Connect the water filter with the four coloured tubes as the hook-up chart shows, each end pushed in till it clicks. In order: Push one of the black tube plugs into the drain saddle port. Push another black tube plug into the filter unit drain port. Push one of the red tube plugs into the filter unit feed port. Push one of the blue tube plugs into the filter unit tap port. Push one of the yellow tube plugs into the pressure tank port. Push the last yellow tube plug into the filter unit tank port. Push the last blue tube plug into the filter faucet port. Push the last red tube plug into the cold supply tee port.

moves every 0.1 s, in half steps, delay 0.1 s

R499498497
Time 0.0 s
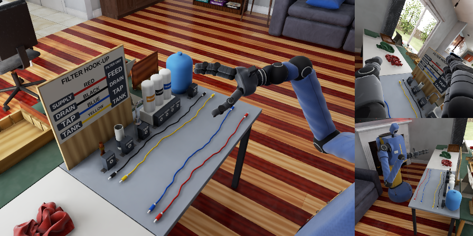C539 R529630449404507471471457586152t500408677i515590678m485590678e670713473

R499494497
R499484497e504488497
R498472495e505474496
R498458495e505462498
R499450497e503456504
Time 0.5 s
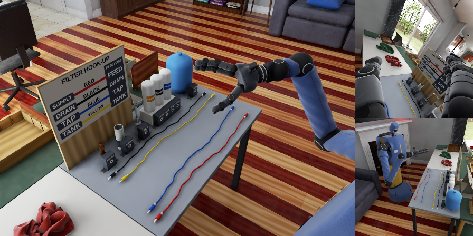C539 R529626449404507471471457586152t500408677i515590678m485590678e670710473

R499448497e500454504
R499454497e502458501
R499458497e504464497
R499458497e504464497
R498462495e506466497
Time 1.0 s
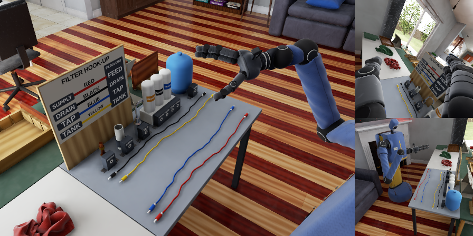C539 R529613449404507471471457586152t500408677i515590678m485590678e670697474

R498462495e506464497
R499458497e504462497
R499456497e504462497
R499458497e506464497
R499460497e506464497
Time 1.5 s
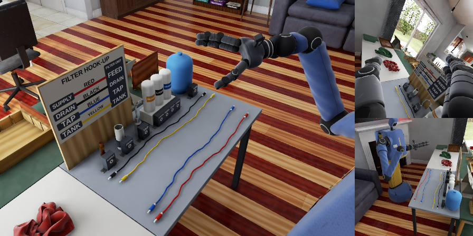C539 R529602449404507471471457586152t500408677i515590678m485590678e670686474

R497462496e506466497
R498470495e507472492
R500482496e507484490
hold
hold
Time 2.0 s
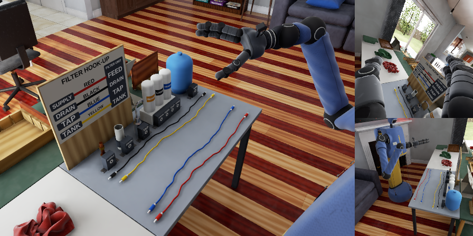C539 R529595449404507471471457586152t500408677i515590678m485590678e670678473

hold
R497496496
hold
B502500502
B509499508
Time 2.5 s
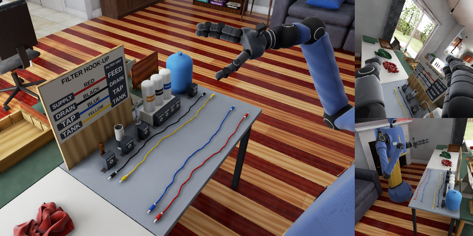C539 R529595449404507471471457586152t500408677i515590678m485590678e670678473

B519497516
B528496524
B536496531
B542495535
B546495539
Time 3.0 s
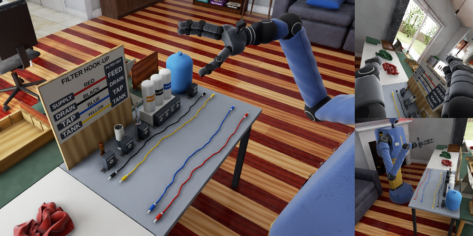C539 R513595454407507463464457583152t500408677i515590678m485590678e655678487

B546495540
B546495539
B543495536
B536496531
B529497526
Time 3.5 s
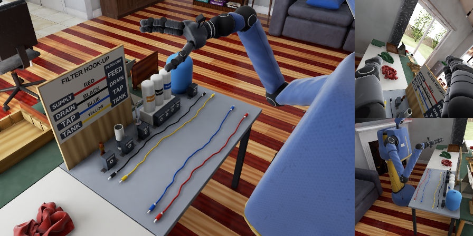C539 R484595460414507450452458577152t500408677i515590678m485590678e620678513

B521497518
B511498509
hold
hold
hold
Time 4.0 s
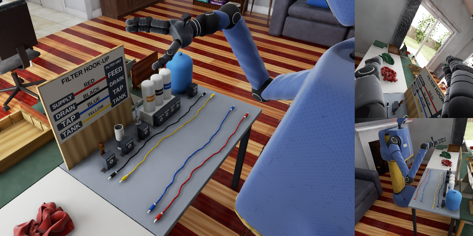C539 R476595460416507446449457574152t500408677i515590678m485590678e605678522

hold
hold
hold
hold
hold
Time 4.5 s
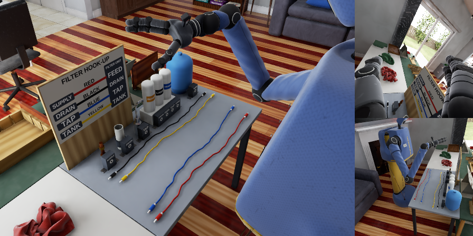C539 R476595460416507446449457575152t500408677i515590678m485590678e605678522

hold
hold
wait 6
R499500497t500501500i500499500m500499500
R498508495508500502500t500509500i500491500m500491500
R496516491517498502500t500512500i500488500m500488500
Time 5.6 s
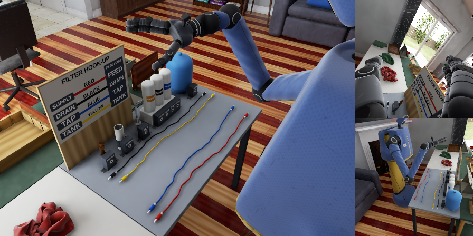C539 R476595460416507446449457574152t500409677i515589678m485589678e605678522

R493526487526496503500t500511500i500489500m500489500
R492534485532496504500t500509499i500490499m500490499
R491536484534496505500t500507500i500489500m500489500
R491538484535494503500t500506500i500489500m500489500
R491540484538494502500t500506500i500489500m500489500
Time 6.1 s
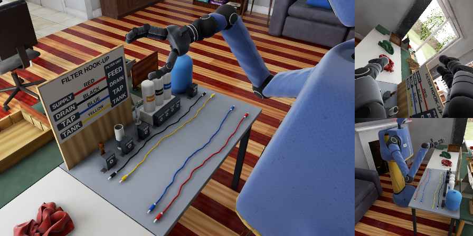C539 R474605457417518447449436558122t500425677i515570678m485570678e606675524

R492540486537492504500t500507500i500489500m500489500
R492540485535490503500t500507500i500489500m500489500
R491540484535490503500t500508500i500489500m500489500e505464523
R490538485537490504500t500508500i500488500m500488500e513448534
R492538486535488503500t500509499i500488496m500488496e505456528
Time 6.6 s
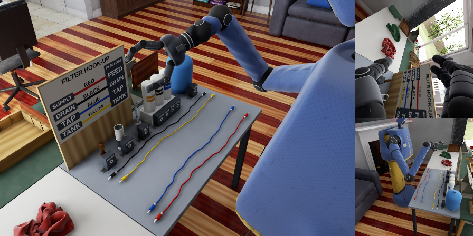C539 R471617454421533449448419528096t500436677i515554678m485554678e605668529

R492540485535488503500t500509500i500488491m500488491e492472514
R491540484535486503500t500509500i500488484m500488484e486478508
R489540483536486501500t500509500i500489486m500489486e496452525
R491538484533486502500t500511493i500490491m500490491e501446528
R492538485533484502500t500512488i500489496m500489496e491464516
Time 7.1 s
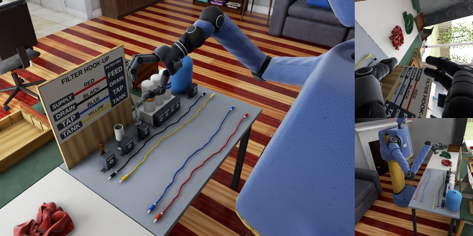C539 R469629451426547452450414493062t500449677i515534662m485534662e603657535

R492540485531482501500t500512485i500491499m500491499e489458517
R490538485531482501500t500512488e490444522
R490540485532482499500t500509493i500497500m500497500e482454516
R491540484531480501500t500507497
R491540484531480501500t500506499e477462508
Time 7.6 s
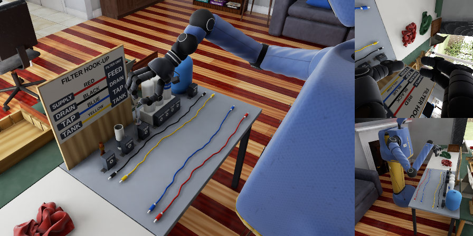C539 R466643447434561456457421456033t500469659i515524660m485524660e597644539

R491538484530480500500t500505500e481444515
R490538485530478500500e474456506
R491540484530476500500t500505499i500497499m500497499e470462502
R491540484529476497500t500501499i500498499m500498499e470442509
R489538487529476497500t500504498i500496498m500496498e468448505
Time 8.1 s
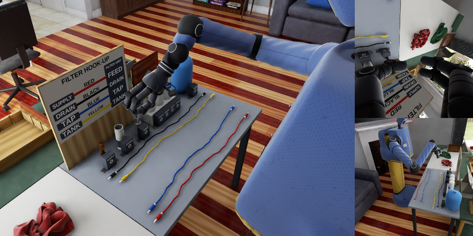C539 R464654444442571461468436430025t500475658i515523660m485523660e590633541

R490538485528476499500t500499501i500501501m500501501e465466497
R491538484526476498500i500502501m500502501e465456497
R490540485526474498500e462448495
R487540486524472497500e461462492
R489542487525472495500e454480484
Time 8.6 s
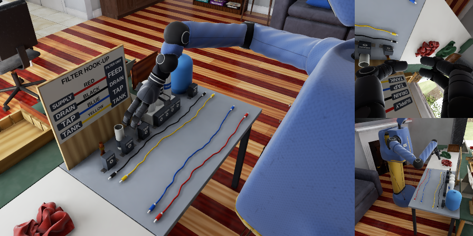C539 R461666440451581467488456411026t500475659i515523660m485523660e580619540

R490538485524474497500e453474481
R488538484522472496500e458448489
R488540484522472496500e454450484
R487540486521472495500
R487540486522470494500
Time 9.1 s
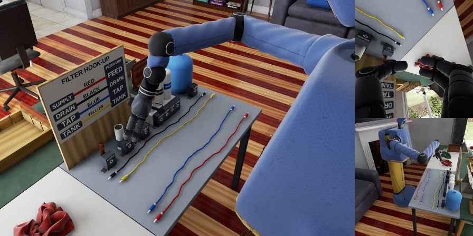C539 R458678437462589474512477404026t500475659i515523660m485523660e567609536

R486540488522470494500e450464475
R486540488519470494500e449448472
R486540488519468494500e452462472
R484540487517468493500e448484465
R483540489518470492500e448492462
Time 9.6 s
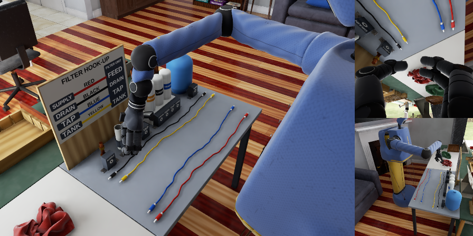C539 R454690435474595481541493409026t500475659i515523660m485523660e552600528

R483538489515470492500e449494461
R486540488515468492500e448490458
R483540489514468492500
R483540489514468492500
R485540490514468492500
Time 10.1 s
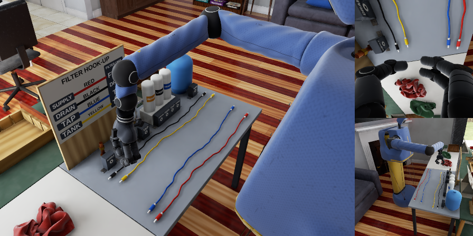C539 R450702433487598488566500425026t500475659i515523660m485523660e538597517

R485534490512472491500
R492520493507484495500
R497504496503494499500
Re492456493
hold
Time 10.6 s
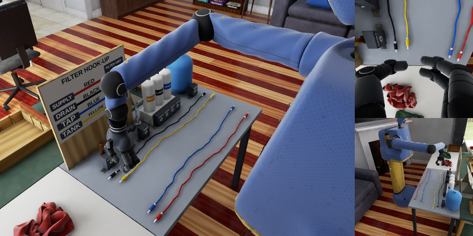C539 R448709431494600493578500438026t500475659i515523660m485523660e529597509

hold
R498508495502496496500
R496514495503490495500
hold
hold
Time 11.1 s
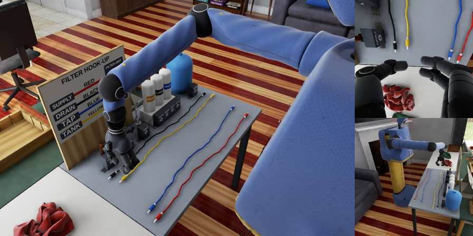C539 R447711431496600494581500441026t500475659i515523660m485523660e526591506

hold
R499498497
R496498498502498501500
R486500508500498500500
R474504518501496498500
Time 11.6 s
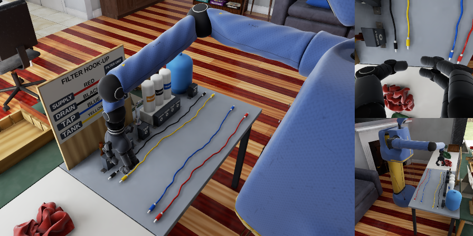C539 R446711432496600494582500442026t500475659i515523660m485523660e526591505

R467528523505492496500
R465550522506488494500
R468552521499484490500
R471542521491484488500
R471544523489488492500
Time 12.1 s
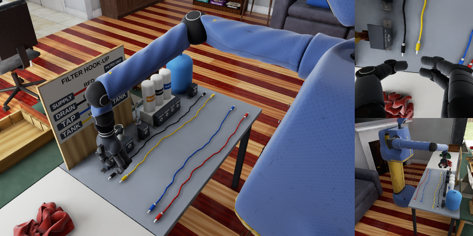C539 R437722439505600492588492453026t500475659i515523660m485523660e519597497

R469548524491492495500
R472540521495494497500
R483528511
R493512505
R499502502502500501500
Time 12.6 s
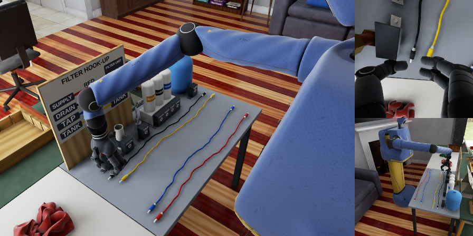C539 R431732443509599487589486458026t500475659i515523660m485523660e516603492

hold
hold
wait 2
R500496496
hold
hold
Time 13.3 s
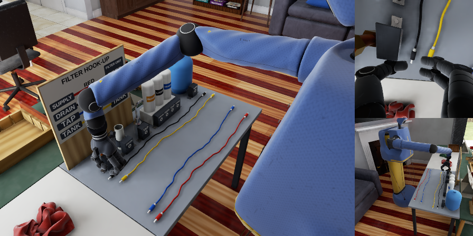C539 R431732443509599488590487457026t500475659i515523660m485523660e516604492

R501496498
hold
hold
R498516495500494500500
R493534492500488500500
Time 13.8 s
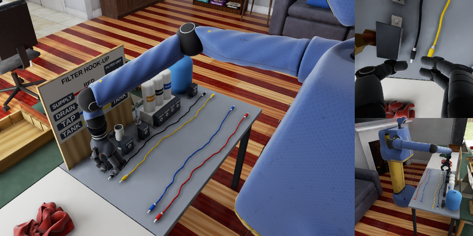C539 R431732443509599488590487458026t500475659i515523660m485523660e516603492

R491538491502486501500
R494532494502490501500
R498526495
R501520498
R503512499
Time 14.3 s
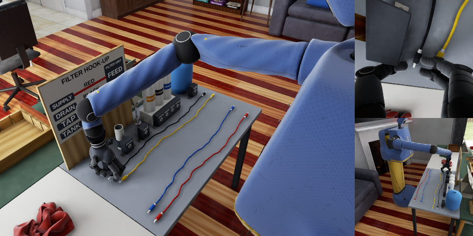C539 R429742442510599489593487466026t500475659i515523660m485523660e513609486

hold
hold
Rt500505500i500496500m500496500
R501498498500498500500t500506500i500495500m500495500
Ri500495500m500495500
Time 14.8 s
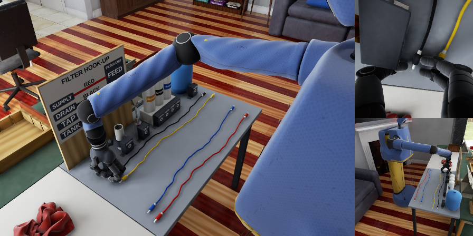C539 R429743442510599489593487466023t500477659i515522660m485522660e513610486

Rt500503500i500495500m500495500
Rt500502500i500495500m500495500
Rt500503500i500495500m500495500
Rt500503500i500498500m500495500
Rt500498500i500501500m500495500
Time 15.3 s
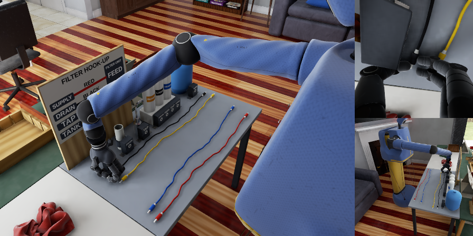C539 R429743442510599489593487466010t500482659i515516661m485514660e513610486

Rm500495500
Rm500495500
Rt500504498i500497498m500498498
Rt500512494i500490495m500494495
Rt500504500i500496500m500498500
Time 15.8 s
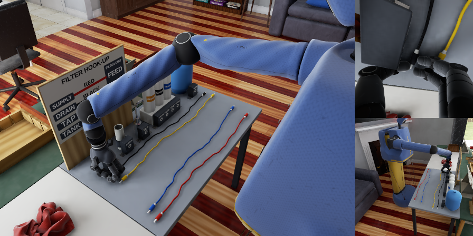C539 R429743442510599489593487466008t500482658i515516660m485508659e513610486

Rt500503499i500497499m500498500
Rt500509495i500492496m500494498
Rt500510494i500491495m500493496
R501498498500502500500t500508496i500492497m500495498
R498498492500508500500t500510495i500491497m500495499
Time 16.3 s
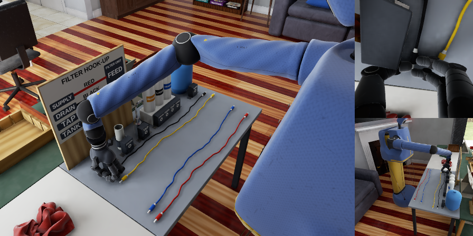C539 R429743442510599489593487466001t500485658i515514659m485503657e513610486

R493498483500512500500t500512493i500490496m500495499
R490498476500516500500i500490495m500495497
R487498473500518500500t500510493i500488494m500494496
R486496472500520500500t500508495i500490495m500496498
R487498473502520501500t500510493i500488494m500495497
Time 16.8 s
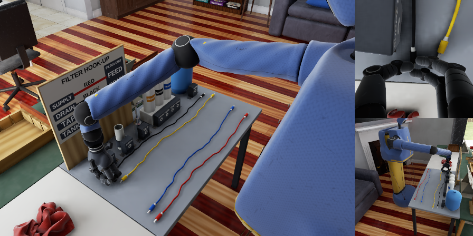C539 R426743437509599488587487453000t500488657i515513659m485500656e512612484

R490498476499516502500t500508495i500490495m500497499
R493496480499512502500t500507497i500491497
R496496491500508500500t500502499i500497499m500499500
Rt500499500i500501500m500501500
Rt500498499i500503499m500502499
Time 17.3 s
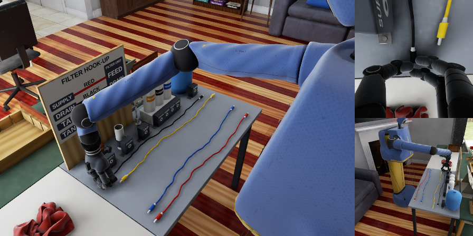C539 R424743432507599487581487443000t500488658i515513660m485500657e511615482

Rt500497499i500504499m500504499
Rt500496500i500505500m500505500
Rt500489502i500511501m500519503
Rt500491501i500508501m500519503
Rt500493501i500504501m500516503
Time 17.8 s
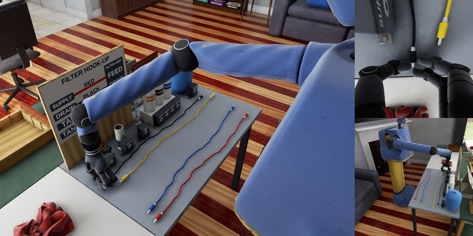C539 R424743432507599487581487443014t500480658i515521660m485511658e511615482

Ri500501500
hold
hold
R502498501
R510498510
R518498521
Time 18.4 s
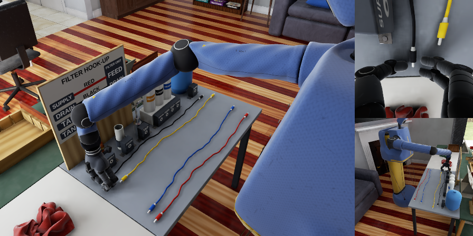C539 R424743432507599487581487443026t500475658i515524660m485523660e511615482

R519498524e513494523
R517498523
R511498513
hold
hold
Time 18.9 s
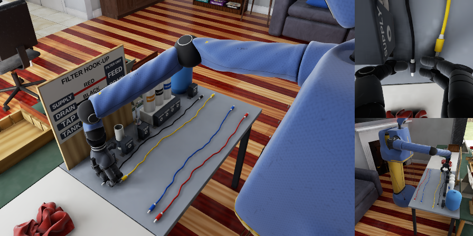C539 R428743438506599487581487443026t500475658i515524660m485523660e514613488

R502500501502496501500
R503502506504494502500
R503502506503494504500
R502504505501494503500
Rt500499501
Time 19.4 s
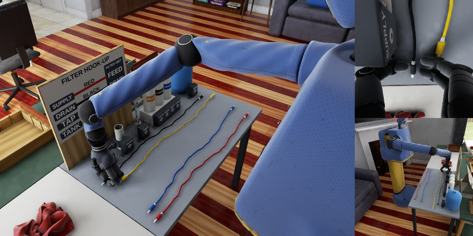C539 R428743439505599488583489446025t500476658i515524660m485523660e514613488

R502502501t500498502
Rt500504502i500496500m500496500
Ri500495500
Rm500495500
Rt500502501i500495500m500495500
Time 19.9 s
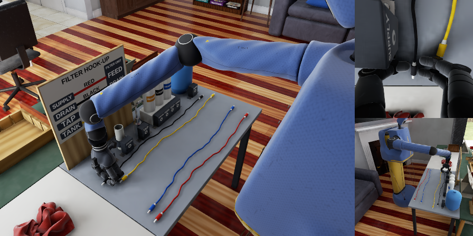C539 R428743440505599489584490447017t500480658i515520660m485520660e515612489

Rt500502501i500495500m500496500
Ri500495500m500495500
Rt500502501i500495500m500495500
Rt500497501i500495500m500501500
Ri500495500
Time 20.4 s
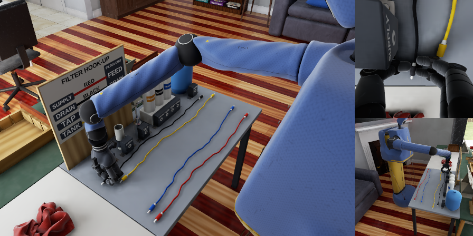C539 R428743440505599489584490447009t500483658i515514660m485514660e515612489

Ri500495500
Ri500495500
Ri500495500
Ri500495500
Ri500495500
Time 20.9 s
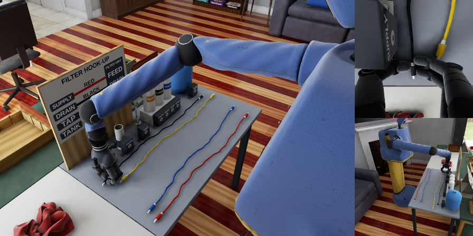C539 R428743440505599489584490447009t500481657i515508660m485517660e515613489

Ri500495500
Rt500507498i500495497m500494498
Rt500515493i500490493m500488494
Rt500520489i500486490m500484491
Rm500484492
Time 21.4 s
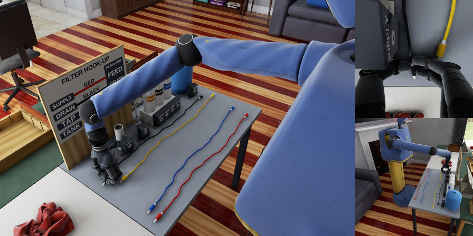C539 R428744440505599489584489447005t500483657i515505659m485516660e515613489

hold
Ri500485491
Rt500517491
hold
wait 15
R502484496
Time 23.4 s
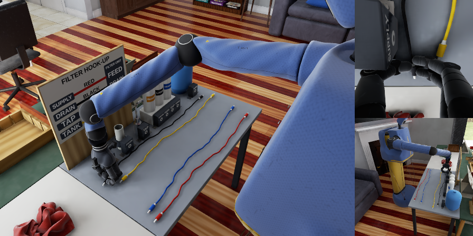C539 R428744440505599489584489447004t500485657i515505660m485516660e515613489

R505468496500502500500
R513462498503510499500t500517490i500484490m500483491
R523468495503518499500t500515492i500486492m500485493
R533474493504526500500t500513493i500487492m500486493
R540474494505532498500t500515491i500486491m500485492
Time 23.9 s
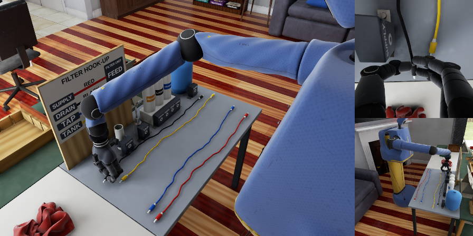C539 R431737439505599489580490441004t500485657i515506660m485516660e517609493

R543474492505536498500t500517490i500484490m500483491
R545474493505536498500t500518489i500483489m500482490e518482526
R544476494503536499500e514468524
R542476493503536499500e517478523
R544478494503536499500e521498525
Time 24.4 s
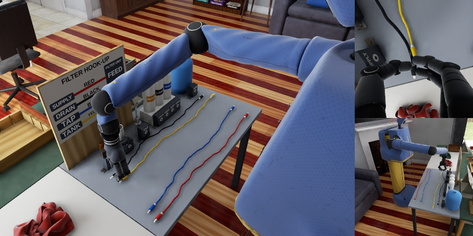C539 R442730438502600493556494417003t500485657i515505660m485515661e523605501

R543478496504534500500e522502526
R541480500504534500500e524498527
R538478502503536499500e518482521
R536480508503536499500e514468517
R536486513504534502500e520478522
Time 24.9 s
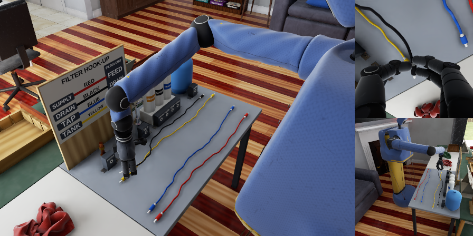C539 R454725438499600497525497403003t500485657i515505660m485515661e529602509

R535490519504536502500e528498529
R534494525502536501500e529508527
R528492531502534501500e530500528
R529500534502534501500e524488522
R533508532504536502500
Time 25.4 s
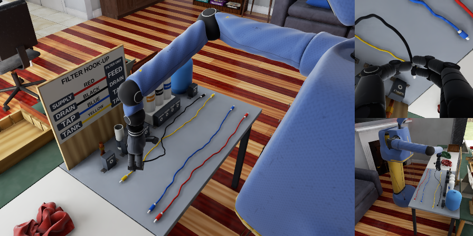C539 R463722445497600500490500400003t500485657i515505660m485515661e537598516

R533502532503536504500e526484523
R535508528503534504500e528490524
R535510528503534504500
R533516527501534503500
R526518528501534503500
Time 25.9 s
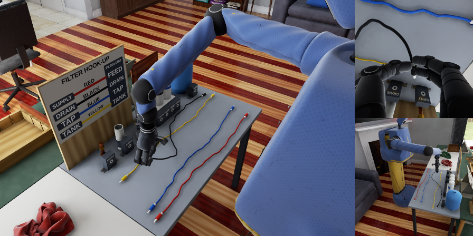C539 R473725454494600504458501409003t500485657i515505660m485515661e545597523

R507518529503528504500
R485518535504522502500
R465516536502514501500t500517490i500485490m500483491
R450514537500508500500t500514493i500487492m500486493e492508493
R446512537500506500500
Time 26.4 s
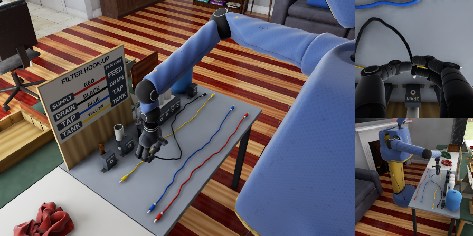C539 R472730463493600506437501422003t500485657i515505661m485515661e549602526

R447512535501506503500
R456512531t500516490i500485490m500484491
R464506524501502503500t500518489i500484489m500483490
R481502510
Rt500514492i500487491m500486492
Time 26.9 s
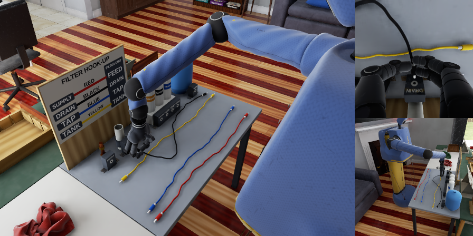C539 R459734473493600506434500425003t500485658i515506661m485515661e546604523

R501496498502500501500t500513493i500487492m500486493
R501496498
R498498499
R493500505504500502500
R487500511504498505500
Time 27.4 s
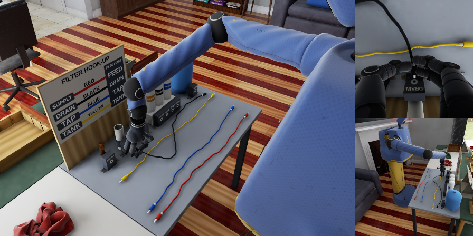C539 R458734473492599507433500425004t500485658i515506661m485515661e546604523

R488498509
R490498506
R492500502
R495502502
R494500503e492500493
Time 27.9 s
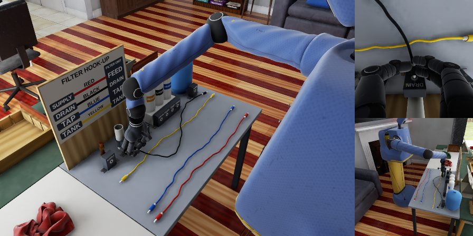C539 R455735476490599508434500425004t500485658i515506661m485515661e545605523

R490498506
R487496507
R486498508t500516491i500485491m500485491
R485496510502494501500t500517489i500484489m500483490
R484496512502490501500t500519488i500483488m500482489
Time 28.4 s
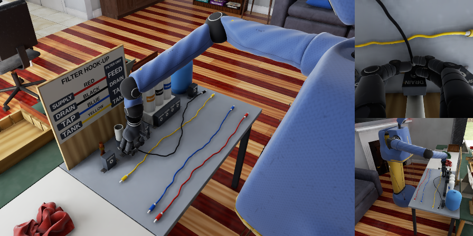C539 R452735478491599508434500425004t500485658i515506661m485515661e544604522

R485496510
R490498506500498500500
hold
R492496507
hold
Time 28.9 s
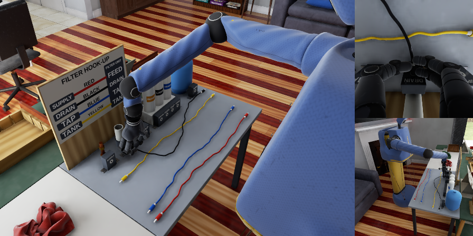C539 R451735479490599508438500422003t500485658i515506661m485514661e544604522

hold
R493496505
R497496501
R503496499
R504498497
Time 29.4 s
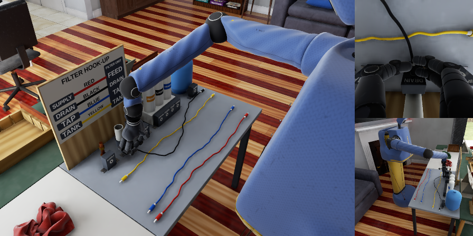C539 R451735479490599508438500422003t500485658i515506661m485515661e544604522

hold
hold
R500496500t500517490i500485490m500484491
R497496501t500508495i500497495m500493495
Rt500497500i500510498m500502498
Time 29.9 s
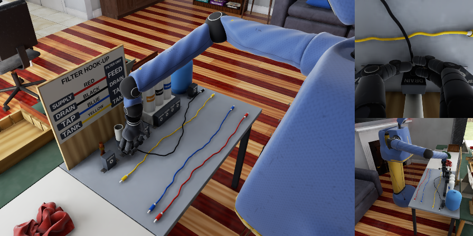C539 R452735479490599508438500422003t500485658i515506661m485515661e544604522

R500498500t500493501i500513499m500506499
R501498498t500492502i500513499m500506499
R502494496t500494501i500508500m500505500
R506478494t500498500i500503500m500504500
R511460492t500498499i500502500m500503500
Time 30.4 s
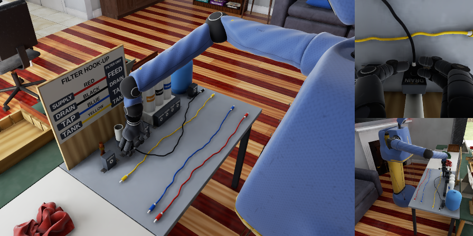C539 R452735479490599508438500422021t500477659i515521660m485521660e544604522

R531454489500502500500t500498500i500502500e516468516
R556456485500506500500
R580464491502512501500
R591468504504516505500
R588476527508520511500
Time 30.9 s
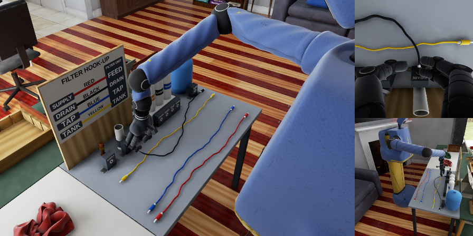C539 R464724477489599510434500425025t500475659i515523660m485523660e552596528

R575480550512524516500e575488545
R563484564513524518500e576488544
R557486567514524521500e580496541
R554488568513524523500e585502537
R551484569514522524500e584504534
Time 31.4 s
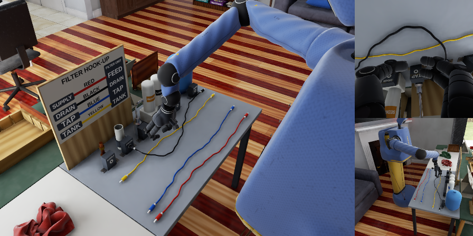C539 R484719491477594523420495441026t500475659i515523660m485523660e574593540

R554486568513522526500e591508533
R554486568511522526500e597512530
R554486568511520526500e608516527
R554486568511520526500e614520525
R553484570510520528500e627522521
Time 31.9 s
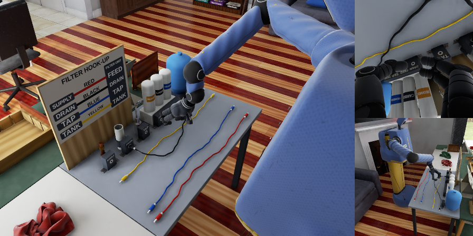C539 R498716511462584539412479457026t500475659i515523660m485523660e600595549

R555492571509520530500e644532516
R559488575504520527500e657524508
R562492579497520521500e657516503
R560496583490520515500e640504494
R555500580481520506500e611496492
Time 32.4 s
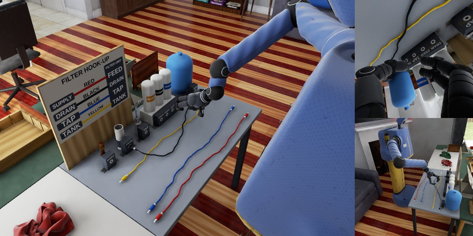C539 R514713533453571551412460475026t500475659i515523660m485523660e636600553

R550502575476518498500e583488490
R546506570472518494500e557480495
R545508568471520491500e537480495
R544504565473520487500e522480498
R544506565475520487500e513486500
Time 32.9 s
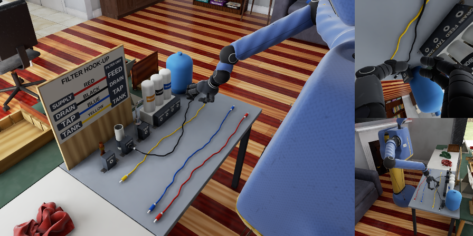C539 R528715554463583542409458502026t500475659i515523660m485523660e656595551

R544506565475520487500e509490500
R546508566474522486500e499492502
R543506567476522485500e487492502
R543506567477522483500e477496505
R542508566477524483500e467500507
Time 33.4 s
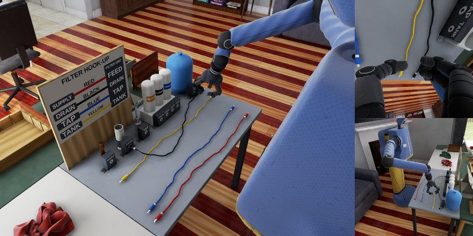C539 R542718573480595526408473528026t500475659i515523660m485523660e657592550

R540510569480524482500e458502507
R537514575483524482500e443506508
R521520582484524484500e426512510
R505526587489522487500
R486530585496516491500
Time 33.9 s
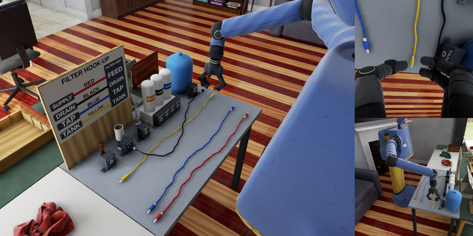C539 R552723594499600508415495552026t500475659i515523660m485523660e645592552

R471532575500512496500
R472526555501510498500
R479514534503506499500
R489504517
R496498503504500500500
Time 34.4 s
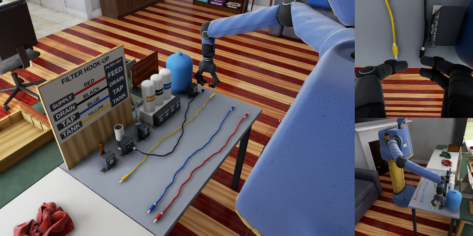C539 R547732612504600504422501562026t500475659i515523660m485523660e625599553

hold
hold
hold
hold
R494504499500506500500
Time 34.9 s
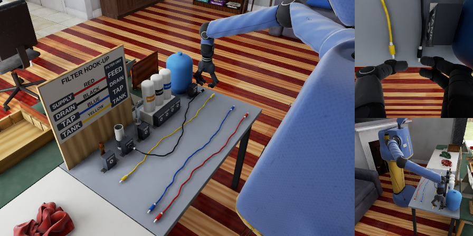C539 R546732613504600505421500562026t500475659i515523660m485523660e625600553

R488512501500514500500
R486516501500518500500
R484518500500518500500e464524494
R484518500502520501500e466522495
R486518501502520501500
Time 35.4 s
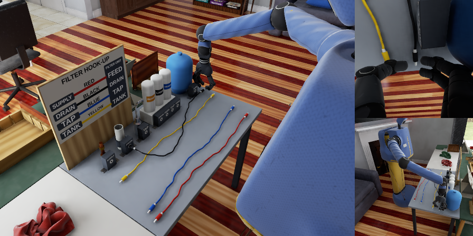C539 R543737614505600504431500572026t500475659i515523660m485523660e620603552

R488520501500516500500
R491518500500510500500
R495518497502506501500
R497516496
R499510497
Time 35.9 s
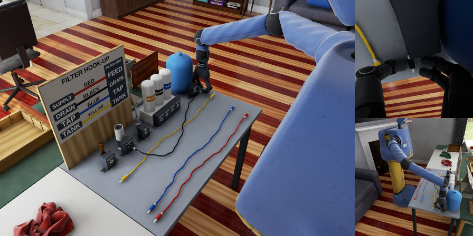C539 R541743614505600504440500580026t500475659i515523660m485523660e615608551

hold
Ri500501501
Rt500505500i500497501m500496500
Rt500506500i500496501m500495500
Rt500505500i500496501
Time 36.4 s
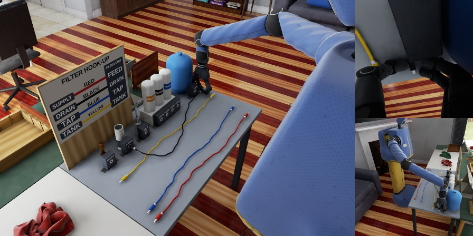C539 R540744615505600504440499580022t500477659i515521659m485522660e614609551

Rt500503500i500496501m500495500
Rt500502500i500496501m500495500
Rt500503500i500496501m500495500
Rt500498500i500496501m500501500
Ri500495501m500501500
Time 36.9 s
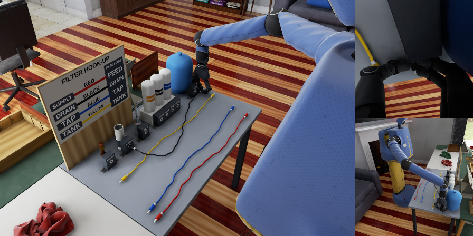C539 R540744615505600504440499580012t500482659i515515660m485516660e614609551

R500498496
Ri500495500
Rt500501500i500501500m500499500
Rt500509496i500496497m500494497
Rt500516492i500491494m500488494
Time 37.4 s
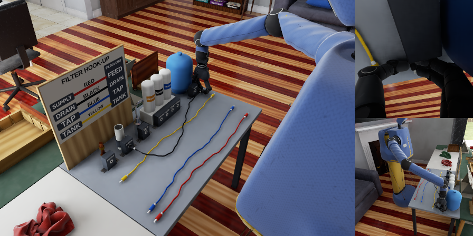C539 R540744614505600504440500580011t500481658i515511659m485516660e614609551

Rt500519489i500486492m500485492
R501496498i500485492
R506496501501494498500t500517490i500484492m500486493
R512496502501486498500i500483491
R518496505500482500500
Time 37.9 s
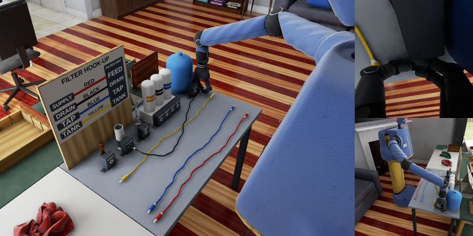C539 R541744615505600505437500578006t500484657i515511659m485513659e614609551

R519496508500480500500
R519496508500480500500
R517496507500480500500
R516496504500482500500
R512496502501486498500t500513493i500487493m500491496e494498499
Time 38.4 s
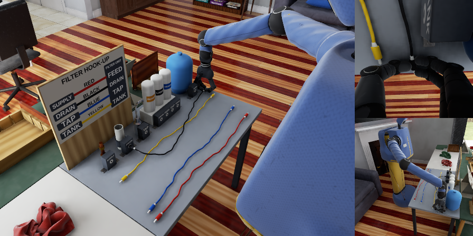C539 R546744617504600505423500564005t500484658i515511660m485513659e618607551

R506496501t500505498i500495498m500497499e488502498
R501496498500498500500t500499500i500501500m500501500e488504498
Rt500498500i500502500m500502500e490506497
Rt500497499i500503499m500503499
Rt500496499i500504499m500504499
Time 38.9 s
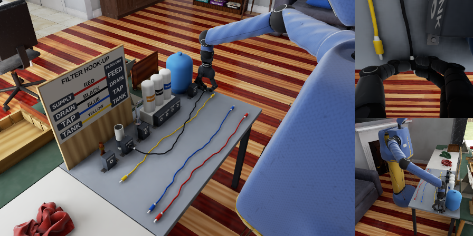C539 R547744618504600506420500560010t500481658i515513660m485514659e619606552

Rt500491500i500512500m500510501
Rt500494500i500510500m500508501
Rt500497501i500509501
Ri500505501
Rt500501501i500504501
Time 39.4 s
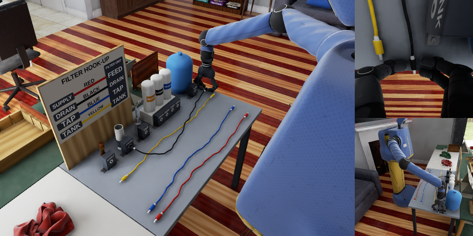C539 R547744618504600506420500560027t500474658i515523659m485523660e619606552

R496496491
R491496484i500502501
R487496482
R490496485i500500501
R494498490
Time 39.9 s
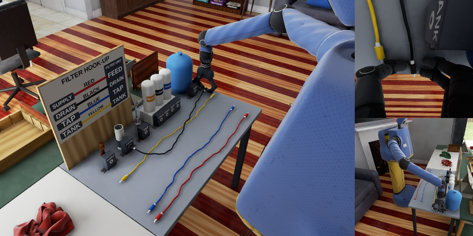C539 R545743615504600506420500560027t500475659i515526660m485524660e619606552

Ri500499501
Ri500499501
hold
Ri500499501
R502498496499496497500
R502498496499494497500i500499501
R502500496499492497500
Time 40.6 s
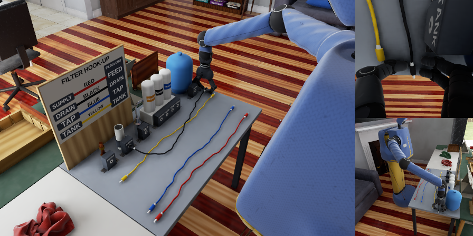C539 R545743615505600505420501560026t500475659i515524660m485524660e618606552

R502500496497492496500
R502500496498492495500
R503500495498492495500i500500501
R503500495497492496500
R503502495499492497500
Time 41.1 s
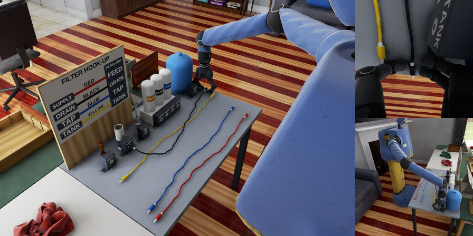C539 R545743614507600503415504553026t500475659i515523660m485524660e615605551

R503502495500490496500i500501501
R503502495498490495500i500501501
R500502496498492495500i500502501
R500502496500492496500
Rt500504499i500497501m500496500
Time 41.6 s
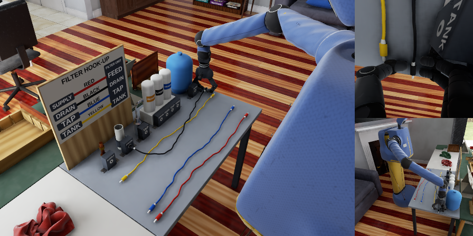C539 R545744614509600502412506548025t500475659i515522659m485524660e613605551

Rt500505499i500496501
Rt500505500m500496500
R501502494499498497500t500503500i500497501m500496500
Rt500503500i500497501m500496500
Rt500503500i500497501m500496500
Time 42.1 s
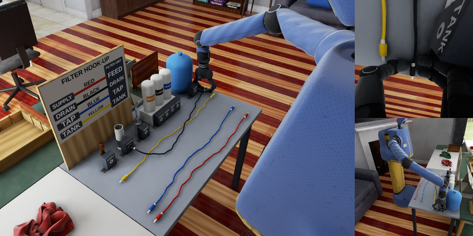C539 R545744614509600502411507545015t500480658i515517658m485519660e612605551

R504500497t500503500i500497501m500496500
Rt500504500i500497501m500496500
Rt500499500i500497502m500501501
Ri500497501m500501500
Ri500496501
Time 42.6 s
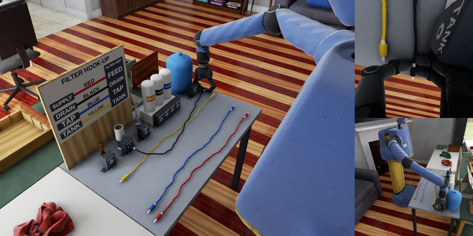C539 R544744614509600502411507545009t500483659i515513659m485515660e611605551

Ri500496501
Ri500496501
Ri500496501
Ri500496501
Ri500496501
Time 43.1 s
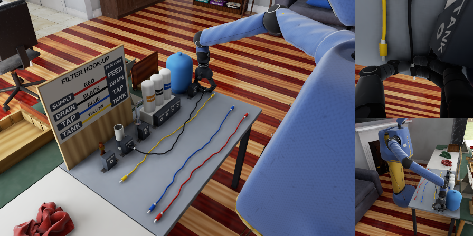C539 R545744614509600502411507545009t500481659i515508659m485517660e611605551

Rt500502500i500499501
Rt500509496i500496498m500494498
Rt500516491i500491494m500488494
Rt500521487i500486491m500483491
hold
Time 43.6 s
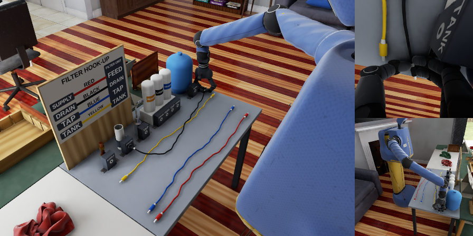C539 R545744614509600502411508545005t500483658i515505659m485516660e611605551

Rt500518489
Ri500487492
hold
hold
hold
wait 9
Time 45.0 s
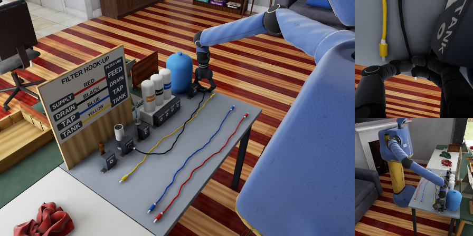C539 R545744614510600502411508545002t500486657i515504659m485516660e611605551

hold
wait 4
R505482496
R505466491501498498500
R505456473500492500500t500515492i500488493m500485493
R508454452499486502500t500512493i500490494m500487494e536468508
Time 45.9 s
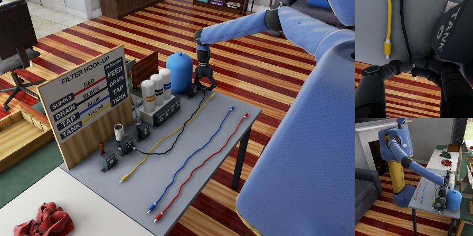C539 R545740613510599503410508544002t500486657i515504659m485516660e613603551

R511450429499478502500t500513493i500489494m500486494e553460506
R511446408496472503500t500514492i500489493e562458504
R502444387498464504500t500516491i500488492m500484492
R508444397500464500500t500518489i500486491m500482491
R503450402497466501500t500518488i500485490m500481490
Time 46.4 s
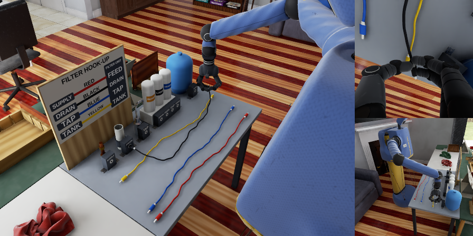C539 R548726591506600504403505522002t500486658i515504660m485516661e632591553

R496456402497468501500
R486462399497466501500e513476498
R474468397497466501500e498476499
R461478399497468501500t500519488e481492501
R450486400497468501500e465494502
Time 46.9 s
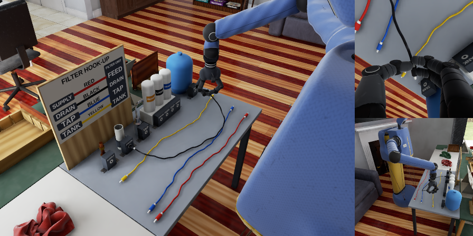C539 R545716564503600505401503490002t500486658i515504660m485516661e640583552

R443496403497468501500e453502502
R441502407499468502500e447502501
R443508408499468502500t500517489i500486491m500483491e441506500
R445514404499470502500i500487491e439514499
R449522404499470502500t500513492i500489493m500486493e442516498
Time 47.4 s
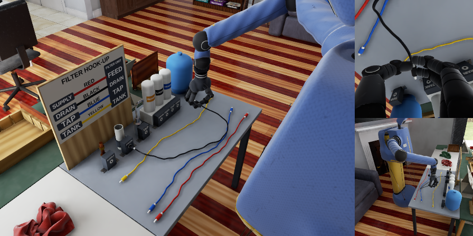C539 R529717538500600505408502460002t500486658i515504660m485516661e626582552

R454528405500468504500t500512493i500491494m500487494e441520495
R456534405501470503500t500510495i500492496m500489495e435526494
R456536413501472503500e434530492
R449534443501476503500e439528490
R445530475501480503500t500510494i500493495e442526489
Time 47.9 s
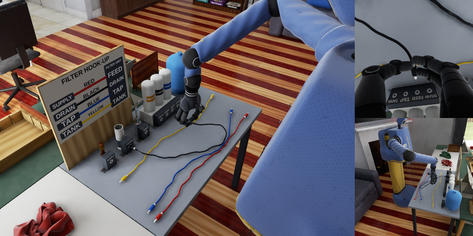C539 R516726514496600505423501436002t500485659i515504661m485516661e606587550

R439518508501488503500t500512493i500491494m500488494
R443516526t500513492i500490493m500486493
R446514537500496500500t500515491i500488492m500484492
R447510539t500517489i500487491m500483491
R453510532501498503500t500519488i500485490m500482490e470512493
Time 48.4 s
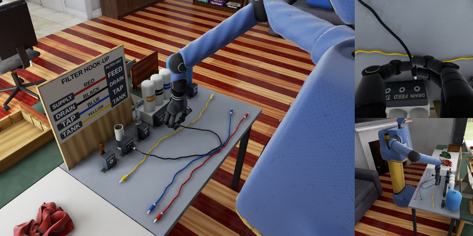C539 R500732519496600505429500429002t500485659i515504660m485516661e593592547

R463508523501498503500t500519487m500481489e478506495
R478500511
R495496502t500518488i500486490m500482490
Rt500516490i500487492m500484492
Rt500513492i500490493m500486493
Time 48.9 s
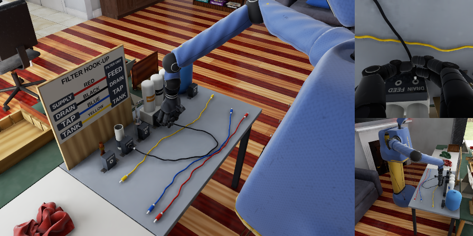C539 R493734524495600505430500429001t500486659i515504660m485516661e588593546

Rt500510494i500493495m500489495
R499498497
R498498499
R492502502504502502500
R485504506505504503500
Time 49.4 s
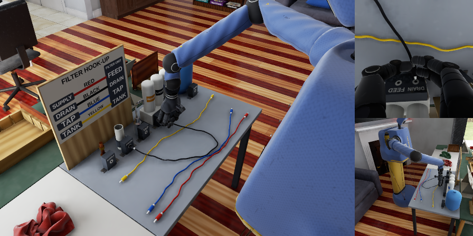C539 R493734524494600505430500429002t500485659i515504660m485516662e588593546

R485502506504502502500
R491500504
R494500503
R495502502
R492500502
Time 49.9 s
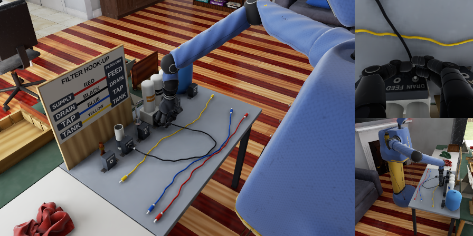C539 R490735526493600507429500430002t500485659i515504660m485516662e586594545

R488496505
R485496508t500512493i500491494m500488494
R484496509t500514492i500489494m500486493
R484496509500496500500t500516491i500488493m500485492
R480496512502492501500t500517489i500487491m500483491
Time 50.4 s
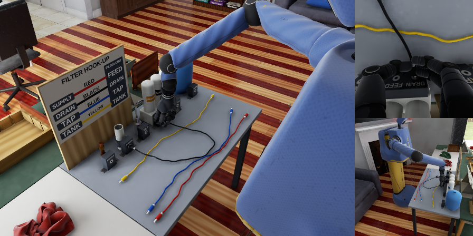C539 R488736527493600507429500429002t500485659i515503660m485516661e584595545

R481496510t500519488i500486490m500482490
Rt500520487i500485490m500481490
hold
R488498505
hold
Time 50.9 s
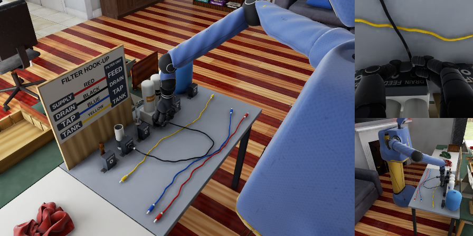C539 R487736528493599508431501427001t500485659i515503660m485515661e583595544

R495498502
R499498497
R502498496
hold
hold
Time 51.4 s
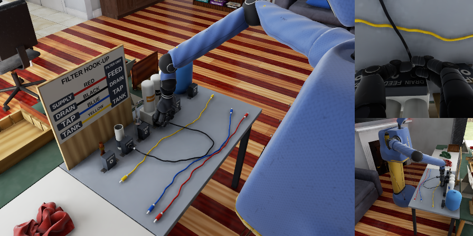C539 R487736528493599508431501427001t500485659i515503660m485515661e584595545

R496498498t500517489i500488492m500484491
R496498500t500508494i500499496m500492495
Rt500497499i500512499m500502498
R498498499t500493501i500516500m500505499
Rt500492501i500516500m500506499
R501494498t500493501i500509501m500505500
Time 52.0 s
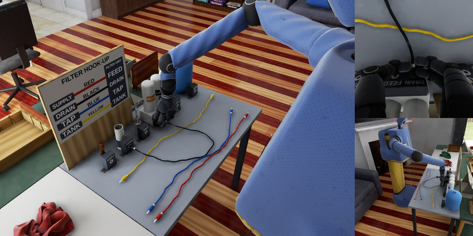C539 R487736528493599508431501427010t500483658i515512659m485517660e584595545

R503476495t500497500m500504500e502484501
R508456493t500498499i500502500m500504500
R527446496500508500500t500498500i500502500
R546448502500516500500m500501500
R561456508505522507500
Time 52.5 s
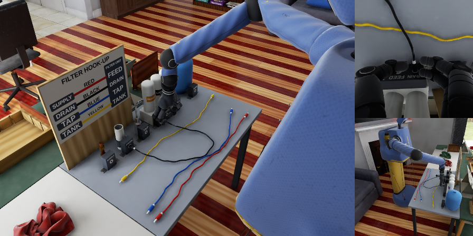C539 R490728528493599508430501429025t500476658i515522660m485524660e588590546

R569470510511526513500e578486520
R572478510515526515500
R569480508515524515500
R569484508516526518500
R568486509516526520500
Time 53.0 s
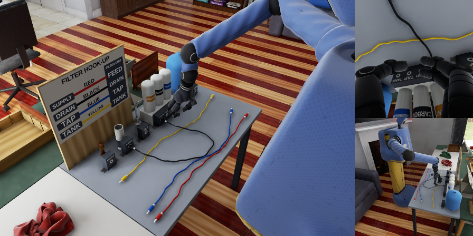C539 R508720531484597520415497447026t500475659i515523660m485524660e609586551

R569488508515522522500e584508509
R566488508514522521500e583512506
R568488509514524521500e588522502
R570488509513524523500e596524500
R577490510508524523500e610522494
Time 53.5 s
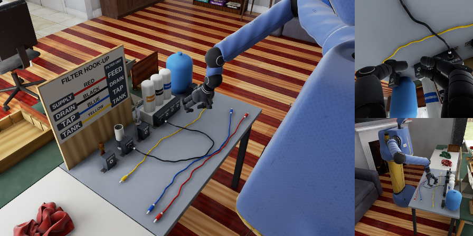C539 R527716535472588538407485467026t500475659i515523660m485524660e632588553

R584492514503526520500e618520489
R585498514492528514500e616514483
R584500514485528508500e606506480
R575504513481524501500e587500481
R566508513477524497500
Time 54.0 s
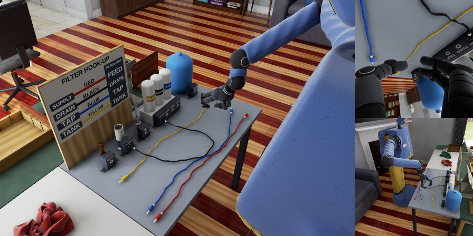C539 R549715539470585544405470492026t500475659i515523660m485524660e661592549

R561508513474524493500
R558508511473522490500
R557508513474522488500
R559506514477522488500e527494492
R558508511477524488500e523494492
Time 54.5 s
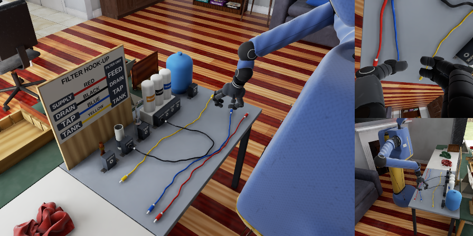C539 R569719543485595527405479522026t500475659i515523660m485524660e677590545

R558510511477524488500e516496495
R560514515480524487500
R563520514483526486500
R566532513485526490500
R562540511490524493500
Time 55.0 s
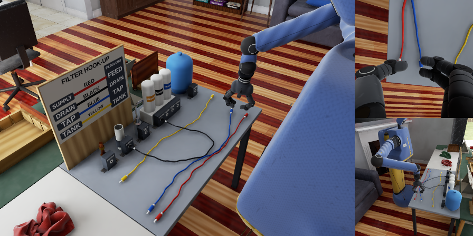C539 R585723546499599511411494545026t500475659i515523660m485524660e682590543

R550536509496520495500
R531526506499514497500
R515512501
R504500497
hold
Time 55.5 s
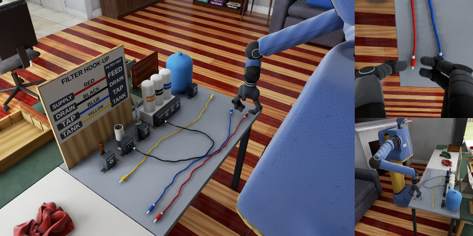C539 R596732548504600505419500558026t500475659i515523660m485524660e687594541

hold
hold
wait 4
R498518499e491504504
R498538499e486510508
R499540497
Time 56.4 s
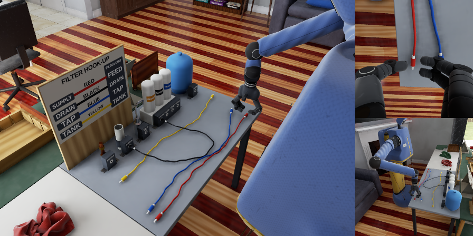C539 R596734548504600506419500558026t500475659i515523660m485524660e686594542

R501532498e497524501
R501524498e504528497
R499520497e505524498
R499512497
hold
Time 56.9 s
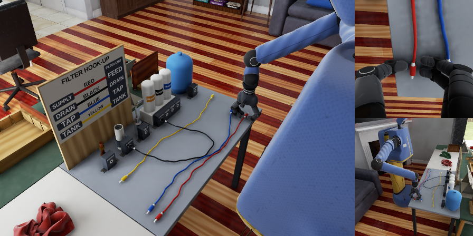C539 R596743549504600505419500558026t500475658i515523659m485524660e684599542

hold
Rt500505501i500497502m500496501
R502502496500500500500
Rm500495500
R502502496t500503500i500496501m500495499
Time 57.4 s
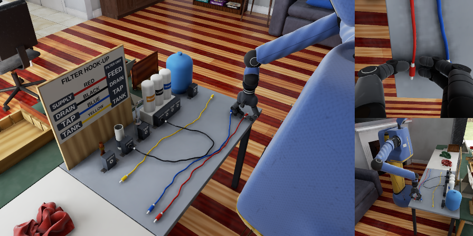C539 R596743549504600505419500558019t500479658i515520659m485521660e684600542

Rt500503500i500496501m500495500
Rm500495500
Rt500503500i500497501m500495500
Rt500498501i500497502m500500499
Ri500497502m500501500
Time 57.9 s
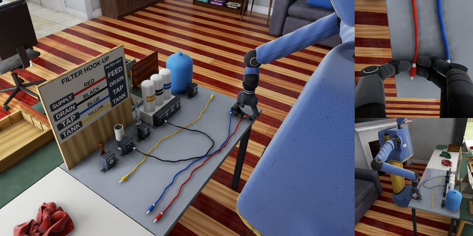C539 R596743549504600505419500558010t500482658i515515659m485515660e684600542

Ri500497501
Ri500496501
Ri500496501
hold
Ri500496501
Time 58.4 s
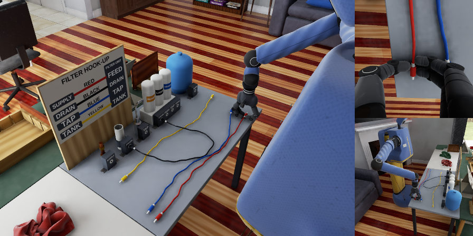C539 R596743549503600505419500558010t500481658i515510659m485516660e684600542

Ri500496501
Ri500496501
Ri500496501
Ri500496501
Rt500501500i500501501m500499500
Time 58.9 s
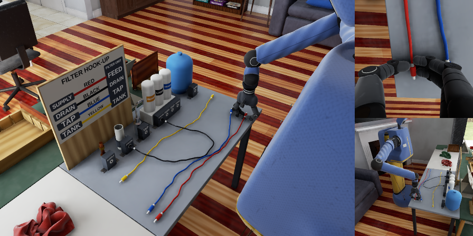C539 R596743549503600505419500558009t500480658i515506659m485516660e684600542

Rt500509497i500496498m500493497
Rt500516492i500490494m500488494
Rt500520488i500486491m500484491
Ri500486492m500483491
Rt500517490i500486492
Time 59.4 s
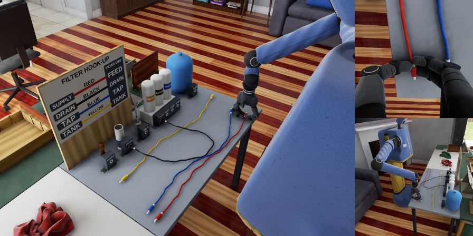C539 R596744549504600505419500558003t500485657i515505658m485516660e684600542

hold
Rt500517490
hold
hold
hold
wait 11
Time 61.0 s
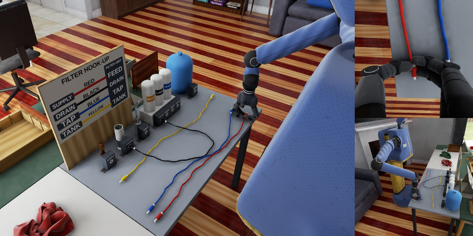C539 R596743549504600505419500558003t500485657i515504658m485516660e684600542

hold
R501484498
R497466496500498500500
R481454492499490502500t500516490i500487492m500483491
R465450488497482501500t500513493i500490494m500486493
R450444487497474501500t500512494i500490495
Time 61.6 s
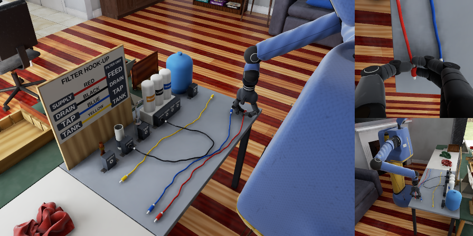C539 R592735547502600505415500552003t500485657i515504659m485516661e684597542

R435440485496466503500e465474515
R428438482496464503500
R428442482496464503500t500515492i500488493m500484492
R426448481498464504500m500485492
R424456481498464504500m500484492
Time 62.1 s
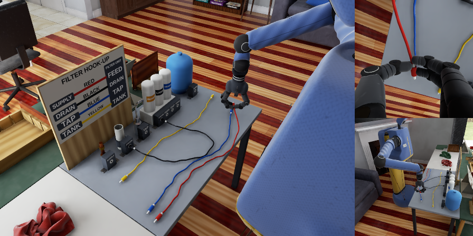C539 R575721544499600503403498524003t500485658i515504660m485516661e675592546

R420468479497462505500t500517490i500487491m500483491e440486515
R416476479497464505500t500518488i500485490m500481489e437484516
R411484479500464504500t500517490i500486491m500482490
R411494479500464504500t500518488i500485490m500481489
R412502477499464506500t500516491i500487492m500483491
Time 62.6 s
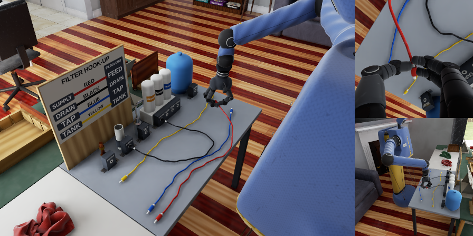C539 R552715539494600500401494489002t500485658i515504660m485516661e657587550

R412504477499464506500t500514492i500489493m500485492e427504508
R414510478501464507500t500516491i500487492m500483491e428504507
R412516477501464507500t500518489i500486491m500482490e429514505
R414524478501464507500t500516491i500487492m500483491e424518502
R418532478502464508500t500518489i500486491m500481490e428522499
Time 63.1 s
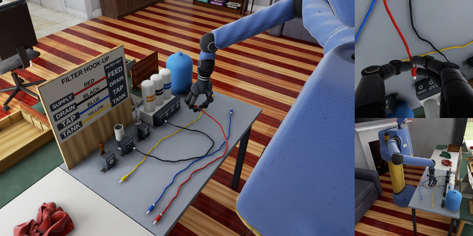C539 R527719533490599496411489455002t500485658i515504660m485516661e635589553

R419534481502464508500t500518488i500485490m500481489e430522499
R422540485502466508500e431526497
R428538498502472508500
R442538510503480506500
R456530517503486504500
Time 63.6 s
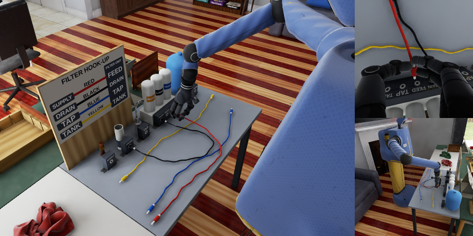C539 R505730531485599494430485430002t500485658i515504660m485516661e615594552

R471522516501492503500
R484510509
Rt500517489i500486491m500482490
Rt500515491i500488492m500483491
Rt500513493i500490494m500485493
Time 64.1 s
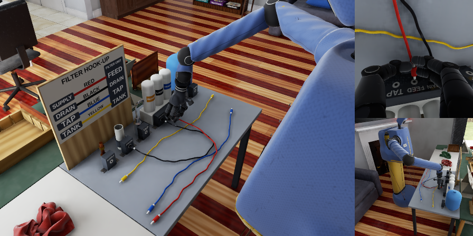C539 R500735534484599493434484426002t500485658i515503660m485515661e608598551

Rm500485492
Rt500512493i500491494m500487493
Rt500509495i500493496m500490495
hold
hold
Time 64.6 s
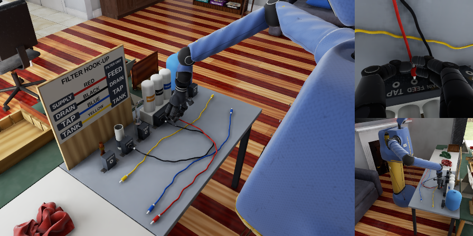C539 R500735534484599493434484427002t500485658i515504660m485515661e608598551

hold
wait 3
R499498497502500501500
R496498500505506503500
R492498502508510507500
R489496503
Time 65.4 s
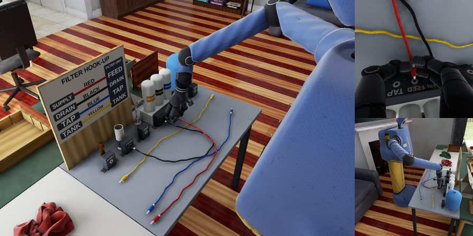C539 R499735534481598497432485429002t500485658i515504661m485515661e609598551

R492498502
R492500502
R494502503
R494498503
R491496504
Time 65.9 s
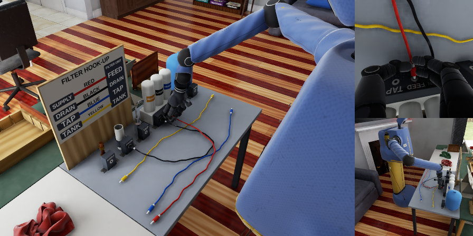C539 R497735536481598498431485429002t500485658i515504661m485515661e608599551

R487496507
R485496508t500511494i500491494m500489494
R484496509502496501500t500513493i500490493m500487493
R484496509502494501500t500514492i500488492m500486492e481494497
R485494508500496500500t500516490i500487491m500484491e481494497
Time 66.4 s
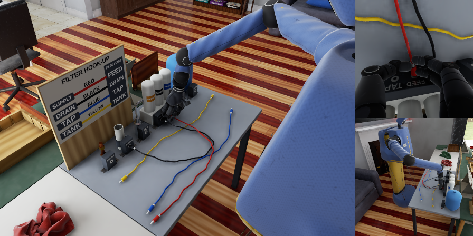C539 R495735538481598498433485428002t500485658i515504661m485515661e606599550

Rt500518489i500486490m500483490
R489496503t500520488i500484489m500481489
hold
R492496502
R496496500
R500496496
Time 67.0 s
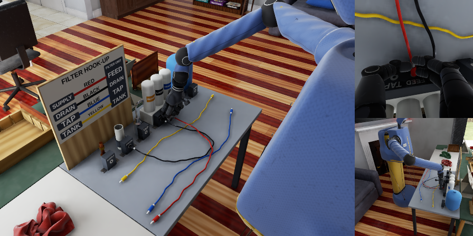C539 R494735538481598497434485427002t500485658i515504660m485515661e605598550

hold
R500496496
Rt500518489i500486491m500483491
Rt500517489
Rt500514492i500489493m500486493
Rt500511494i500491495m500488494
R499498497t500509494i500493495m500490494
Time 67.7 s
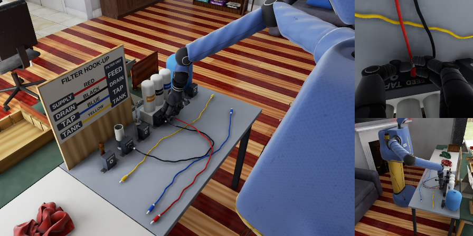C539 R494735538481598497433485427002t500485659i515504661m485514662e606598550

R496498498t500503497i500503498m500496497
Rt500496500i500513499m500504498
Rt500494501i500515500m500506499
Rt500493501i500514500m500507499
R499496497i500507500m500506500
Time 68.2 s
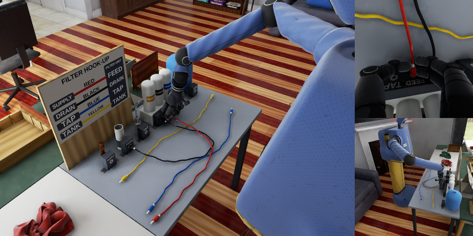C539 R494735538481598497433485427011t500482659i515514660m485516660e605598550

R502484496t500498500m500506501
R505466496
R515452497501504498500t500498499i500503500m500506500
R536446501499512497500m500503500
R553452506503518499500t500498500m500501500
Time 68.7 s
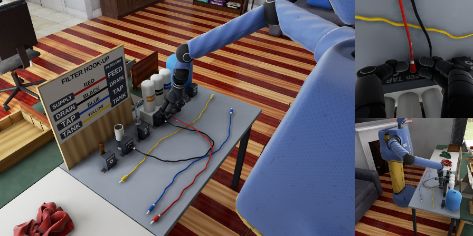C539 R495729538481598498433486428023t500477659i515521660m485523660e608595551

R567462511510524503500m500498500
R573474512514528503500
R573480512515528506500e566486504
R569484512519526508500
R571484511519526510500
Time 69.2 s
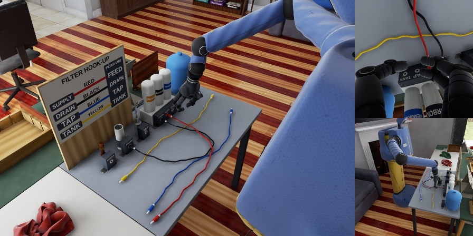C539 R513720541479597511418489444026t500475659i515524660m485524660e627590553

R573486512515528510500
R578490515511528508500e575506495
R584494516506530506500e574502494
R586498517498530504500e576504494
R584502518489530499500e568502492
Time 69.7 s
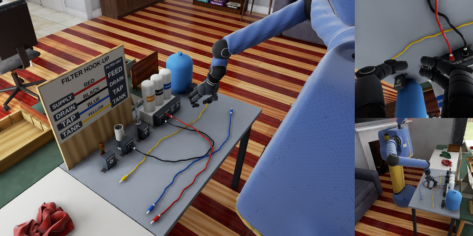C539 R535717546476593529407487467026t500475659i515524660m485523660e648590552

R578506520483528493500
R567508518478526490500
R564510516477526488500
R565512515477524488500
R568518517480524487500
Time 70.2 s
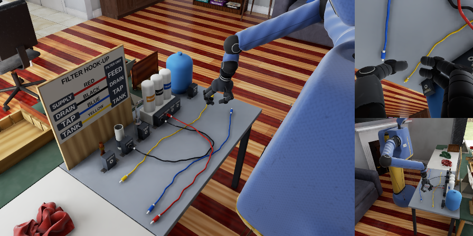C539 R556720552488597519401489494026t500475659i515524660m485523660e663591549

R570526518484526487500e519508494
R567536516490526490500e518512496
R559538514495522493500e521516495
R544532508497516496500e518512496
R524520502499508497500e510510499
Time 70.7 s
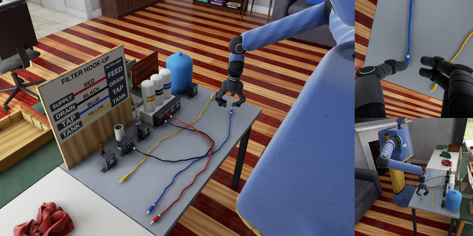C539 R575729556500600507402499519026t500475659i515524660m485523660e670593547

R507506499501504498500
hold
hold
hold
R501512498
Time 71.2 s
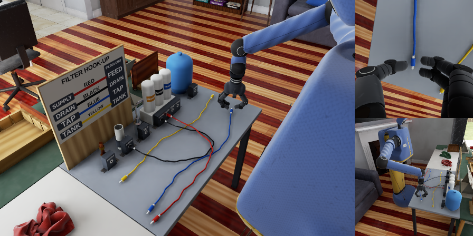C539 R578732557502600507403500523026t500475659i515524660m485523660e671594547

R501526498
R500532500
R500532500
R501524498
R500518496
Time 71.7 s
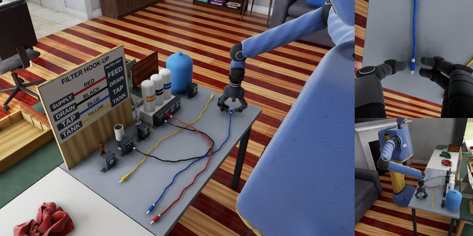C539 R578739557502600507403501523026t500475659i515524660m485523660e669598547

R500516496
R501514498
R501508498
hold
hold
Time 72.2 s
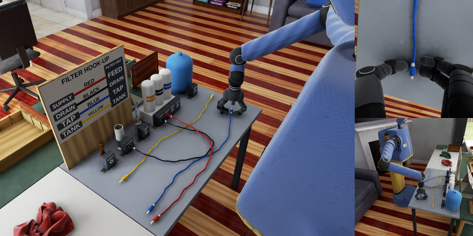C539 R578743557502600507403500523026t500475658i515523659m485523660e668600548

Rt500505500i500496501m500495500
hold
Rm500495500
Rt500503500i500497501m500495500
Ri500497501m500495500
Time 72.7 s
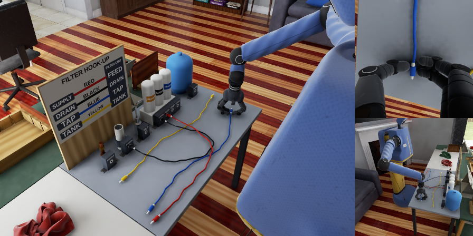C539 R578744557502600506403500523017t500480658i515519658m485518660e668600548

Rt500502501i500497502m500495500
Rt500503501i500497502m500495500
Rt500498501i500497502m500501500
Ri500496501
Ri500496501
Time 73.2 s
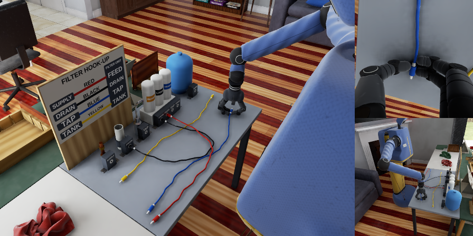C539 R578743557502600507403500523011t500481658i515514659m485515661e668600548

R502502496i500496501
hold
Ri500496501
R502502496
Ri500496501
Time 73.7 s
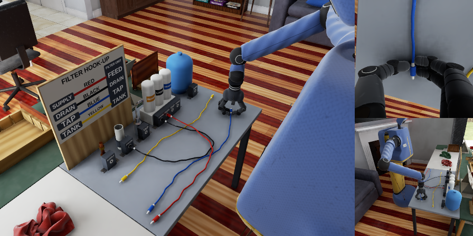C539 R578743557501600507403500523010t500480658i515510659m485516660e668600548

Ri500496501
Ri500496501
Ri500496501
Ri500496501
Rt500509497i500496498m500494497
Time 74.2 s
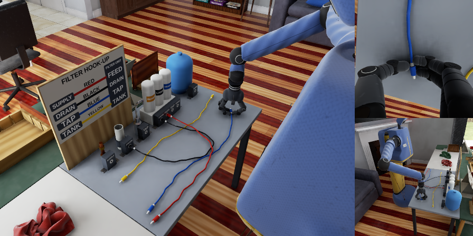C539 R578743557501600506403500523009t500479659i515506660m485516660e668600548

Rt500516492i500491494m500488494
Rt500521488i500487491m500483491
Ri500486492
hold
hold
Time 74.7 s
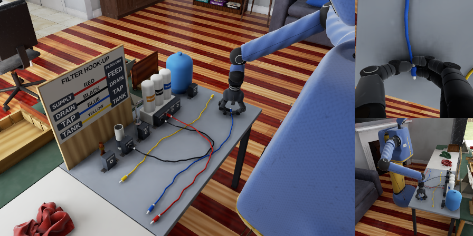C539 R578744557502600507403500523004t500484657i515505658m485515660e668600548

hold
R502484496t500518490i500486492
R498466495500498500500e507482499
R486454492499492502500t500517491m500484492
R473448490497484501500t500513493i500489494m500486494
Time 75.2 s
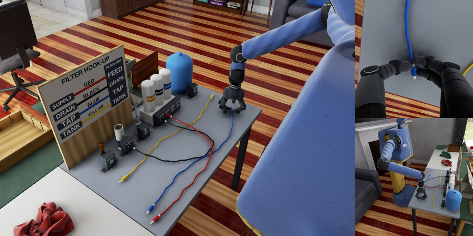C539 R577739557501600507402500522003t500485657i515505660m485516660e669598547

R460438485497476501500
R448428483496470503500t500515491i500487492m500484492
R440428481495466504500t500517490i500485491m500483491
R435434481495464504500t500519489i500484490m500481490e464468508
R431446476498464504500
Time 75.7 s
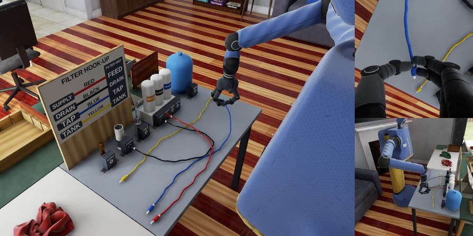C539 R564722553496600503400497495003t500484658i515505660m485515661e666592548

R426458478498466504500t500519488
R419474477497466505500i500483489m500481489
R414488474497466505500e435496510
R415498472499466506500e427502508
R412508473499466506500e430510508
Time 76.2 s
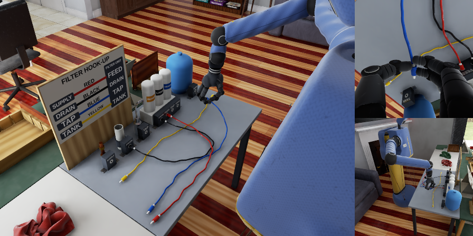C539 R542715547492600499408492462003t500485658i515505661m485515661e650587551

R416522475499466506500e433516507
R419532477500464509500e435520503
R425540480500466509500e434524500
R430546482501470507500
R436544497502476508500
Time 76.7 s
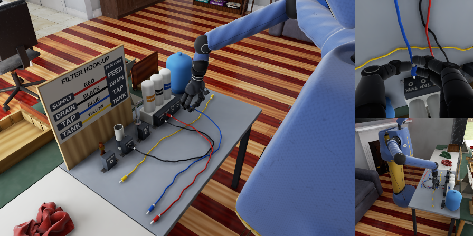C539 R519724541487599495426487434003t500485658i515505661m485515661e629590553

R445542509502484505500
R460530515501490503500
R474522515501494503500
R485512510
Rt500516491i500486491m500483491
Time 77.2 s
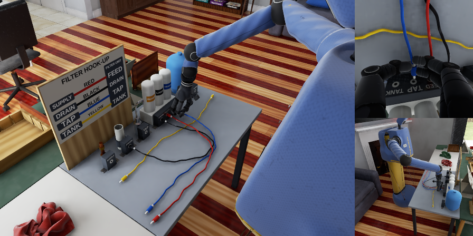C539 R507734544485599493435485425003t500485658i515505661m485515661e616597552

Rt500513492i500488492m500485492
hold
R500498500502500501500
R498498504504500505500
R493500508505500507500
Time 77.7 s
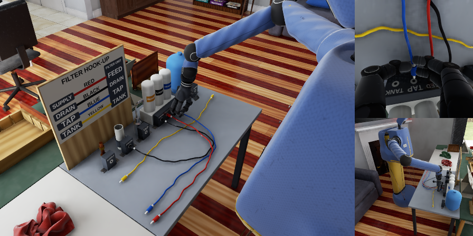C539 R506734544484598494435485425003t500485658i515505661m485515661e616597552

R492500507
R491498504
R492500502
R493502501e485500499
R492500502e485500499
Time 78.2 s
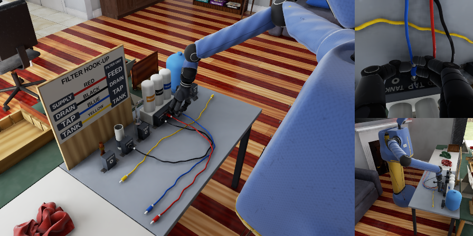C539 R504735546481598496435484425003t500485658i515505661m485515661e615598552

R491496504
R490496506
R485494510t500516491i500486491m500484491
R483496511500496500500t500517490i500485490m500482490
R484496509502492501500t500519488i500483489m500481489
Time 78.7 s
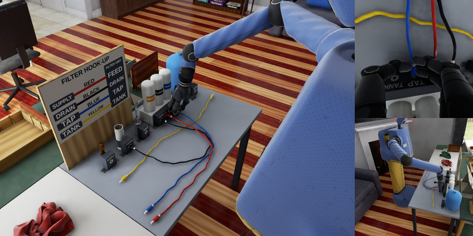C539 R502735548481598496436484425003t500485658i515505661m485515661e613598552

R484494509
R490496506
hold
hold
R497496501
R501496498
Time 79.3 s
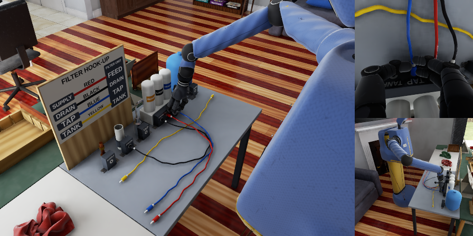C539 R501735549481598496439485423003t500485658i515505661m485515661e612598551

hold
R499496497
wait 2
R498496499t500517490i500486490m500483491
R496496500t500508495i500498495m500492495
Rt500497500i500511498m500502498
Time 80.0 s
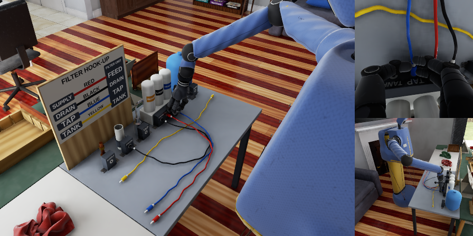C539 R501735549481598496438485423003t500485658i515506661m485515661e613598552

R498496499t500493501i500513499m500506499
Rt500493502i500513499m500506499
R501492498t500493501
R503474495t500498500i500504500m500504500
R507454495499504497500t500498499i500502500m500506500
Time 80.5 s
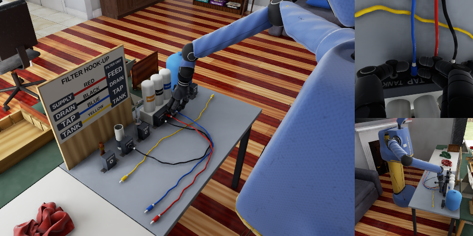C539 R501735549481598496439485423022t500477659i515521660m485520660e613598552

R521446507499512497500t500498500i500502500m500506500
R533446523500520496500m500502500e531470506
R542458532502528496500m500499500e537476504
R544472535507532499500e542490502
R545482534509534500500e542498502
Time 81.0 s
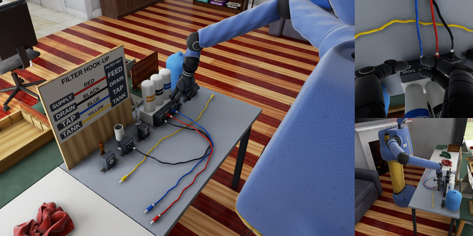C539 R509722555482598500425487435027t500475659i515524660m485524660e621590552

R542484532511534501500
R541484534514534503500
R545494531512532502500
R544490537510534503500
R544494537507536504500e532504499
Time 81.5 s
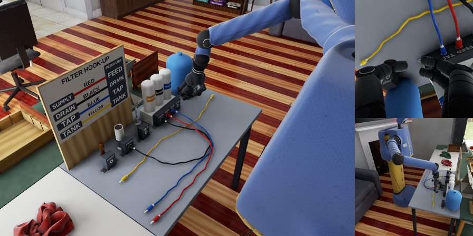C539 R521719565483597516408490461026t500475659i515524660m485524660e633590553

R546496536501534503500e530504500
R545496538497534501500e525508500
R544498540494536499500e516506500
R542504536488534496500
R540504535485532494500
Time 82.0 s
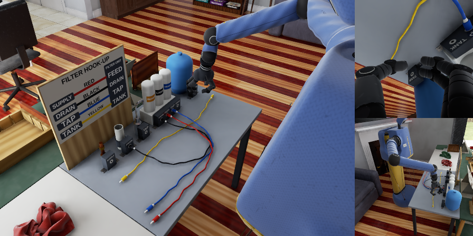C539 R534719576488597519401489494026t500475659i515524660m485524660e642590552

R538508534485532494500
R540512535486532492500
R542516536487532491500
R543526539490534493500e483518502
R544536537497532494500e488522501
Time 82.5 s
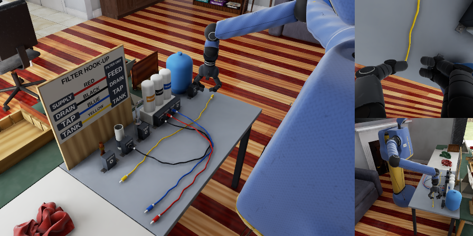C539 R545724587499600507404497527026t500475659i515524660m485524660e642594552

R537534532500524496500e493524501
R527528521501516498500e498520499
R513514509503508499500
hold
hold
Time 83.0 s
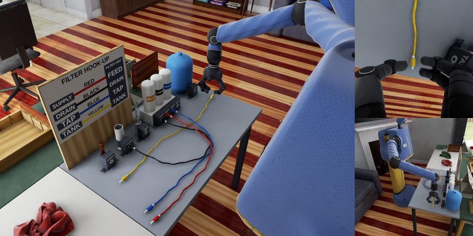C539 R553732594503600506410500543026t500475659i515524660m485524660e641597552

hold
R501510498
R501526498
R500534500
R500532500500500500500
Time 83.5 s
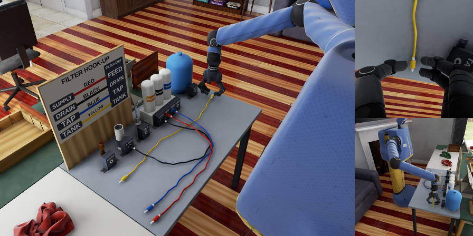C539 R553736594503600507410500543026t500475659i515524660m485524660e640599552

R501524498
R501518498
R501516498
R502514496500500500500
R502506496
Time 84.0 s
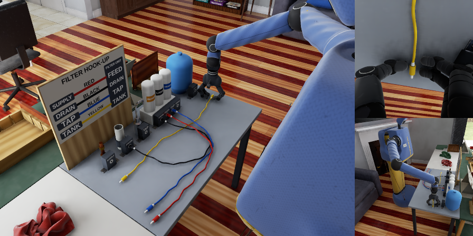C539 R553743594503600506410500543026t500475659i515524660m485524660e638604552

hold
Rt500504500i500497501m500496500
Rt500505500i500496501
Rm500495500
Rt500503500i500496501m500495500
Rt500503500i500496501
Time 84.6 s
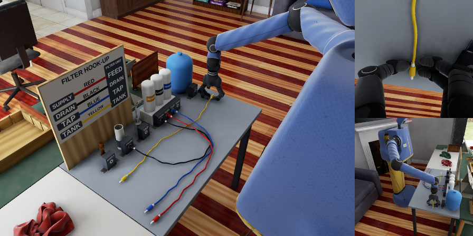C539 R553744594503600506410500543018t500479658i515520659m485520660e638604552

Rm500495500
R499500497t500503500i500496501m500495500
Rt500503500
Rt500498500i500497501m500501500
R502500496i500496501
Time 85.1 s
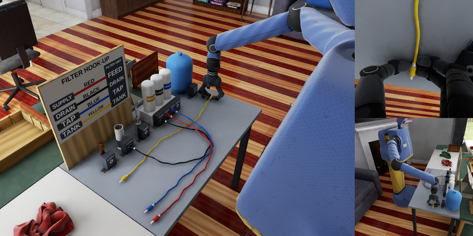C539 R553744594503600506410500543010t500482658i515514659m485514660e638604552

hold
Ri500496501
Ri500496501
hold
Ri500496501
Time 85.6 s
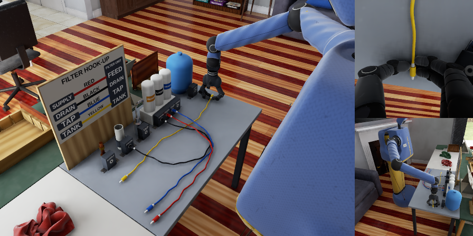C539 R553744594503600506410500543010t500480658i515510659m485516660e638604552

Ri500496501
Ri500496501
Ri500496501
Rt500505499i500499500m500497499
Rt500512495i500494496m500491496
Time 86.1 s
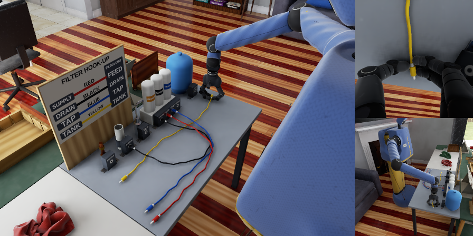C539 R553744594503600506410500543009t500479658i515505659m485516660e638604552

Rt500519490i500488492m500486492
Rt500519488i500486491m500484491
Rt500518489i500486492
Rt500517490
hold
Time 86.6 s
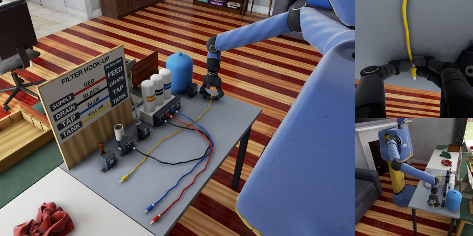C539 R553744594503600506410500543003t500484657i515504658m485515659e638604552

Rt500517490m500483491
hold
R501496498
R501482498500498500500
R502468496500496500500e502482501
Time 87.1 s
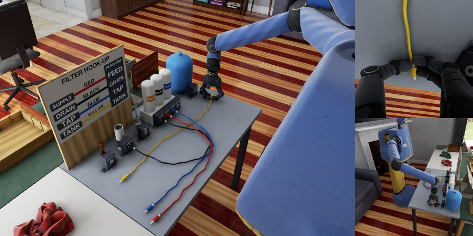C539 R553744594503600506410500543003t500485657i515504658m485515660e638604552

R500468496500492500500t500515492i500488494m500485493e499484502
R498474495500486500500t500512494i500490495m500487494e500488500
R497478494500478500500t500514492i500489494m500485493e500490500
R497478494500472500500t500513493i500490494m500486493
R498480492500468500500
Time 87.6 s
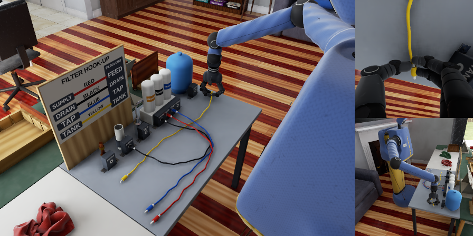C539 R553737594502600507405499532003t500484658i515504659m485515661e640599552

R497478494500464500500
R495480493500464500500t500514492i500489493m500485493
R495480493500466500500t500516490i500487492m500484491
R497480494500466500500t500516491m500484492
R497480494500464500500t500513493i500490494m500486493
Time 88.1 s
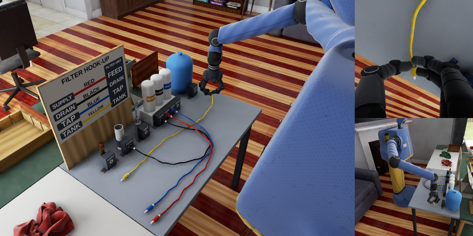C539 R552733592499600507400499499003t500485658i515504659m485515661e642595552

R496484491500464500500t500515491i500488493m500484492e497486501
R497486489502466501500t500517490i500487492m500483491e500484500
R496486491502464501500t500514492i500489493m500485492
R494488490502464501500
R492494489502466501500
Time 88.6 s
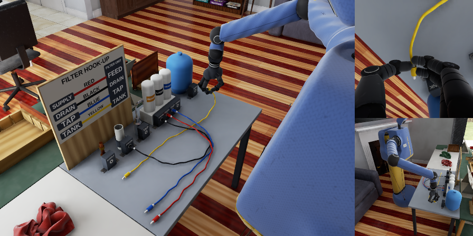C539 R550729590496600507406499465002t500485658i515504660m485515661e644591552

R492496489502466501500i500489494m500486493
R490502490503466499500t500513493i500490494m500488494
R486508492503466499500t500509495i500493496m500491495
R479512497502470501500
R471516507502476501500t500510495e462508502
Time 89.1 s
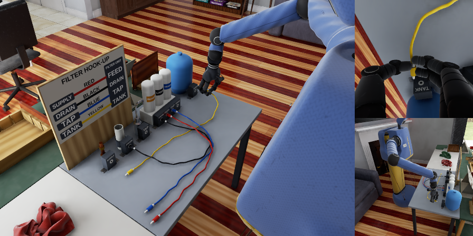C539 R548730588494600507423500436002t500484659i515504660m485514661e643590552

R467516514502484501500e455506503
R471512516502492501500t500511494i500491495m500490495e461512501
R484506509t500513492i500490494m500488494
Rt500510494i500492495m500491495
hold
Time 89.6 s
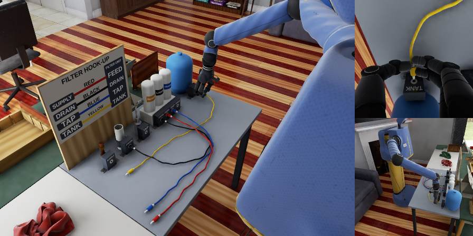C539 R540734592492599507432500426003t500484659i515504660m485514661e635591553

hold
Rt500511494i500491495m500490495
R498496499t500510494i500492495m500491495
R492498502501500498500
R488500505
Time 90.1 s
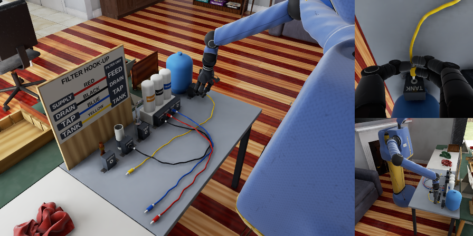C539 R540734592492599507432500427003t500484659i515504660m485514661e635591553

R488500505
R491498504
R494498503
R495498502
R492498502
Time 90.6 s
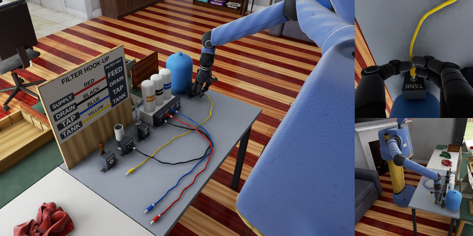C539 R537735594493599507432500427003t500484659i515504660m485514661e631592553

R491496504
R487496507t500512493i500490494m500489494
R484496509t500514492i500489494m500488494
R482496508t500516490i500487492m500486492
R479494509t500518489i500486491m500484492
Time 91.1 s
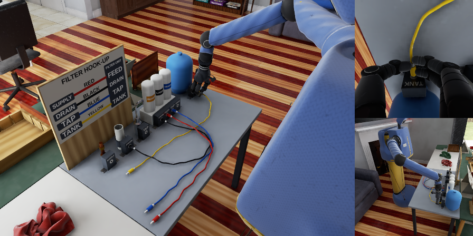C539 R536736595493599507432500427003t500484659i515504660m485514661e628593553

R481496510t500519487i500485490m500483490
Rt500520487i500484490m500482490
hold
hold
R495496502
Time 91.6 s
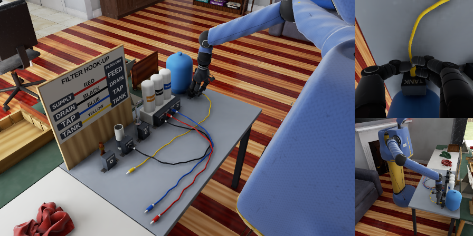C539 R534735596493599507432501427002t500484659i515504660m485514661e626593553

R499496497
R500496496
hold
R497496496500498500500
hold
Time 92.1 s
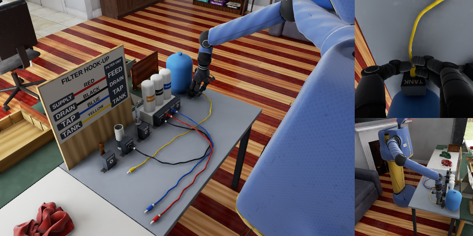C539 R534735596493599507432501427002t500484659i515503660m485513661e627593553

hold
R496496500
R495496502t500515490i500492493m500488492
Rt500503497i500506498m500499497
R496496500t500495500i500516500m500506499
R496496498t500493501i500516500m500507499
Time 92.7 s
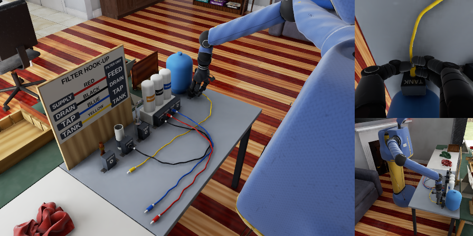C539 R535735596493599507433500426003t500484659i515505660m485514661e627593553

R499494497t500493501i500514501m500507500
R504476493t500495500i500506500
R504454488t500498499m500504500
R491442470502494501500t500498499i500502500m500503500e507468499
R478444452504486502500m500502500
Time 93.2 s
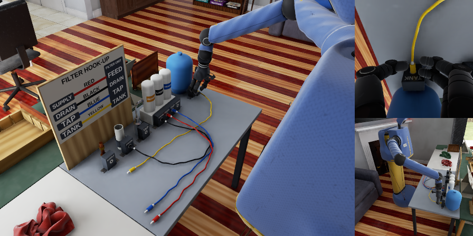C539 R534731595492599508433500426023t500476659i515522660m485522660e630591553

R465454431509480505500t500499500
R458468418515476510500
R456478413519474515500e523494499
R457484415520476518500e523498499
R456484417522476519500e521506500
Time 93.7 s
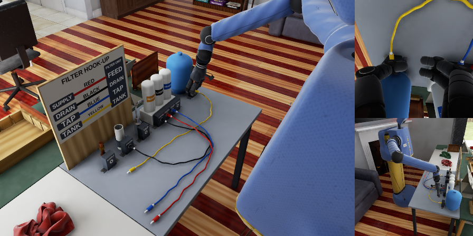C539 R525720577483597517448505415026t500475658i515523660m485524660e635584552

R456484417523476517500e513512500
R457486415524478515500e502514501
R457486415525478516500e495516502
R458486418526478514500e488516501
R457488415526478514500e482518499
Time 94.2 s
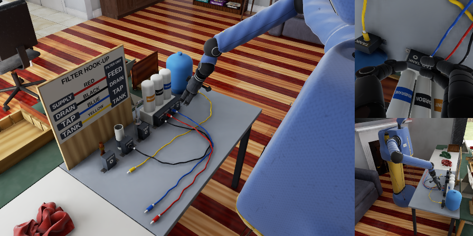C539 R512716555463587532466519408026t500475658i515523660m485524660e635585552

R456486417529480513500e471522498
R458490414530480512500e471546503
R453490411526478507500e466552500
R450492407522478501500e437536498
R447498405515478490500e403514491
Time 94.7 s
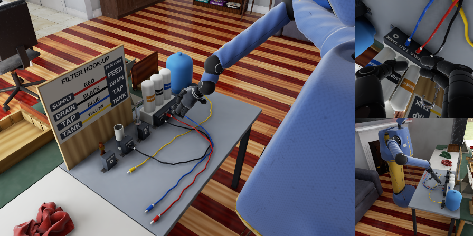C539 R499713532447573544482540410026t500475658i515523660m485524660e625592553

R444502406506480481500e377496483
R448506411500480475500e374484480
R454508421495482472500e385476474
R455506428491482470500
R457508429489482469500
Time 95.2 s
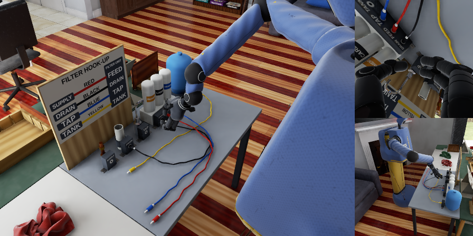C539 R485715507452580537508546411026t500475658i515524660m485524660e593591548

R458510427488480468500
R456508426487480470500e413488464
R457508429487480473500e420494463
R455508428487478474500e427498463
R457510429485478474500
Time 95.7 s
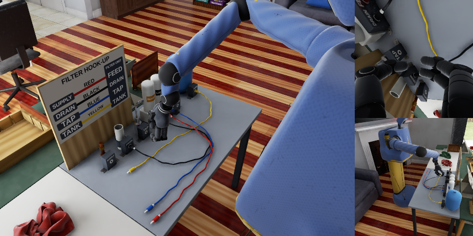C539 R474718487470593520536530412026t500475658i515524660m485524660e568587538

R456510426484478475500
R454514425483476477500
R452520424485476478500
R455532423488476484500
R459542428491478491500e436534450
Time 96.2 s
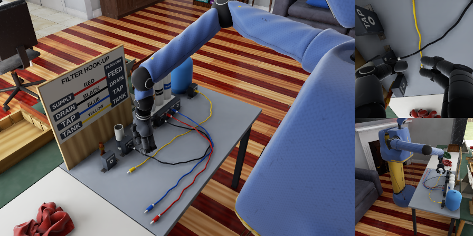C539 R462723467490600501559506420026t500475658i515524660m485524660e548591525

R470540445496484495500e450530462
R481530464498490499500e468524476
R491514484
R496500495
hold
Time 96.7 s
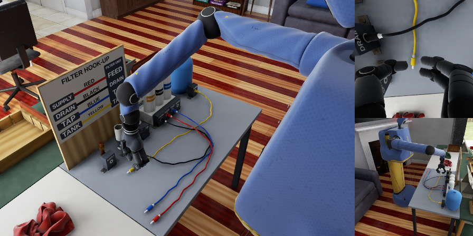C539 R454732455496600495570500428026t500475658i515524660m485524660e536597516

R501498498
R501502498
R501520498500498500500
R501536498
R499538497
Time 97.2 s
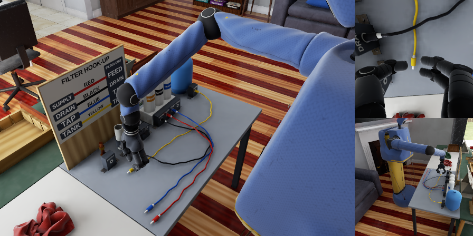C539 R455734455495600495570500428026t500475658i515524660m485524660e536599516

R500532496
R502528496
R501522498
R501510498
R501502498
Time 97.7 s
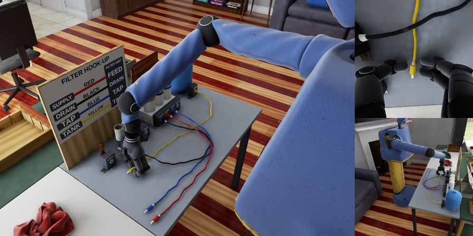C539 R455743454496600495570500429026t500475658i515523659m485524660e535605514

Rt500505500i500497501m500496500
Ri500496501m500495500
Rt500505500m500495500
Rt500503500i500497501m500495500
Rt500502500i500497501m500495500
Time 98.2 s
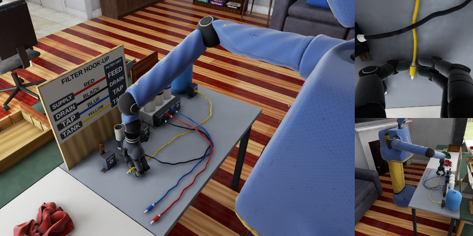C539 R455744454496600495570500429016t500480658i515519659m485519660e535605514

Rt500502500i500497501m500495500
Rt500503500i500497501m500495500
Rt500499500i500497501m500500499
Ri500497501m500501499
Ri500496501
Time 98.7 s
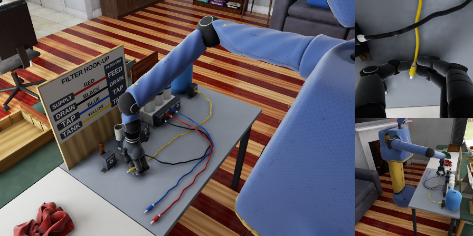C539 R455744455495600495570500429011t500482658i515515659m485515660e535605514

hold
Ri500496501
Ri500496501
Ri500496501
Ri500496501m500500501
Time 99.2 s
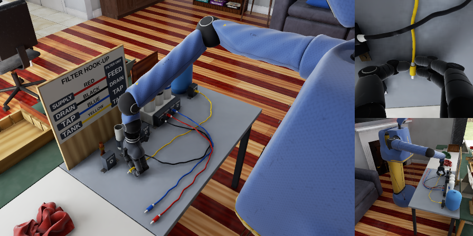C539 R455743454496600495570500429010t500480658i515510659m485516660e535605514

Ri500496501
Ri500496500
Ri500496501
Ri500495500
hold
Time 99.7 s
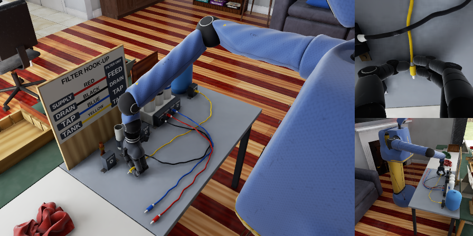C539 R455743454496600495570500429010t500479659i515507660m485516661e535605514

Rt500509497i500496498m500494497
Rt500516492i500491494m500488494
Rt500521488i500486491m500483491
hold
Rt500518489i500485491
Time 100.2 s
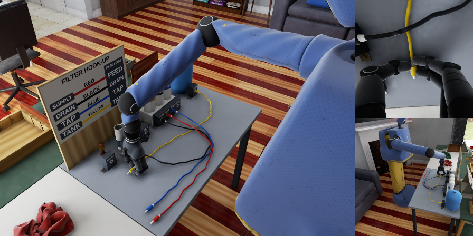C539 R455744454495600495570500429004t500483657i515506659m485515660e535605514

hold
hold
R501484498
R505468498500502500500
R520456502499506502500t500516491i500486492m500485492
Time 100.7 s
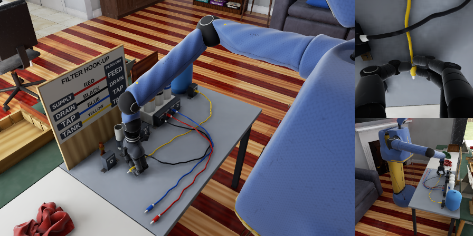C539 R455741455495600495570500428004t500484657i515506660m485515660e536605515

R538452505499512502500t500513493i500488493m500487493e533470532
R559446509500520500500t500515492i500487492m500486493
R574444515498528499500t500517491i500485491m500484492
R583448527496530500500t500518489i500483489m500483490
R586456538496530498500t500518489m500483490
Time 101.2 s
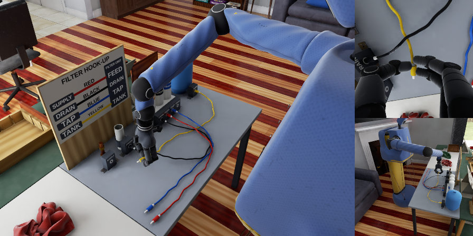C539 R470728458493600495556500417004t500484657i515507661m485515661e547597525

R584466550496532498500e589482558
R580474557496532498500e596486554
R582478563496532498500
R580482566496530498500
R578486570496530498500
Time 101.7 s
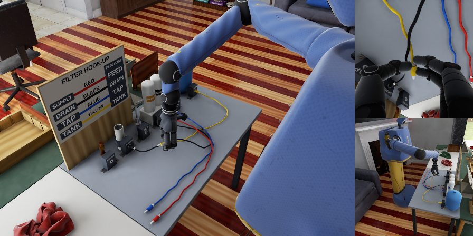C539 R493720473491599494528497404004t500485657i515507661m485515661e574593540

R575490572498530499500
R572492573497530501500
R568494576496530500500
R565496581496530498500
R559498584496530498500
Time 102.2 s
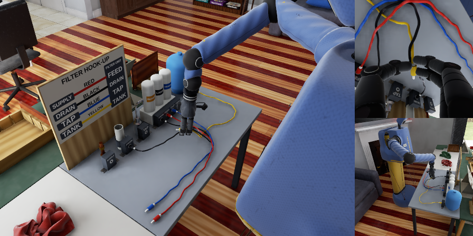C539 R513718494489599494499493400004t500485657i515507661m485515661e606593550

R551502591496532500500
R541506593496534500500
R527510597496532498500e555486503
R513516598496530498500e533486502
R497518598497530501500e524506502
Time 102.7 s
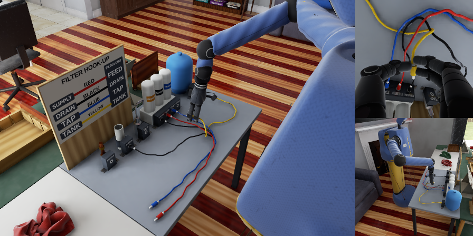C539 R524720521487599493469489406004t500485657i515507661m485514660e630594553

R490522595497530501500e511518501
R485524594497528501500e500520500
R481524590497526501500
R474526573499522502500
R469530549500518500500
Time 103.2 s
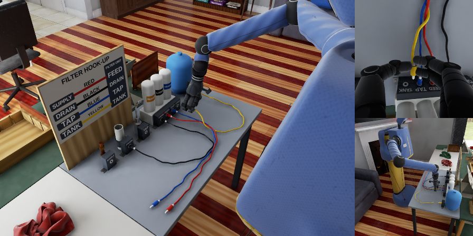C539 R520728547485599492445485418004t500485657i515507661m485514660e632597553

R467526532500512500500
R472518519502506501500
R485510508502504501500
hold
hold
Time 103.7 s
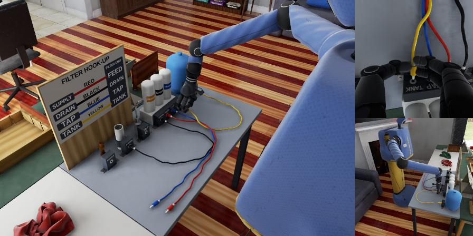C539 R514734554485599492438484423004t500485657i515507661m485514660e624602552

Rt500517490i500484490m500484491
Rt500514493i500486492m500487493
R497498501500498500500t500513493i500487492
R494500506501492498500
R490502510499488497500e471498498
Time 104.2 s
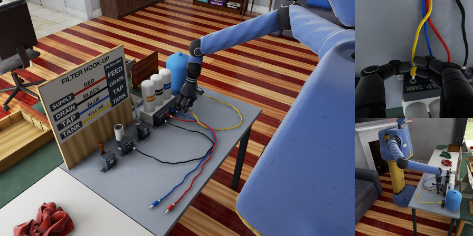C539 R513734555485599492439485422004t500484658i515507661m485514660e624602552

R486500508498490499500e469498499
R490498506
R495500502
R495502502
R491498504
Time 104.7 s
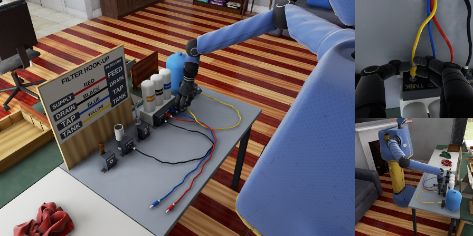C539 R511736557486599491443484419004t500484658i515507661m485514660e620602552

R488496505
R487496507t500514492i500486491m500486493
R484496509t500516491i500484490m500485492
R484496509t500518489i500483489m500483491
R480496512i500482489
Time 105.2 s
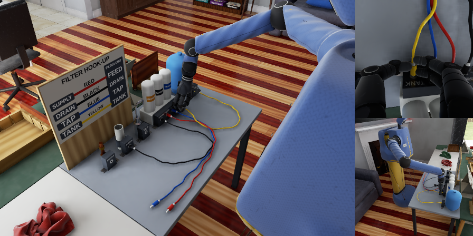C539 R509736559486599491443484419004t500484658i515507661m485514660e617602552

R483496511t500518489
R486498508
hold
hold
R494496503
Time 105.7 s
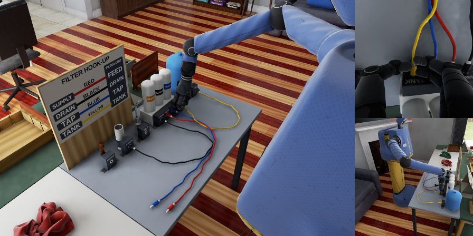C539 R508736559486599491443484419004t500485658i515507661m485514661e616602552

R497496501
R497498501t500512493i500489492m500488493
Rt500502498i500503497m500498497
Rt500494501i500512499m500505499
Rt500493502i500513499m500506500
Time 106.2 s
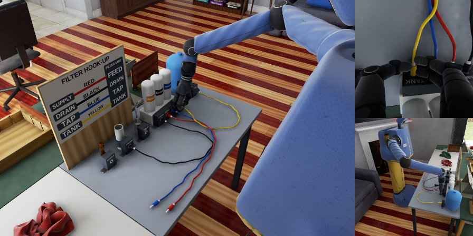C539 R508736559486599491443484419006t500484657i515511661m485515660e616602552

Rt500493502i500511499m500506500
Ri500505500m500506501
Rt500499500i500501500m500506501
R496494495t500501500
R500492491500498500500i500499500m500505501
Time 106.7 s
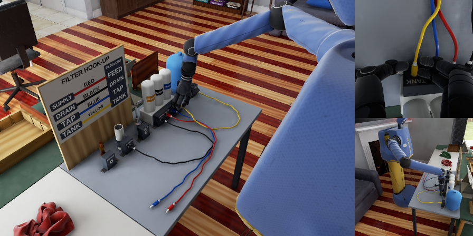C539 R508736560486599491443484419021t500477659i515522660m485519659e616602552

R503490486502496501500t500506500i500496500m500499501
R506492489i500495500m500496500
Ri500495500m500495500
R500496496t500498500i500495500m500495500
Ri500495500m500495500
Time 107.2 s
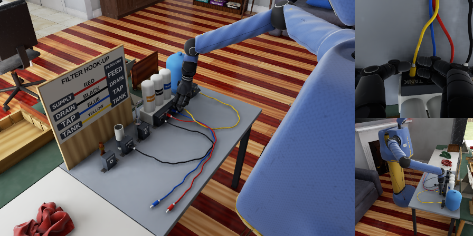C539 R508735558486599491445485418013t500482659i515517660m485518660e618602552

Ri500495500m500495500
Ri500495500m500495500
Ri500495500m500495500
Ri500495500m500498500
Ri500495500m500501500
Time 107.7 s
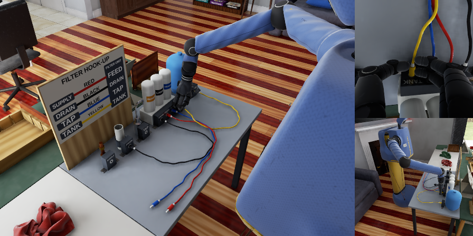C539 R508735558486599491445485418009t500479659i515510660m485512661e618602552

Ri500495500
Ri500494499
Rt500509496i500494496m500493497
Rt500516491i500489492m500487493
Rt500521488i500485489m500483491
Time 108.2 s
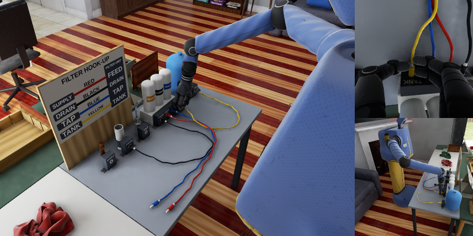C539 R508735558486599491445485418005t500481659i515506661m485511660e618602552

Rt500520488
Rt500517490i500488493m500486493
R498498499t500514492i500491495m500487494
R495498502t500511494i500493496m500490496
R491498504t500513492i500491494m500488494
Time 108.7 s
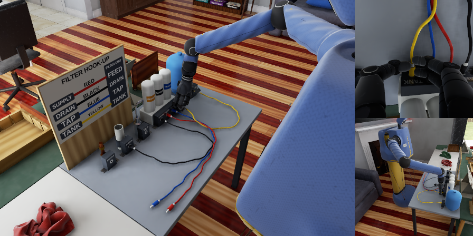C539 R508735558486599491445485418003t500483659i515505660m485511660e618602552

R487498507t500515491i500489493m500486493
Rt500517489i500487492m500485492
R489496508t500519488i500486491m500483491
Rt500521487i500485490m500482490
hold
R490496506i500485490
R495496502m500481490
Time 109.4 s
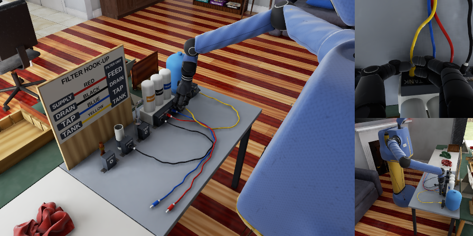C539 R508735558486599491445485418002t500484659i515504660m485512660e617602552

R499496497
R501498498
R499498497
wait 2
R496498498t500519488i500487492m500483491
R496498500t500509494i500499496m500493495
Rt500498499i500511499m500505498
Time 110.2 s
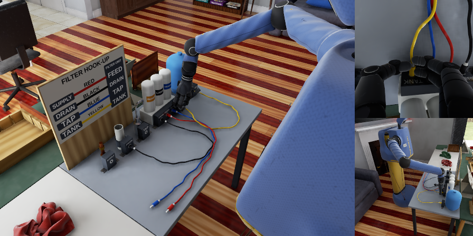C539 R508735558485599491445485418002t500483659i515504660m485511661e618602552

Rt500494501i500515500m500509500
R498496499t500493500i500514500m500510500
R502494496
R504476493t500498499i500503500m500503500e504484500
R505456487500498500500t500498499i500502500m500502500
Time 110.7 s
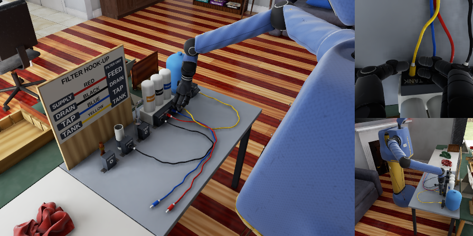C539 R508735558486599491445485418021t500477659i515521660m485521660e618602552

R501444469502494501500i500502500m500502500
R495446447505488503500
R490458426510482510500
R487470411516478516500
R489478407521478520500e535496503
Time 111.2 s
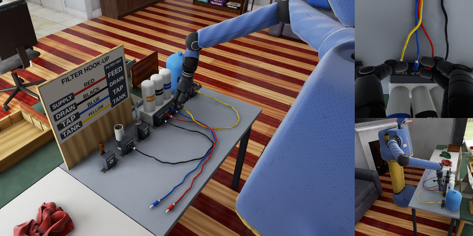C539 R507722548482598494453486413025t500475658i515523660m485523660e623595553

R488482409523480524500
R489484412524482522500
R489486412524482522500
R488486414525482521500
R489488412525482521500e498520499
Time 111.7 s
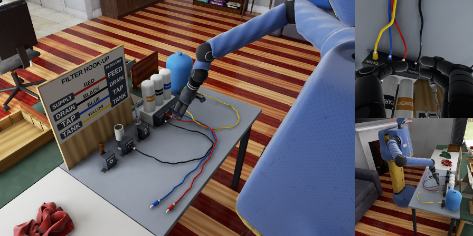C539 R504718524462592511472500404026t500475658i515523660m485523660e628596553

R489488412528482520500
R489486412528484520500
R489488412529484518500
R488490409530484516500e458542493
R485492401527482510500e431532490
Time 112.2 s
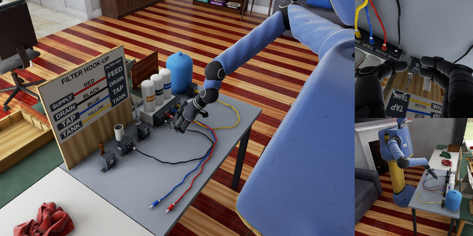C539 R500714500444579526486522404026t500475658i515524660m485523660e622603552

R482494395522480501500e396520482
R481498401515482490500e364502474
R482502411508484481500e366510466
R484504421502484476500e388508464
R485508426496484470500e389472461
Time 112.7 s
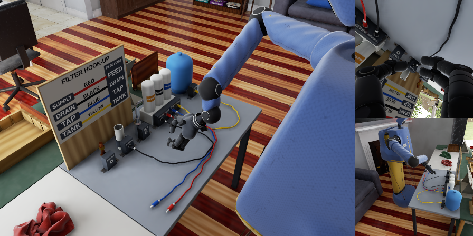C539 R495713474441575529504538408026t500475658i515524660m485523660e591608546

R485508431493486467500e394454461
R484508432493486467500
R484508430490484467500
R484508428490482467500
R486508429489480469500
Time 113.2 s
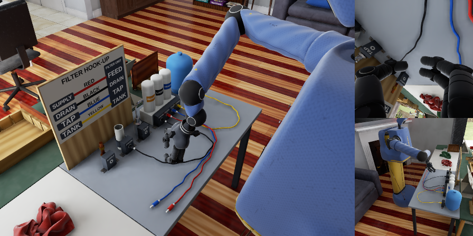C539 R492716455460590515528528408026t500475658i515524660m485523660e565602536

R484510428487480470500
R484512430486482472500e454506471
R484510430485482474500
R484512425485480474500
R485518423484478475500
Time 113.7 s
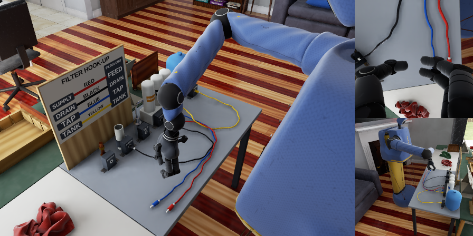C539 R488720435484599499550507414026t500475658i515524660m485523660e549602526

R483528422486478479500
R485540423490478485500
R488542434493482492500
R493536453496488498500
R496520473
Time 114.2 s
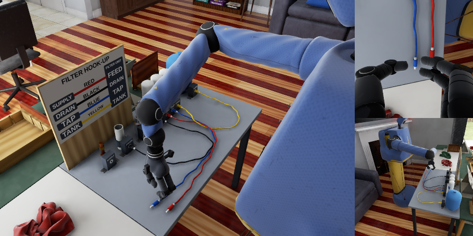C539 R485729415503599487566488426026t500475658i515524660m485523660e535612513

R499506490500498500500
hold
hold
R500502496
R500518496e499510497
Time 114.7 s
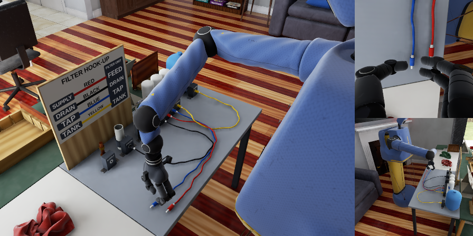C539 R484732411504599487568488428026t500475658i515524660m485523660e533614511

R502536496e503520499
R502538496
R501532498
R501526498
R501522498
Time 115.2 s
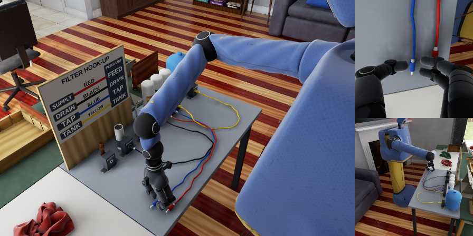C539 R484740411504599487568488428026t500475658i515524660m485523660e533619509

R501512498
hold
Rt500505501i500495500m500495500
hold
Rm500495500
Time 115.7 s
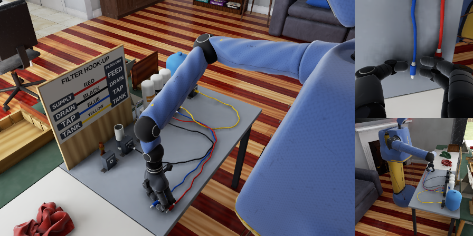C539 R484743411503599487568488428024t500477657i515523660m485523660e533621509

Rt500502501i500496500m500495500
Ri500496500m500495500
Rt500501501i500495500m500495500
Rt500502501i500495500m500495500
Rt500498501i500495500m500501500
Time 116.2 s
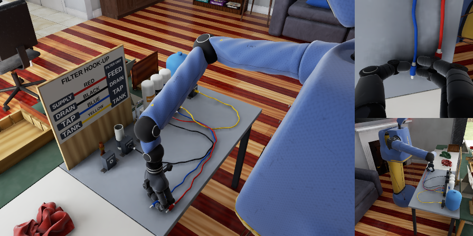C539 R484743411503599487568488428011t500482657i515516660m485515660e533621509

Ri500495500
Ri500495500m500501499
Ri500495500
Ri500495500
Ri500495500
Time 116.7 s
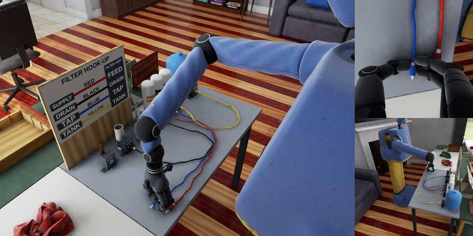C539 R484743411503599487568488428009t500481657i515510660m485516660e533621509

Ri500495500
Ri500495500
Rt500504499i500497498m500497499
Rt500511496i500492495m500491496
Rt500518491i500487491m500486493
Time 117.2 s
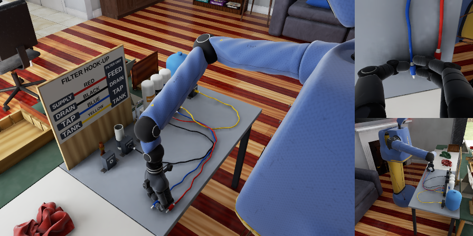C539 R485743411504599487568488428008t500480658i515507660m485515660e533621509

Rt500519490i500485491m500485492
Ri500484490m500485492
Rm500484492
Rt500517490
hold
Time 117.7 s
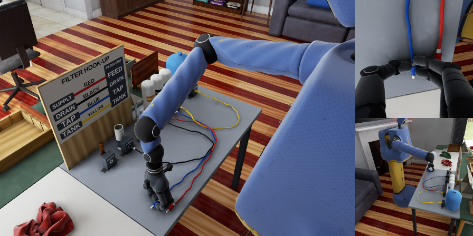C539 R484743411504599487568488428004t500484657i515507660m485514660e533621509

R500492500
R500476500
R499462506500506500500t500516491i500484490m500485492
R498456520503512499500t500513493i500486492m500487493
R499450536504520497500t500512494i500487493m500488494
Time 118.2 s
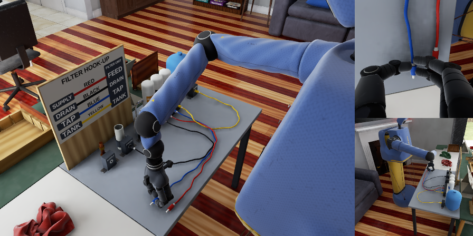C539 R484737413503599487566488426004t500484657i515507661m485514660e534619511

R498444549505530498500
R497442560505534498500t500514493i500486491m500487493e530448537
R497444560505534498500t500516491i500484490m500485492e521416529
R498448563505536498500t500517490i500483489m500484491e525422529
R496454566505536498500t500518489i500482488m500483490e536452533
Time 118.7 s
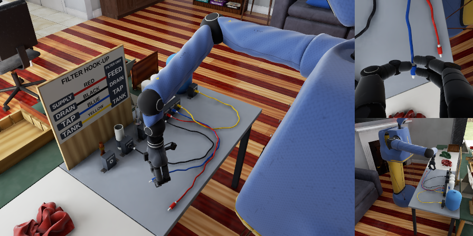C539 R484722428501600491541491409004t500485657i515507661m485514660e540604519

R500464571505534498500e539470533
R498472574504534500500
R497482576504536500500
R497488580506536501500
R496496582506536501500
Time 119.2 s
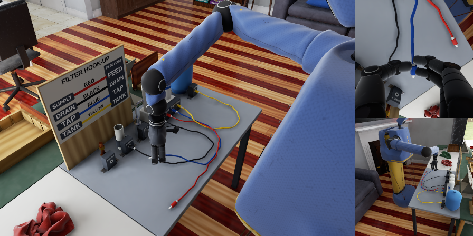C539 R483715449498600495508495400003t500485657i515507661m485514660e551595528

R496502582504536500500
R497510580504534502500
R498516579505534503500e538506523
R497522576505536503500
R497526573505536503500
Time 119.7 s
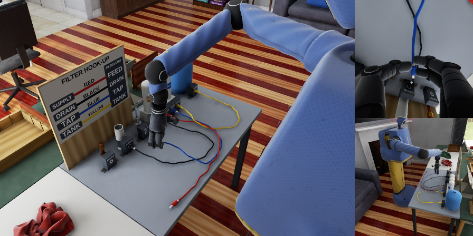C539 R482718473496600500474499404003t500485657i515507661m485514660e563595535

R497532576504536505500
R498538572504534505500
R489538567504530505500
R476536553503522504500e503522499
R470534538504516502500
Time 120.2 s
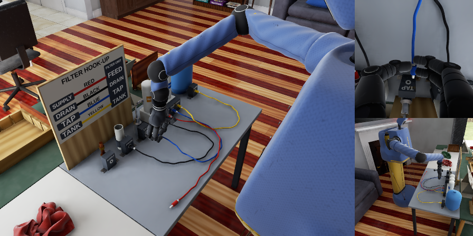C539 R480728493494600504444500417003t500485657i515507661m485514660e572603539

R468526526504510502500
R477518513501506503500
R491504504
Rt500517490i500483489m500484491
Rt500514492i500486491m500487493
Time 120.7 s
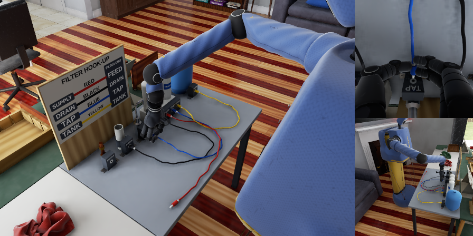C539 R474734499493600505438500421003t500485657i515507661m485514660e569606538

Rt500513493i500487492m500488494
R496500500502498501500
R491502504504498502500
R488500505
R489498503
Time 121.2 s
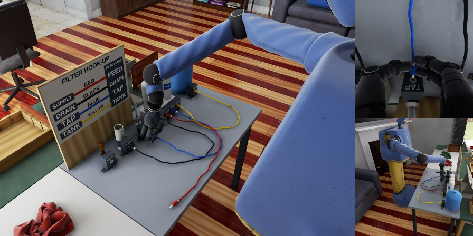C539 R473735500492599506439500421004t500484658i515507662m485514660e569607537

R492500502
R494502503
R494500503
R492498502
R488496505
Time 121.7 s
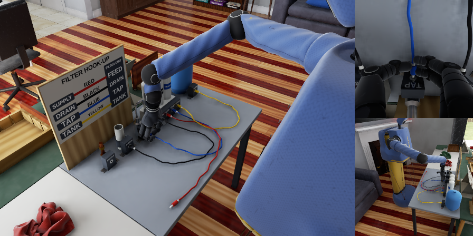C539 R471735501492599506439500421004t500484658i515507662m485514660e568607537

R485496508
R484496509t500515492i500484490m500486493
R484498509t500517490i500483489m500485492
R484498509502500501500t500519489i500481488m500483491
R487498507
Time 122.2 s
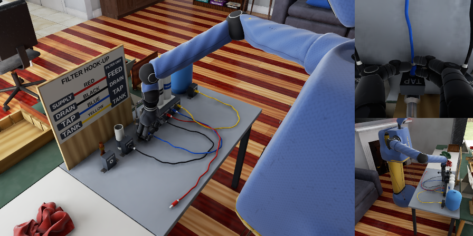C539 R468735503492599507439500421003t500484658i515507662m485513660e566607536

hold
hold
R497498501
R501498498
R502498496
hold
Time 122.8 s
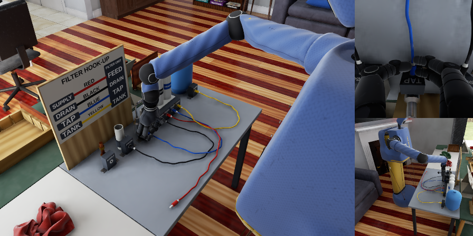C539 R468735503492599507439501420003t500484658i515507662m485513660e566607536

hold
R498498499t500517489i500484489m500485491
R496498500t500508495i500496494m500494495
Rt500498500i500509498m500504499
R498498499t500494501i500513498m500507499
Rt500493502i500513499m500508500
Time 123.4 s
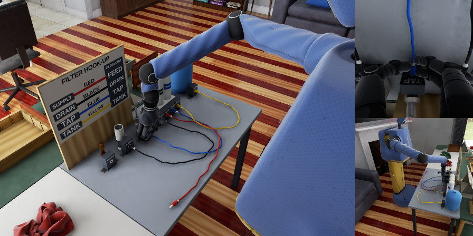C539 R468735503492599507439501421006t500484657i515510661m485514660e566607536

R502494496t500494502i500508500m500507501
R504476493t500497500i500503500m500506501
R507456490500498500500t500498500i500502500m500506501e504474505
R515446472501488498500t500498499i500502500m500503500e506466506
R520446451502480501500m500501500e508466507
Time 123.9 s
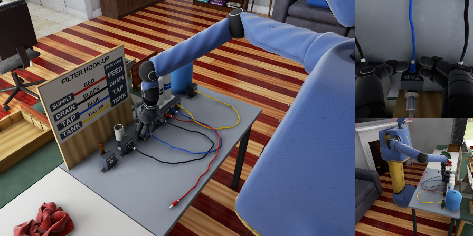C539 R469731502492599507440500420023t500477659i515521660m485523660e567604537

R523458437505474507500t500499500m500499500
R528472431507470513500
R527480433508470515500
R527484433511470517500
R526486432512470520500e520500509
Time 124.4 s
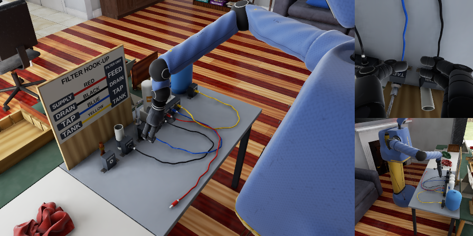C539 R476720486481598509461501408026t500475659i515523660m485524660e572598540

R526488432513472518500
R526488435513474518500
R528490431514472517500
R527490428516470513500e487508491
R529492422516468509500e471500487
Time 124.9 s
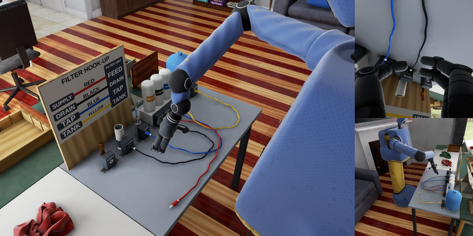C539 R482717468461591513487509401026t500475659i515523660m485524660e573599540

R528498419514468499500
R528502419510468490500
R525504425507470483500
R523508433503472477500
R521510436501474473500e446488469
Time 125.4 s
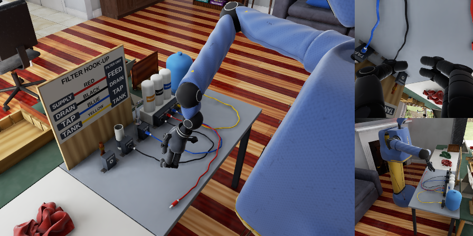C539 R490717447459591511518520403026t500475659i515523660m485524660e559598533

R519510440499474472500
R519510440498474474500
R520512438496474473500
R520514438495474475500
R519520435494472478500
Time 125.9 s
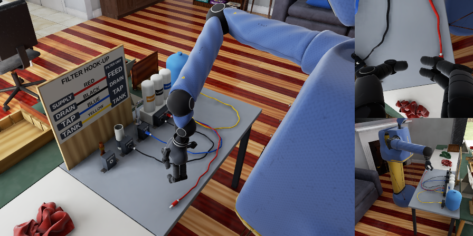C539 R496721430481598502546511412026t500475659i515523660m485524660e545596523

R522532435495470484500e464526467
R521542436498470487500
R517538448498476492500
R513530464499486497500
R507516483499494502500
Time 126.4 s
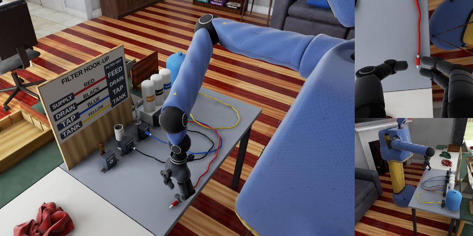C539 R502730414495600496569500427026t500475659i515523660m485524660e534604513

R504504493
hold
hold
R499518497
R500538496501498498500
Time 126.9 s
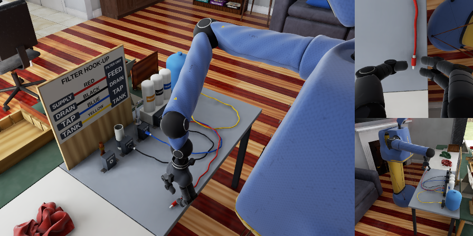C539 R503732412495600495570500429026t500475659i515523660m485524660e533606512

R501538498
R501532498
R501526498
R501522498
R501512498
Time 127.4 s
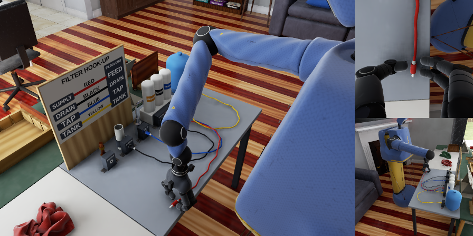C539 R504742412496600495571500430026t500475659i515523660m485524660e533614511

hold
Rt500505500i500496501m500495500
hold
Rm500495500
Rt500503500i500497501m500495500
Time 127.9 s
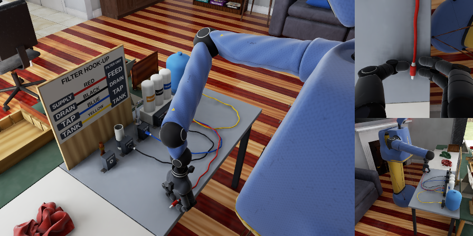C539 R504743411496600495571500430018t500479658i515519659m485520660e533615511

Ri500497501m500495500
Rt500503500i500497501m500495500
Rt500503500i500497501m500495500
Rt500499501i500497502m500500499
Rt500498500i500497501
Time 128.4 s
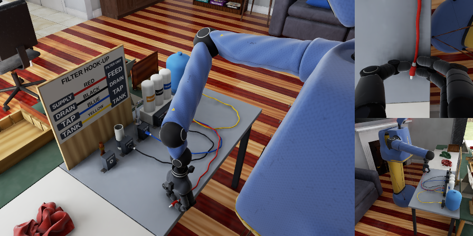C539 R504743411496600495571500430010t500482658i515515659m485514661e533615511

Ri500496501m500501499
Ri500496501
Ri500496501
Ri500496501
Ri500496501
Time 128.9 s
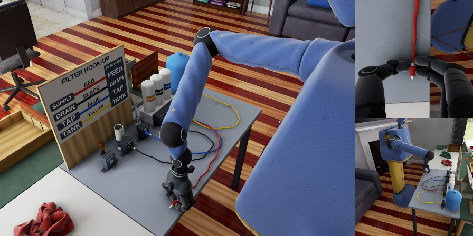C539 R504743411496600495571500430011t500480658i515511659m485516660e533615511

Ri500496501
Ri500496501
hold
Ri500496500
Ri500496500
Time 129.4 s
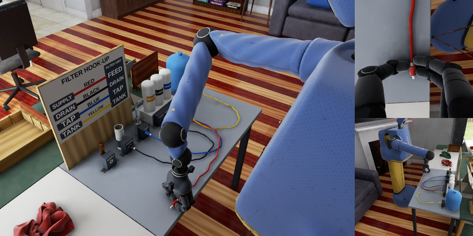C539 R504743411496600495571500430010t500479658i515507659m485516660e533615511

Rt500502500i500499500
Rt500509497i500496498m500495498
Rt500516492i500490494m500489494
Rt500520488i500485491m500484492
Rt500519489
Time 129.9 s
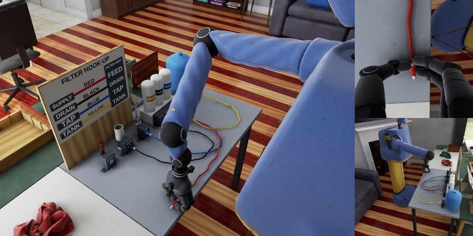C539 R504743411496600495571500430005t500483658i515506659m485515659e533615511

hold
hold
Rm500484492
hold
R498492499
R498476499
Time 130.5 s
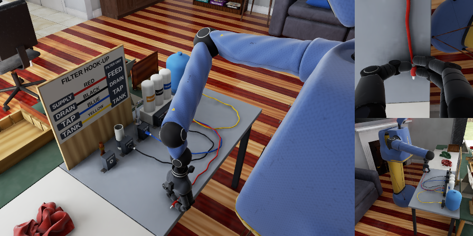C539 R504743412495600495571500430004t500484657i515506659m485515660e533615511

R492466502500506500500
R482464508500516500500t500513493i500487493m500487493e502470508
R470466513500524500500t500514492i500486492m500486492
R460468519500530500500t500516491i500484491m500485492
R456470522501534498500t500518489i500483489m500483490
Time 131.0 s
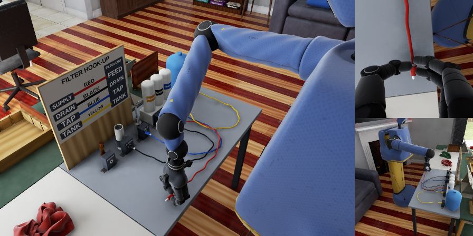C539 R498735414495600496560500420004t500485657i515507661m485515660e534609512

R454472525503536499500
R452476526502536501500i500483489
R452478526502536501500
R452484526502536501500
R450488525502536501500e496490498
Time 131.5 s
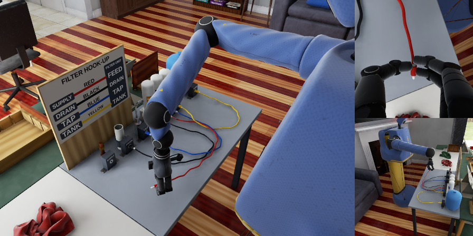C539 R485728422494600499530501404003t500485657i515506661m485515660e534605513

R450492525502536501500
R449494527502536501500e496494498
R450496530502536501500e489472492
R448496529501536503500e486470488
R447498526501536503500e492490493
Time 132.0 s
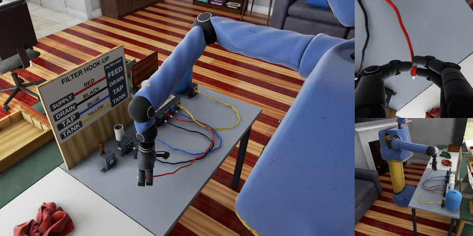C539 R471727431494600502494502400003t500485657i515506661m485515660e532601512

R449502527501536503500e496510495
R448502529501536503500t500516490i500484490m500484491e493514492
R448500529501536503500t500517490e493512492
R449504527501536503500t500518489i500483489m500483490e493514492
R449506527501536503500
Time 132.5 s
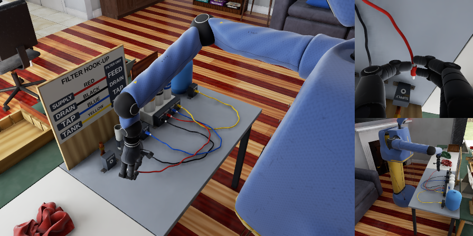C539 R456729439494600504460501408003t500485657i515506661m485515660e529601509

R448510529501532503500
R447514530503526504500
R453516527503520504500
R463514523501512503500
R475510516501506503500
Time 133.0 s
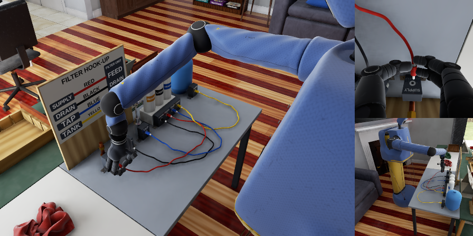C539 R442733447494600506438501421003t500485657i515506661m485515660e526607505

hold
hold
hold
R499498497
hold
hold
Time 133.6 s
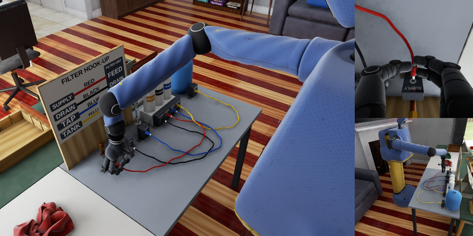C539 R440734449493599507437500422003t500485657i515506661m485515660e526608504

hold
R501496498498500499500
hold
hold
hold
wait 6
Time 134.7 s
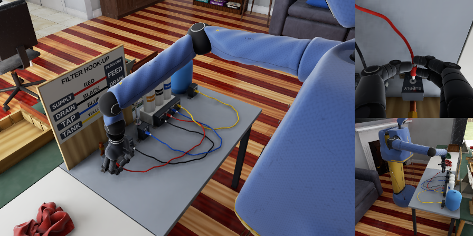C539 R440734449493600506437500422003t500485657i515506661m485515660e526608504

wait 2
R495500504500496500500
R492504511499492497500
R492502511
R492500507
R495500502e496496495
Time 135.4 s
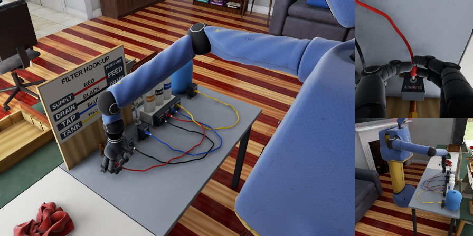C539 R439735451494600505440500420003t500485657i515506661m485515660e526608504

R495502502e496496495
R491498504e495504493
R490496506e499502497
R489496508e497500496
R485498510
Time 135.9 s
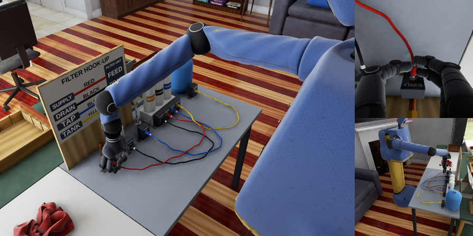C539 R436735452494600505440500420003t500485657i515506661m485515660e525607503

R483496511
R483498511
hold
hold
R497498501
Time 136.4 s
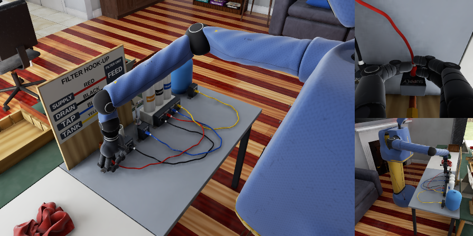C539 R434736454494600505440500420003t500485657i515506661m485515660e524608502

R501498498
R502498496
hold
hold
R498498499t500515491i500485490m500484492
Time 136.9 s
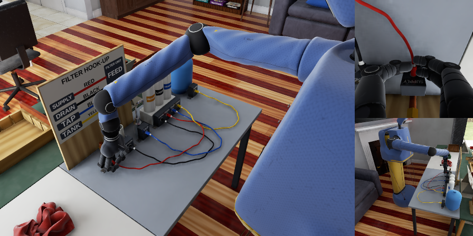C539 R434736454494600505440500420003t500485657i515506661m485515660e524608502

R497498501t500507496i500497495m500493496
Rt500496500i500509498m500502499
R498498499t500493502i500513499m500505500
Rt500492502i500512499m500506500
R502496496t500493502m500505500
R506478494t500498500i500503500m500505500
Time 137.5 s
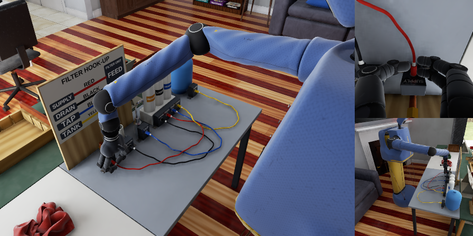C539 R434736454494600505440500420016t500479658i515518660m485518660e524608502

R508458493t500498500i500502500m500505500
R512440491i500502500m500503500
R520430484500500500500m500501500
R530420478502500505500e517450523
R541416475501500512500t500496500i500504500m500503500
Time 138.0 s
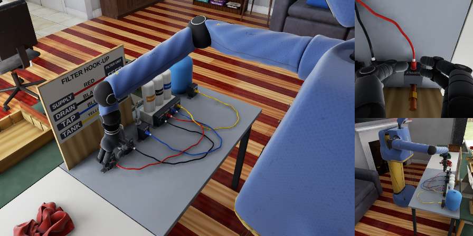C539 R437723452493600505440500420026t500476659i515523660m485524660e526601506

R551420473502498522500t500488501i500512501m500511501
R558432472503498529500
R559440475503498531500m500508501
R556450476502500533500
R554456477504500534500e555488541
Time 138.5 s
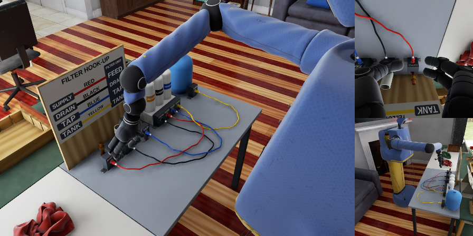C539 R451703446471595508442489419047t500464660i515534661m485534661e540589519

R552458476504498534500
R552458476504498534500
R551456478502498533500
R551462478502498533500
R547466480503500531500
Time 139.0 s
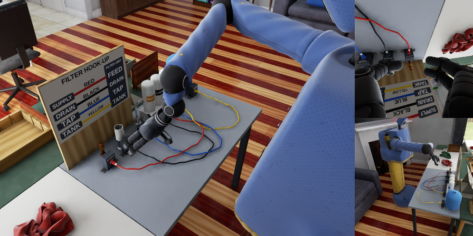C539 R465690440441580510449473418049t500463660i515535661m485535661e552587528

R535474482503500524500
R521482486503500515500
R511492492502500508500
hold
hold
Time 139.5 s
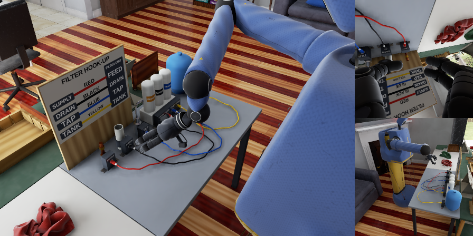C539 R473684437427567511455465418049t500463660i515535661m485535661e555589530

hold
hold
hold
R501498494
hold
hold
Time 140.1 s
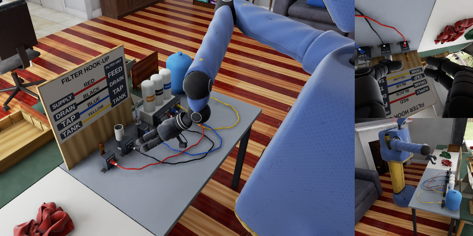C539 R473684437427567511455465418049t500463660i515535661m485535661e554589530

hold
hold
hold
hold
hold
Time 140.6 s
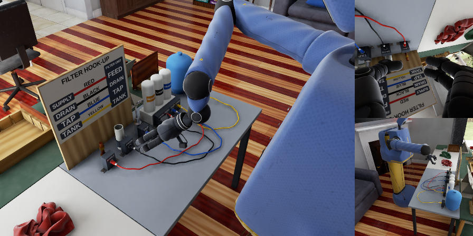C539 R473684437427567511455465418049t500463660i515535661m485535661e554589530

hold
hold
hold
hold
hold
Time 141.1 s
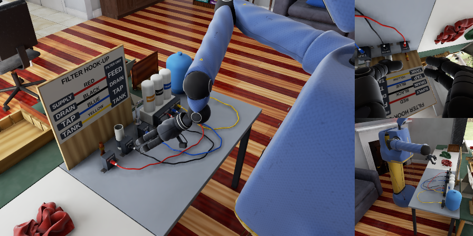C539 R473684437427567511455465418049t500463660i515535661m485535661e554589530

done
